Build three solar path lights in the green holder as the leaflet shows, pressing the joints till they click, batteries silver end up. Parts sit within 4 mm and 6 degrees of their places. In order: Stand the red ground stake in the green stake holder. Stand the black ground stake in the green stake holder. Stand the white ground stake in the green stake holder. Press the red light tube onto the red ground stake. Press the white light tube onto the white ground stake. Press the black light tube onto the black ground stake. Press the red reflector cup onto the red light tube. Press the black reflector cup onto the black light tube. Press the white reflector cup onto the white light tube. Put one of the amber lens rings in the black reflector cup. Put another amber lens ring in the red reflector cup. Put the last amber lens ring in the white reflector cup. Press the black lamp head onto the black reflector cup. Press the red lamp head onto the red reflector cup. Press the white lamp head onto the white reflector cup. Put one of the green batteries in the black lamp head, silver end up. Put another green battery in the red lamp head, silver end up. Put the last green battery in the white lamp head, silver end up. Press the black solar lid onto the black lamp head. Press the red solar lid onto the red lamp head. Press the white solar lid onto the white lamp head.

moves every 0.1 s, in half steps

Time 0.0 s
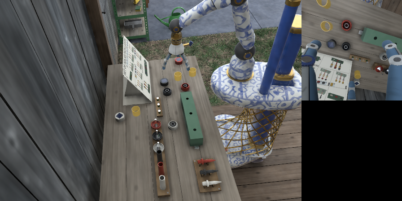C547 R522748558500600499484499401142t500418647i571541647m429541647e595649556

hold
R500498500t500506500i495497500m505497500
Rt500512500i490494500m510494500
R500498500t500511500i490494500m510494500
Rt500509499i491495499m509495499
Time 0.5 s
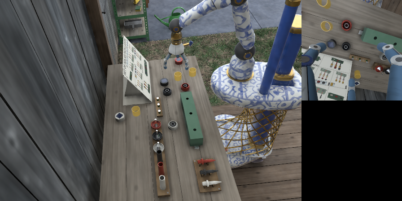C547 R522747558500600499484499401123t500430647i560535647m440535647e595649556

Rt500506500i491495500m509495500
Rt500505500i490495500m510495500
Rt500506500i490494500m510494500
Rt500507500i490494500m510494500
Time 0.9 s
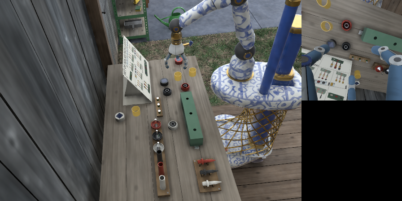C547 R522747558500600499484499401103t500437647i550529647m450529647e595649556

Rt500508500i490494500m510494500
Rt500508500i490494500m510494500
Rt500508500i490494500m510494500
Rt500508500i490494500m510494500 B499502501
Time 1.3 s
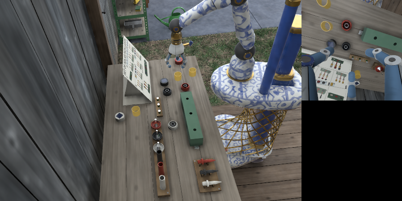C547 R522747558500600499484499401077t500447647i538522647m462522647e595649556

Rt500508500i489494500m511494500 B499506502
Rt500511500i495497500m505497500 B498510503
Rt500512500i495497500m505497500 B496514504
Rt500512500 B495518505
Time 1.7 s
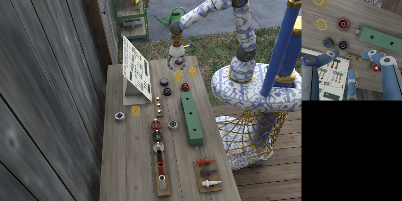C547 R522747552500600499485499401053t500462647i528516647m472516647e595649551

Rt500504499i493496498m507496498 B495522506
Rt500513495i482489492m518489492 B494525507
Rt500502500i499500500m501500500 B493528508
Rt500508499i494497498m506497498 B492532509
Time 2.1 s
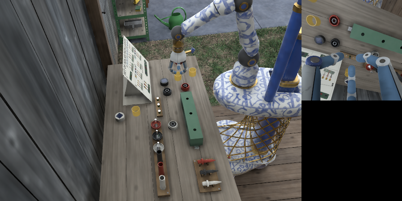C547 R523747540500600499487499401029t500472644i517510643m483510643e596649540

Rt500497503i510506504m490506504 B491535510
Rt500498501 B490538511
B489540512
Rt500499500 B489542512
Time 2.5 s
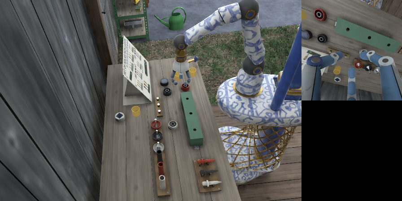C547 R526747517500600499490499400045t500469646i526515647m474515647e598649522

B489544513
B489545513
B488547513
B488547513
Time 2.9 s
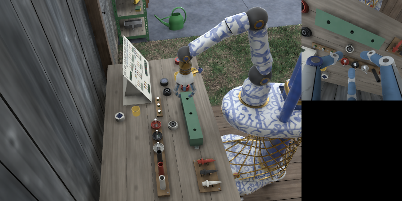C547 R529747492500600499494499400046t500469646i527516647m473516647e602649501

B487548514
B487547514
B488547514
B488547514
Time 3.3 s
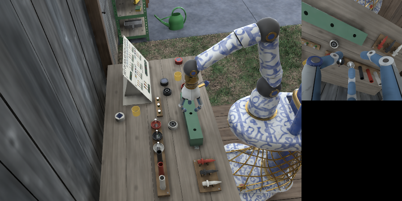C547 R534747470500600499498499400046t500469646i527516647m473516647e606649478

B488547513
B488545513
B489544513
B490541512
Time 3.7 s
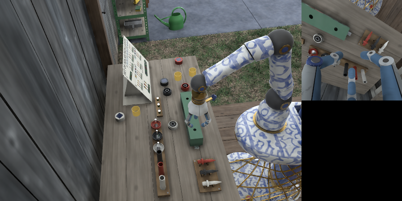C547 R540747443500600499502499400046t500469646i527516647m473516647e611649457

B490539511
B490537511
B491533510
B492531509
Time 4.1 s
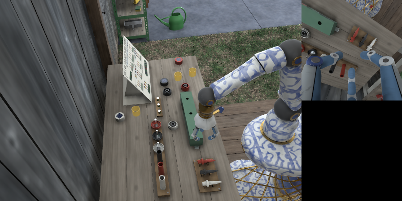C547 R545747425500600499506499400046t500469646i527516647m473516647e616649440

B493528508
B494524507
B495520506
B496517504
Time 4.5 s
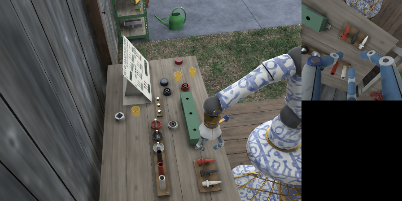C547 R548747414500600499507499400046t500469646i527516647m473516647e620649429

B497513503
B498509503
hold
hold
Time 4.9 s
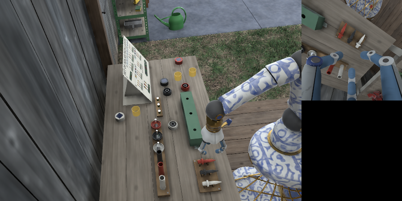C547 R550747409500600499508499400046t500469646i527516647m473516647e621649424

hold
hold
hold
hold
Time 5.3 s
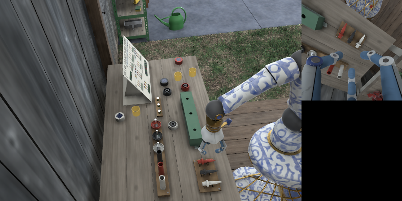C547 R550747409500600499508499400046t500469646i527516647m473516647e621649424

R499502502501506498500
R496506502502514497500
R492512504504524495500
R488518506505534496500
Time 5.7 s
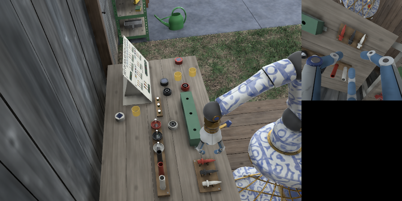C547 R549749410503600501495501400046t500469646i527516647m473516647e618650424

R487522508506544495500e466512499
R484526508509552492500e456516502
R482532511510560493500e450520500
R480538510513568492500e446524499
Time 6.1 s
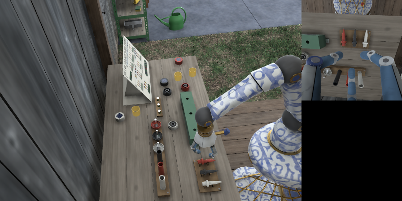C547 R546755412509599505461508408046t500469646i527516647m473516647e610653423

R480542513515574494500e440528503
R481546516518578493500e440532507
R481548516518580493500e440536510
R482550514519584494500e439540515
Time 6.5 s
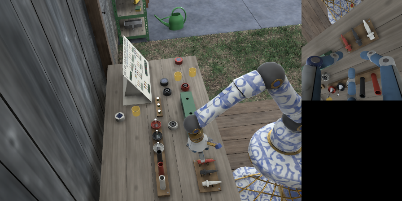C547 R542764415519598509419521446046t500469646i527516647m473516647e596660424

R484552515521586496500e442542521
R485552516521584496500e445544524
R485552516522582497500e448546526
R486550515522580497500e453546530
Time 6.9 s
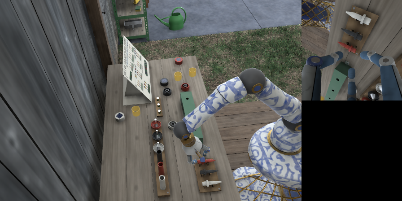C547 R538777418531595509406530515046t500469646i527516647m473516647e584670429

R489546514522576497500e459544529
R492542514521568496500e464542528
R494538511520562497500e470540527
R494534511520556497500e475536527
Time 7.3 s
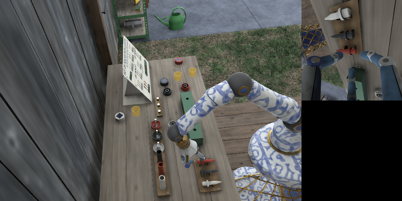C547 R537785421538592507424527558046t500469646i527516647m473516647e576679435

R497528510515546496500e480530523
R497522508511536498500e486522519
R498516506508528499500e491516516
R499510504506516499500e496510509
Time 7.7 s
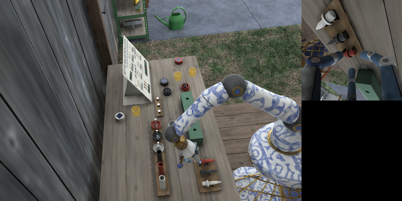C547 R536790422542591504446522581046t500469646i527516647m473516647e572685439

R500504503503506500500
hold
hold
hold
R509516504500502500500
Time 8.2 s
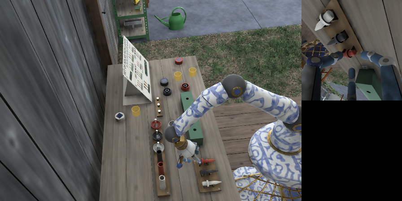C547 R536790423542591504447521582046t500469646i527516647m473516647e572686439

R518532509
R523542512499502502500
R524544511499502502500
R522542507
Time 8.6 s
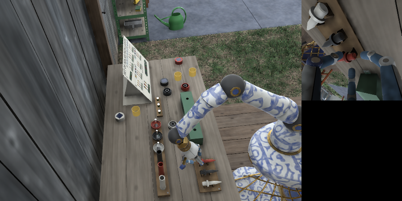C547 R540799425542591503448521583046t500469646i527516647m473516647e571687441

R518534503
R510520500
hold
R500500500
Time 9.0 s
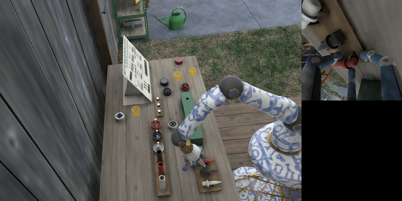C547 R543804425542591503448521583046t500469646i527516647m473516647e570689441

hold
Rt500508500m509495500
Rm508495502
Rm508495502
Rt500503500m508495501
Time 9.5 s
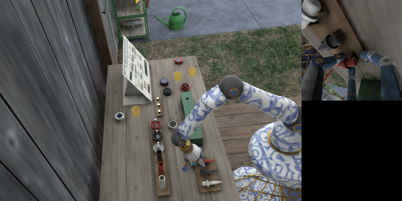C547 R543803425542591503448521583037t500475647i527516647m479513649e570689441

Rt500504500m508495501
Rt500506500m508494501
Rt500507499m510492499
Rt500508497m510491497
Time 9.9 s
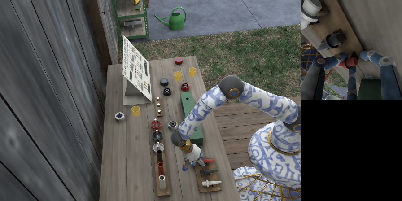C547 R543803425542591503448521583035t500477648i527516647m481513653e570689441

Rt500508496
Rt500508495
hold
hold
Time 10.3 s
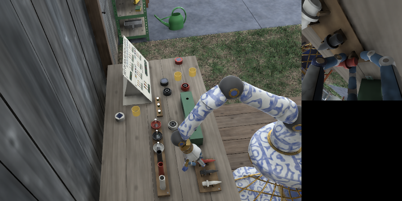C547 R543803425542591503448521583034t500477646i527516647m482513653e570689441

hold
R500476500
R499448504499500502500
R503426520494496511500
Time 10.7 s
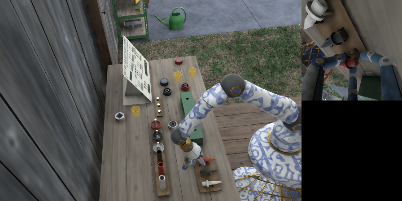C547 R543798425541591503448521583034t500478646i527516647m483514653e572685441

R503416540489492522500e569420539
R503408562482486534500e598406556
R505408581477480545500
R508420590475478551500
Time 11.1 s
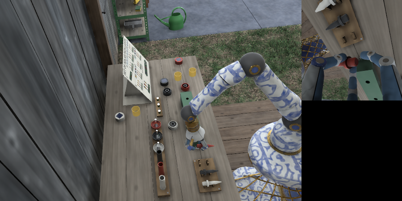C547 R542779438517598494435516574034t500478645i527516647m483514653e593666452

R509442589474478548500
R506466586474478548500
R506482586473478550500
R507492588472478551500e589522608
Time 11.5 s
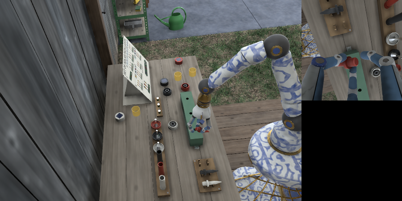C547 R543771456483596476420502561034t500478645i527516647m483514653e615658465

R506496589473478553500e595550633
R503496590473478553500
R502496591472478554500
R502498591472478554500
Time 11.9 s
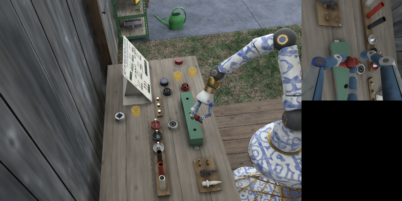C547 R543769474456577454415480548034t500478645i527516647m483514653e635673493

R502498588472478554500
R501502576473478550500
R502506561477482545500
R501512543484488528500
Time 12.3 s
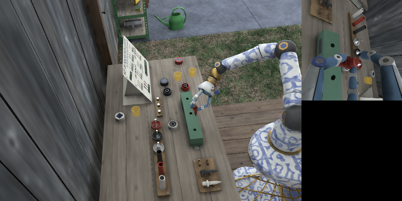C547 R543767491441548434419457541034t500478645i527516647m483514653e650702511

R501518528492494511500
R499514514
hold
hold
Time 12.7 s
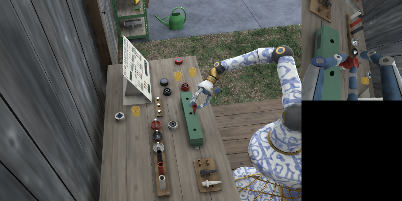C547 R543770495441542431421455540034t500478645i527516647m483514653e649709513

R500500497
hold
hold
R491508516502500501500
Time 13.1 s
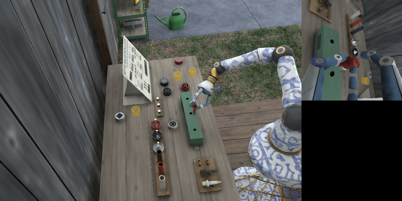C547 R543770495441542431421455540034t500478645i527516647m483514653e649709513

R482516531504500501500
R479524532504500501500
R485528524
R493534512
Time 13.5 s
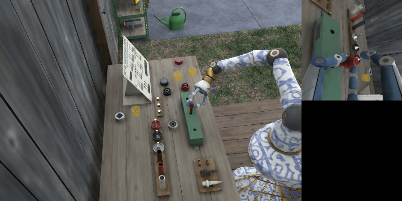C547 R540774501441543432421453539034t500478645i527516647m483514653e644713514

R498538503
R498540499
R500540500
R500536500
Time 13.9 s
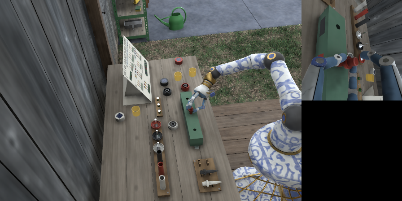C547 R539784501441543432421453539034t500478645i527516647m483514653e642719515

R500530500
R500524500
R500520500
hold
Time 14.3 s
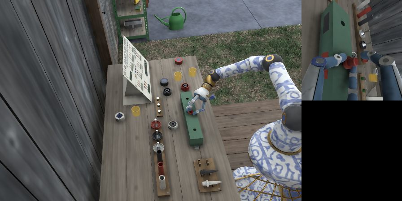C547 R539789501440543432421453539034t500478645i527516647m483514653e642723515

hold
hold
Rt500500501m504495498
Rt500500499m501500500
R500498500t500500499i501501500m499501500
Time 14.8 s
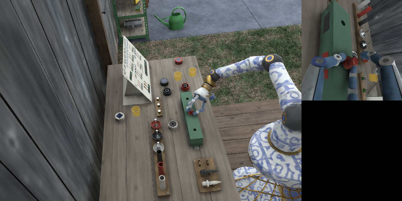C547 R539789501440543432421453540035t500476646i527516647m483514653e642723515

Rt500499499i502501500m498501500
Rt500498500i503502500m498500499
R502496501t500497500i503502500m498501499
R512480511t500492501i507504500m495501497
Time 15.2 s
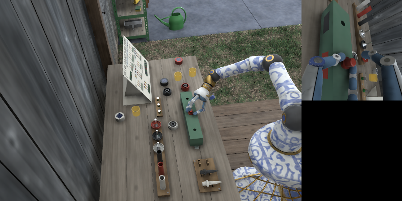C547 R539789501440543432421453540040t500475645i530517647m480515652e642722515

R520464520i504502500m494501496
R515458514t500496501i501500500m492501496e521476496
R507460498501502498500t500500501i498499499m494501497e515474496
R500474473507506488500t500501500i497498499m497500498
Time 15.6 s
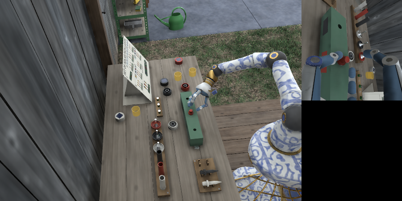C547 R542782504440544433421453540051t500468646i533519647m474516648e645717515

R498490449512510477500i496498500
R496502418517516463500i496498500
R496508395523520452500i496498500
R496510382525522449500
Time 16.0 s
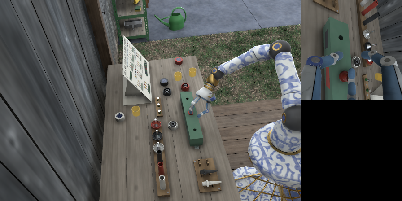C547 R542781487448566446416469544047t500469646i528517646m473516647e640694508

R494512381525522449500
R493512382527520447500
R492512384527520447500
R490510386525522449500m501500500e377434341
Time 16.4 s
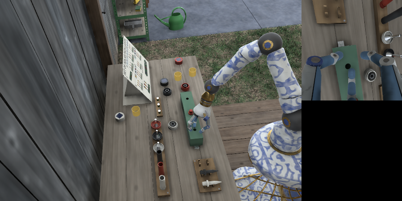C547 R541786462471590468416493554046t500469646i527516646m473516647e613669480

R491510388524522451500e393466348
R492512387525522449500e400490353
R490514383527522447500e405516362
R488516382529522447500e410540380
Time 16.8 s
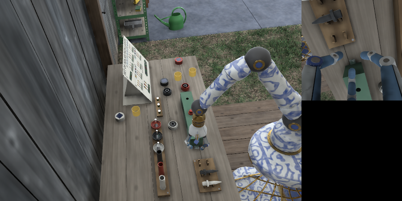C547 R540788438503599487428511568046t500469646i527516646m474516647e592665450

R489518384528520449500e412560394
R490518396525520449500
R494516414523520455500
R497520440515512474500
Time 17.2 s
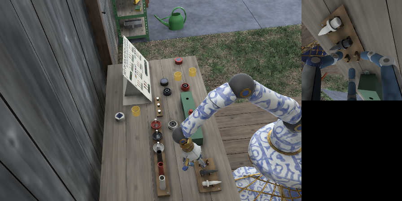C547 R539791418534594501443520580046t500469646i527516646m474516647e575680430

R500524463506504489500
R500518483
hold
hold
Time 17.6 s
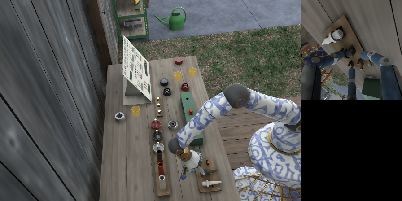C547 R539795411542591504448521583046t500469646i527516646m474516647e572685426

hold
R510516497499502502500
R520534497
R521540498500502500500
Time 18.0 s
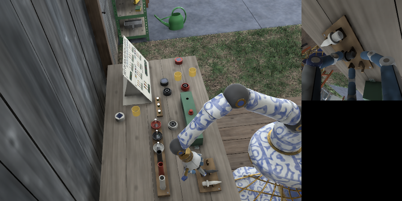C547 R541799410542591503448521583046t500469646i527516646m474516647e571686426

R518536499
R513522500
R504506501
hold
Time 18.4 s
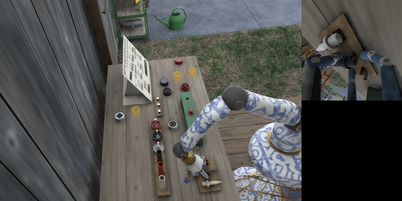C547 R544804410542591503449521583046t500469646i527516646m474516647e570688425

hold
Rt500508500m508495500
Rm508495502
Rm508495502
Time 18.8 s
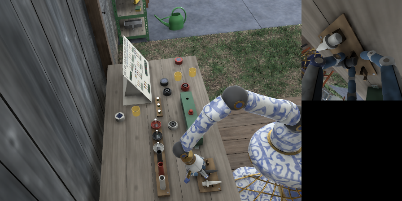C547 R544803410542591503449521583038t500475647i527516646m479513648e570688426

Rt500504500m508495501
Rt500506500m508494501
Rt500507499
Rt500509497m509492499
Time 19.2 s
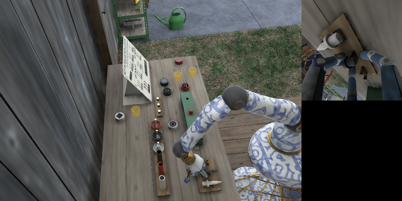C547 R544803410542591503449521583035t500476648i527516646m481512652e570687426

Rt500510496m510491497
Rt500510495
Rt500511494m509490497
hold
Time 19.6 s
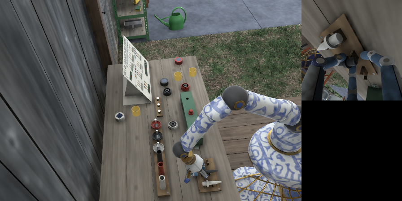C547 R544803410542591503449521583034t500477646i527516646m482513653e570687426

hold
R499476502
R499452504499500502500
R502442514494496508500
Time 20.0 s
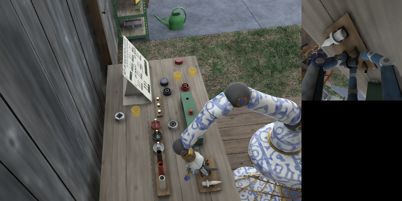C547 R544798411541591503449521583034t500479645i527516646m482514653e572684426

R505444526491492516500
R505452546485486531500
R507456560477482545500
R510456570475478551500
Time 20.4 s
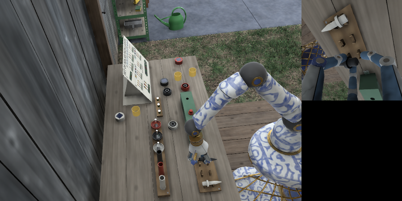C547 R544787421515599493434515574034t500479645i527516646m482514653e586668435

R509458572473478553500
R509460572472478551500
R510460574473478550500
R509462572475478551500e594490605
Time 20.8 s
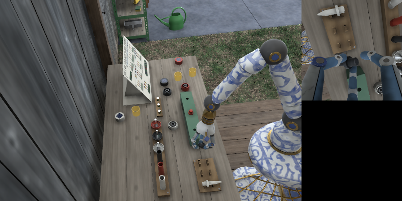C547 R545778436480595474420500560034t500479645i527516646m482514653e607657453

R507466570473478553500e591510615
R506472572471478553500e596536636
R504474575471478553500e606568656
R503476577472478554500e611598655
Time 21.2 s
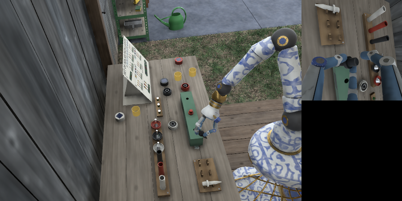C547 R546772452454575453415478548034t500479645i527516646m482514653e627663480

R503480577471478556500
R503488567472478551500
R502494554475480547500
R500504537483488530500
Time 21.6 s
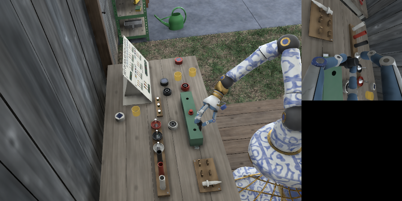C547 R546769463441549435419458541034t500479645i527516646m482514653e646687504

R499512524492494514500
R499510512496498505500
hold
hold
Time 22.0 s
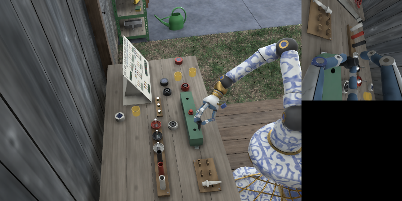C547 R546770467440542432421454541034t500479645i527516646m482514653e648694508

hold
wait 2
R489508512502500504500
R479516524504500508500
R480526523504500508500
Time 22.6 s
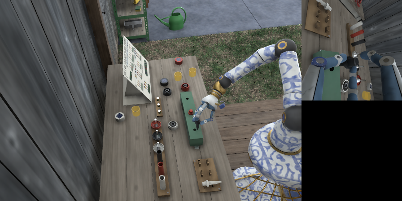C547 R544772469439541432422452541034t500479645i527516646m482514653e647697509

R486532515504500505500
R492536507
R498536503
R502538501
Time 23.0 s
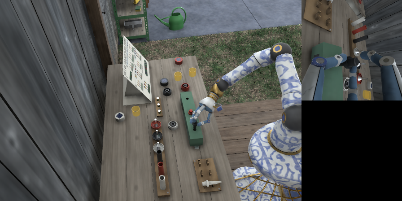C547 R542779472438540433424449540034t500479645i527516646m482514653e645704512

R501538498
R500532497
R500528500
R500524500
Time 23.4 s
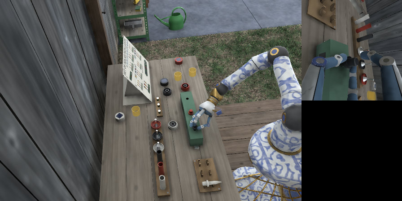C547 R542786472438540433424449540034t500479645i527516646m482514653e644710513

R500518500
R500510500
hold
hold
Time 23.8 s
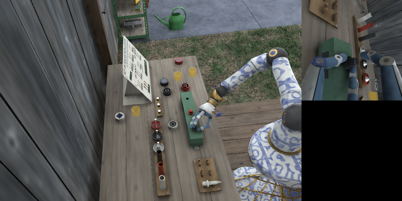C547 R542789472438541433424449540034t500479645i527516646m482514653e643712514

hold
R502498501t500499501m504494498
R502496501t500499500m501500500
Ri501501500m499501500
Rt500500499i502501500m498501500
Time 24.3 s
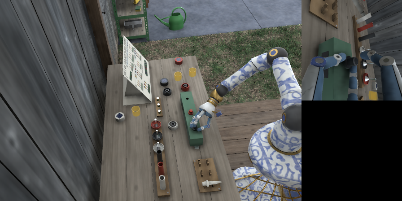C547 R542788472438541433424449540036t500477646i527516646m482515654e644711514

Rt500499499i503502500m498501499
R502496501t500498500i503502500m498501499
R510482513t500491501i507504500m495501497
R522466521i505503500m495500495
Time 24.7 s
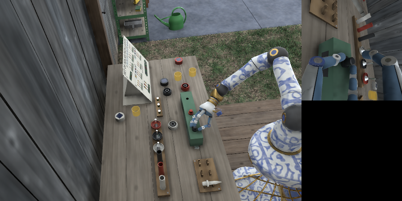C547 R543787473438541433424449540043t500474645i531518646m479516652e645710513

R518458513t500495501i502501500m493500495
R506462495501500498500t500500501i499499500
R499476474507506488500i497498500
R497492458512512474500i496498500m499500499
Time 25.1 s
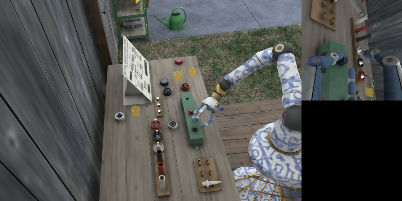C547 R545780472438545435422451540051t500469647i532519647m473516647e647701510

R494502431517516460500i496497500
R491508411521520451500i496497500
R491512401524522448500i497498500
R493512402525522449500
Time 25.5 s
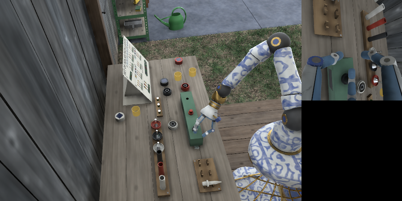C547 R544782455450572452416473546046t500470647i528516646m473516646e629677496

R493510412525520453500
R493508422521518458500e395426337
R492506427520518460500e415452340
R493508430519516462500e429472347
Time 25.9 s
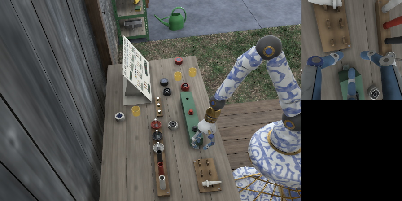C547 R544785440468589468417490554046t500470647i527516646m473516646e606661463

R491508428519516462500e440490363
R490510423519518457500e441506371
R490514413523520452500e435526372
R488518402527522447500t500499500e429546377
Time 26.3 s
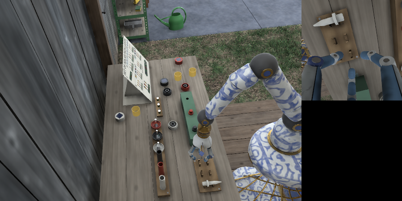C547 R542787424493598483424506565046t500470647i527516646m473516646e593662435

R488518402529522447500e428566392
R491518408527522447500e429580407
R491516421524522451500e432590427
R493520442517516463500
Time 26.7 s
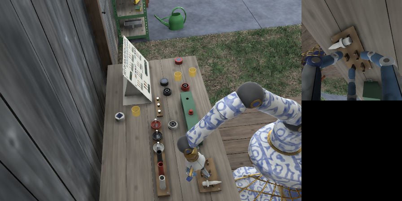C547 R541791402534594501443519580046t500469647i527516646m473516646e579678415

R497526460509508482500
R501524476
hold
hold
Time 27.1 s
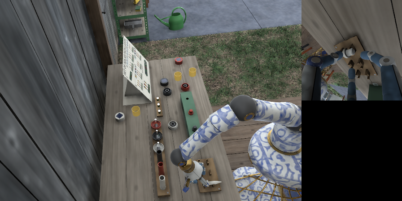C547 R541795396542591504448521583046t500469647i527516646m473516646e574686411

hold
hold
R508518496
R516534492500502500500
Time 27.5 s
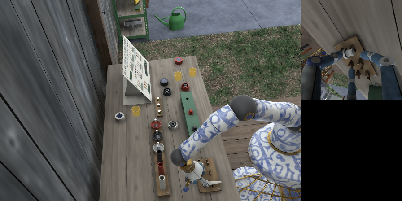C547 R542796396542591504448521583046t500469647i527516646m473516646e574686411

R518538493
R517536498
R513522500
hold
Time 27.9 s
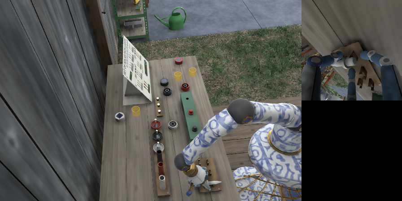C547 R545803395542591503448521583046t500469647i527516646m473516646e573689409

R500500500
hold
Rt500509500m509495500
Rm508495502
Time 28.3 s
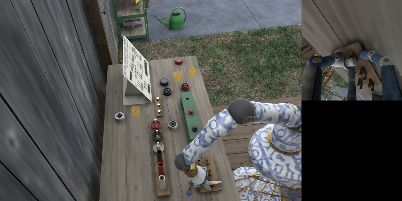C547 R545804395542591503448521583040t500473647i527516646m477514647e573689409

Rm508495502
Rt500504499m508495501
Rt500505498m508495501
Rt500507497m508494500
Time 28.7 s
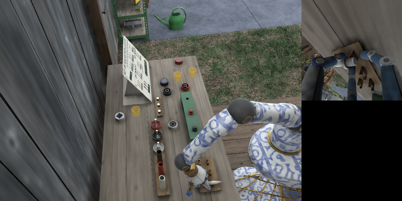C547 R545803395542591503448521583036t500476647i527516646m481512651e573688409

Rt500508497m508493500
Rt500509497m510491498
Rt500509496
Rt500510496
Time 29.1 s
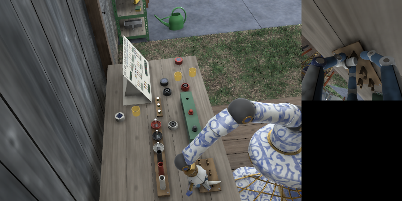C547 R545803395542591503448521583035t500477646i527516646m483513653e573688409

hold
hold
R500476500
R499450504
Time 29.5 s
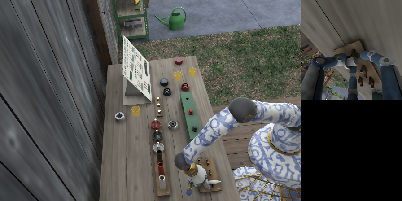C547 R545800395542591503448521583034t500478646i527516646m483514653e574687410

R502440521498498506500
R500444540495496514500
R500446574490494523500
R500448604488490533500
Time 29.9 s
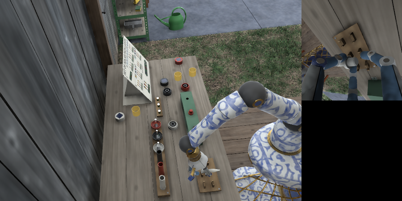C547 R544788407529596500443518580034t500478646i527516646m483514653e582674416

R502450618487488538500
R504448622486488539500
R502448621486490539500
R501448626486490539500
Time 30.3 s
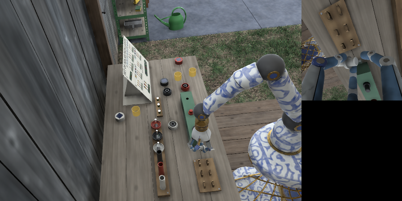C547 R544777433499599490433507574034t500478646i527516646m483514653e599658433

R501450626489488539500
R501452623489488539500
R501458623486488539500
R501464630485488541500
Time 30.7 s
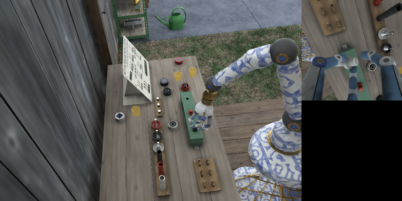C547 R543767460471593479427493568034t500478646i527516646m483515653e613653448

R501480633485488544500
R501494633485488544500
R500500634485488544500
R499504636485488546500
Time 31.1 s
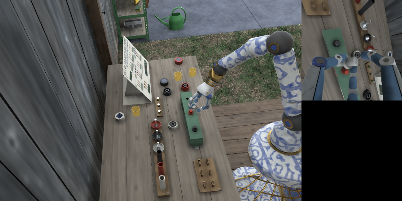C547 R542765489446577465426476563034t500478646i527516646m483515653e618659468

R499508636484488548500
R498510633484488548500
R499516629485488544500
R500522614487490538500
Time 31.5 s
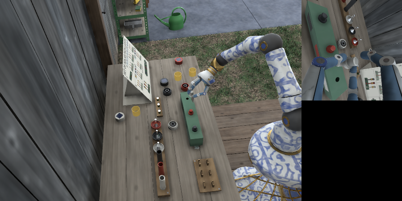C547 R541766517429551452431460560034t500478646i527516646m483515653e622678495

R499526579493494527500
R498528543496496515500
R496518515498498506500
hold
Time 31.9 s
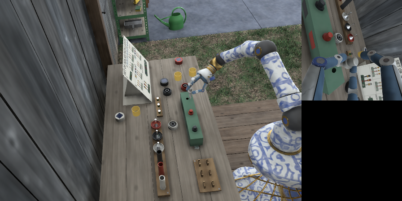C547 R540770526425542449434455559034t500478646i527516646m483515653e623694505

hold
hold
hold
R489508514
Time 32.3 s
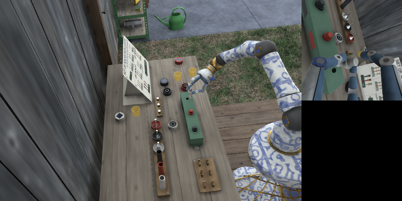C547 R540770526425542449434455560034t500478646i527516646m483515653e623694505

R481516528
R480524527
R487528518
R493534510
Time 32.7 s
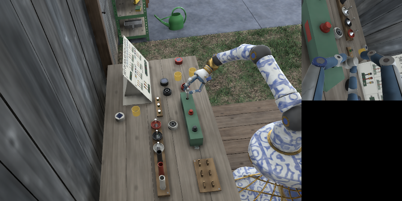C547 R537774531425542449433455559034t500478646i527516646m483515653e620702507

R498538503
R498540499
R500538500
R500534500
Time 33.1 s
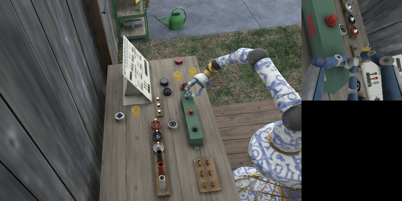C547 R536783531425542449434455560034t500478646i527516646m483514653e619708509

R500528500
R500524497
R500520500
R500512500
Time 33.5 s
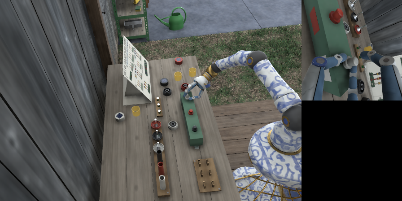C547 R537789531425542449434455560034t500479646i527516646m483514653e618712510

hold
hold
hold
R500498500t500499500m504494498
R502496501t500501500m501500500
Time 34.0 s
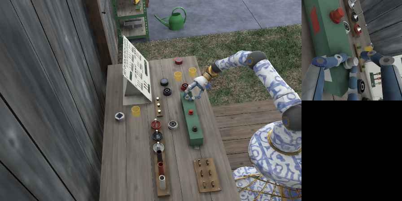C547 R537789531425542449434455560034t500478646i527516646m483514653e618712510

Rt500499500i501501500m499501500
Ri502501500m498501500
Rt500498499i503502500m498501499
R502496501i503502500m497501499
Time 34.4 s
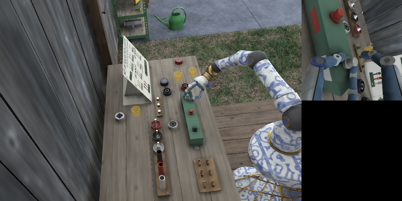C547 R537788531425542449434455560038t500476646i529517646m481516653e619712510

R513482510t500491500i507504500m494501497
R524466515t500489501i509505500m491502496
R520458507t500493501i506503500m490503496
R506458495502498501500i502501500m493502497
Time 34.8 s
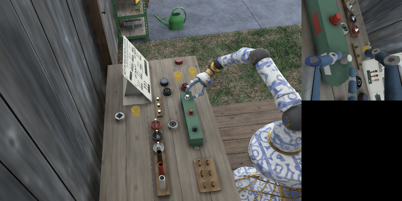C547 R540782533425542449434455560056t500466646i536521647m474517649e621708510

R489470467508488499500i498499500m496500498
R476482442518478496500i497498500m499499499
R462488414526468495500i496498500
R453488393532462494500i496498500
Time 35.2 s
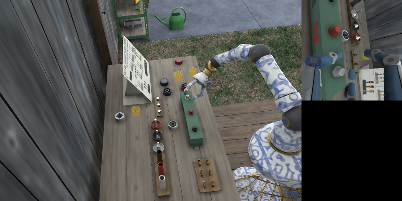C547 R536778522434550445426449544056t500466647i534520647m470517647e617698505

R450488383535460493500i496497500
R450488380535460493500i496498500
R451488381535460493500
R450488383536460492500
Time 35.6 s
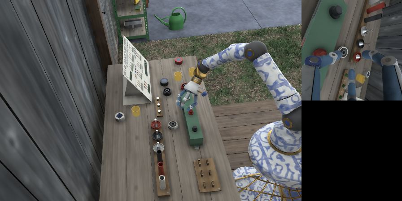C547 R526777496452567443416446507053t500466647i530517647m470517647e606685492

R450488380536460492500
R450488380536460492500
R450490383533462492500
R450490383533462492500
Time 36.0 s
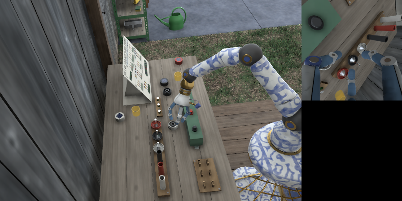C547 R516775470472583452417454469052t500466647i529517647m470517647e594676474

R449488377535460493500
R449490377536460495500
R450490380535462493500
R450490380535462493500
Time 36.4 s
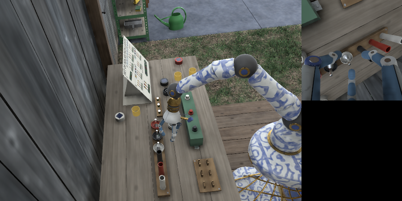C547 R505773445488595470430470436052t500466647i529517647m470517647e583675454

R449490377535462493500
R454492381535462493500
R459494397534466495500
R468500419528470496500
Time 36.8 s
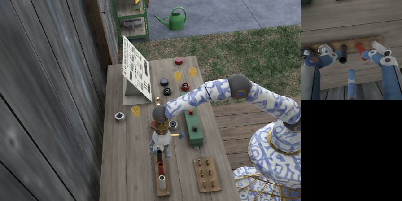C547 R496772421498600493450493414052t500466647i529517647m470517647e573682432

R479510444517482498500
R487520470
R496514489
R500506497
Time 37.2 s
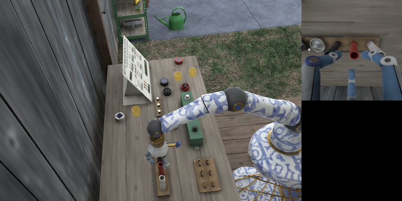C547 R493774413500600500457500410052t500466647i529517647m470517647e570689425

hold
hold
R501524496t500503500i498498500m503498500
R502546491t500508500i493496500m508495500
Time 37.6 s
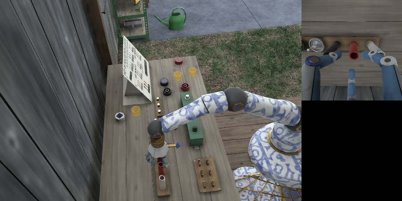C547 R493776412500600500457500410051t500467647i529517647m471517647e569689425

R500552493t500512500i490494500m511494500
R500540497t500512500i490494500m511494500
R501522498t500503499i496498499m505497498
R501508498t500513494i483490492m517490491
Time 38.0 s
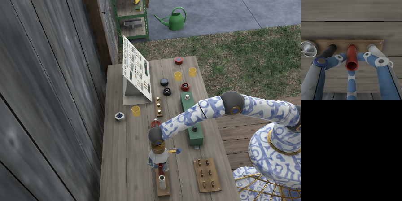C547 R493785411500600500457500410026t500479646i519511647m482510647e567693424

Rt500504500i496498500m503498500
Rt500508497i490494495m509495496
Rt500519490i477486484m523487485
R500494500t500528482i467480472m534481472
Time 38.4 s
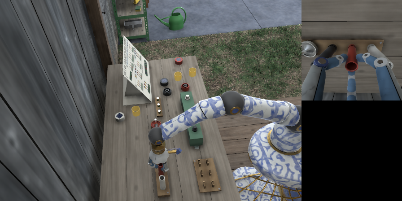C547 R493785411500600500457500410021t500481646i516510646m484509646e567693424

R500472500t500526484i469481475m532482475
R500444503t500526484i469480475
R510418517t500527483i469479474m531482474
R518402536500502500500i469478474m532481474
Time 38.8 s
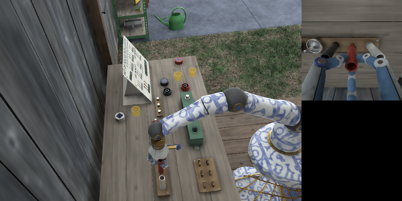C547 R494775412499600500457500410019t500482645i515511645m486509645e570687425

R529400559
R537412575501504498500
R546446592501506498500
R556474609500508497500
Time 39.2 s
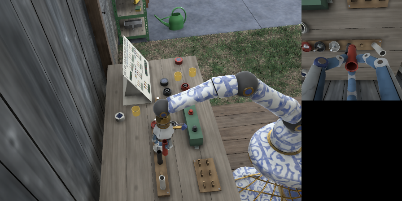C547 R501757427499600500454500411019t500482645i515511645m486508644e580674433

R560494620498508499500
R559502619498508499500
R560506620501508498500
R562506618501508498500
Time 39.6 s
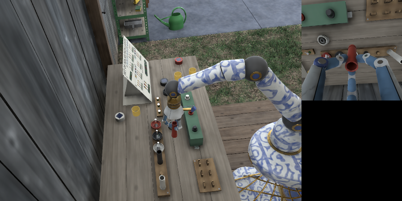C547 R514757453499600500449499414019t500482645i515511645m486508644e590666443

R562506618501508498500
R560506617501508498500i469477474
R559506619501508498500
R560506620501508498500
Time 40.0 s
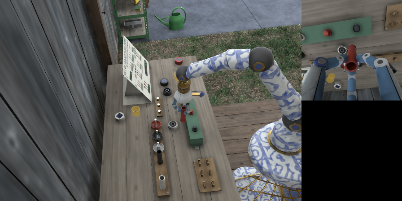C547 R527759479499600500444500417019t500482645i515510645m486508644e596663452

R556506612501508498500
R552508598500508500500
R536516569
R518522536
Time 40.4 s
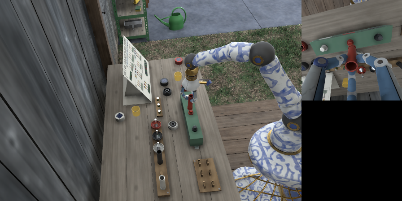C547 R537761500499600499440499420019t500482645i515510645m486508644e600664460

R508518513501500498500
Rt500528482i470477473
R500500500
hold
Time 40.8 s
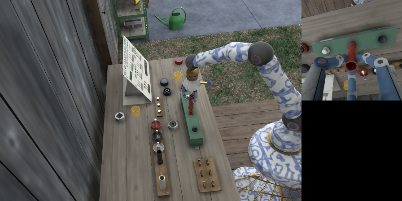C547 R538763501500600500440500420019t500482645i516510645m487508644e599665462

hold
R500502497501500498500
R499506494
R498510493502500497500
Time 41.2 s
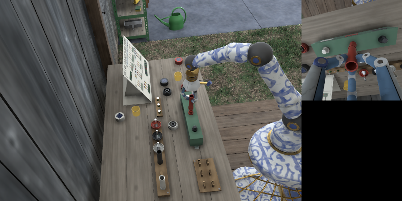C547 R538764501500600500440501420019t500482645i516510645m487508644e598665461

R499510494i469476473
R498508496501500498500
R498508496501500498500
R498510499
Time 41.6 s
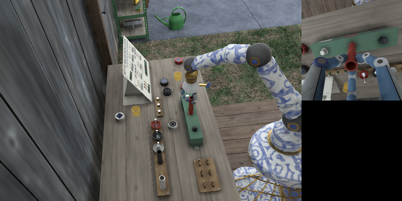C547 R538766500502600502440503420019t500481645i516509645m487508644e597666461

R500510500
R500510500
R501510498
R501512498
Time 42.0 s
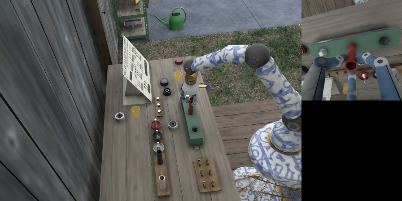C547 R538769500502600502440503420019t500481645i516509645m487508644e596667461

R500512500
R499510502t500529481m529481475
R500510500
R500510500
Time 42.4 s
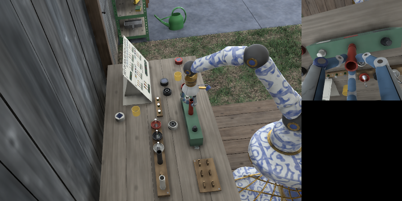C547 R538771500502600502440503420019t500481645i516509645m487508644e595667462

R500510500
R500510500
R501512498
R501516498
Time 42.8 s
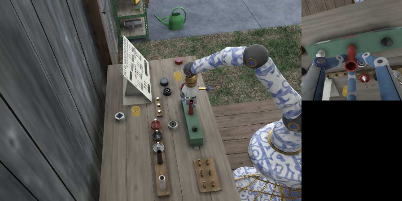C547 R538772500502600502440503420019t500481645i516509645m487508644e595668462

R500520500
Rt500529483i466481473m531482474
R500500500
hold
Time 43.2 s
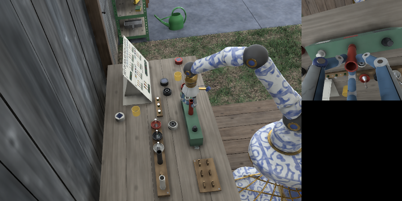C547 R538772500502600502440503420018t500481645i516509644m487508644e595668462

hold
hold
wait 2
R501502498t500518491i478487486m521488486
R501500498t500503499i496497499m504498499
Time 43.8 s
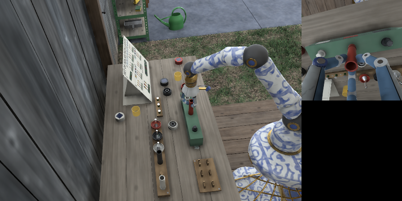C547 R538772500502600502440503420019t500481645i516510645m487508644e595668462

Rt500499500i501500500m500501500
Rt500499500i501500500m500500499
Rt500499499i501501499m499500499
R500496500t500498500i501501500m499501500
R500474500t500492500i507504500m491505501
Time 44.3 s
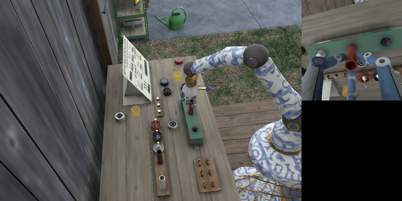C547 R538771500502600502440503420026t500477645i518511645m484509644e595668462

R498454499t500487501i511506501m486508502
R494452485t500491501m489507502
R485464466500498500500i506503501
R472484437500494500500
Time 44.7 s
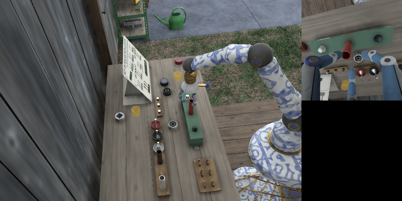C547 R536762495502600502441503419050t500466646i529517646m472517647e598664459

R461500409500492500500m498500500
R454510391500492500500m499500500
R452512384497490500500
R450512383497490500500
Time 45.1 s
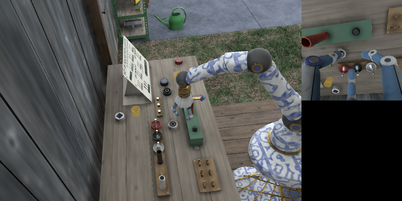C547 R526764471502600502447502416051t500466646i529517646m471517647e594664450

R450512383499490502500
R450512380499490502500
R448512379499490502500
R448514379499490502500
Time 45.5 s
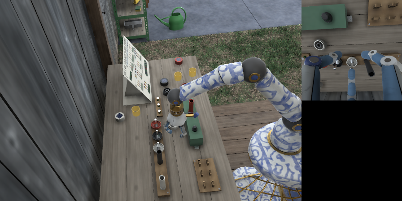C547 R515767445502600501453502412051t500466646i529517646m471517647e587668441

R451514379499490502500
R451512381499490502500
R448512382499490502500
R448514379498490503500
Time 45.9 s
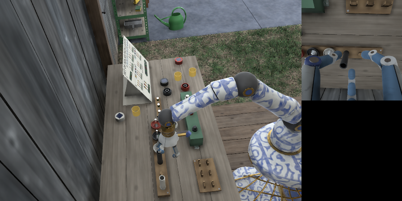C547 R504770419501600501460502409051t500466646i529517646m471517647e579675431

R450514383498490503500
R454512391499490502500
R460514403499490502500
R472520434
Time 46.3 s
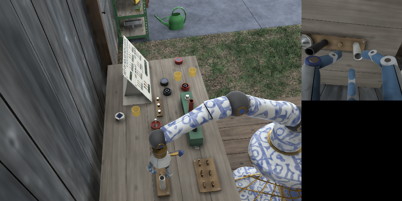C547 R496772398501600501466501406051t500466646i529517646m471517647e570689419

R485524466
R494516488
hold
R500500500
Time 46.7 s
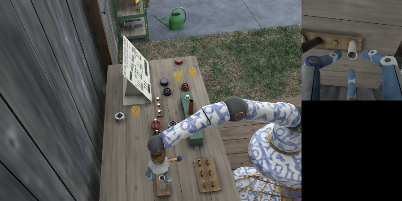C547 R494776394500600500466500406051t500466646i529517646m471517647e569693416

hold
R500504500t500502500i498499500m502499500
R504520501t500508500i493496500m507496500
R507540500t500511500i490494500m510494500
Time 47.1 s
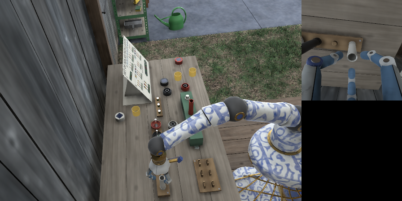C547 R494779394500600500466500406042t500471646i525515646m475515647e568693416

R504544501t500512500i490494500m510494500
R503538500t500503500i498499500m502499500
R502522501t500509497i489494495m512493495
Rt500502500i498499500m502499500
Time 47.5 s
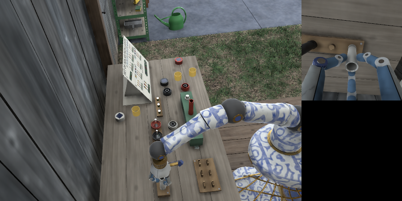C547 R495786394500600500466500406022t500481646i517510645m484509645e567695416

R500500500i500500501
Rt500510495i487492493m513493493
Rt500522488i473484481m528484481
R500494500t500527483i467481473m533481473
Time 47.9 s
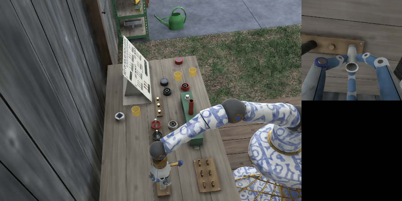C547 R495785394500600500466500406019t500483645i516509645m485509645e567696416

R500472500i468481475
R500448503
R507440518t500526483i468481474m533481473
R513444537500502500500m533481472
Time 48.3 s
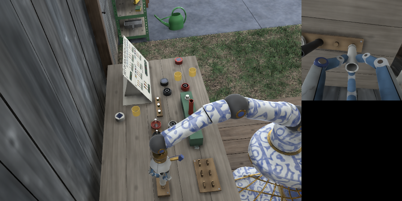C547 R496775396500600500466500406019t500483645i515510644m485509645e570691417

R522454571500506500500
R529462599500508500500
R536464616498508499500
R538464623500510497500
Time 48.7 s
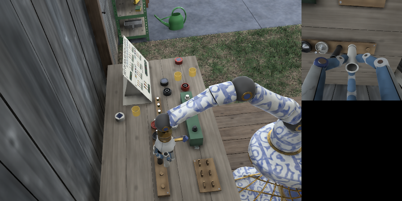C547 R502767417499600499461499408019t500483644i515510644m485509645e576678428

R538464623501510498500
R539464626501510498500
R539462626501508498500
R537464622501508498500t500526484i468479473m534481472
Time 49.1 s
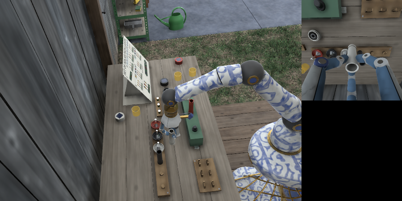C547 R510759444499600500455500411019t500483644i515510644m485509645e585669439

R538464623501510498500
R539464621500510497500
R538464623500508497500
R537464625501508498500
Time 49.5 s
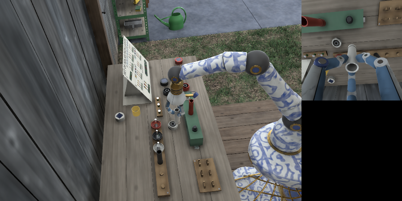C547 R518752471500600500449500414019t500483644i515509644m485509645e592665449

R537464622500510500500
R536464619500510500500
R536468616501510498500
R534472608501508498500
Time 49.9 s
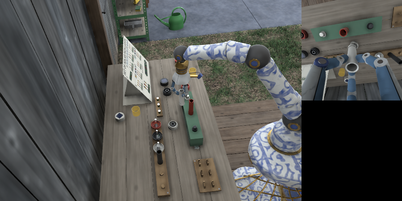C547 R525744496500600499443499418019t500483644i515509644m485509645e595666458

R527486585502506501500
R521504568502504501500
R521532568501504498500
R525556581501506498500
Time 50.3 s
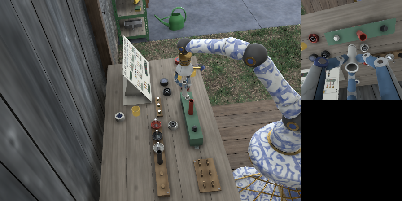C547 R530748513500600500440500420019t500483644i515509644m485509645e596669466

R528570593500508500500
R527570587502508501500
R521564563
R511550536502502501500
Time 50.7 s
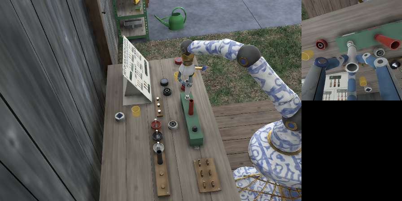C547 R535762529500600500437500423019t500483644i515509644m485509645e594678476

R505528514
hold
hold
hold
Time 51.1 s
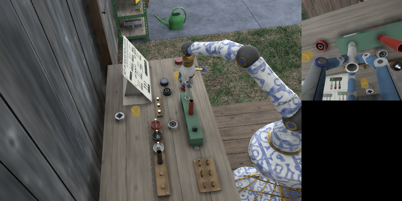C547 R536764530500600500436500423019t500483644i515509644m485509645e594680478

R500500500
R500504500502500501500
R503508500m534482471
R503508500500500503500
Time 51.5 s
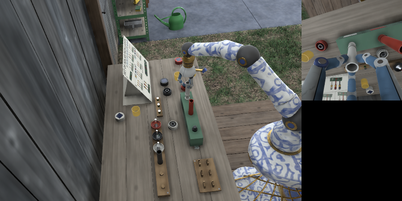C547 R536765530499600501436500423019t500483644i515509644m485509645e594680477

R503510500500500503500
R500510500
R500510500
R500510500
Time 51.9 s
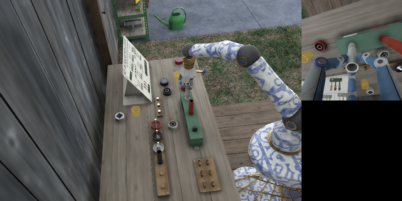C547 R536768530498600501436499423019t500483644i516509644m485509645e594680478

R500510500
R500510500
R500510500
R501510498
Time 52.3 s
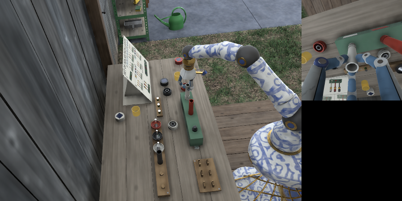C547 R536770530498600501436499423019t500483644i516509644m485509645e594680478

R501510498
R500510500
R500510500
R500512500
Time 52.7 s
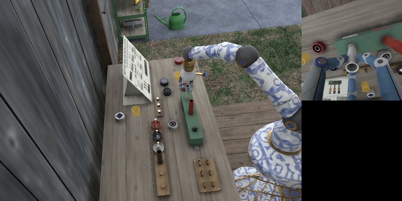C547 R536772530498600501436499423019t500483644i516509644m485509645e593681478

R500512500
R500514500
R500518500
hold
R499500502500500500500t500526483i467481473m532481473
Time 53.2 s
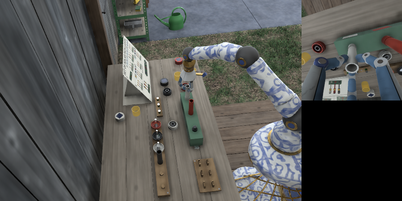C547 R536772530498600501436499423018t500483644i516509644m486509644e593681479

R500500500
hold
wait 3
Rt500524485i470482477m531483476
R501500498t500511495i485491492m515491492
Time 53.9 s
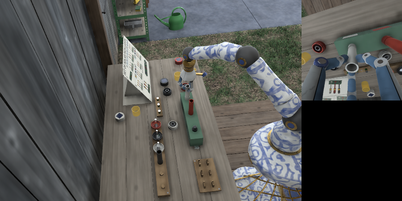C547 R536772530498600501436499423019t500483644i515509644m485509644e593681478

Rt500499500i499500500m500500501
Ri501500500m500501500
Rt500499500i501501500m500501500
R500498500t500499500i501501500m499501499
R500484500t500497500i503501500m498501499
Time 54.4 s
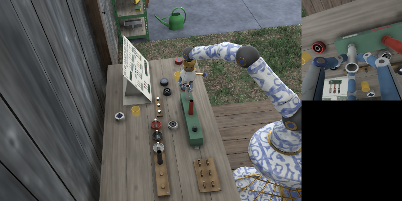C547 R536772530498600501436499423024t500481645i517511645m483510646e593681478

R500468500t500497499m498501499
R500448500t500497500i502501500m497502500
R499438502t500497501i502501501m497502501
R499448502t500497501i503502501m497502501
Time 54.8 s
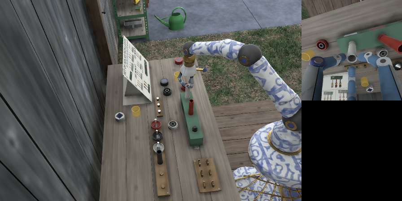C547 R536762530497600501436499423031t500477645i520512645m480512645e595678477

R497462500t500497501m497501501
R498480499t500497501i503501501m498501501
Rm498501501
hold
hold
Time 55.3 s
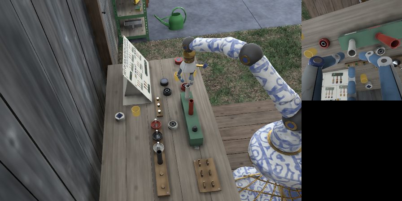C547 R536757530498600501436499423038t500473646i523513647m477514646e596676476

B501498500
B503491500
B506481500
B509471501
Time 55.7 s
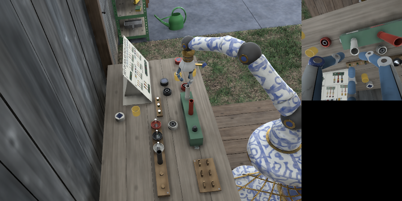C547 R534757534498600501436499423038t500473646i524513647m476514646e594676480

B512462501
B515454501
B518447501
B519442500
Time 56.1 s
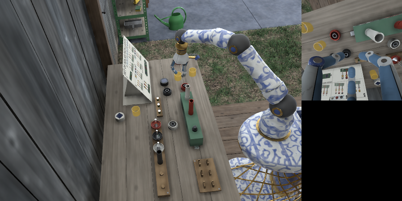C547 R526757552498600501437499423038t500473646i524513647m476514646e586677498

B520438501
B520438501
B520437501
B520438501
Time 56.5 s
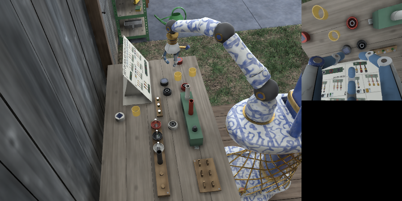C547 R515757578498600501437499422038t500473646i524513647m476514646e575677524

B519442501
B517448501
B515453501
B512462500
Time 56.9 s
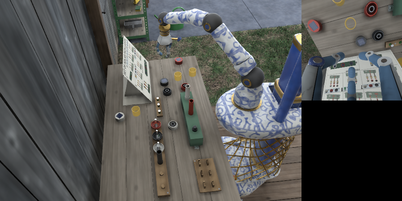C547 R505757600498600501437499422038t500473646i524513647m476514646e565677546

B510471500
R501498498 B507481500
B503491500
hold
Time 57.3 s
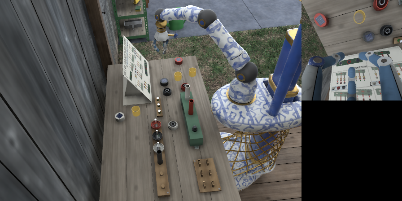C547 R501757608498600501437499422038t500473646i524513647m476514646e561677555

hold
hold
hold
hold
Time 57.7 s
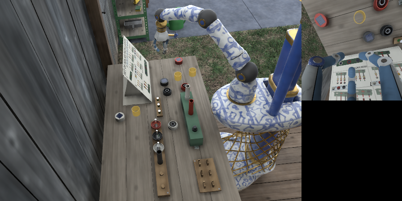C547 R501757608498600501437499422038t500473646i524513647m476514646e561677555

R499484492t500498500i502501500m498501500
R498470479t500493500i506504500m494503500
R497478450500496500500
R496494422500492500500
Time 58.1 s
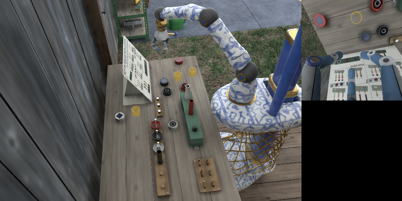C547 R501753603497600501438499422049t500467646i528516647m472516647e563673551

R493506395500490500500
R492510380498488499500
R493512372498488499500
R491512371498488499500
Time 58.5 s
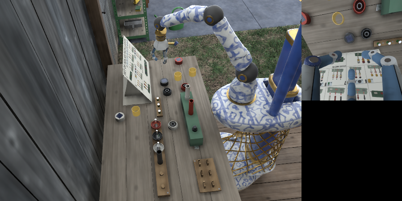C547 R499755578497600501445500417052t500466646i529517647m470517647e566664539

R492512370498488499500
R493512372498490499500
R493514372498490499500
R491514371498488499500
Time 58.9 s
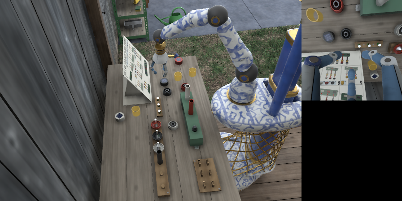C547 R498758550498600501452500413052t500466646i530517647m470517647e568659528

R490514373498488499500
R491512371498488499500
R492514370498488499500
R493514372498488499500
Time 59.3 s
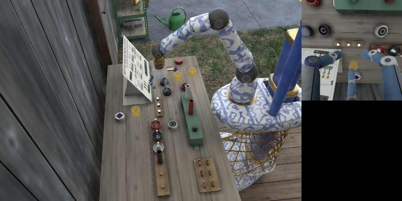C547 R496761522498600501460500409052t500466646i530517647m470517647e567658519

R493514372498488499500
R491514371500490500500
R491514371500490500500
R491514374498488499500
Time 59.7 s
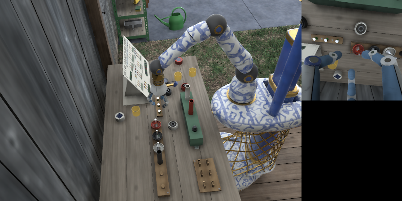C547 R495765494499600501467501406052t500466646i530517647m470517647e562660509

R491512374497488500500
R491514374499488502500
R493514372500488500500
R492514370498488499500
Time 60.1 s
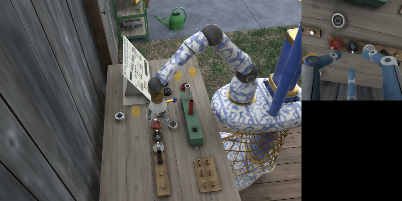C547 R493768467500600501476501403052t500466646i530517647m470517647e556666498

R492516370497488500500
R491516374499490502500
R491514381499490502500
R493514395499490502500
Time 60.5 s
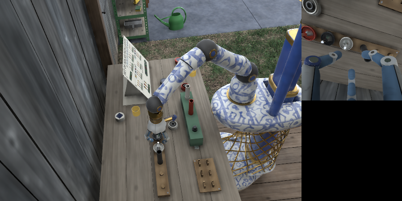C547 R492771439501600501484501401052t500466646i530517647m470517647e550676484

R495520429499492502500
R497526463
R498518486
hold
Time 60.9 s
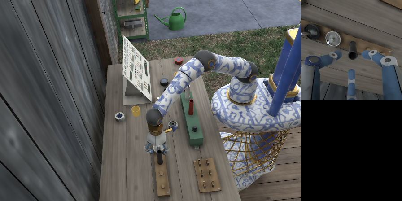C547 R491775429500600501487501401052t500466646i530517647m470517647e548682478

hold
hold
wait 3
R499498502
hold
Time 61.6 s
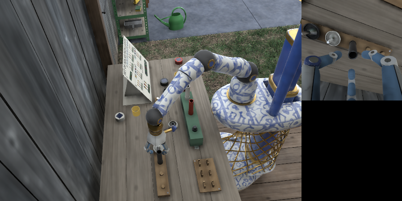C547 R491775429500600500487500401052t500466646i530517647m470517647e548682478

hold
hold
R506522499t500505500i495497500m505498500
R508546499t500510500i490494500m510495500
R507550498t500511500i490494500m510494500
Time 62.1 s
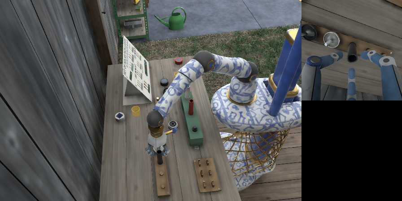C547 R492780429500600500487500401042t500471646i525515647m475515647e547684477

R503538500t500511500i489494500m510494500
R502522501t500504499i494497498m505497498
Rt500514494i482489490m518490490
Rt500502500i497498499m503498499
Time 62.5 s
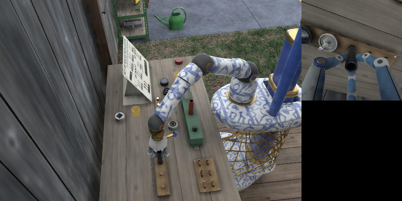C547 R492785428500600500487500401021t500481645i516509645m484509645e546686476

Rt500512495i485491492m515491493
Rt500523487i472484480m528484481
R500496500t500529482i465480472m534480472
R500476500t500527483i467482474m532481474
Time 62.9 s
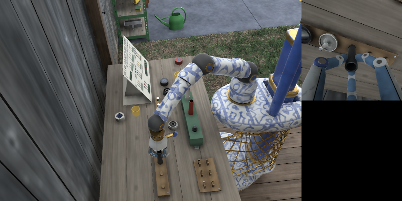C547 R492785428500600500487500401019t500482645i515508645m485509645e546686476

R502454501t500526484i468482475m531482475
R508444509t500525485i469482476m531482476
R521446518500502500500
R545458536500506500500
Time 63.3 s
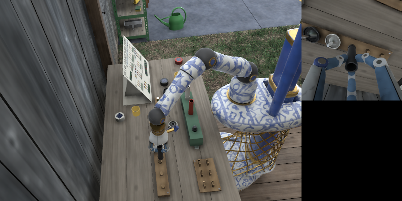C547 R494775430499600500487500401019t500482645i515509645m485509645e550679479

R567468555498508499500
R581474568500508497500
R590474577501508498500
R594472578501510498500
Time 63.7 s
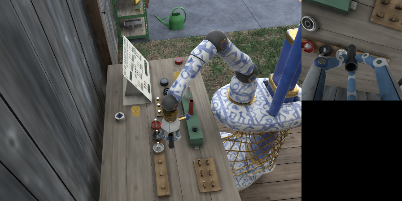C547 R511769444499600500481499402019t500482645i515509645m485509645e563663489

R594472578501510498500
R594472578501510496500
R590474574501510496500
R580478567502510497500
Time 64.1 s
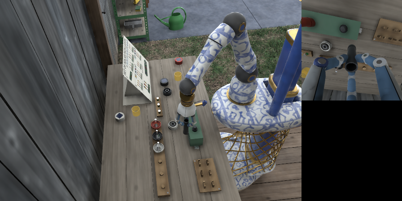C547 R528764459499600499474499403019t500482645i515509645m485509645e582651500

R567484557501508498500
R546500539
R524514521
R508512506
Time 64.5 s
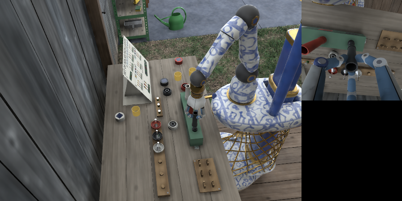C547 R541762469499600499470499405019t500482645i515509645m485509645e593648503

R502504501
R502500501501500498500
hold
hold
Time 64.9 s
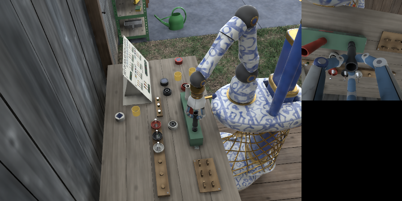C547 R541764470500600500470500405019t500482645i515509645m485509645e592648503

R500504500
R502508501
R502510501
R502510501
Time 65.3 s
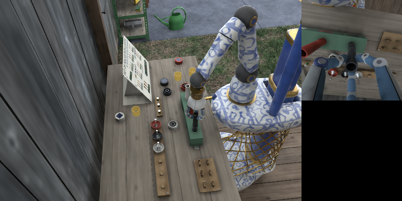C547 R541765470500600500470500405019t500482645i515509645m485509645e591648503

R502510501
R499510502
R499510502
R500510500
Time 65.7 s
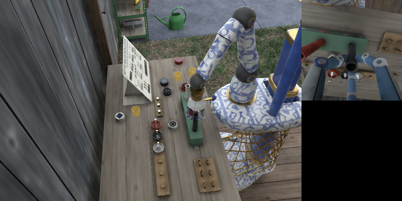C547 R541767470500600500470500405019t500482645i515509645m485509645e590648503

R500510500
R500510500
R500510500
R500510500
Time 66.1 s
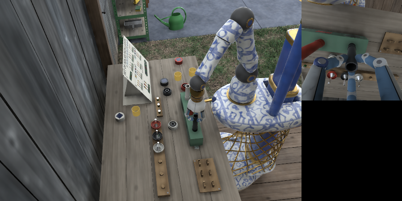C547 R541770470500600500470500405019t500482645i515509645m485509645e588649502

R502510501
R502510501
R500510500
R500510500
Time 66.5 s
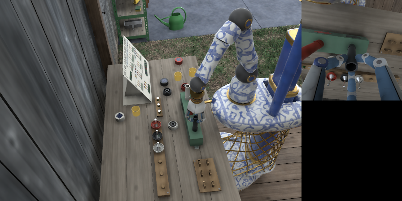C547 R542772470500600500470500405019t500482645i515509645m485509645e586649501

R500510500
R500512500
R500516500
R500520500500500500500t500526484i468481475m532481475
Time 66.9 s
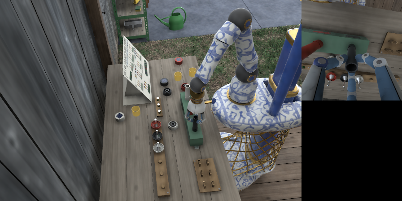C547 R541773470500600500470500405019t500482645i515509645m485509645e585650501

R500500500i467481473m533481474
hold
hold
hold
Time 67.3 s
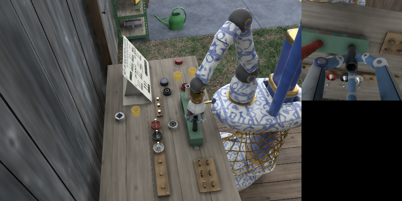C547 R541772470500600500470500405019t500482645i514509645m485509645e586650501

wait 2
R499500502t500519490i475485483m525486483
Rt500506497i492495496m508495496
R500500500t500499500i500500501m500500501
Rt500499500i501501500m499500500
Rt500499500m499501500
R502496501t500498499i501501499m499501499
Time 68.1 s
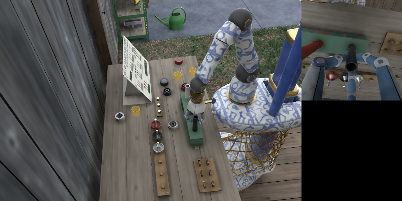C547 R541772470500600500470500405024t500480645i517510646m483510646e586649501

R500474500t500493500i506504500m494504500
R496454502t500486501i514508500m487507500
R482452507500498500500t500482502i516509501m484509501
R465462514t500481501i517509501m484509501
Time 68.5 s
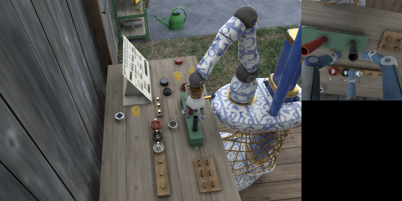C547 R539763471500600500470500404056t500463646i531518646m469518646e591648503

R433482523500494500500t500486501i513507501m487508501
R409500532500492500500
R393522537500490500500t500497500
R387540541502490501500
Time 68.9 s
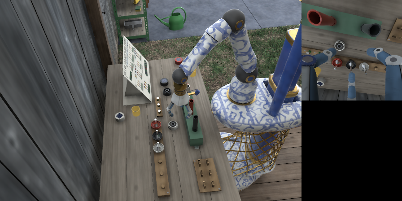C547 R519765478500600500476500403078t500452647i541523647m459524647e580651504

R391556539502490501500
R395564537500490503500
R398566536500490503500
R405564534500490503500
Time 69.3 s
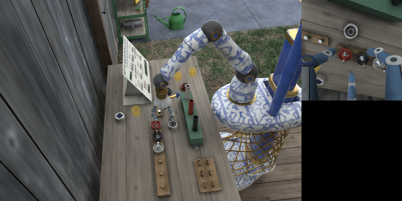C547 R497778486501600500484500401079t500452647i541524647m459524647e558663505

R425562527500492503500
R447562521
R474558508
R492550501
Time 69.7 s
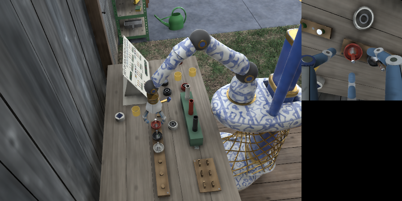C547 R487791489501600500486500401079t500452647i541524647m459524647e546674507

R501530498
hold
hold
hold
hold
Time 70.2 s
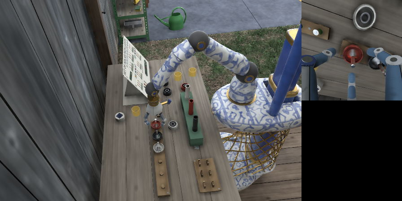C547 R487793489500600500486500401079t500452647i541524647m459524647e545676506

hold
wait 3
R498522496t500506500i495497500m505497500
R498542493t500511500i490494500m510494500
R499546494t500512500i490494500m510494500
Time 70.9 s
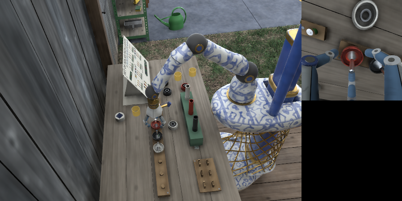C547 R487799488500600500486500401064t500460647i535520647m465520647e542679505

R501538498500498500500t500512500i489494500m511494500
R500520500t500509498i489494497m511494497
Rt500519493i475486489m525486489
R500502500t500530486i463479478m536479478
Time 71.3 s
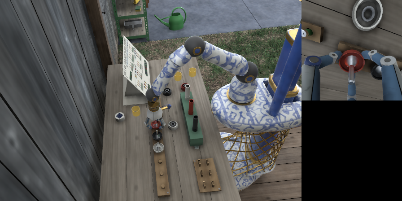C547 R487803488500600500487500401051t500467646i529517646m471517646e540682505

Rt500531485i462478476m537478476
Rt500531485m537478476
R498496499i462478476
R498474499m537477477
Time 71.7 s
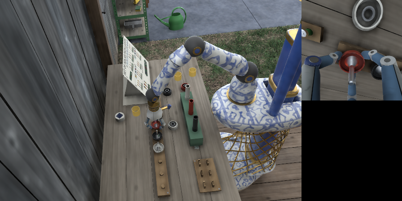C547 R487802488500600500487500401049t500468645i529516646m472517645e540682505

R500448500
R501422498
R506406502500502500500
R525412506500506500500
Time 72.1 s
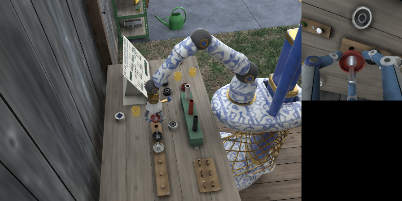C547 R488785488499600500486500401049t500468645i529516646m472517645e547673506

R549426511498508499500
R575430516498512499500
R593428522501516498500
R602426524501516498500
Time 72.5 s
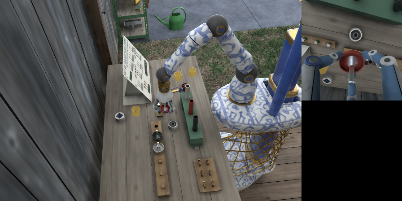C547 R505770492498600500477500403049t500468645i529516646m472517645e564659508

R603428522500516497500
R607432524500518497500
R607438524500518497500
R602456524500518497500
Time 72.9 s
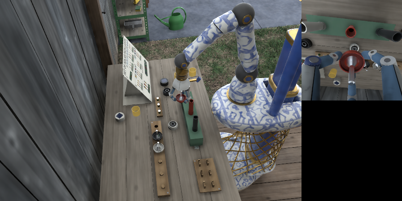C547 R524758497498600500466499406049t500468645i529516646m472517645e590648509

R592476521501516496500
R564500515501510496500
R534514508
R513514502500502497500
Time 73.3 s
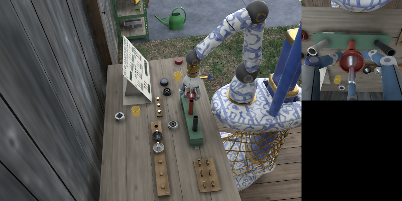C547 R539757500499600500459500409049t500468645i529516646m472517646e604646509

R504506501
hold
hold
Ri461479475m536475476
R499504502501500498500
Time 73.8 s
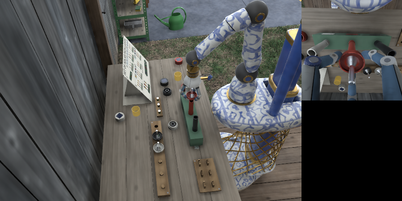C547 R539757500500600500458500409050t500468645i529516646m472518646e603646509

R497508500504500495500
R497510500502500494500
R498510499
R500510500
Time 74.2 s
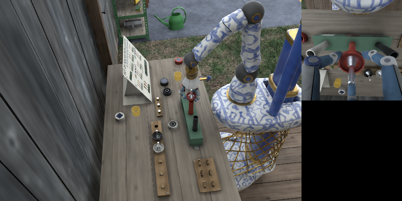C547 R539759500503600501458502409050t500467645i528517646m471517646e599646509

R500510500
R500510500
R500512500
R500510500
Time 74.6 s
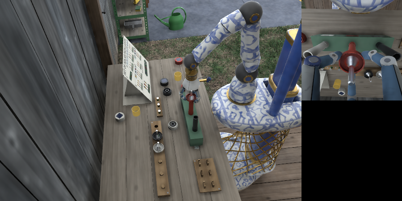C547 R539762500503600501458502409050t500467645i528517646m471517646e598647509

R500510500
R502510501
R502510501
R500510500
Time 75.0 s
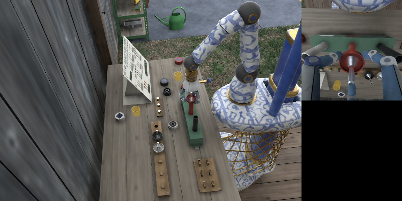C547 R539764500503600501458502409050t500467645i528517646m471517646e596647509

R500512500
R500516500
R500518500i463479477m537476477
R500522500i463478477m538478477
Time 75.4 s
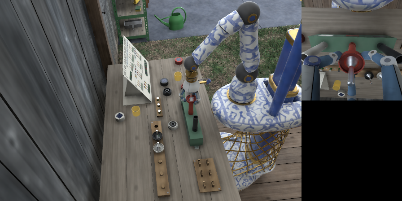C547 R539765500502600501458502409050t500467645i528516645m471517645e595647509

R502524501
R500500500
hold
hold
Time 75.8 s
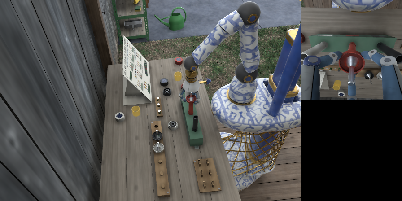C547 R538765500503600501458502409050t500467645i528516645m471517645e596647509

hold
hold
hold
R502500501t500520493i475486489m525485489
Rt500503499i495497499m505497499
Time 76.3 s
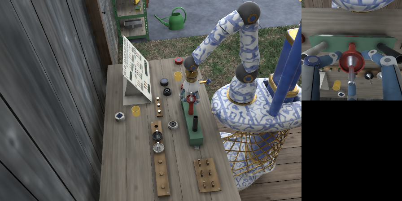C547 R539764500503600501458502409051t500467645i529516646m471518646e596647509

R500500500t500499500i501500500m499500500
Rt500499500m499500500
Rt500499500i501501500m499501500
R500496500t500498500i501501500m499501500
R500476500t500492500i507505500m493504500
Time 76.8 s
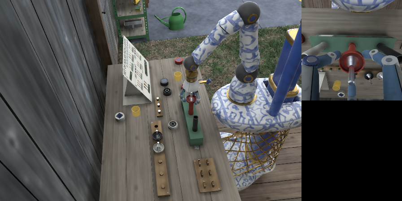C547 R539764500503600501458502409056t500464645i531517646m469519646e596647509

R500452500t500488500i511507500m489505500
R499430502t500491501i509506501m491504501
R496420499i505503500
R483434490501498498500
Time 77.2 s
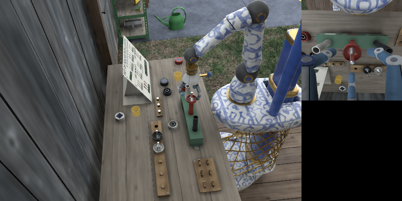C547 R538750500502600501459502409079t500453646i541524647m459524647e605646508

R466462479501494498500
R437484463500490500500
R418500449499486502500
R409522442499484502500
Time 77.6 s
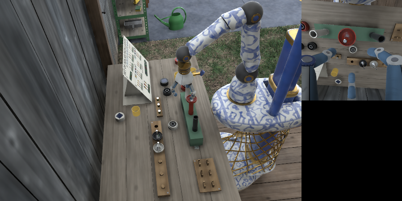C547 R527745493503600502465503406079t500452646i542524646m459524647e595647508

R409544442499484502500
R417568448499486502500
R425584454498488503500
R432590457498488503500
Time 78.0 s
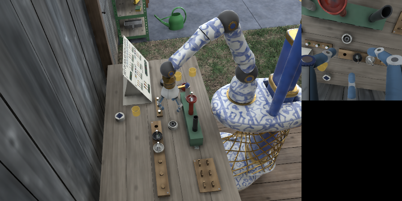C547 R511756482503600502474503404080t500452646i542524646m459524647e572655506

R432592457498488503500
R431594456498488503500
R434592458499488504500
R448588466499490504500
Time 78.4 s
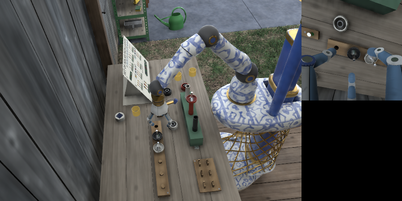C547 R494778472502600501484501401080t500452646i542524646m459524647e552669500

R463582475498492503500
R481568488
R495552496
R500528500
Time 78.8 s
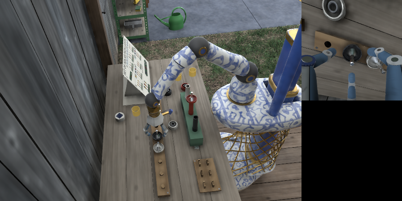C547 R489792469502600500487501401080t500452646i542524646m459524647e543679497

hold
hold
hold
R500520500t500506500i495497500m505497500
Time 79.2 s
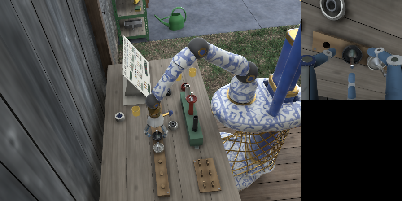C547 R489794469501600500487500401080t500452646i542524646m459524647e543679497

R498540499t500511500i490494500m510494500
R498544499t500512500i490494500m510494500
R501534498t500512500i490494500m511494500
R501520498t500504499i495498499m505497498
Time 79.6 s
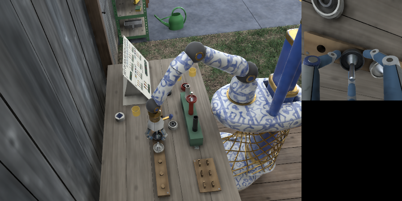C547 R489801469501600500487500401058t500464647i533519646m468519647e540684496

Rt500514496i482490494m518489493
Rt500526489i468482484m532481483
Rt500533485i461478477m539477476
hold
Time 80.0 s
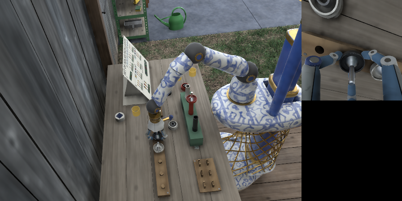C547 R489803468501600500487500401049t500468646i529516646m471517646e540684496

R500496500t500531485i463479477
R500474500
R500448500t500530486i464479478m537478477
R500424500
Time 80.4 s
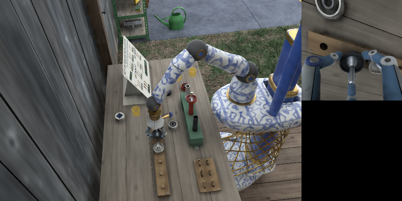C547 R489795468501600500487500401049t500469646i529517646m471517646e542681497

R504408501
R523412502500504500500
R549426501500506500500
R572428501500506500500
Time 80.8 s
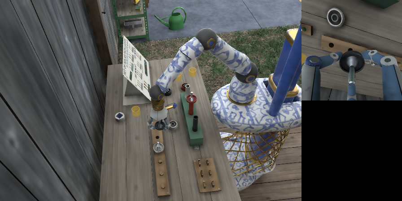C547 R496778469500600500484500401049t500469646i529517646m471517646e552669499

R590426502501508498500
R600426502501510498500
R603426502500510497500
R606428502500510497500
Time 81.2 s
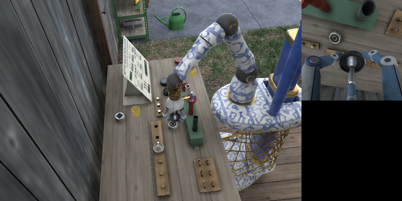C547 R517762469499600500477500403049t500469646i529517646m471517646e573654502

R606438504500512497500
R602458504501512496500
R590480502501510496500
R562502501
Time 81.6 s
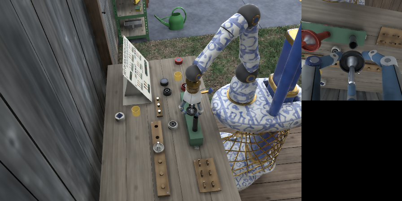C547 R538754470500600500470500405049t500469646i529517646m471517646e595647505

R534516501501502498500
R514514501
hold
hold
hold
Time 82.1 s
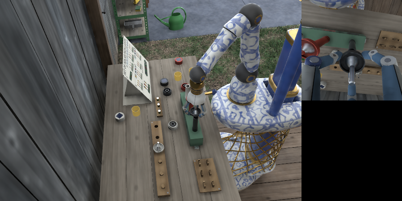C547 R541757470500600500469501405050t500468646i529517646m471517646e597647505

Ri463478477m538477477
R503504500500500497500
R503508500
R502508501501500498500
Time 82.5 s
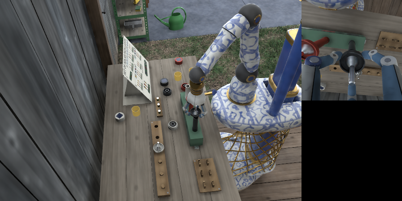C547 R541758470502600500469501405050t500468646i529516646m471518646e596647504

R502508501501500498500
R503510500
R503512500
R502510501
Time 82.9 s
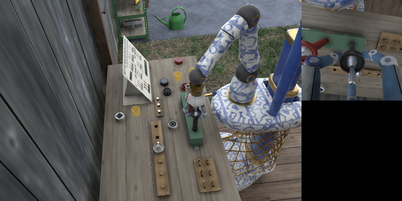C547 R542760470502600501469502405050t500468646i529516646m471518646e594647504

R500510500
R500510500
R500510500
R500510500
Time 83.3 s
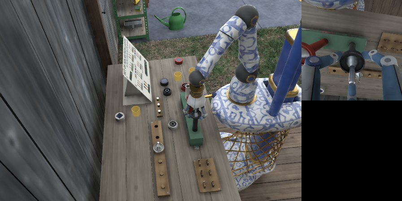C547 R542762470502600501469502405050t500468646i529516646m471518646e592648504

R500510500i462479477m537476477
R500510500
R500510500
R500510500
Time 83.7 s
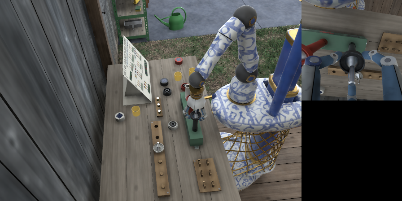C547 R542764470502600501469502405050t500468646i529517646m471517646e591648503

R500512500
R500516500
R500520500
R500522500t500531485i463478477m539477476
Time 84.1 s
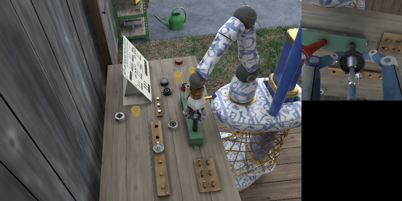C547 R542765470502600501469501405050t500468646i528517645m471517646e590648503

R498500499500500500500
R500500500
hold
hold
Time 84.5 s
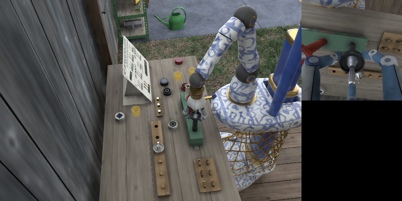C547 R541764470501600501469501405050t500468645i529516645m471517646e591648503

R500502500
hold
R502502501500500497500t500527488i467482482m534480481
Rt500512497i485492495m515491495
R502500501t500499500i500500501m500500501
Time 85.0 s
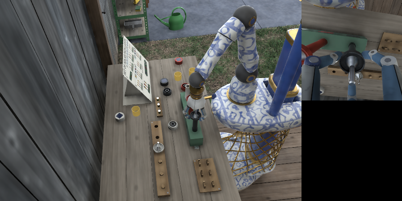C547 R541764470502600501469501405051t500468645i529517646m471518646e591648503

Ri501500500m499500500
R500500500t500498500m499500500
Rt500498500i501500500m499500500
R500498500t500496500i503502500m497502500
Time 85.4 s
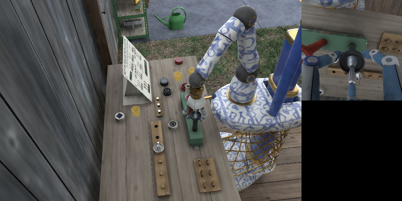C547 R542764470502600501469501405056t500464646i531517646m468519646e591648503

R500478500t500489500i510506500m491505500
R500452500t500489500i510506500m490505500
R498428499m493504500
R494418498
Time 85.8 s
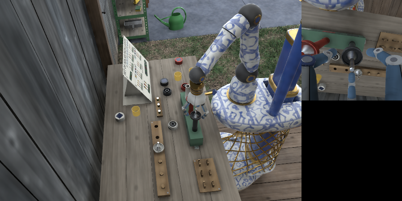C547 R542755470502600501469501405077t500453646i541523646m459524646e597647505

R474434491
R453462483500498500500
R423490470500496500500t500499500
R398508459502496501500t500499500
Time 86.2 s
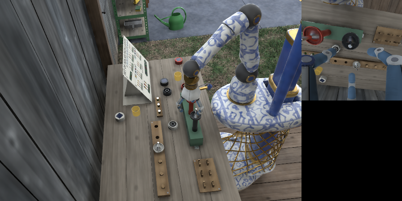C547 R532745466502600501471501404080t500452646i542524646m459524646e593648504

R393538456502496501500t500500501
R401568459499496502500
R413590463498496503500
R421602466
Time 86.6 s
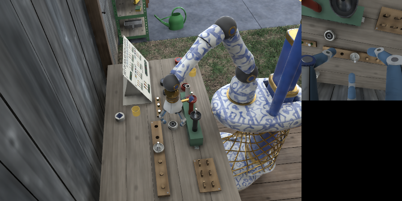C547 R511758458503600501474502404080t500452647i542524646m459524646e568658498

R424604468499496504500
R425606470
R436604472498496503500
R448596479
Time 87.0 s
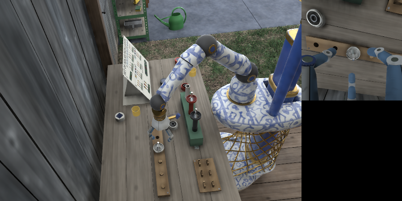C547 R495780451503600501476502403080t500452647i542524646m459524646e549674490

R470582487
R489566494
R500538500
R502514501
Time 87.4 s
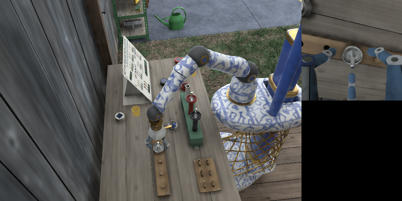C547 R491794449502600500476501403080t500452647i542524646m459524646e543683487

hold
hold
R497518498t500502500i498499500m501499500
R494538495t500507500i494497500m506496500
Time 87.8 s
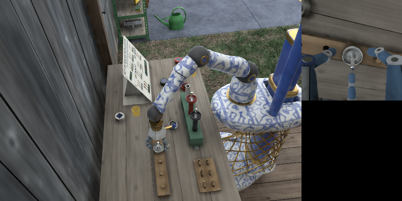C547 R491795449501600500476500403079t500453647i541524646m459524646e542684487

R494542495t500512500i490494500m510494500
R498536499t500512500i490494500m510494500
R500520500t500511499i490494500m510494500
R500506500t500506500i496498500m504498500
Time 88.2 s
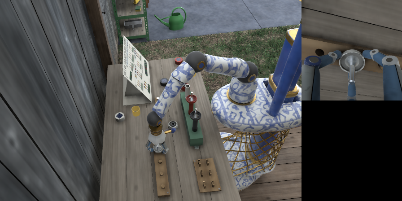C547 R490803448501600500476500403055t500466647i531518646m469518647e540689485

Rt500506498i494497498m506496498
Rt500518493i478487491m522487491
Rt500529486i465479480m535479480
R500494500t500532484i461477476m539477476
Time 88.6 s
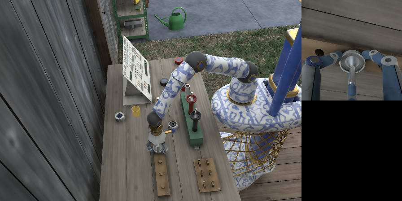C547 R490803448501600500476500403050t500468646i529517646m471517646e540689485

R500474500
R502450504i463479477
R512432521500502500500t500530486m537478477
R525424541500504500500t500529486i464479478
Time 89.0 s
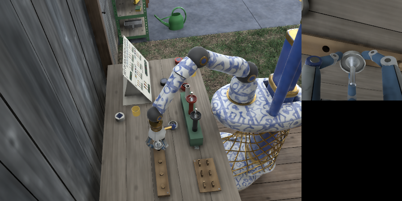C547 R491794450501600500476500403049t500469645i528517645m471517646e543682488

R535420561500508500500
R543416577501510498500
R547414585501508498500
R548414586501508498500
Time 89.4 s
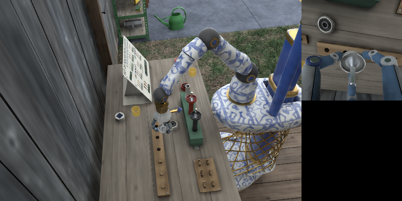C547 R499778463500600500471500404049t500469645i529517646m471517646e556665499

R548414586500510497500
R547416585500510497500
R548414586502510497500
R548414586502510497500
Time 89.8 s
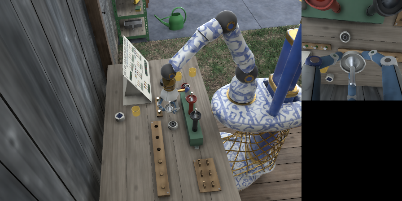C547 R510758484500600500464500407049t500469645i529517646m471517646e575653508

R548414586501510498500
R550418587500510497500
R550434590501510496500
R551458593502510497500
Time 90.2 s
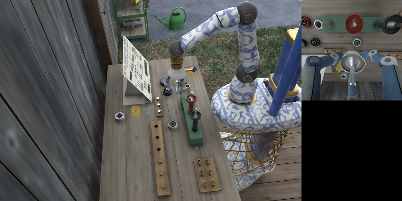C547 R521741502500600499457499410049t500469645i529517646m471517646e595647510

R554496592502510497500
R554532592501510498500
R552558588501510498500
R546566579501508498500
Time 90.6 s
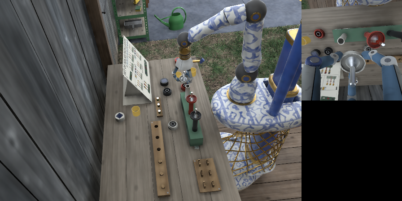C547 R532746522500600500450500413049t500469645i529517646m471517646e602646511

R534560555501506498500
R519546529
R509528512
R502508504
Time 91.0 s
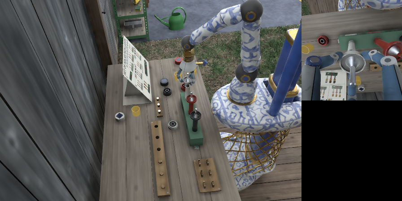C547 R536756530501600500448500415049t500469645i529517646m471517646e599646513

Ri463479477m538477476
hold
hold
R500504500
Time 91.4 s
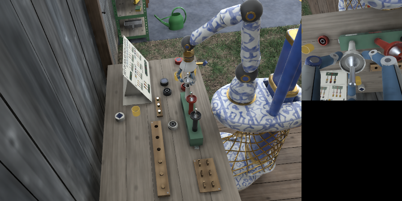C547 R537756530501600500448501415050t500469645i529517646m470517646e599646513

R499508502502500501500
R499510502
R500510500500500503500
R500510500
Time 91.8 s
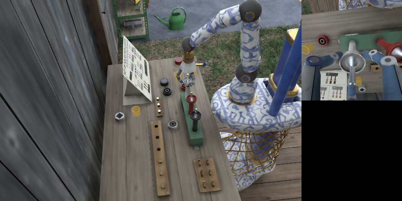C547 R536758530500600501448501415050t500469645i529517646m470517646e598646513

R500510503
R500510503
R500510500t500530486i462478476m539479475
R501512498
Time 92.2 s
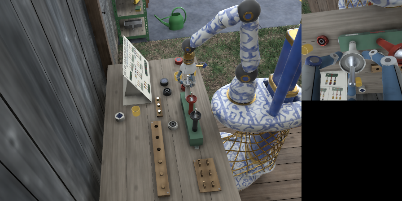C547 R536761531500600501448500415050t500469645i529517646m470517646e597647514

R500512500
R500510500
R500510500
R500510500
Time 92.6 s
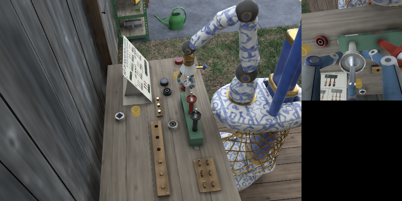C547 R536763530500600501448500415050t500469645i529517646m471517646e595647514

R500510500
R500510500
R501512498
R501516498
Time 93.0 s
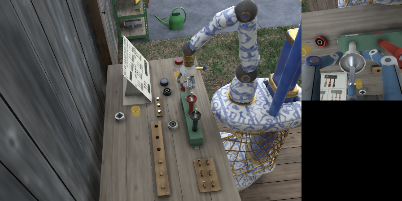C547 R536765530499600501448500415050t500469645i530516645m471517645e594647515

R502520501
R502524501t500531485i462479477m538478477
R498500499500500500500
hold
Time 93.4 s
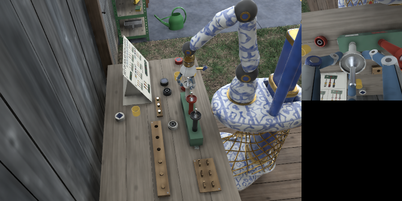C547 R536765530499600501448500415050t500469645i530517645m471518645e594647515

R500502500
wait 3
Rt500525489i468482483m532481483
R502500501t500510497i487492496m513492496
Rt500499500i500500501m500500501
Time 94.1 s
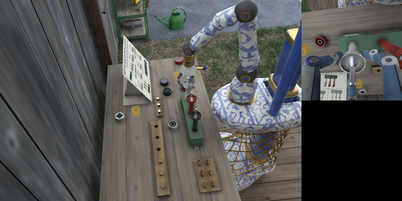C547 R536765531499600501448500415051t500469645i530517646m470518646e595647515

R501500498t500499500i501500500m499500500
Rt500499500i501500500m499500500
R500496500t500499500i501501500m499501500
R500476500t500494500i503502500m497502500
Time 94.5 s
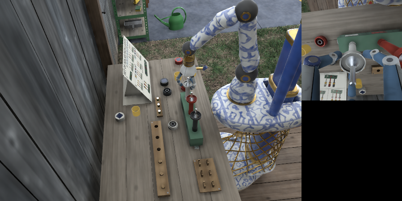C547 R536764530499600501448500415057t500466646i533519646m468519646e595647514

R499452502t500489500i508505500m492504500
R499428502i507504500m494503500
R494418501t500495500i503502500
R481434498498502499500t500498501
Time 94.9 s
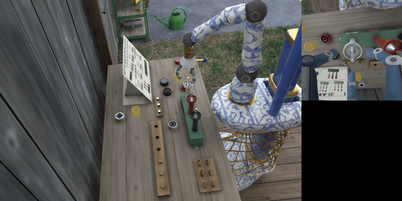C547 R536751530499600501448500415072t500456646i539522646m462522646e604646511

R461458496500504497500
R429484492500506497500
R403500490500506500500
R391522489500508500500
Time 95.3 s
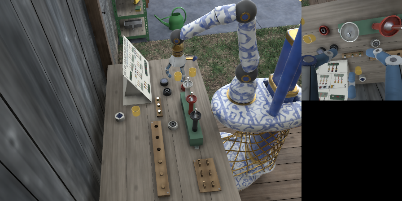C547 R522745529500600501445501417073t500455647i538522646m462522646e593647514

R390542488500508500500
R392560487499508502500
R400572488499508502500
R405578487500508503500
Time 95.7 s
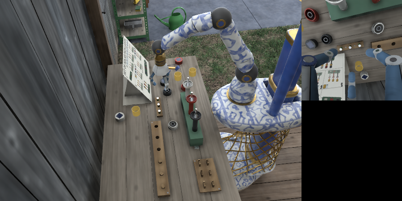C547 R497759526502600500439501421073t500455647i538522646m462522646e569656518

R407580488500506503500
R407578488500506503500
R404580488500508503500
R406580490499508504500
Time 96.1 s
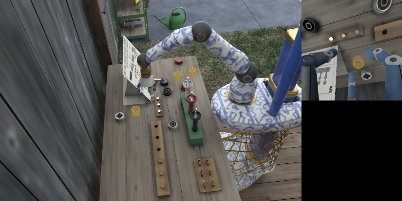C547 R477776523502600500435501424073t500455647i538522646m462522646e549672519

R406580490499508504500
R410578490500508503500
R418572489500506503500
R443560493
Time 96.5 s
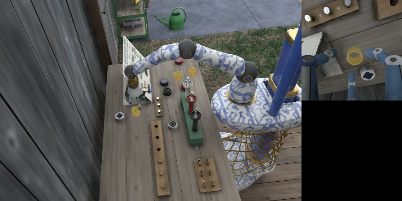C547 R459791521502600499431501427073t500455647i538522646m462522646e533694518

R470548497
R488526499
R496508499
hold
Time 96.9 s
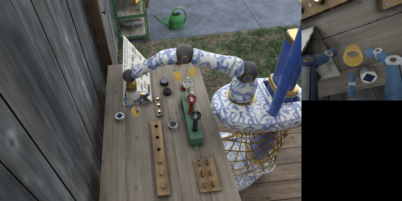C547 R456796520501600499431500427073t500455647i538522646m462522646e530702517

hold
R498518499t500506500i496497500m504497500
R495534496t500511500i491494500m509494500
R495536496t500512500i490494500m510494500
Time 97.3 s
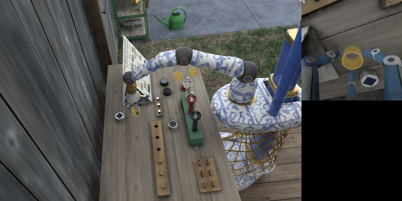C547 R456800520501600499431500427063t500461647i535520646m465520646e529704517

R500528497t500504500i494497500m506496500
R501516498t500509497i489494497m510494497
Rt500502500i499500500m501500500
Rt500503500i497498500m503498500
Rt500515495i482489493m519489493
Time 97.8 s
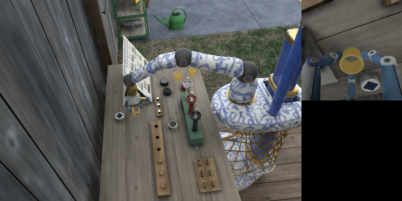C547 R455804520501600499431500427047t500468646i527516646m473516646e528707517

Rt500527488i468481482m533481482
R502498501t500528486i466481479m534480479
R504478498t500525489i470483483m530482483
R512454494t500522491i473485485m527483485
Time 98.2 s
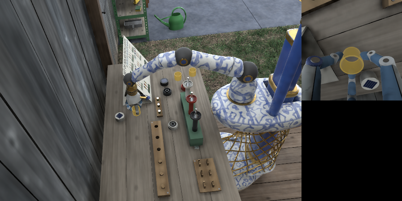C547 R456801519501600499431500427044t500470645i526515646m474515646e529705517

R534438481500496500500t500520492i474485487m526484487
R557432467500492500500t500519492i475486487m524485487
R575428456500488500500t500519493i476486488m524485488
R584424450500486497500t500518493i477487488m523485488
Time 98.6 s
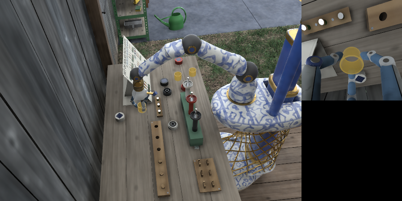C547 R469786512499600500436499423044t500470646i526515646m474515646e537686514

R589422447500486497500
R589422447500486497500
R588422448500486497500
R587424447500486497500
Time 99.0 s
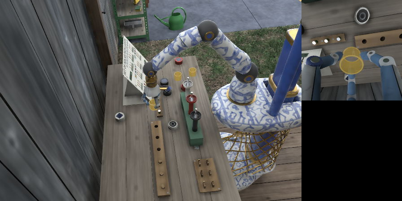C547 R488770501499600500445499417044t500470646i525515645m474515646e554666510

R587424447500488497500
R588422448500488497500
R588424448498486496500
R587424447498486496500
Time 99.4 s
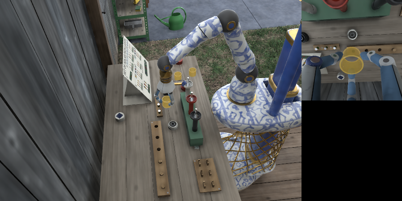C547 R507754490499600499453499412044t500470646i525515645m474515646e574653508

R587424447500486497500
R591426445500486497500
R595440443500486497500
R596458442500486497500
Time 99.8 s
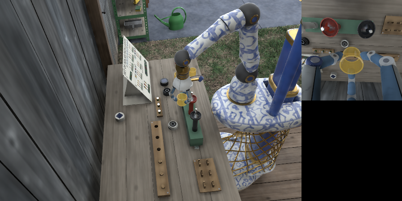C547 R527740478499600500463499407044t500470646i525515645m474515646e595647506

R587480447500486497500
R570502460500488497500
R542532474
R521554486
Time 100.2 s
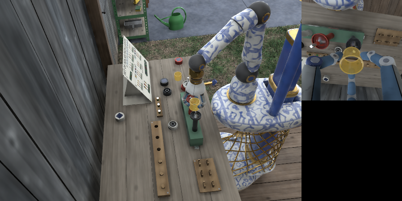C547 R539741471499600500469500405044t500470646i525515645m474515646e605646506

R509558494500498497500
R503548500
R502528501
R500508500
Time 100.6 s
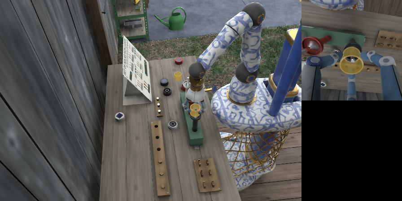C547 R541752471501600500469500405044t500470646i525515645m474515646e600646505

hold
hold
R500500500
R501504498
R503508500
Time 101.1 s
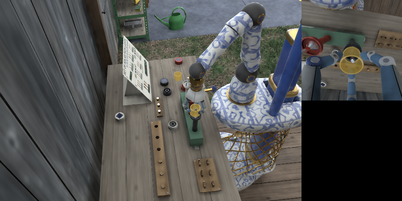C547 R541752470501600500469500405044t500470646i525515645m474515646e599646505

R504508498502500501500
R504508498
R502510497
R501510498499500502500
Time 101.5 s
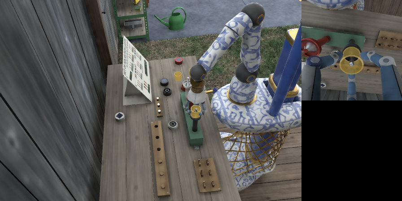C547 R541754470500600500469500405044t500470646i525515645m474515646e599647505

R500510500
R502508501
R500510500
R500510500
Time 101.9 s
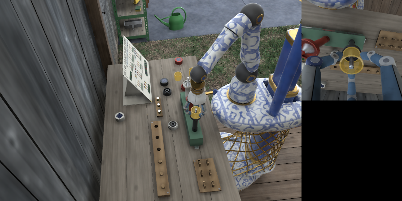C547 R541756470499600500469500405044t500470646i525515645m474515646e598647505

R500510500i478487489
R500500500
Rt500519493m525485487
hold
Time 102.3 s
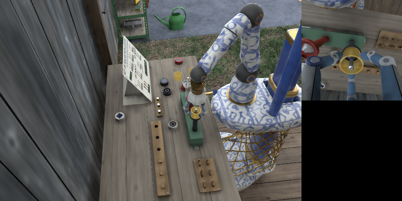C547 R541756470499600500469500405044t500469646i525515645m474515646e598647505

hold
R500500500
hold
Rt500515495i483490493m519489491
R500498500t500505499i494496498m507496498
Rt500499500i500501500m499500500
R500498500t500499500i501501500m499500500
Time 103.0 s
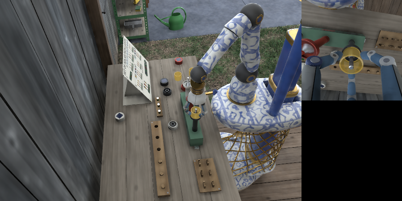C547 R541756470499600500469500405046t500468646i527515646m473515646e598647505

Rt500499500i501501500m499501500
Rt500498500i501501500m499501500
Rt500494500i505503500m495503500
R500496500t500489500i510506500m490506500
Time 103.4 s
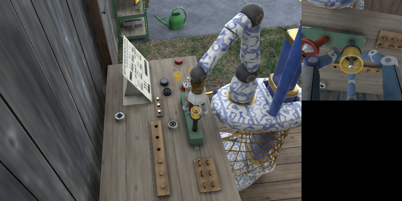C547 R541756470499600500469500405056t500463646i530518646m469518646e598647505

R500490500
R500472500t500495500
R499452502
R500442507i502501501
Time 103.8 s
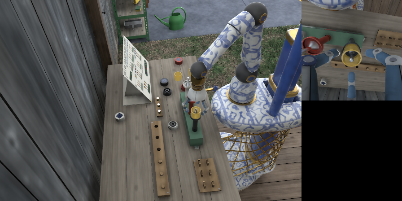C547 R541749470499600500469500405072t500456646i538522646m462522646e602646506

R498444519501502498500
R495462544501506498500
R492484571500512500500
R490498597500516500500
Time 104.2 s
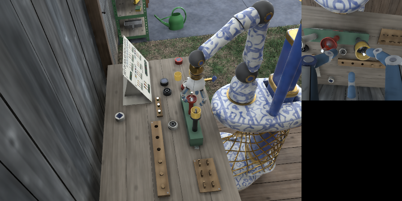C547 R540742482499600499464499407073t500456646i539523647m462522646e609646508

R488504616501518498500
R487506625503520500500
R489506626503520500500
R490504624503518500500
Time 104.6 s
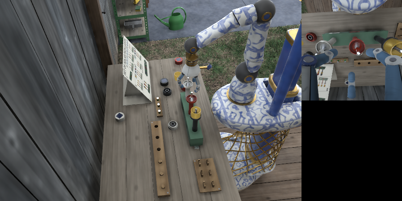C547 R537743508500600499451499413073t500456646i539523647m462522646e611646509

R487504625503518500500
R487504625503518500500
R488506623503518500500
R487508625503520500500
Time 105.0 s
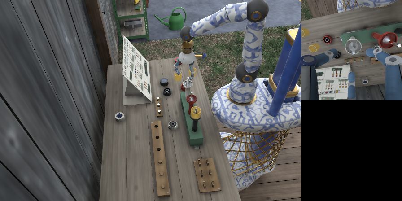C547 R534744534500600499440499420073t500456646i539523647m462522646e605646512

R487512625503520500500
R488532620503518500500
R489554609504516501500
R490574597504514501500
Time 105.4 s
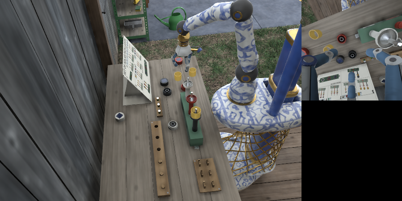C547 R532750557501600499431500428073t500456646i539523647m462522646e591648518

R490586590502514501500
R492592588502514501500
R493592587503512502500
R493592587504512501500
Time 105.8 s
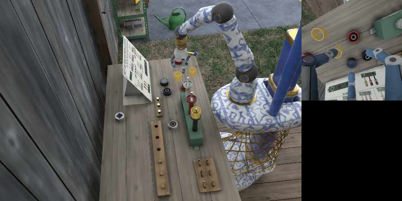C547 R530771578500600499423500436073t500456646i539523647m462522646e574656530

R493594587503514500500
R492590581502514501500
R492584574503512502500
R495570551503508502500
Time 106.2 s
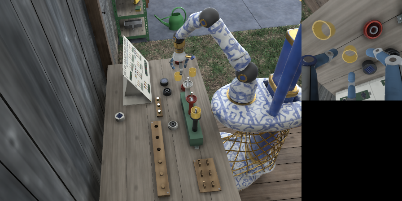C547 R528790595501600500417501444073t500456646i539523647m462522646e562670545

R495554526
R497528510
hold
hold
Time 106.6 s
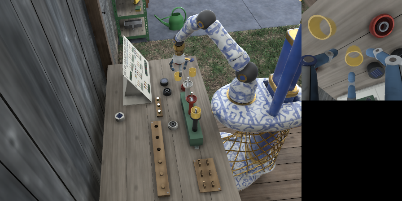C547 R528795597500600500417500444073t500456646i539523647m462522646e559675549

R498500499500500500500
hold
R500500500
R500504500t500503500i498498500m502499500
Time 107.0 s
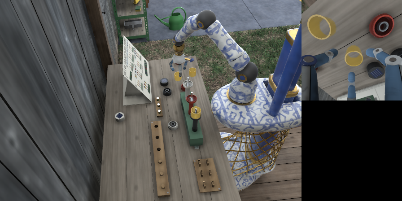C547 R528795597500600500417500444073t500456646i539523647m462522646e559675549

R493520500t500508500i493496500m507496500
R486538499t500512500i489494500m510494500
R488542499t500511500i489494500m510494500
R494536498t500504499i494497498m505497499
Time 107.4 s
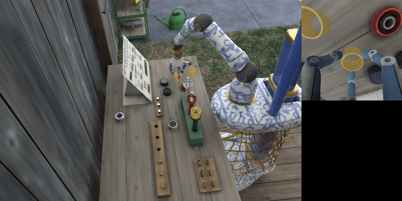C547 R525802597501600500417501444049t500468646i528516647m471516646e556679552

R498520499t500514496i482489493m518490494
R500508500t500523490i472484485m528484485
Rt500527488i468482482m532482482
Rt500525489i469483483m531483483
Rt500523490i471484485m529483485
R500496500i472484485m528484485
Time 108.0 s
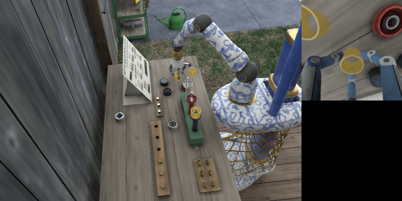C547 R525804597500600500417500444044t500471645i526515645m474515645e555681552

R501476496t500522491i472485486m527484486
R501450486t500521491i473485486m527485486
R504426461500494500500i474485487m527485487
R508410439500488500500
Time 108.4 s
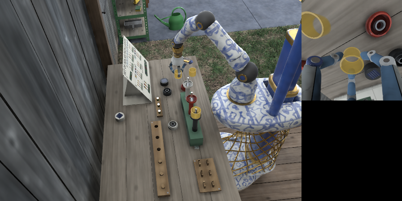C547 R526797594500600500417500444044t500471645i526515645m473515645e559673547

R512402424500486500500
R511400418498486499500
R510402416498486499500
R510402416498488499500
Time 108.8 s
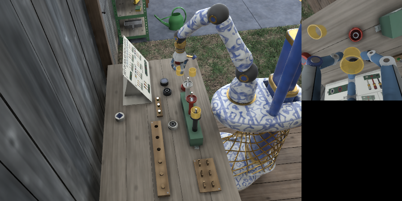C547 R528776578499600501424500435044t500471645i526515645m473515645e572658532

R512400414497488498500t500520492i474486488m526485487
R512400414498486496500
R510402416500486497500i475486488
R508404412498486499500
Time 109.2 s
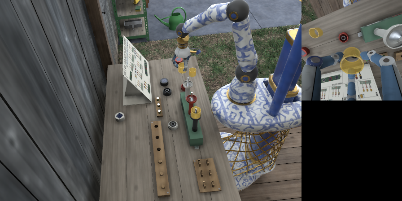C547 R531755560500600501430501428044t500471645i526515645m473515645e590648519

R511418401497484498500
R514442391497482498500m525486488
R515468379498480499500
R517488373498478499500
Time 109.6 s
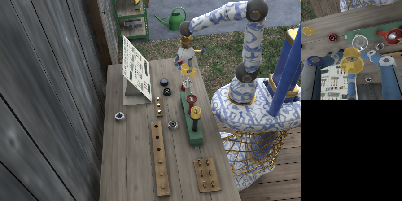C547 R534739534499600501441501419044t500471645i526515645m473515645e606646512

R517498370497478498500
R517500373497480498500
R515502389498482499500
R512510410497484500500
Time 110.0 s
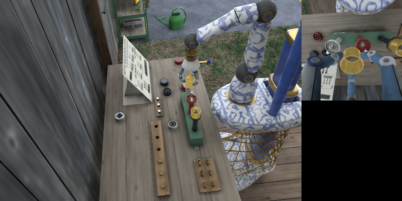C547 R538739508500600502454502411044t500471645i526515645m473515645e613646509

R506532442497490500500
R504554471
R501558488
R501552496
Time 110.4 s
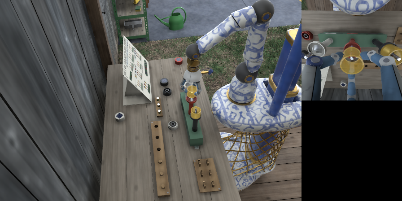C547 R539747500500600501458501409044t500471645i526515645m473515645e609646509

R500530500t500519493i476486489
R502510501
R502500501
hold
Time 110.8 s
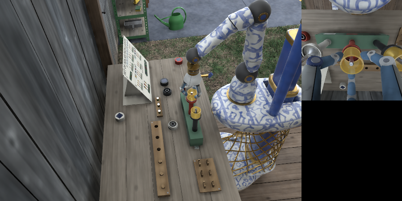C547 R539753500500600501458501409044t500471646i526515646m473515645e606646509

hold
R497502500498500499500i477487489m524487488
R497506500
R499510502498500499500t500518493m524487489
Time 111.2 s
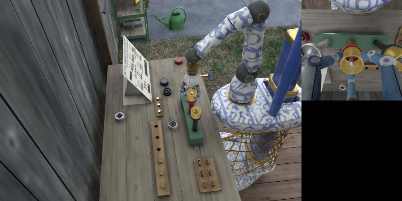C547 R539754500500600500458500409044t500471646i526515646m473515645e605646509

R499510502i477487490
R499508502m523487489
R500508500
R500510500
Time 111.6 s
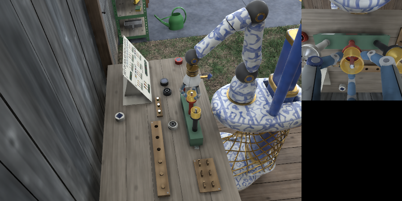C547 R539756500501600499458500409044t500471646i526515646m473515645e604646509

R500510500
R500508500
R500500500
hold
hold
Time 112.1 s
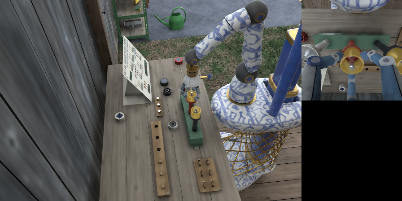C547 R539756500501600500458500409044t500471646i526515646m473515645e603646509

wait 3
R500498500t500512496i485492494m515491494
Rt500503499i496498499m504498499
R500498500t500499500i501500500m499500500
Rt500499500i501500500m499501500
Rt500498500i501501500m499501500
Rt500498500i502501500m499501500
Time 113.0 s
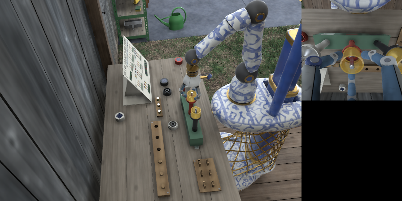C547 R539756500501600499458500409049t500468646i529516646m471517646e603646509

R500496500t500493500i506504500m494503500
R500490500t500489500i509505500m491505500
R500470500i508505500
R500450503t500494500
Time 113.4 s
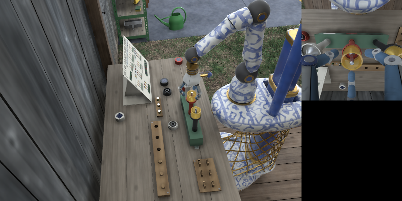C547 R539753500500600499458500409067t500458646i536521646m464521646e605646509

R501442508m498502501
R501446518
R505464546501506498500
R511488576501514498500
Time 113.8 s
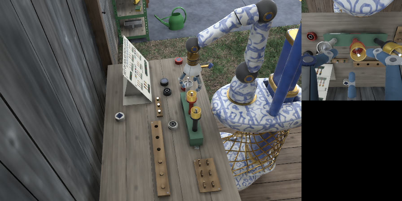C547 R540742507500600500455500411073t500456646i538522646m462523647e613646509

R515502601501520498500
R517506618500522500500
R518508623500522500500
R519512629503522500500
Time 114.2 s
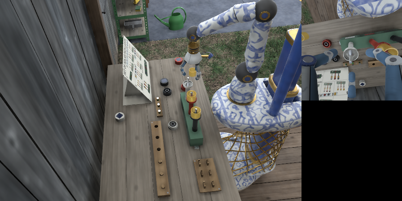C547 R543743532500600498441499419073t500456646i538522646m462523647e613646511

R517518628503522500500
R518528623503522500500
R516548612503520500500
R514568605503518500500
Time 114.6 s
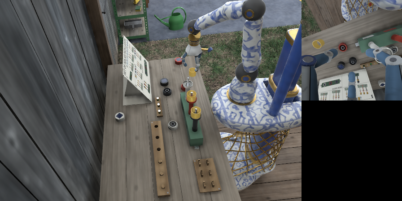C547 R546752557500600498430499429073t500456646i538522646m462523647e603646515

R513578600503518500500
R514582598504518501500
R516584596504518501500
R514584598503516500500
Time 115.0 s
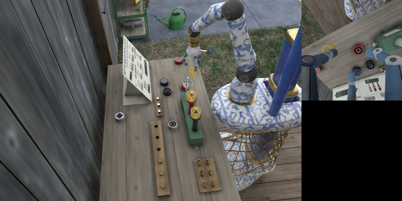C547 R549767576500600498422499438073t500456646i538522646m462523647e584651527

R514584598503516500500
R514584595504518501500
R514582592504518501500
R512578584503516502500
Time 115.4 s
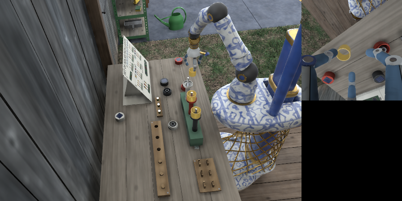C547 R552786599501600499414500449073t500456646i538522646m462523647e571663545

R509564559503510502500
R505550531
R502528511
hold
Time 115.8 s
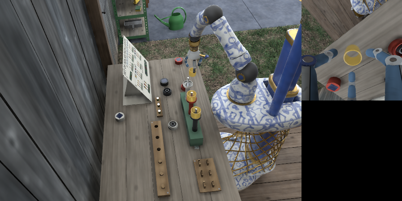C547 R553795605500600500412500452073t500456646i538522646m462523647e568671554

hold
hold
R494520501t500505501i495497501m505497500
R489540502t500511501i491494501m510494500
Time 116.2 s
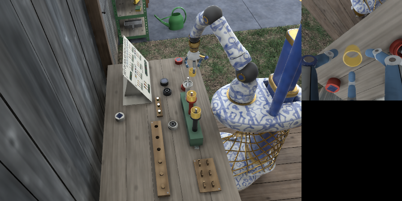C547 R552798605500600500412500452067t500459647i536521647m464521647e567672555

R492544501t500512500i490494500m510493500
R497534500t500503499i495497499m504497499
R498518499t500514495i482490493m518490493
Rt500504500i496498500m503498500
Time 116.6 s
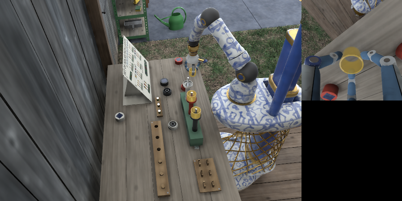C547 R551804606500600500412500452046t500469645i527515645m473515645e565677559

R500500500t500510498i488493496m513493496
Rt500521492i474485487m527485487
Rt500529486i465480478m536479477
R500496500t500525489i469482482m531481481
R501478496t500522490i472484485m528483484
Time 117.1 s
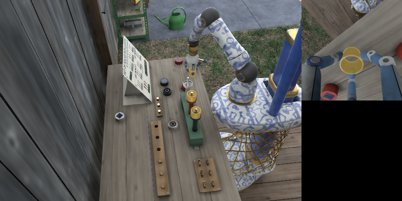C547 R551804606500600500412500452044t500470646i526515645m474515646e565677559

R497454488t500520492i475486487m526484486
R493436465498494499500t500519492i476486488m524485487
R489424442498488499500t500518493i477487489m524485488
R484418424500484500500m523486488
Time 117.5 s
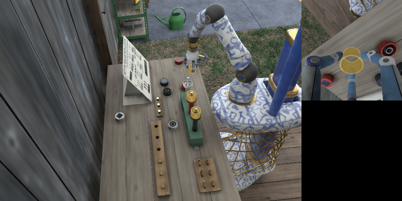C547 R550789596500600500415500447044t500470646i526515646m474515646e569667549

R482416417500482500500t500518493i478487489
R483414412498482499500
R483414412497482498500t500517493
R481412411498482499500
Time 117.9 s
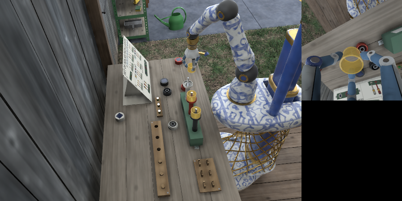C547 R546770578500600501423500436044t500469646i526515646m474515646e579654531

R481414411498482499500
R482414414498482499500t500519493i477487489m524485488
R482416414498484499500i476487488m524485487
R480416413498482499500
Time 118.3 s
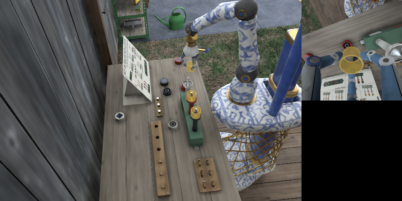C547 R542752559500600501432501427044t500469646i526515646m474515646e596647518

R480416410497480498500
R479430404497480498500
R480452403497482500500
R482478410497482500500
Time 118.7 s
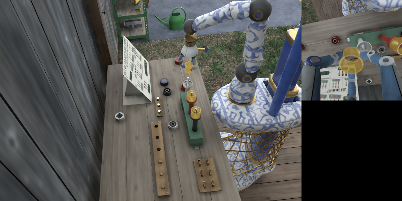C547 R539739539499600501443500418044t500469646i526515646m474515646e608646512

R486502425498484499500
R489534454498490499500
R494556478
R500558493
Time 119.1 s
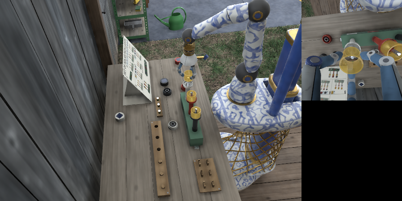C547 R537748530500600501448501415044t500469646i526515646m474515646e606646512

R501546498
R500526500
hold
R500500500
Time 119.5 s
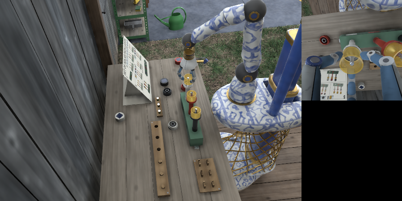C547 R537752530500600500448500415044t500469646i526515646m474515646e603646512

hold
hold
R497504500
R496508499
R496510499
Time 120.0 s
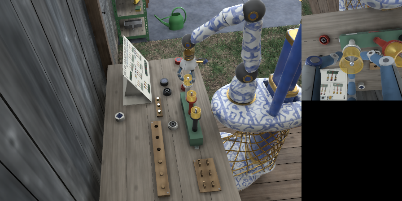C547 R536754530500600500448500415044t500469646i526515646m474515646e602646512

R498508499
R500508500
R500510500
R500510500
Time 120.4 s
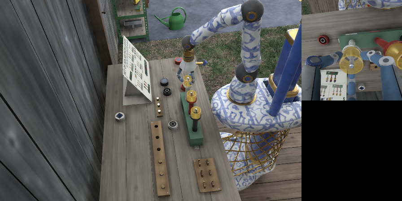C547 R536756530500600500448500415044t500469646i526515646m474515646e600646512

R500510500
R500510500
R500510500
R500500500
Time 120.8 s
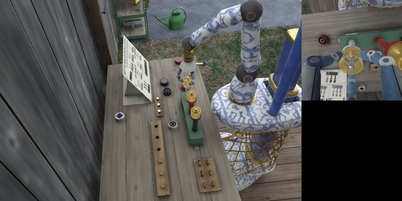C547 R536757530500600500448500415044t500469646i525514645m474515645e599646513

R500498500
Rt500520492
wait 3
Rt500511496i487493495m514491494
R500498500t500501500i499499500m502499500
Rt500499500i501500500m499500500
R500498500t500499500i501500500m499501500
Rt500498500i501501500m499501500
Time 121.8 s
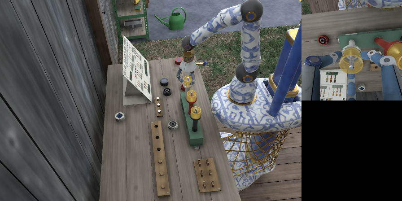C547 R536756530500600500448500415048t500467646i527515646m472516646e600646513

Rt500498500i502501500m499501500
R500496500t500492500i508505500m493504500
R500490500t500487500i512507500m488507500
R500470500i511507500m489507500
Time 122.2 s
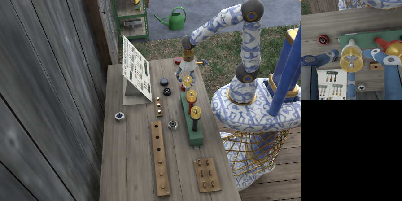C547 R536754530500600500448500415069t500456646i536521646m463521646e600646512

R499452502
R495444506
R488446513500502497500
R471468533500506497500
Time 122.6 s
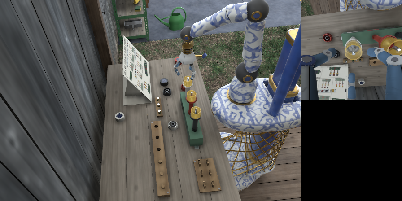C547 R534743532501600500447500415078t500453646i541524646m459524646e605646512

R452494551500510500500
R436516569500514500500
R433532577500516500500
R437562571500514500500t500499500
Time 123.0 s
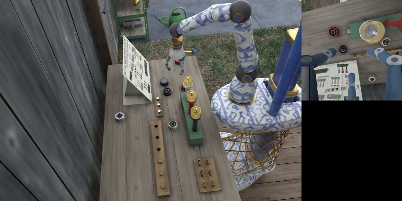C547 R521748547501600499439500421079t500453646i541524646m459524646e589648516

R451588556502510501500
R462604544502508501500
R467614538500508503500
R469620535502506504500
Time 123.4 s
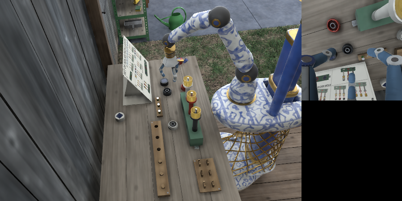C547 R512770556502600499434500425079t500452646i541524646m459524646e569657523

R473618530502506504500
R475618527502506501500
R478610526502506501500
R485584516
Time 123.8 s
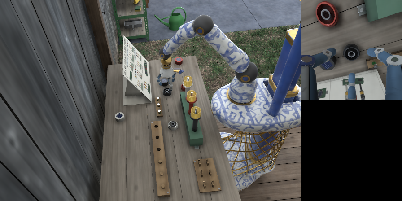C547 R507792561502600499431501427079t500452646i541524646m459524646e553671531

R494558508
R499530502
R500512500
hold
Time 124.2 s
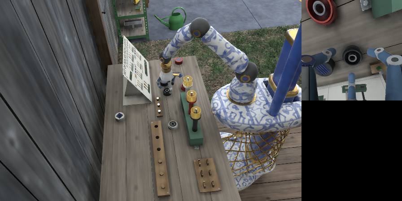C547 R506800562501600500431501428079t500452646i541524646m459524646e549675533

hold
R496516499t500503501i498498501m502499501
R493534500t500508501i493496501m507496501
R494540498t500512500i490494500m510494500
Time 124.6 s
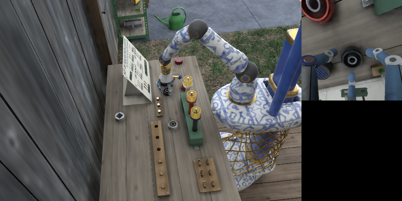C547 R505805562501600500431501428069t500457647i537521647m463522647e547678534

R498532499t500512500i490494500m511494500
R500518500t500504499i496498499m504497499
Rt500514496i483490494m517490494
Rt500526490i469482485m531482485
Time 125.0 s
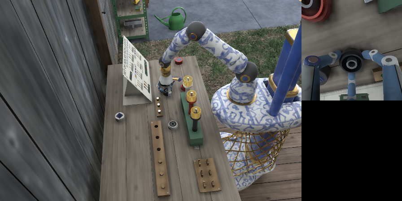C547 R505808562501600500431500428052t500466646i530517646m471517646e545681535

Rt500533485i461477476m539478476
Ri462478477
R500498500m537478477
R501478498
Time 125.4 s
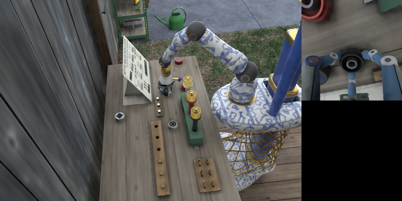C547 R505807562501600500431501428050t500468646i529516645m472517646e545681535

R502450494
R506420482500498500500
R509398472500496500500
R513386465500494500500
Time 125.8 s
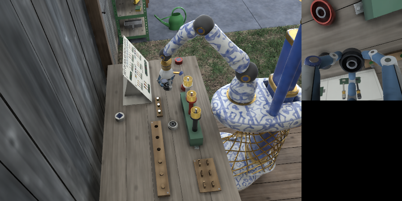C547 R507789558500600500432500426050t500468646i529516645m472517646e553670530

R514384461498494499500
R515386456498494499500
R517390450498494499500
R521392441500492497500
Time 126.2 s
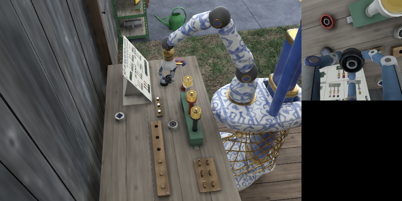C547 R511765548499600500436500423050t500468646i529516645m472517646e569657521

R525398433500490497500i462479477m536476477
R526406425498490499500
R531416418498490499500
R536438405498488499500
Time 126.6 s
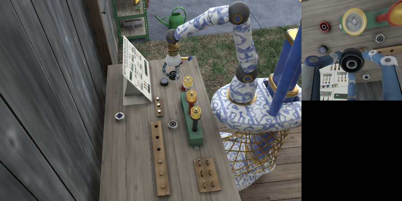C547 R516747533499600500441500419050t500467646i528517645m471517646e587649514

R539464394500484497500
R539482387500482497500
R542492384497482498500
R544494383497484498500
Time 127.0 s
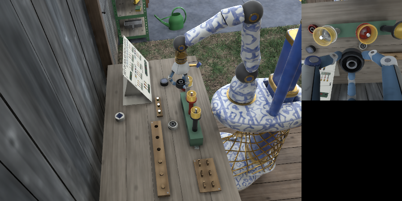C547 R525742510500600500452500412050t500467646i528517645m471517646e599646510

R544494381498484499500
R544494381498484499500
R543494382498482499500
R539496394498484499500
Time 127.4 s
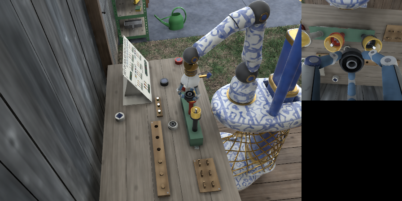C547 R536741482500600501464501407050t500467646i528517645m471517646e605646508

R535500409497486498500
R525510436497490498500
R512518467
R504516485
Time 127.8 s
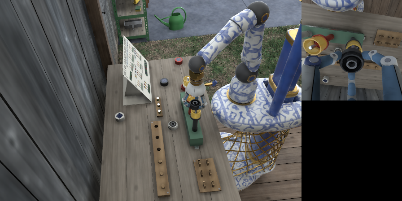C547 R540743471501600500469501405050t500467646i528517645m471517646e604646506

hold
hold
R500498500499500502500
hold
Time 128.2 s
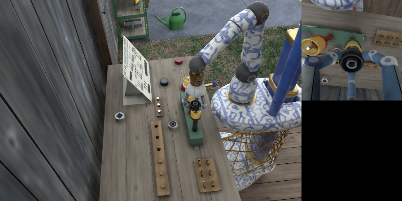C547 R540744470500600500469500405050t500467646i528517645m471517646e604646506

hold
hold
R503504500
R506506499503500500500
R506508499
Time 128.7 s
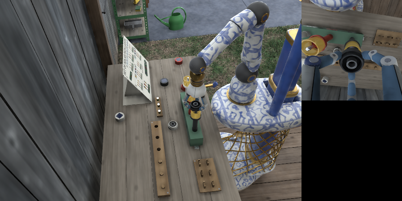C547 R541744470500600500469500405050t500467646i528517645m471517646e604646506

R504508498503500500500
R503510500
R503510500i464478478m537478477
R501510498
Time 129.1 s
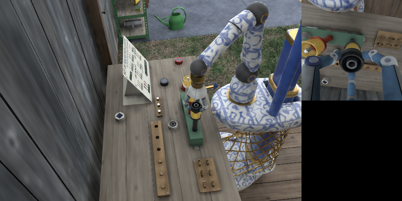C547 R541746470501600502469502405050t500467646i528517645m471517646e603646506

R500510500
R500510500
R500510500
R500512500
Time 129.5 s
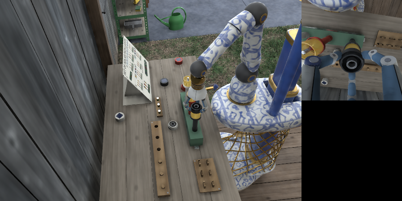C547 R542748470500600502469502405050t500467646i529516645m472517646e602646505

R500514500
R500516500
R500518500i462479477m536476477
R502520501
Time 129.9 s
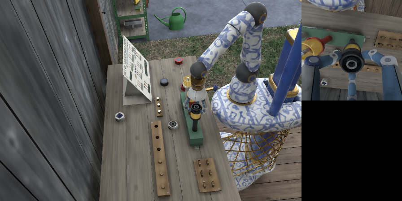C547 R541750470500600502469502405050t500467646i529516645m472517645e601646505

R502520501m537478477
hold
R498498499
hold
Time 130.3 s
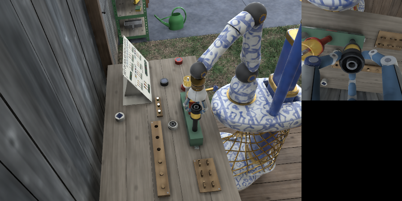C547 R542750470500600502469502405050t500468645i529516645m472518645e601646505

hold
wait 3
Rt500518493i477487490m522486490
R502500501t500502500i497499500m502498500
Rt500499500i501500500m499500500
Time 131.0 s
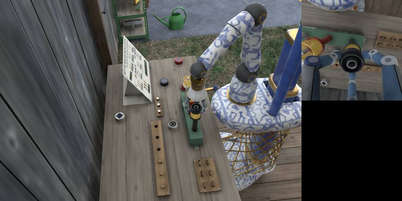C547 R541749470501600502469502405051t500467646i530516646m471518646e601646505

R500500500t500499500i501501500m499501500
Rt500499500m499501500
R500496500t500498500i501501500m499501500
R502476501t500491500i507504500m493503500
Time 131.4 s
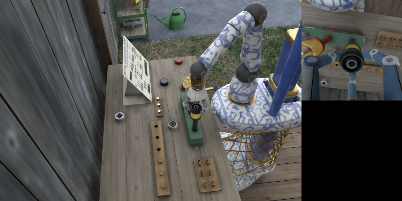C547 R542748470501600502469502405057t500463646i532518646m469520646e601646505

R500458507t500487500i511507500m489505500
R498460526500504500500t500490500i508505500
R497474548500508500500
R498490580501514498500t500499501i501501501
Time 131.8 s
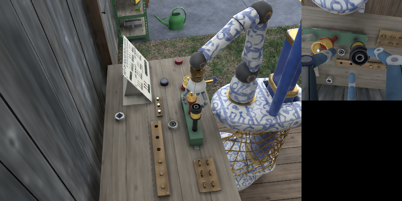C547 R541741478500600501465501406079t500452646i541523646m459524646e607646508

R497500608501518498500m499500501
R497506625500520500500
R497508628500520500500
R496506629500520500500
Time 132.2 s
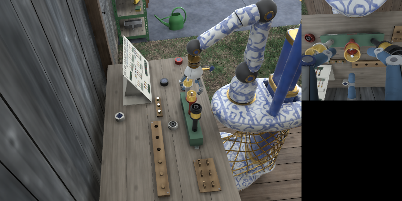C547 R540742504501600500452500412080t500452647i541524647m458524647e613646510

R495506631503520500500
R498508630503520500500
R499508629503520500500
R496508629503522500500
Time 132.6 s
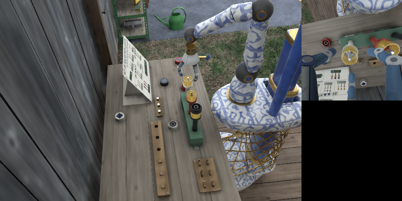C547 R539744528501600499441500419080t500452647i541524647m458524647e610646512

R495510628503522500500
R496524616503518500500
R497544605503516502500
R498564583503512502500
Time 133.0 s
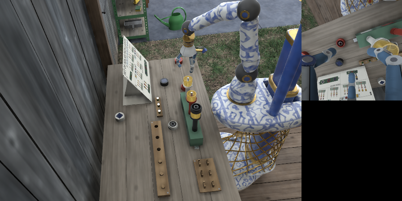C547 R538751555500600499430499429080t500452647i541524647m458524647e597647516

R499574572503510500500
R498558566503510500500
R498538563502510501500
R500538547502508501500
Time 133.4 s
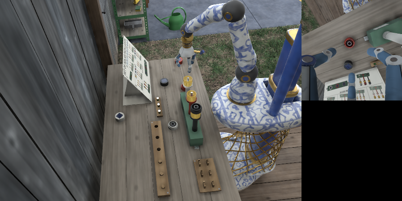C547 R538762569500600499425500434080t500452647i541524647m458524647e584651522

R501556526
R499586512
R499612502
R501622498
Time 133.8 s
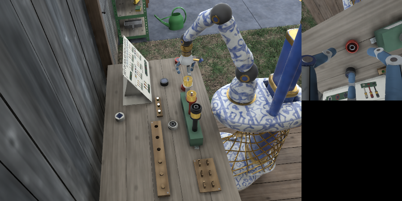C547 R538782571501600499424500435080t500452647i541524647m458524647e572657529

R501616498
R501588498
R501562498
R501532498
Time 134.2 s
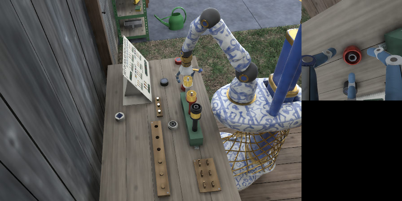C547 R538799571501600500424500435080t500452647i541524647m458524647e562666538

R501510498
hold
hold
R493518500t500503500i497499500m502499500
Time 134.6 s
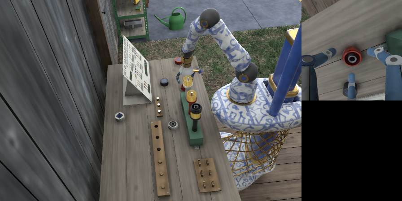C547 R538800571500600500424500435079t500452647i541524647m458524647e561667539

R489536502t500509500i493496500m507496500
R489540502t500512500i490494500m510494500
R494532501t500512500i489494500m511494500
R498518499t500506500i494497500m510494500
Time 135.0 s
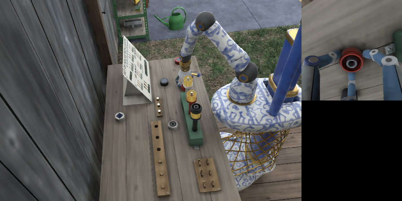C547 R536808571501600500424500435055t500465647i531518647m469518647e557672542

Rt500505500i495497500m505497500
Rt500507498i492495497m508495497
Rt500519493i477486490m522487490
Rt500529487i466480481m534480481
R502496501t500527488i468481482m532481482
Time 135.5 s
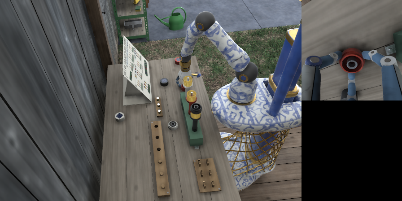C547 R536808571500600500424500435050t500468646i529517646m471517646e557673543

R500474500t500526489i469481483m531482483
R499446502t500525490m531482484
R500412500
R499386502e551438441
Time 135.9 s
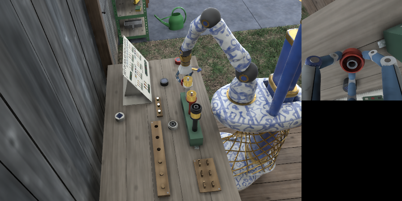C547 R536797572500600500424500435050t500468646i529517646m471517646e562666537

R500374500
R498378499
R499396494
R501418486
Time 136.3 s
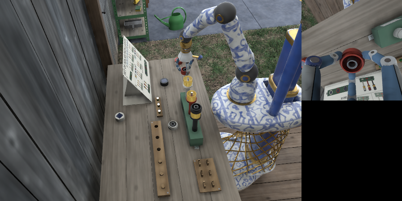C547 R536770570500600500424500435050t500468646i529517646m471517646e576654526

R501446466498494499500
R501462446498490499500
R500444433501488498500
R501418431500488500500
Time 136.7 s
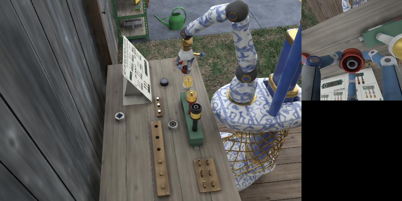C547 R536758558500600501429500430050t500468646i529517646m471517646e587649519

R502412437498488499500
R500420443498490499500t500524490i469481484m529481484
R500446440498490499500
R503470430498490499500
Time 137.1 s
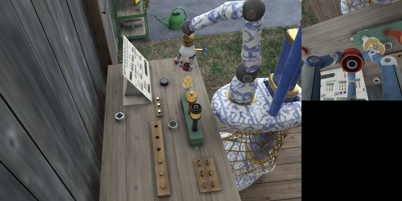C547 R537743545500600501435500424050t500468646i529517646m471517646e602646514

R502484407498484499500
R502492384498478499500
R503494372498476499500
R504496371497476500500
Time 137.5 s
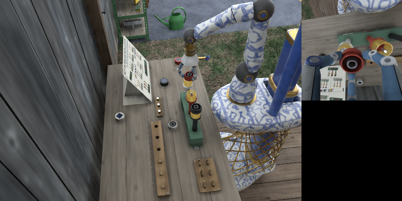C547 R538742520500600501447501415050t500468646i529517646m471517646e610646512

R503496378497476500500
R504500394497478500500
R502510427497486500500
R500520460
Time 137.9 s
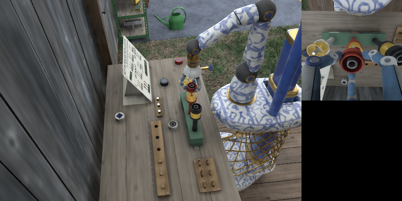C547 R539743501500600501458501409050t500468646i529517646m471517646e612646510

R499516484
R501506496498500499500
hold
hold
hold
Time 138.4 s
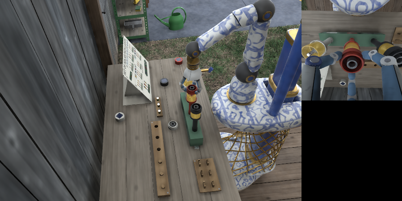C547 R539744500500600500458500409050t500468646i529517646m471517646e611646510

R499504502498500499500
R499508502498500496500
R499510502
R500510500
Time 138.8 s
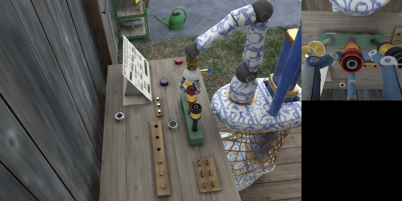C547 R539746500502600499459500409050t500468646i529517646m471517646e609646510

R500510500
R500510500
R500510500
R500510500t500525490m531482484
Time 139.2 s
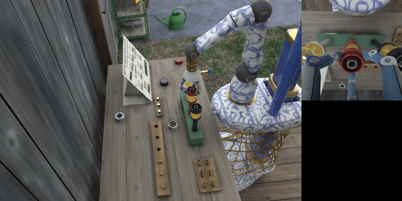C547 R539748500502600499458500409050t500468646i529517646m471517646e608646510

R500512500
R500514500t500526489i468480483
R500518500
R500518500
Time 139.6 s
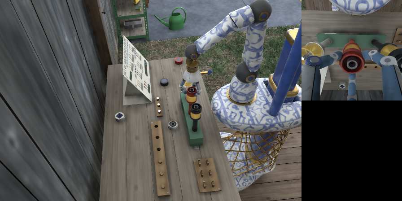C547 R539749500502600499458500409050t500468646i529517646m472518646e607646510

R500520500
R502520501i467481483m531481483
hold
R498500499t500528488i466480481m532480482
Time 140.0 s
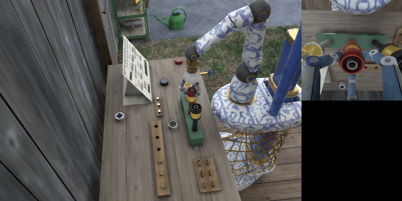C547 R539750500502600499459500409050t500468646i529517646m472517645e606646510

R498500499
hold
hold
hold
hold
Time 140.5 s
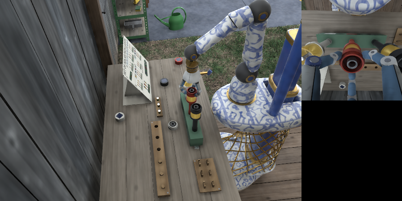C547 R539749500502600499458500409050t500468646i529517646m472517646e606646510

R502504501t500522492i473484488m526485488
R502502501t500508498i490494497m509494497
Rt500499500i500500501m499500500
Rt500499500i501501500m499500500
Rt500499500i501501500m499500500
R500498500t500498500i501501500m499500500
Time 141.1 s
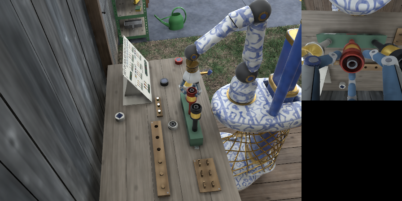C547 R539749500502600499458500409055t500465646i532518647m470519646e607646510

R498478499t500494500i504502500m496502500
R497458498501502498500t500488500i510505500m489506500
R492460497501510498500t500489500i509505500
R488476496500520500500
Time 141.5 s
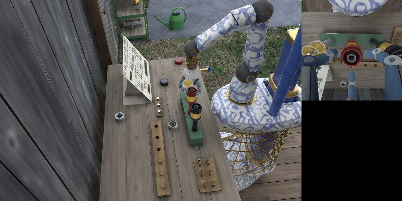C547 R538744500502600500457501410070t500456646i538521647m463522646e609646510

R484488495500534500500
R480494493500548500500
R476498492502558501500
R474500491502560501500
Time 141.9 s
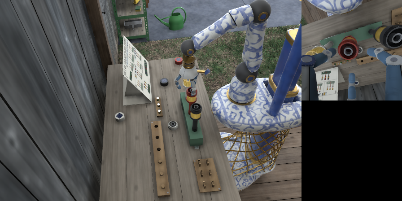C547 R534741498502600499429501430079t500452646i541524647m459524646e606646509

R473502490502560501500
R470502490502562501500
R470500490500562500500
R473500490499562502500
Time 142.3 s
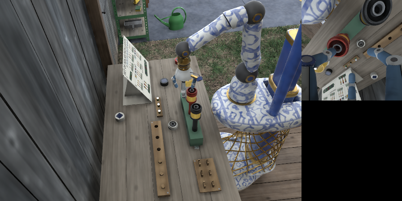C547 R528741496502600499405502469079t500452646i541524647m459524646e599646509

R473500490500562503500
R473500490502562501500
R470500490502562501500
R472500491502560501500
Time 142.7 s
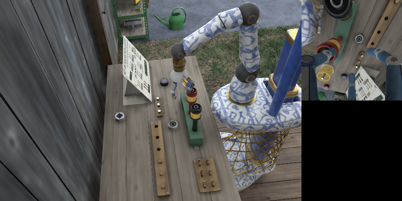C547 R522741494502600500401502515079t500452646i541524647m459524646e594647508

R473500490502560501500
R473500490500560503500
R473502490500558503500
R476502492502554501500
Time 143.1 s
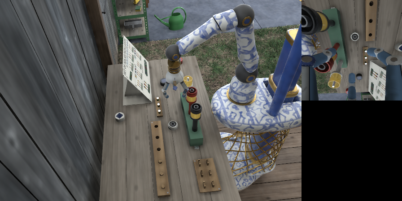C547 R516741492501600500418501557079t500452646i541524647m459524646e589648506

R480508493502544501500
R486518495499536502500
R492550497499520502500
R496584499500506500500
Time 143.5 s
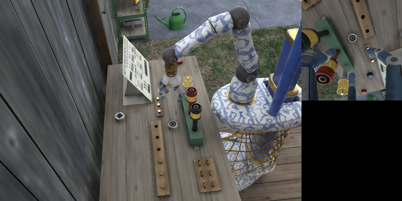C547 R512747490501600500435501576080t500452646i541524647m459524646e584650505

R500608500
R502620501
R503626500
R503626500
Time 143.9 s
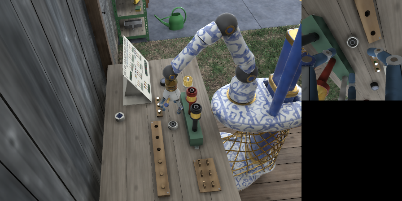C547 R512772490502600500436501577080t500452646i541524647m459524646e570656502

R502624501
R503618502
R502592501
R503560500
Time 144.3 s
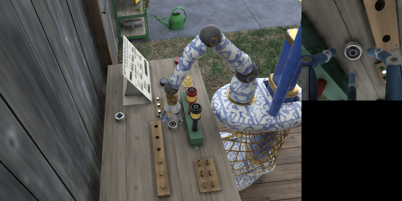C547 R512797490502600500436501577080t500452646i541524647m459524646e555666499

R503530500
hold
hold
hold
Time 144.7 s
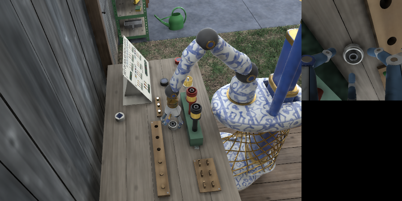C547 R513800490501600500436501577080t500452646i541524647m459524646e553668498

R496518502t500506500i495497500m505497501
R494534505t500511500i490494500m509494501
R495536504t500512500i490494500m510494500
R499528502t500512500i489494500m510494500
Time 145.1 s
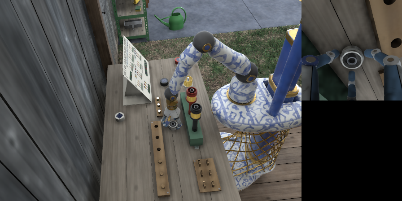C547 R512806491501600500436501577061t500462646i534519647m466520647e549672498

R500518500t500504499i494497498m506496498
Rt500514495i481489492m519489493
Rt500526489i468481483m532482483
Rt500532485i462478477m538478477
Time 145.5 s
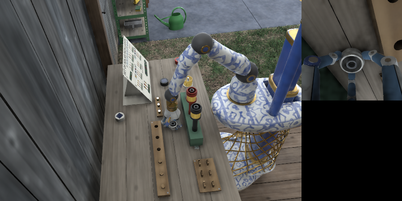C547 R512808491501600500436501577049t500468645i528517645m471517645e548674498

Rt500531486
R502498501
R500476500i464478478
R499446502
R499412502
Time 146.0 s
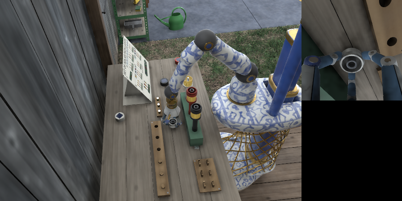C547 R511803491501600500436501577049t500468645i528516645m471517645e551670498

R498388499
R498374499
R498368499
R497370500
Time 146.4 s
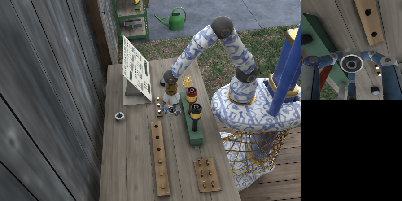C547 R511773491500600500436500577049t500468645i528516645m471517645e568657501

R497372500
R500378500
R502390501501498498500
R506422509501486498500
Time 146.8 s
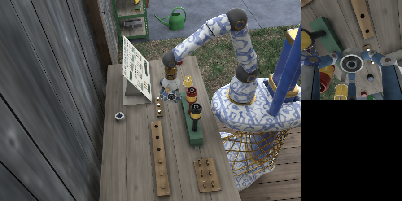C547 R511751491500600500435500576049t500468645i528516645m471517645e582650504

R511456518501472498500
R516476529500458497500
R521486536500448497500
R526482539498446499500
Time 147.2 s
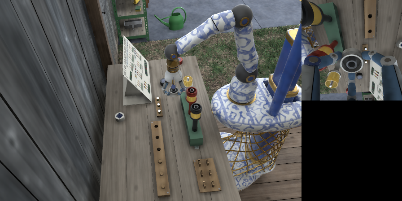C547 R516744498501600500413501549049t500468645i528516645m471517645e588648507

R527474540500448500500
R529474541501446498500
R531480545501442498500
R530490547500440500500
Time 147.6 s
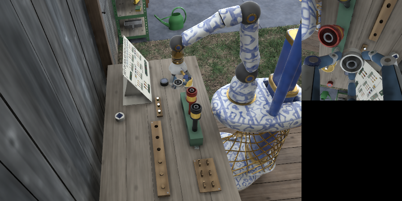C547 R522739507500600500400500510049t500468645i528516645m471517645e596647509

R529498544500440497500
R526502542500438497500
R525504541501438498500
R527504540500440500500
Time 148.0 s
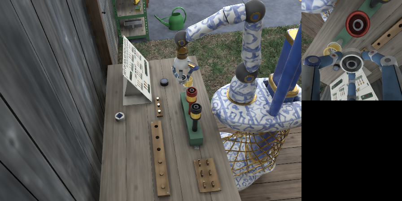C547 R528740517500600500406500465049t500468645i528516645m472517645e601646511

R528504543500438500500
R529504544501438498500
R528504543501438498500
R524506535501440498500
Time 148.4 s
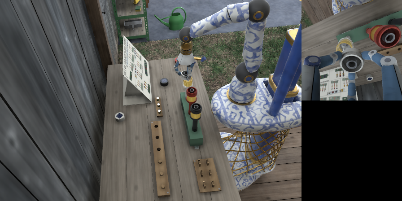C547 R533741525500600500428500431049t500468645i528516645m472517645e606646512

R518506526500448500500
R514514521500468500500
R511522516
R506516509501498498500i464477478m537477477
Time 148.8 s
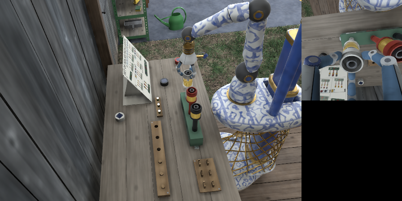C547 R536744530500600500448500415049t500468645i528516645m472517645e607646512

R502506504
hold
hold
hold
R501504498
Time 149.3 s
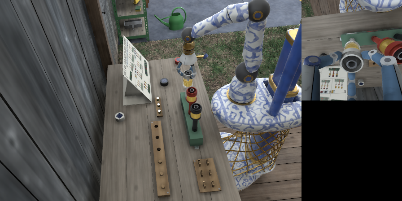C547 R536745530501600500448500415049t500468645i529516645m472517645e606646512

R501508498
R498508499
R498508499
R500510500499500502500
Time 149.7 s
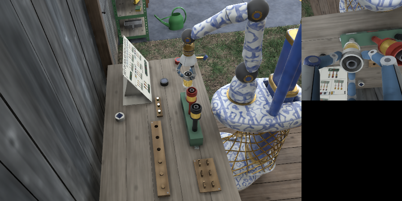C547 R536746530501600500448500415049t500468645i529516645m472517645e605646512

R500510500
R502510501
R500510500
R500512500
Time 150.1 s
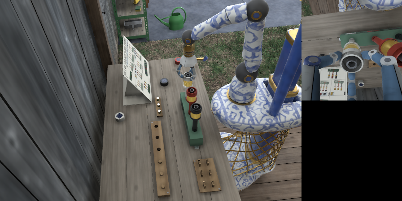C547 R536748530500600500448500415049t500468645i529516645m472517645e605646512

R500516500
R501518498
R501520498
R500518500
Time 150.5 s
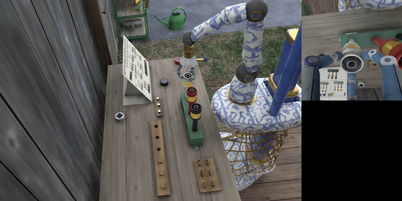C547 R536749530500600500448500415049t500468645i529516645m472517645e604646512

R500522500i463479477m536478477
R500500500
hold
R500502500500500500500
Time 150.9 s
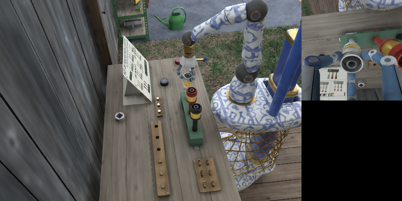C547 R536749530500600500448500415049t500468645i528516645m472517645e604646512

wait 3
R500500500t500519493i476486489m524486489
Rt500503499i495497499m505497499
R500498500t500499500i501500500m499500500
Rt500499500i501500500m499500500
Rt500499500i501501500m499501500
R500496500t500498500i501501500m499501500
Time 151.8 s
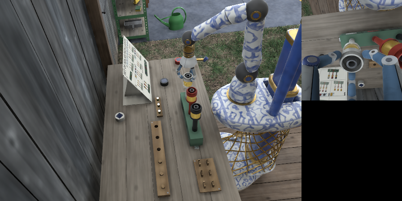C547 R536749530500600500448500415055t500465645i531517646m470518646e604646512

R500478500t500495500i504503500m496502500
R496462499t500495500m495502500
R479462494t500497501
R458472489i502501501m498501501
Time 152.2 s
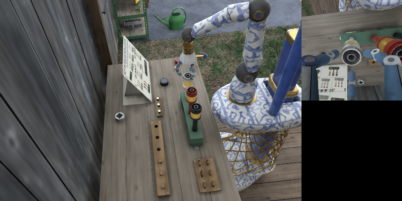C547 R535743529500600500448500415064t500460646i535519646m465520646e606646512

R430490480t500499501i501501501
R412504474
R410526473500500500500
R418550476
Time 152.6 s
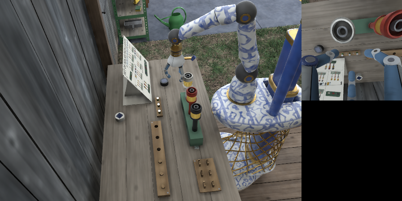C547 R518743524501600500447501415066t500459647i536520647m465521647e590648512

R433576480
R446596482
R452608484
R455610487
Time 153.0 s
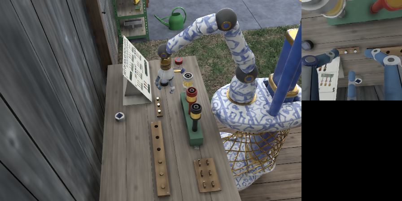C547 R505762520501600500447501415066t500459647i536520647m465521647e571655511

R457612488
R461610489
R463610490
R467600491
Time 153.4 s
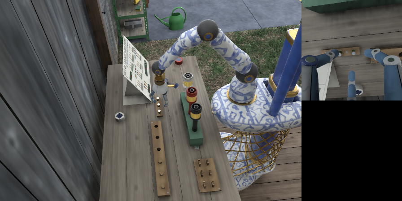C547 R496786518501600500447501415066t500459647i536520647m465521647e553667511

R478578493
R488554496
R497528500
hold
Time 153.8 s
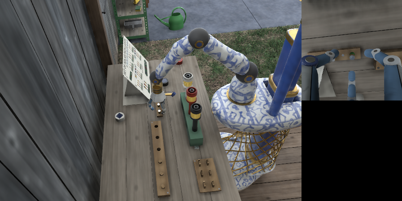C547 R493799517501600500447500415066t500459647i536520647m465521647e545675511

hold
hold
R498508499t500503500i497499500m503498500
R497518498t500508500i492496500m507495500
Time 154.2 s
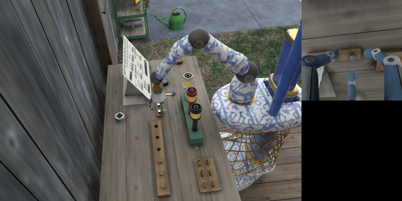C547 R493799517500600500447500415065t500459647i535520647m465520647e545675511

R495522496t500512500i489494500m511494500
R497520498t500512500i489493500m511494500
R497516500t500512500i489493500m511494500
R499514502t500512500i489493500m511493500
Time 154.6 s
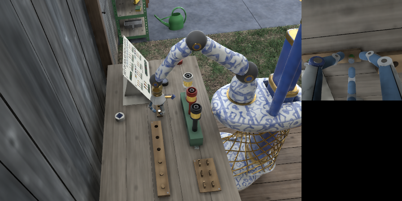C547 R492804516500600500447500415036t500474647i523513647m477513647e542678511

Rt500512500i489493500m511493500
Rt500503499i496498498m504497498
Rt500507498i491495496m509495496
Rt500504500i497498500m503498500
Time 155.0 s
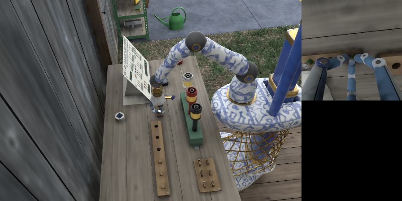C547 R492805516500600500447500415014t500484646i513507645m487507645e542679511

R500500500t500503499i496498499m504498499
Rt500506497i492495496m508495496
Rt500509495i487493492m512493492
Ri488493493
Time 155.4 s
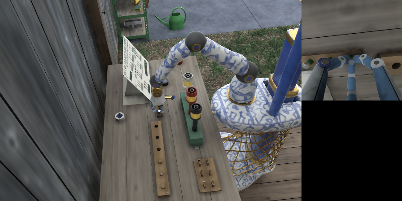C547 R492805516500600500447500415009t500486646i511506645m489506645e542679511

Rm511494494
Ri489494494
hold
R501496498t500508496
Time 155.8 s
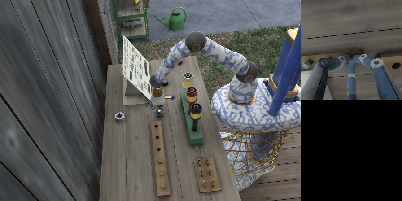C547 R492805516500600500447500415009t500486646i510506645m489506645e542679511

R501474498
R505448496
R516418485500498500500
R529396471500496500500
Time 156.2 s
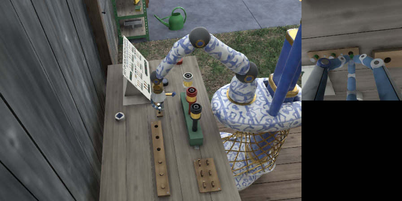C547 R493794515500600500448500415009t500486646i510506645m489506645e548672510

R537386463501494498500
R543384459500494497500
R546388455500494497500
R553396449500492497500
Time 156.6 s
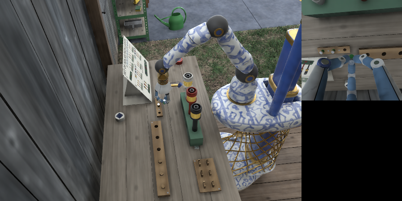C547 R501773507500600500451500413009t500486646i510506645m489506645e566657507

R563406439500490497500
R569414431498490499500
R574418428498490499500
R575420426500488497500
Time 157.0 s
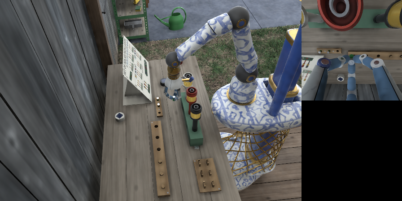C547 R517751492499600500458499409009t500486646i510506645m489506645e587649506

R576424424500488497500
R575430426500488497500
R575446429500488497500
R569468434500490497500
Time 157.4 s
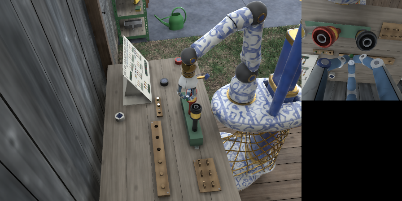C547 R533736477499600500466500406009t500486646i510506645m489506645e603646507

R547496453
R526514472
R511514488498498499500
R504504495498498499500
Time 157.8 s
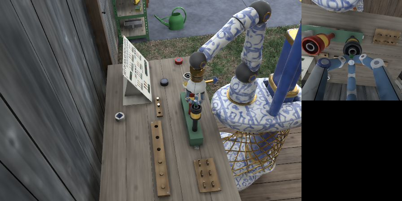C547 R540737470500600500469500405009t500486646i510506645m489506645e606646507

hold
hold
hold
R502504501500500497500
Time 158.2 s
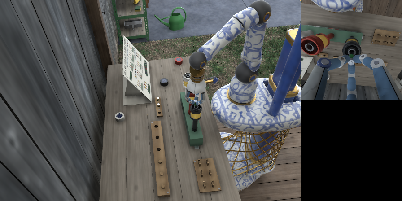C547 R540737470500600500469500405009t500486646i510506645m489506645e606646507

R504508501
R504510501500500497500
R503510500500500497500
R502510501500500497500
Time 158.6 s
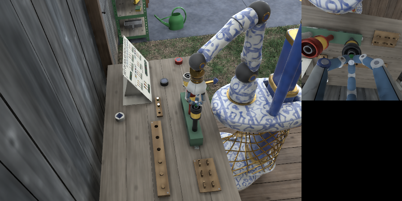C547 R541739470502600500469500405009t500486646i510506645m489506645e605646507

R502510501
R500508500
R500508500
R500510500
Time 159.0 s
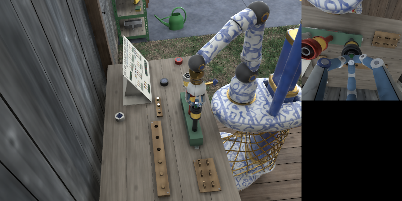C547 R541741470503600499469500405009t500486646i510506645m489506645e604646507

R500510500
R500510500
R500510500
R500510500
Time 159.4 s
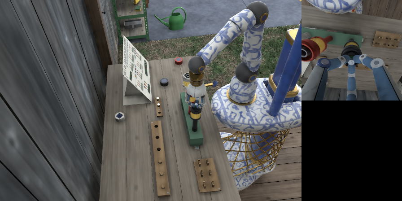C547 R541744470503600499469500405009t500486646i510506645m489506645e603646506

R500508500
R502510501
R500500500
hold
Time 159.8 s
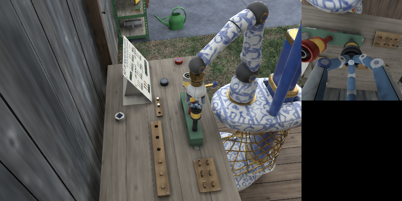C547 R541744470503600499469500405009t500486646i511506645m490506645e603646506

hold
hold
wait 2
R502498501t500507497i490494494m509494495
Rt500503499i495497498m504497498
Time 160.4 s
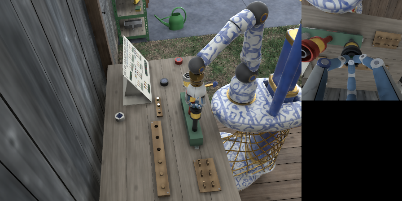C547 R541744470503600499469500405009t500486646i511506645m489506645e603646506

R500498500t500499500i501500500m500500499
Ri501501500m499501500
Rt500499500i501501500m499501500
R500498500t500498500i502501500m499501500
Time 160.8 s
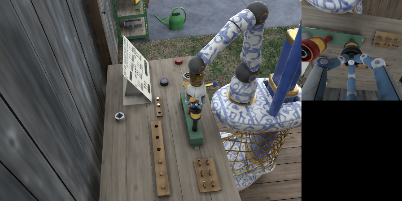C547 R541744470503600499469500405013t500484646i512507646m488507645e603646506

R500496500t500496500i503502500m497502500
R500490500t500491500i509505500m491505500
R500472500i508505501m491505501
R499452502i507504501m493504501
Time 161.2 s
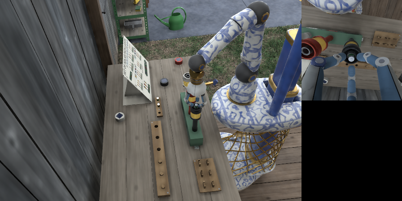C547 R541739470503600499469500405031t500476646i520511646m480511646e604646507

R496444505
R492450511t500499500
R477476528500504500500
R463504547500506500500
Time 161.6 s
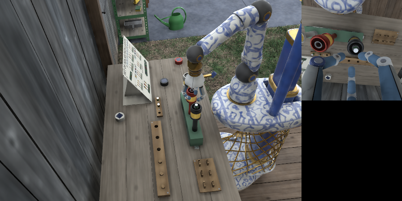C547 R538732474503600499467500405035t500474646i522513647m478512646e607646508

R445528567501508498500
R435540581502510501500
R430548587500510503500
R432556589500510503500
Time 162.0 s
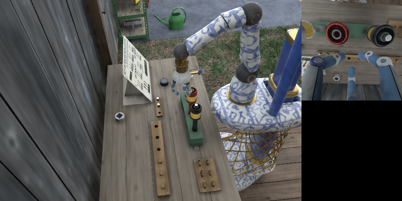C547 R524741491503600499461500408035t500474646i522513647m478512646e597647507

R436570582503508502500
R443582573503508502500
R446590569502508504500
R448590566502506504500
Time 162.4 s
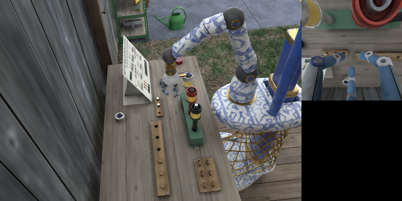C547 R511758507502600499456501410035t500474646i522513647m478512646e580651507

R449594565500506503500
R450596560500508503500
R452598561502508504500
R453598560502506504500
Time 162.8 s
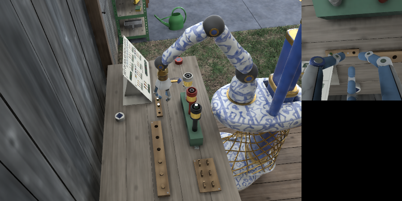C547 R502776519502600500451501413035t500474646i522513647m478512646e561661511

R454596558502506504500
R458590553500508503500
R471572536
R484552518
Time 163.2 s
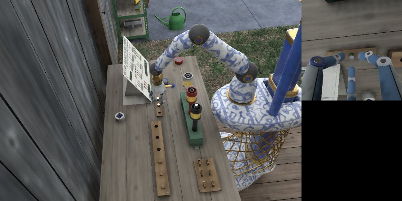C547 R493796530502600499447500415035t500474646i522513647m478512646e547674517

R494526505
hold
hold
R500500500
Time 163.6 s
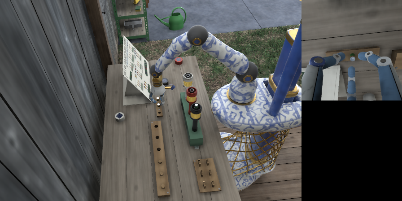C547 R492798530501600500447500415035t500474646i522513647m478512646e545676518

R498504499t500502500i498499500m502499500
R494516498t500507500i493496500m507497500
R490528497t500511500i490494500m510495500
R490530497i493496500m507496500
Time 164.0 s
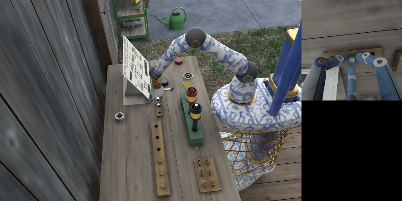C547 R491803530501600500447500415019t500483646i515509647m485509647e543678518

R497526498t500503499i495497498m504497498
R498514499t500501500i498499500m501499500
R500504500i498499499m501499500
Rt500505498i494497497m506497497
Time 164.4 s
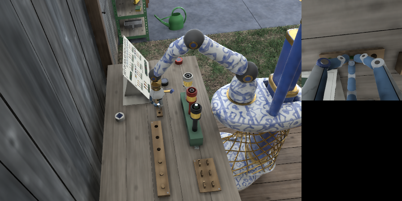C547 R490805530501600500447500415013t500485646i512507646m487507646e541681518

Rt500501500i499499500m501500500
Rt500501500i499499500m501499500
Rt500505498i493496497m506496497
Rt500509495i488493493m512493493
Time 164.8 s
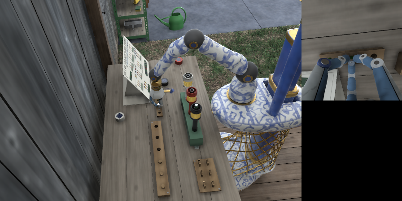C547 R491805530501600500447500415010t500486646i511506646m489506645e541681518

R500496500t500509495i488493493
R501476498i489494493
R504452498
R517424490
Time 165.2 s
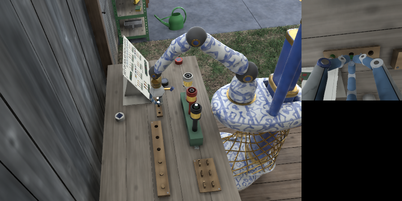C547 R491798529501600500447500415009t500487645i510506645m489506645e544677518

R529402481500498500500
R538392476500496500500
R543388472e580430472
R547390470501496498500
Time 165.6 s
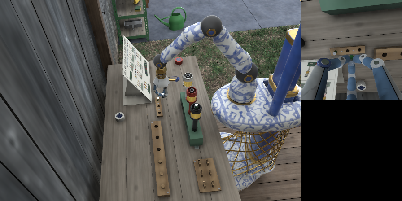C547 R499778525499600500449500414009t500487645i510506645m489506645e559662513

R551394468500496497500
R558400466500496497500
R565406459500494497500
R571410455500494497500
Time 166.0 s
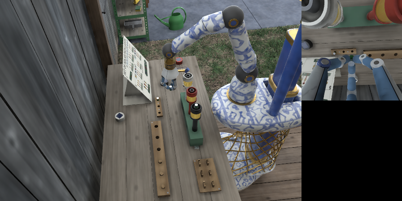C547 R513754516499600500453500412009t500487645i510506645m489506645e580651510

R572412454500494497500
R576416452500494497500
R579426451500494497500
R577448453500494497500
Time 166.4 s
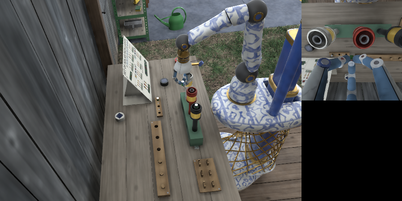C547 R530737506499600500456500410009t500487645i510506645m489506645e603646510

R572472457500494497500
R550500470
R526516482
R509514492
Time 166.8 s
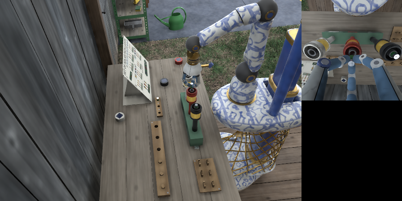C547 R539738500500600501458500409009t500487645i510506645m489506645e614646511

hold
hold
hold
R500500500
R500504500498500499500
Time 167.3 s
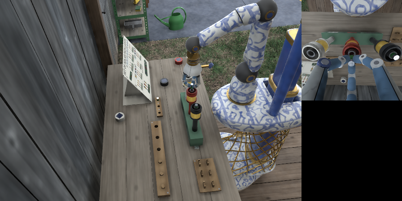C547 R539738500500600500458500409009t500487645i510506645m489506645e613646511

R500508500
R498510499
R498510499
R498510499
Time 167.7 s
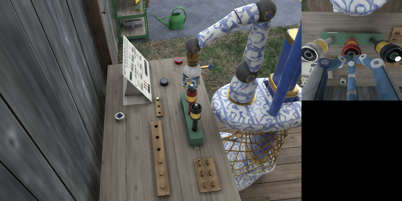C547 R539740500501600500458500409009t500487645i510506645m489506645e612646511

R500510500
R500512500
R500512500
R500510500
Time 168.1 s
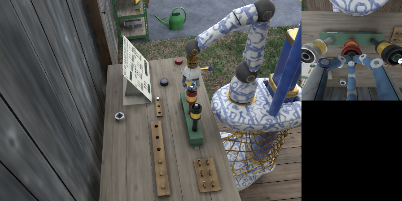C547 R539742500501600500458500409009t500487645i510506645m489506645e611646511

R500510500m511493494
R500510500
R500510500
R502510501
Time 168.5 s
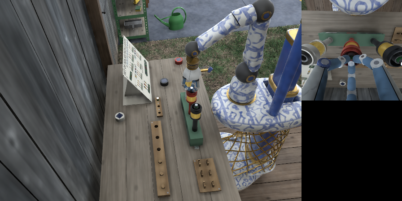C547 R539744500501600500458500409009t500487645i510506645m489506645e610646510

R500500500
hold
R500500500
hold
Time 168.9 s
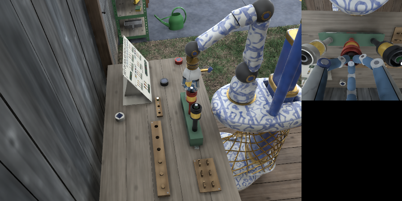C547 R539744500501600500458500409009t500487645i510505645m489506645e610646510

hold
hold
R500498500t500508497i490495495m509494495
Rt500503499i496498498m504497498
R500498500t500499500i500500499m500500499
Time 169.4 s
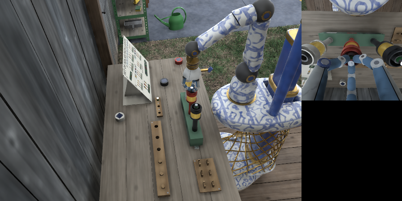C547 R539744500501600500458500409009t500486646i510506645m489506645e610646510

Ri501500500m499501500
Rt500499500i501501500m499501500
R500498500t500498500i502501500m498501500
R500496500t500496500i503502500m497502500
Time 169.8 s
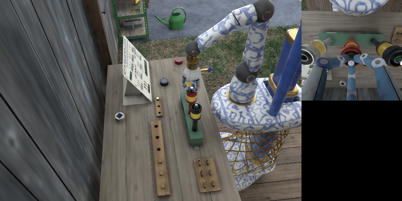C547 R539744500501600500458500409015t500484646i513507645m487507645e610646510

R500490500t500491500i509505500m492505500
R499470502i508505501m492505501
R499450502t500494500i507504501
R496444505t500497501m497502501
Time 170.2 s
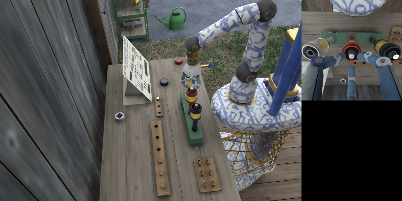C547 R539736500501600500458500409033t500475646i521512646m479512646e613646511

R487452510501504498500
R471480526501514498500
R453512543501524498500i501501501
R437542558500534500500
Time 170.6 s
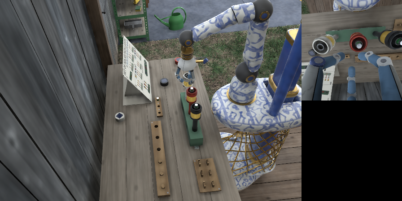C547 R533733505502600500450501414035t500474647i522512646m478513646e609646511

R427560568500538500500
R426574572502538501500
R429584569503538502500
R431588566502538504500
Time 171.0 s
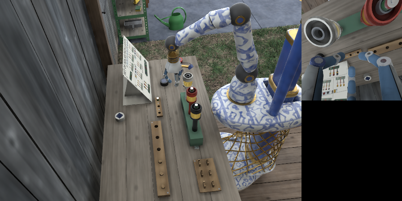C547 R515750521502600500425501434036t500474647i523513647m478513647e587649511

R432588564502536504500
R436592562502534501500
R440598557502534501500
R446604552502530504500
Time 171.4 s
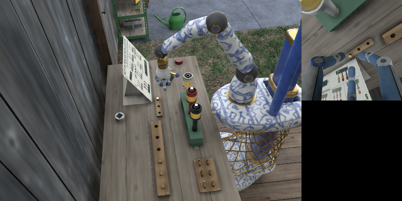C547 R501771534503600499411502455036t500474647i523513647m478513647e565658514

R453610547502526504500
R457608541502524504500
R463602537502522504500
R473584527500514503500
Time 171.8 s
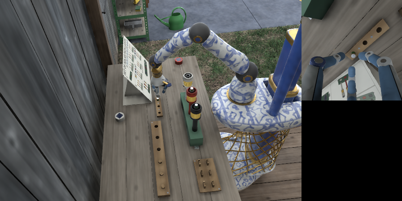C547 R493791542502600500405502469036t500474647i523513647m478513647e547673519

R486558515500506503500
R496530505
R500510500
hold
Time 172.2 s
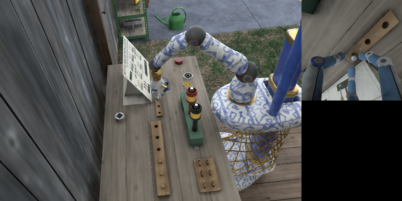C547 R491799544501600500404501472036t500474647i523513647m478513647e543679521

hold
R493514500t500503500i497498500m502499500
R488526499t500509500i492495500m507496500
R490530500t500513500i489494500m510494500
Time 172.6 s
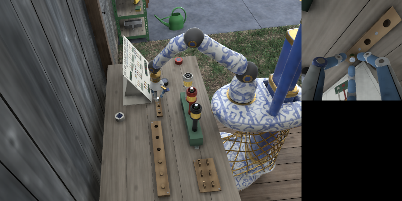C547 R490802544501600500404501472025t500480647i518510647m482511647e541681521

R496524499t500502499i497498499m503498499
R500514500t500506497i492495496m508496496
R500504500t500504500i496498500m504498500
Rt500504499i496498499m503498499
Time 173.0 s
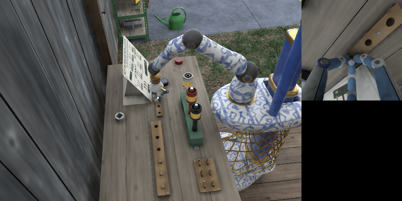C547 R489805544501600500404501472012t500486646i512507646m488507646e540683522

Rt500505498i493496496m506496497
Rt500509495i488493492m511493493
hold
Ri490494494m510495494
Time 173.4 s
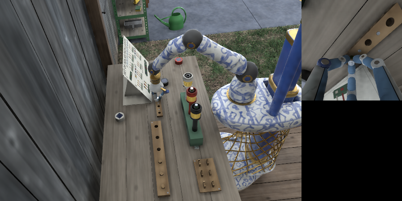C547 R489805544501600500404501472009t500487645i510506645m489506645e540683522

R500496500
R502476501
R506452499
R516426495500494500500
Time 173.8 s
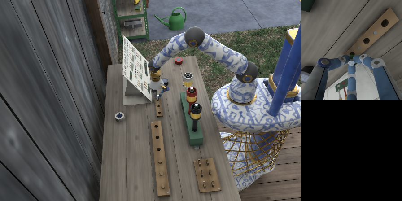C547 R490800544501600500404500472009t500487645i511506645m489506644e542680521

R529406491500486500500
R540394487500482500500
R544392485500480497500
R546390485500478497500
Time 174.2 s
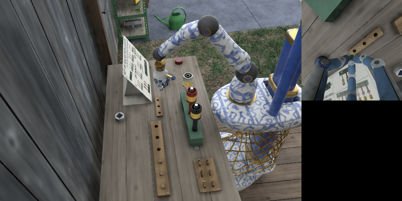C547 R499775541500600500409500458009t500487645i511506645m489506644e556665519

R551394485500478497500
R558396483500474497500
R562400481500470497500
R566404479500470497500
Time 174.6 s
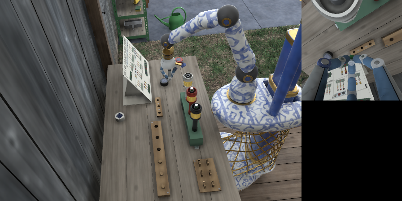C547 R510756538500600501418500443009t500487645i511506645m489506644e576652516

R568406479498468496500
R574414478498466496500
R577426477500464497500
R575452476498464499500
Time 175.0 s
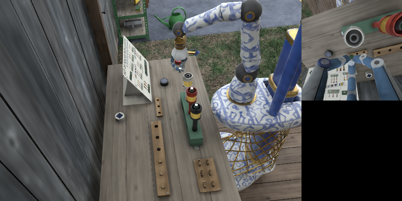C547 R528736533499600501437500422009t500487645i511506645m489506644e599646513

R566478479498466496500
R544502488500478497500
R526516492
R512514497
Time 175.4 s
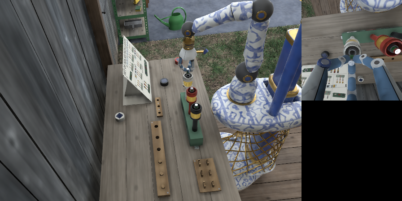C547 R536737530500600500448500415009t500487645i511506645m489506644e609646511

hold
R500500500500500497500
hold
hold
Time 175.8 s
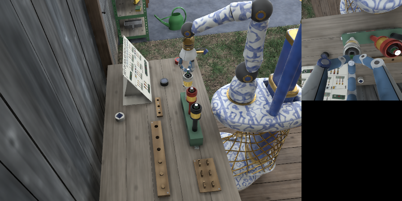C547 R536737530501600500448501415009t500487645i511506645m489506644e609646511

hold
R498504499
R498508499503500500500
R498510499504500498500
R498510499
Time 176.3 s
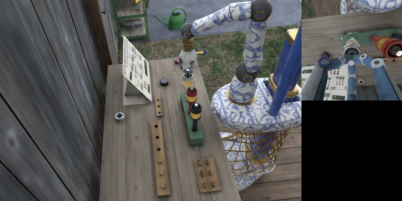C547 R536739530502600502448502415009t500487645i511506645m489506644e608646511

R498510499502500497500i491494495m509494495
R498510499
R498512499
R501512498
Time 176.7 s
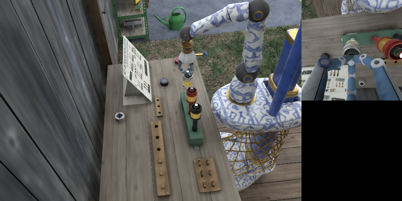C547 R536741530503600503448504415009t500487645i511506645m489506645e606646512

R503510500
R500510500
R500510500
R500510500
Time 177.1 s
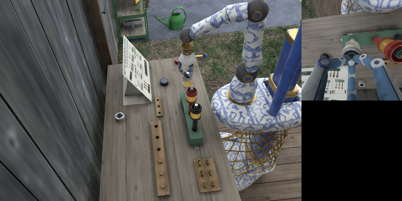C547 R536744529503600503448504415009t500487645i511506645m489506645e605646512

R500510500
R500510500
R500500500
hold
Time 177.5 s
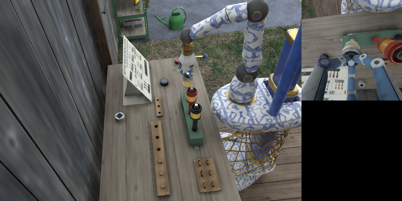C547 R536744529503600503448504415009t500487645i511506645m489506645e605646512

hold
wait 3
R500498500t500506497i494496497m506496497
Rt500502499i498499499m502499499
R500498500t500499500i501500500m499500500
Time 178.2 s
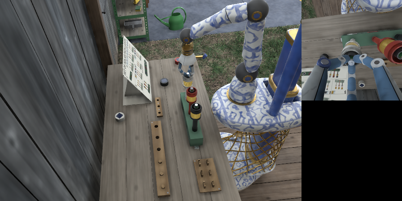C547 R536744529503600503448504415011t500486646i511506645m489507645e605646512

Rt500499500i501501500m499501500
Rt500498500i501501500m498501500
Rt500498500i502501500
R500496500t500493500i506503500m494503500
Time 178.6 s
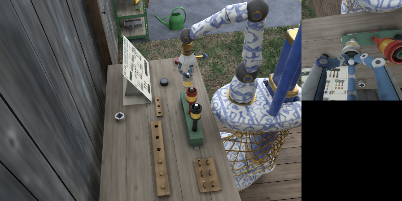C547 R536744529503600503448504415015t500483646i513507645m487508645e605646512

R500490500t500488501i511507501m489506501
R500470500t500484500i515509501m484509501
R499450502t500482500i517510501m483510501
R497444508t500482500i517510500m482510501
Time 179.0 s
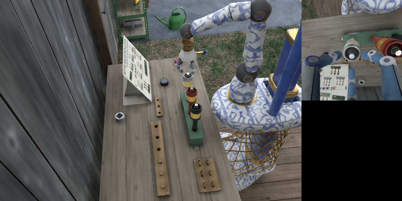C547 R536736530503600503448504415055t500463646i530517647m469518646e608646511

R491450516500498500500t500486500i514508500m487508500
R477478538500492500500m492505500
R465508561500486500500
R452534581500482500500
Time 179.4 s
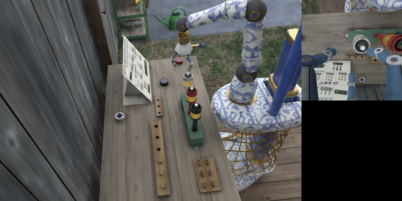C547 R530733539503600502454503411079t500453646i541524646m459524646e603646512

R445550594499480502500
R448570591499482502500
R454590583500482503500
R459602572500484503500
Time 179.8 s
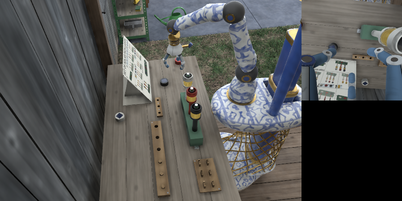C547 R519749558502600501467502406079t500452646i541524646m459524646e583650519

R461606569500486503500
R462606564500486503500
R462608564500486503500
R462608564502488504500
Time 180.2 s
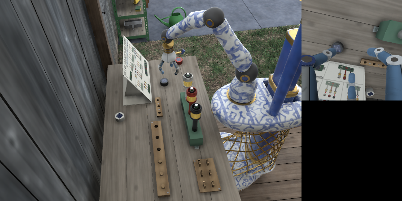C547 R511772572502600500476501403079t500452646i541524646m459524646e564661530

R462608564502488504500
R465606564500486503500
R468598556499486504500
R477582540
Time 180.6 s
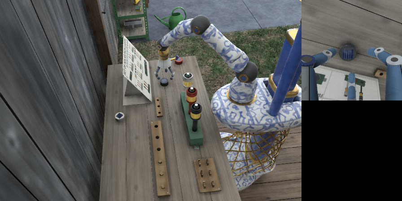C547 R504792583501600500485500401079t500452646i541524646m459524646e552678544

R487558520502496504500
R495530506
R500510500502500501500
hold
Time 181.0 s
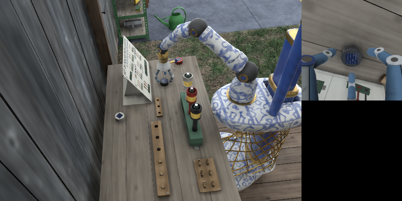C547 R502800586500600500487500401079t500452646i541524646m459524646e549684547

hold
R496516499t500503500i498499500m502499500
R491532498t500508500i493496500m507496500
R492536497t500512500i490494500m510494500
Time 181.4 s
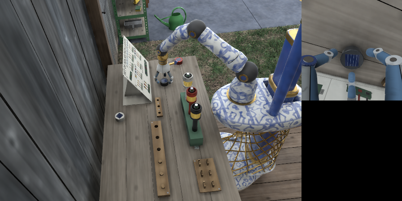C547 R501804586500600501487501401070t500458646i538522646m463522646e548686547

R497528498t500512500i490494500m510494500
R500516500t500501500i499499500m501499500
Rt500508498i488493497m512493497
Rt500521493i473485489m526485489
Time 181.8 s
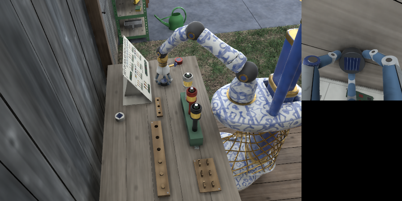C547 R501807586500600501487501401053t500466646i530517646m470517646e546688548

Rt500532486i462478477m538478477
Rt500532485i462478476m538478476
R501496498t500531486i463479478m538478477
R501476496t500530487i464479479m537478478
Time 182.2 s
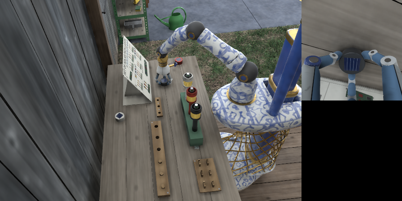C547 R501806586500600501487501401050t500467646i529517646m471517646e546688548

R503450490t500529487
R511426468500502500500i465480479m536479478
R519412447500504500500e532428447
R523404432498504499500e539422437
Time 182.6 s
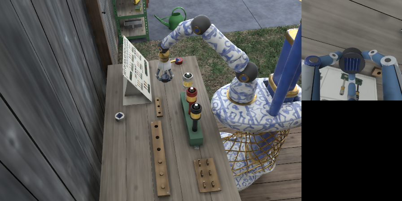C547 R504790577499600501485501401050t500467646i529517646m471517646e552676541

R524402428498504499500
R525402426498504499500
R526400425500506497500
R524400423
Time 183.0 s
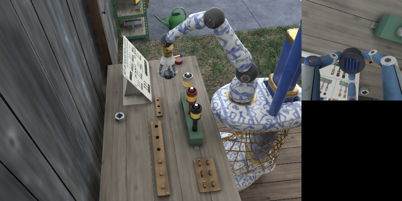C547 R509769561499600501481501402050t500467646i529517646m471517646e564661528

R524400423498504499500
R524400423498504499500
R524402423498504499500
R523404425497504498500
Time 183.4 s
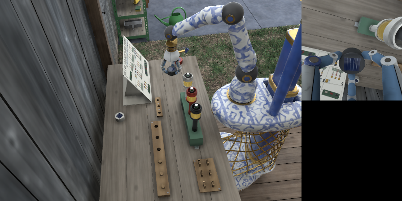C547 R514750547498600501479501402050t500467646i529517646m471517646e581650518

R524414428498504496500
R524432428500504497500
R526454422498504499500
R530476405498506499500
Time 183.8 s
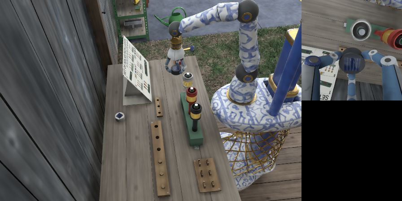C547 R520735531499600501476501403050t500467646i529517646m471517646e595647513

R535490389498508499500
R540496380498508499500
R541498378498506499500m535478479
R540500380498506499500
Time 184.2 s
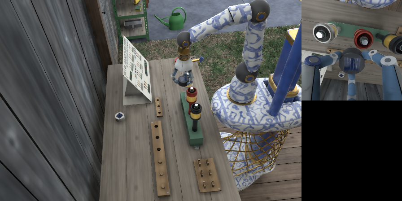C547 R529734503499600501471501404050t500467646i529517646m471517646e605646510

R540500380498506499500
R541500378498506499500
R539502384498506499500
R532506399497506498500
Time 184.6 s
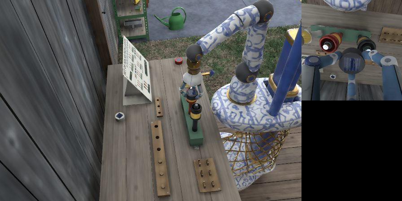C547 R538735478499600502466502406050t500467646i529517645m471517646e609645508

R523510425496506499500
R515522454
R508532479
R503524492
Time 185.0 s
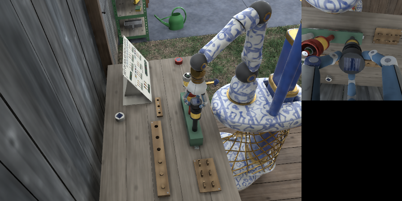C547 R541740470500600501464501407050t500467646i529517645m471517646e606646507

hold
hold
hold
hold
R500502503
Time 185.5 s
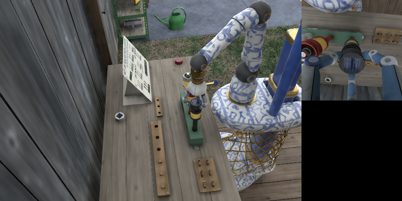C547 R541740470500600500464500407050t500467646i529517645m471517646e606646507

R502506504501500498500
R502510501503502500500
R502510501
R502510501
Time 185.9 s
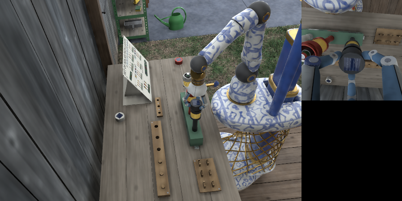C547 R541742470500600501463501407050t500467646i529517645m471517646e605646506

R500508500
R500508500
R500510500
R500510500
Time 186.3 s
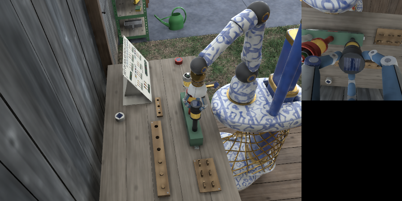C547 R541744470500600501463501407050t500467646i528517645m471517646e604646506

R500510500
R500514500i466479480m537479479
R500516503
R500520503t500530486i465479479m537478477
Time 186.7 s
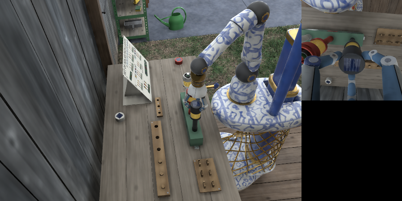C547 R541744470500600501463501407050t500468645i528517645m471517646e604646506

R500522500
R498500499i464479478m538478477
hold
hold
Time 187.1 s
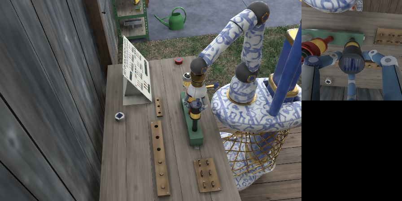C547 R541744470500600501463501407050t500468645i528517645m471517645e604646506

hold
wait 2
R502500501t500516495i480488492m521488492
Rt500501500i499500500m501500500
R500500500t500499500i501500500m499500500
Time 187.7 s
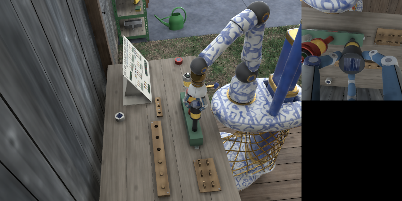C547 R541744470500600501463501407053t500466646i530518645m469518646e604646506

Rt500499500i501500500m499500500
Rt500499500i501500500m499500500
R499496502t500498500i501501500m499501500
R499476504t500490500i508505500m492505500
R498460509t500487501i511506501m490506501
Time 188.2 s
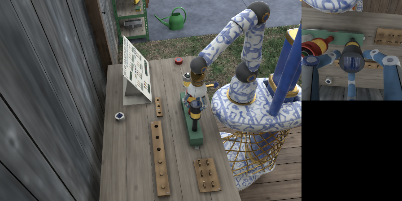C547 R541742471500600501463501407061t500461646i533519646m466519646e605646507

R499462529t500491501i508505501
R498476553m496502500
R496490586
R495498611501498498500i501500500
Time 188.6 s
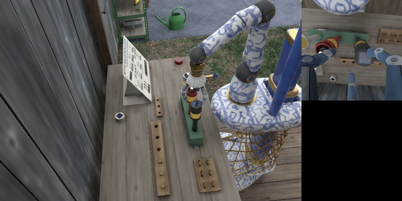C547 R541737482500600501463501407079t500452647i541524647m459524647e611645509

R495500624
R495502628
R495502631
R495502631
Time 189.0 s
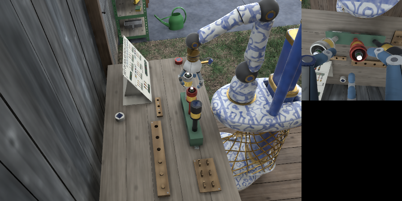C547 R539737509500600500464500407079t500452647i541524646m458524646e615646511

R493502630501500498500
R493502630
R493504630
R493508630
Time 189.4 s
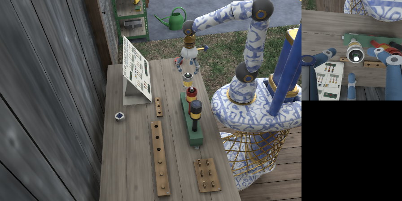C547 R538737537501600499464500407079t500452647i541524646m458524646e609645512

R495522628
R494538622503498500500
R494554615
R495566614
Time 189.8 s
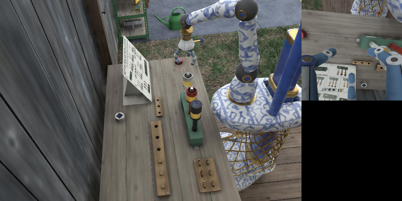C547 R536745563501600499465500406079t500452647i541524646m458524646e593647518

R495570611
R496572609
R496574609
R493574610
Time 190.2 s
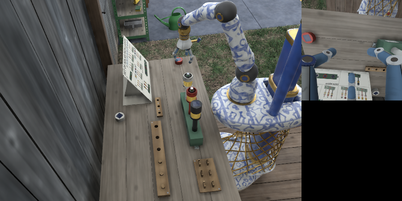C547 R535758583501600499465500406079t500452647i541524646m458524646e575655530

R494572608502498501500
R495572611
R494574608
R494574608
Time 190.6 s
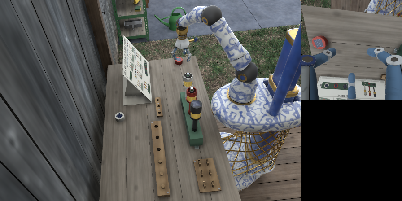C547 R534775609501600499466499406079t500452647i541524646m458524646e564670548

R494574608
R494574608
R492572604
R494568595e493606567
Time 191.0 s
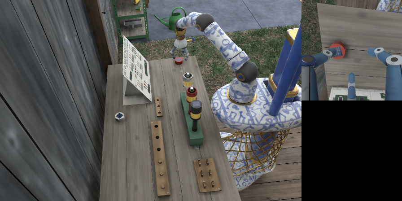C547 R533790632501600499466500406079t500452647i541524646m458524646e561690567

R495560566e497586548
R495550536502498501500
R496528515
hold
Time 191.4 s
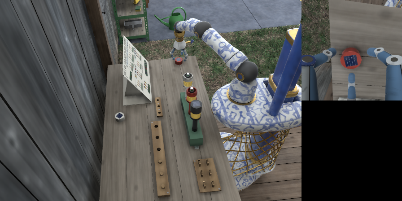C547 R532800642501600499467499406079t500452647i541524646m458524646e560705574

hold
hold
hold
hold
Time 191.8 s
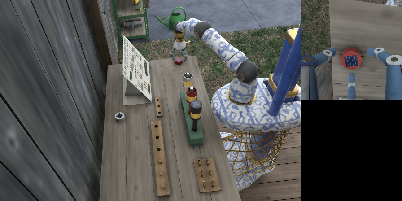C547 R532800642501600500467500406079t500452647i541524646m458524646e560704574

R490514500t500506500i495497500m505497500
R483530500t500511500i490495500m510495500
R486534499t500512500i490494500m510494500
R493528500t500511500i490494500m510494500
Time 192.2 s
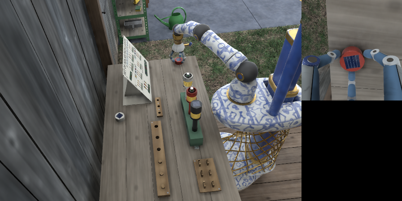C547 R529806642501600500467500406058t500464647i532519647m467519647e559709575

R498516499t500505499i494497499m506497499
Rt500515495i481489493m519489493
Rt500526489i468481483m531482484
Rt500531486i463478478m536479479
Rt500529487i464479479m535480480
R500496497m534480481
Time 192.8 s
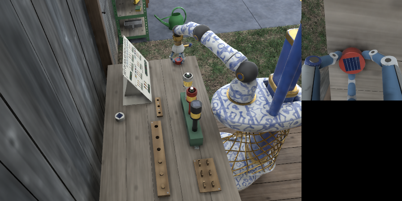C547 R529807642501600500467500406050t500468646i529517646m471517646e559710575

R499476494i466479480m533481481
R501452486t500527488i466479481m533481482
R504438458500502500500
R505434429500506500500
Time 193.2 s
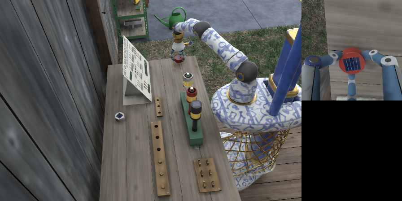C547 R529799638500600500466500406050t500468646i529517646m471517646e559700571

R506428408500506500500
R506424398498506499500e502394417
R506424395498506499500
R506422392498506499500
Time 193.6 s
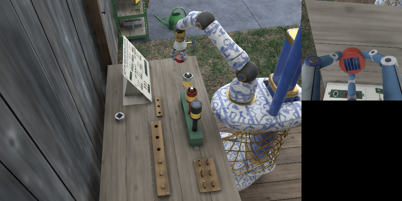C547 R531783617500600501462501408050t500468646i529517646m471517646e560677554

R507424393498506499500
R507424393497506498500
R506424392497504498500
R506424395498506499500
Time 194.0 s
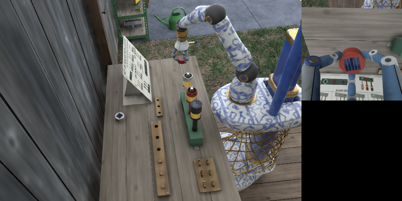C547 R532769597499600501458501409050t500468646i529517646m471517646e569660536

R506424392498506499500
R506424392497506498500
R504424394497506498500
R506424395497506498500
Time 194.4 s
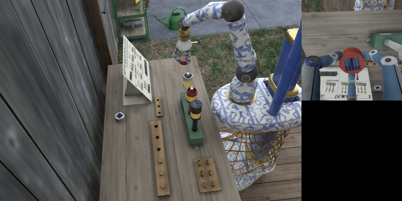C547 R534751571499600501454500411050t500468646i529517646m471517646e585649521

R506426392498506499500
R506430392498506499500
R506442385498506499500
R505460379497506498500
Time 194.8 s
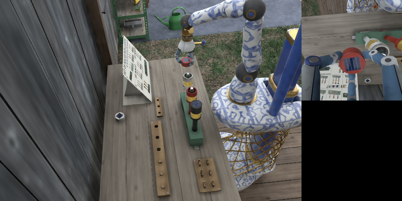C547 R536736547499600501450501413050t500468646i529517646m471517646e604646514

R505478372497506498500
R505492372498508499500
R507498370498508499500
R509500374497506500500
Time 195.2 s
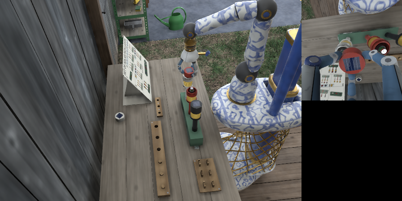C547 R538734519500600501446501416050t500468646i529517646m471517646e614645512

R507504393497506500500
R505510416
R502522447i467478481
R500530473498502499500
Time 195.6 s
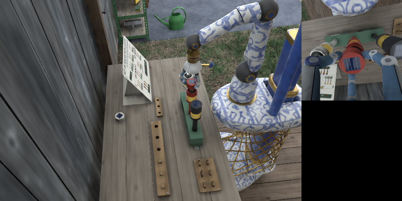C547 R539736501500600501444501417050t500468646i530517646m471517646e614645511

R499522492
R498508499497500500500
hold
hold
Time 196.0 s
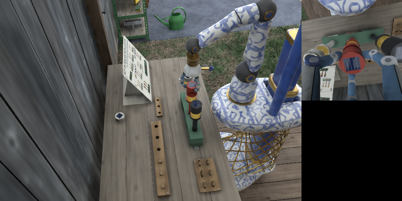C547 R539739500500600500443500418050t500468646i530517646m472517646e613645511

hold
R500504500498502499500
R500508500498504499500
R500510500498504499500
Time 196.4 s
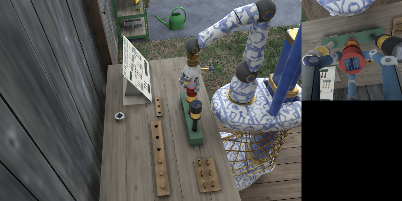C547 R539740500501600499442500419050t500468646i530517646m472517646e612645511

R500510500497504500500
R500510500497502500500
R499508502
R499508502
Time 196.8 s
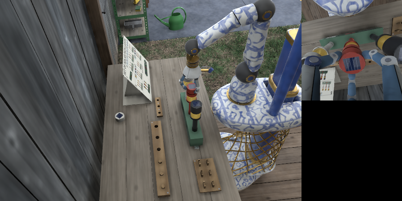C547 R539743500501600498441499420050t500468646i530517646m472517646e611645511

R500510500
R500510500
R500510500
R502512501
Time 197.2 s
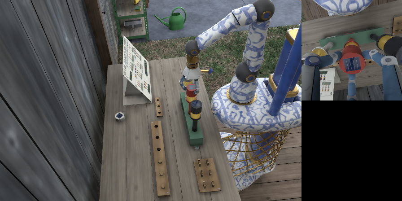C547 R539744500501600498441499420050t500468646i530517646m472517645e610645510

R502516501
R500518500i465479480m532479482
R500520500t500528488i464480480m533480481
R500500500t500529487i463479478m535479479
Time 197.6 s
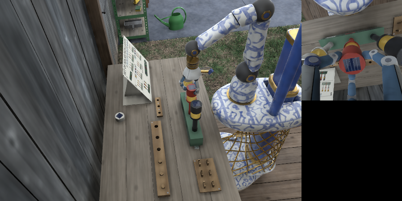C547 R539744500501600498441499420050t500468645i530517646m472517645e610645510

hold
hold
hold
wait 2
R501500498t500519493i476486490m523487490
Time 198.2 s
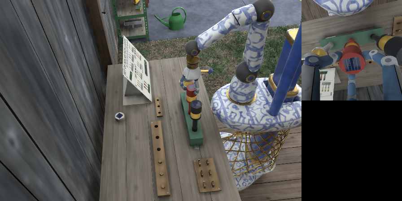C547 R539744500501600498441499420050t500468645i529517646m472517645e610645510

Rt500503499i495497499m504497499
R500500500t500499500i501500500m499500500
Rt500499500i501500500m499500500
Rt500499500i501501500m499501500
R500496500t500498500i501501500m499501500
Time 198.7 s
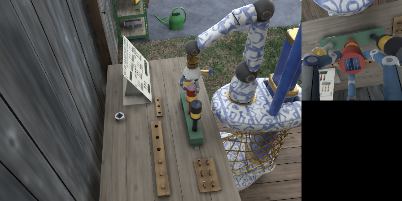C547 R539744500501600498441499420055t500465646i532518646m469518646e610645510

R500474500t500495500i503502500m496502500
R500452500t500495500i504502500m496502500
R500444500t500496501m497502501
R500450500m498501501
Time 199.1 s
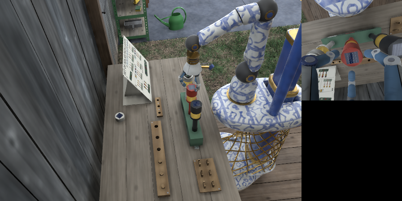C547 R539737500501600498441499419063t500460646i535520646m466520646e614645511

R499470502
R499490502
hold
hold
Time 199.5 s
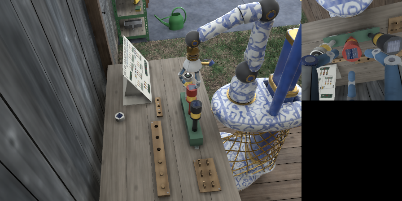C547 R539732500501600498441499419066t500459646i536521646m464521647e615646511

B501500500
B507503500
B516506500
B524509500
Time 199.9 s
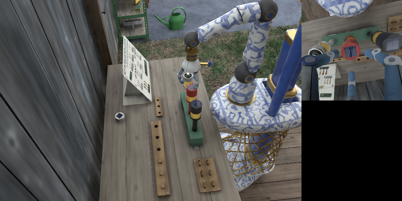C547 R536732499501600498441498419066t500459646i536521646m464521647e612645510

B525510500
B519508500
B509503500
hold
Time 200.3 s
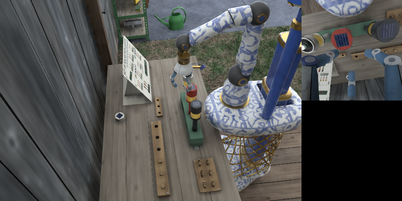C547 R528732495501600498441499419066t500459646i536521646m464521647e604645506

R502498501500500500500
hold
hold
R502500501
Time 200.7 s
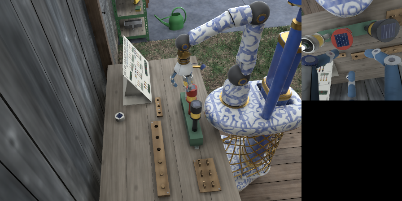C547 R528732495501600498441499419066t500459646i536521646m464521647e604645506

hold
hold
R500498500t500499500m499500500
R494488501t500494500i505503501m494503500
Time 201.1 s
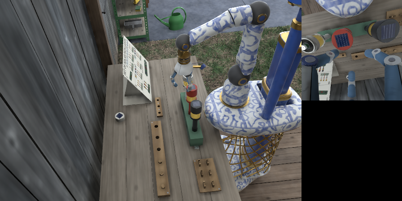C547 R528731495501600498441499419067t500458646i536521646m464521647e604645506

R486480502t500493500i506503501
R468498506502492501500
R450524510502484501500i502501500
R425548514502478504500
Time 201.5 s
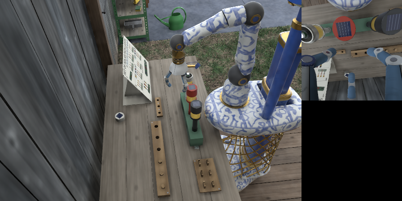C547 R520733496501600499447499415079t500452646i541524647m459524647e598645505

R408562516501474506500
R401570519502472507500
R398574519502472507500
R398574519502472507500
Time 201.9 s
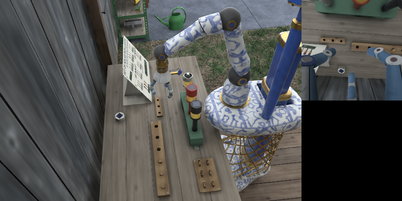C547 R498748500498600500466499406079t500452646i541524647m459524647e575649503

R398572519502472507500
R398572519504472508500
R398574519504472508500
R397574518502472507500
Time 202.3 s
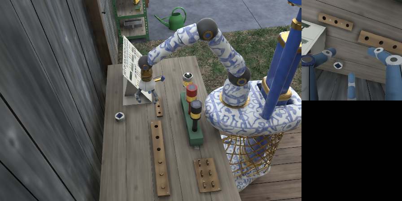C547 R476764504495600501486500401079t500452646i541524647m459524647e552659503

R397574518502472507500
R397574518503472510500
R396574520503472510500
R396574520502472507500
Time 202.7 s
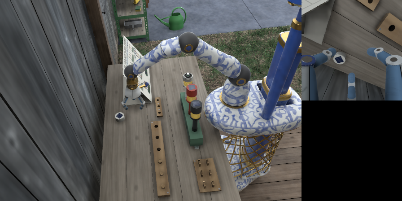C547 R453780508491600501507502400079t500452646i541524647m459524647e533677506

R398572519502472507500
R404570518501472508500
R412566514501472508500
R440556510502482507500
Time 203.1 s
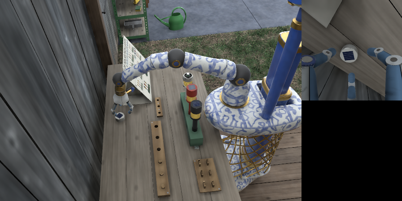C547 R434794512488599500527504404079t500452646i541524647m459524647e519701510

R466546505
R484524501
R494510501
hold
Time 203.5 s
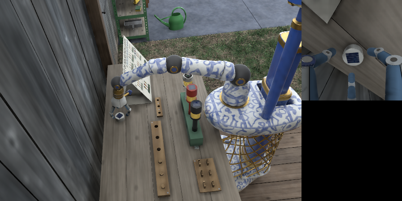C547 R431799512487599501528504404079t500452646i541524647m459524647e516711510

hold
R498498499499512502500
R498498499496526502500
R498498499493540502500
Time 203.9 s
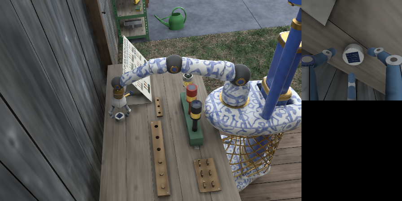C547 R431799512486599501518503402079t500452646i541524647m459524647e516710510

R498500499492552501500
R500500497492558501500
R500500497490560503500
R500500500490562503500
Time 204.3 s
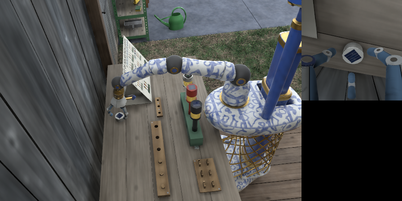C547 R431799512485599500477497403079t500452646i541524647m459524647e516709508

R498500499490562503500
R500500497490560503500
R500500497490560503500
R500500497489562502500
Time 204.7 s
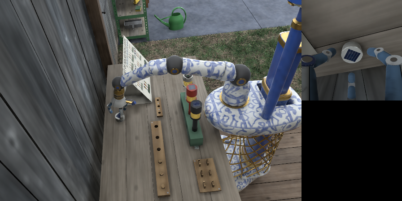C547 R430799511483599500432488428079t500452646i541524647m459524647e517709506

R500500497490560500500
R500500500492558501500
R500500500493554502500
R498500499493542502500
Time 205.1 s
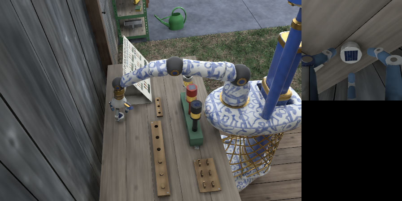C547 R430799511483598501408484463079t500452646i541524647m459524647e517709504

R500500497494528501500
R500500500497516500500
hold
hold
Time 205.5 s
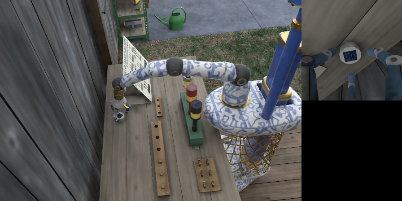C547 R430799511483598500405483473079t500452646i541524647m459524647e517709503

R502516501t500503500i497499500m503499500
R503534500t500508500i493496500m507496500
R503536500t500512500i490494500m511494500
R500530500t500512500i489494500m511494500
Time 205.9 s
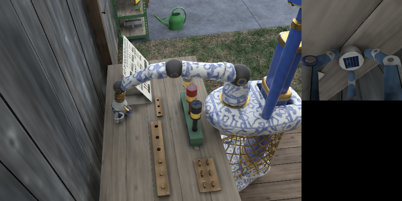C547 R430805511483598501405483472061t500462647i534520647m466519647e516712503

R500516500t500503500i495497499m505497499
R500504500t500514496i482489494m518490494
Rt500526490i468482484m531482484
Rt500534484i461477475m539478476
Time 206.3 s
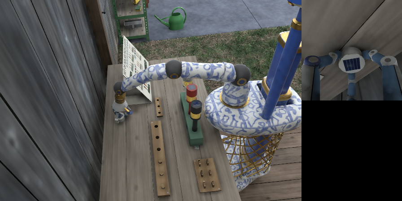C547 R430807511483598500405483472051t500466646i529517646m471516646e516713503

Rt500532485m537479477
R502496501t500531486i463478477m536479478
R506476502t500530487m535479479
R513454502500498500500i464478478
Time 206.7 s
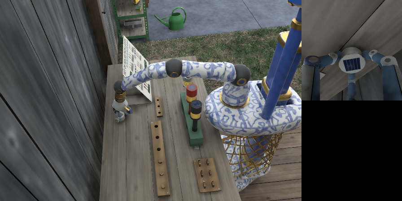C547 R431803511482598500405483472050t500467646i529517646m472517646e516711503

R538440506501492498500e526420492
R564434511501488498500e539394494
R585428516500484497500t500529487m534480480e552384504
R597424517500482497500e563386512
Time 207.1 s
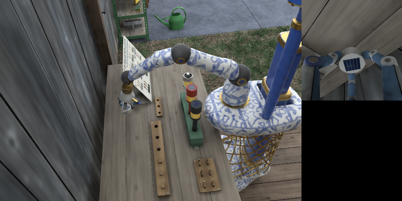C547 R446789513482598499409483463050t500467646i529517646m472517646e524690503

R600422517501482496500e572392514
R600424517501482496500e576404514
R601424518501482496500
R601422518499482494500
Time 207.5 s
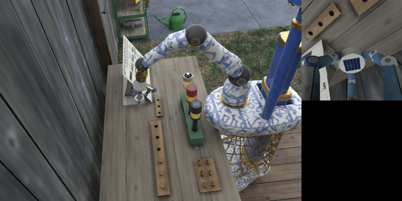C547 R468773517483599498414484451050t500467646i529517646m472517646e541668506

R600422517499480494500
R598424518501480496500
R601424518501482496500
R600424517499482494500
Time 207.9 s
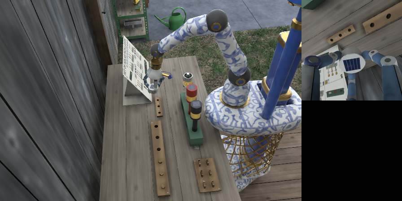C547 R489757521485599496422485439050t500467646i529517646m472517646e563653509

R597424517499482494500
R598424518501482496500
R601424518501480496500
R604426518499480494500i465477478
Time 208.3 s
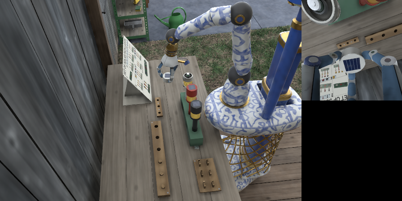C547 R511740524486599494432486428050t500467646i529517646m472517646e587646508

R606440519499480494500
R607458520501480496500
R592482516501484496500
R575502513501486496500
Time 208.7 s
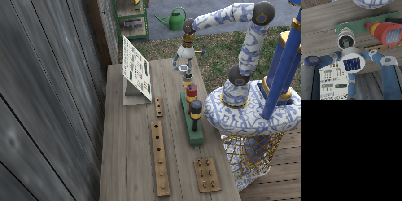C547 R532734528488599493441487420050t500467646i529517646m472517645e609646505

R544522508501492496500
R519532504
R506522502
R502508501
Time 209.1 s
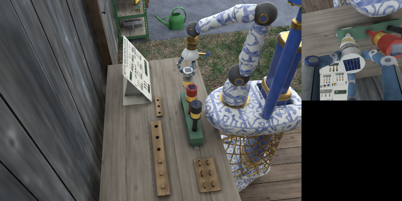C547 R536739529490599493443488419050t500467646i529517646m472517645e612646504

hold
hold
hold
hold
R500502500
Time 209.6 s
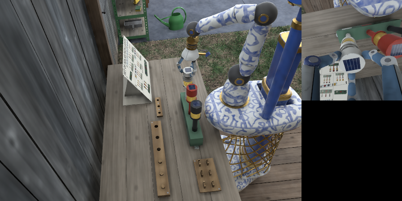C547 R536739529490599493443489419050t500467646i529517646m472517645e612646504

R500506503
R501510506499498502500
R501510506
R500510503497500500500
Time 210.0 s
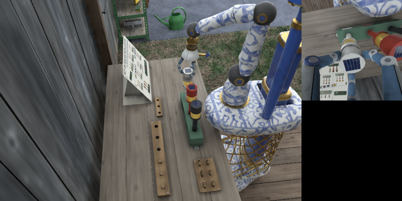C547 R536741530490599492444488418050t500467646i529517646m472517645e611646505

R500510500
R500510500t500530487i464477478m534479480
R500510500
R500512500
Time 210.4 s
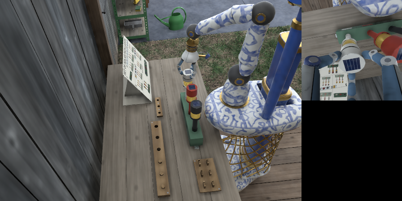C547 R536743530490599491443487419050t500467646i529517646m472517645e609646505

R500512500
R500510500
R500512500
R500516500i465477479m533479481
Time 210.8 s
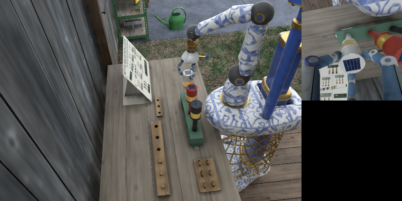C547 R536744530489599491443487419050t500467646i529517646m472517645e608646505

R501520498
R501520498i463479478m535479479
R498500499
hold
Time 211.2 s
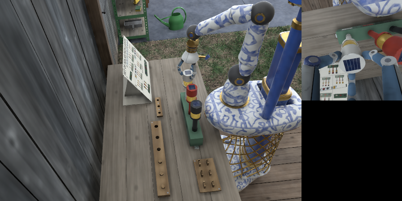C547 R536744530489599492443487419050t500467645i529517646m472517645e609646505

R500502500
hold
R500502500
hold
Rt500519493i476486489m523487489
R501500498t500503499i495497499m504497499
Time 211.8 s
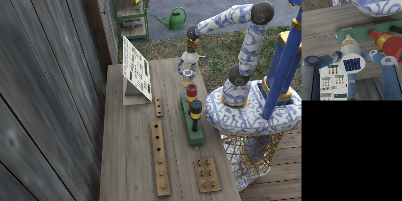C547 R536744530489599491443487419051t500467645i529518646m472517645e608646505

Rt500499500i501500500m500500501
R500500500t500499500i501500500m499500500
Rt500499500i501501500m499501500
R500500500t500498500i501501500m499501500
R500492500t500492500i506504500m493504500
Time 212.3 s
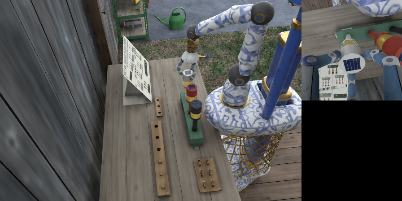C547 R536744530490599491443487419058t500463646i532519646m469518646e609646505

R500474500t500486500i512506500m488507500
R500452500m489506500
R500428500t500493500
R500412500
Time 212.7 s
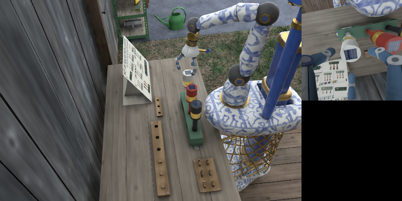C547 R536732530489599492444487418083t500450646i543525646m458525646e613647504

R499410502t500499501m498501501
R497418500
R497438500
R500464500
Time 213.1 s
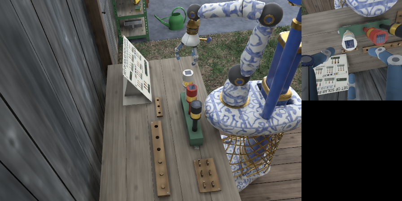C547 R536716530489599492444487418085t500449647i544525646m456526647e617647503

R500484500
hold
hold
hold
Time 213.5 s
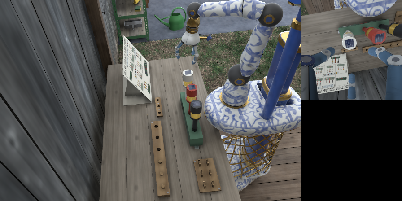C547 R536715530489599491444487418085t500449647i544525646m456526647e617647504

hold
hold
hold
hold
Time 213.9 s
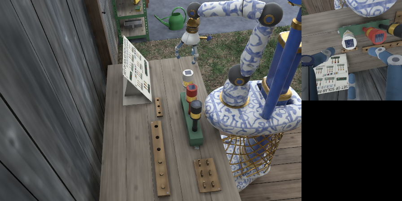C547 R536715530489599491444487418085t500449647i544525646m456526647e617647504

done
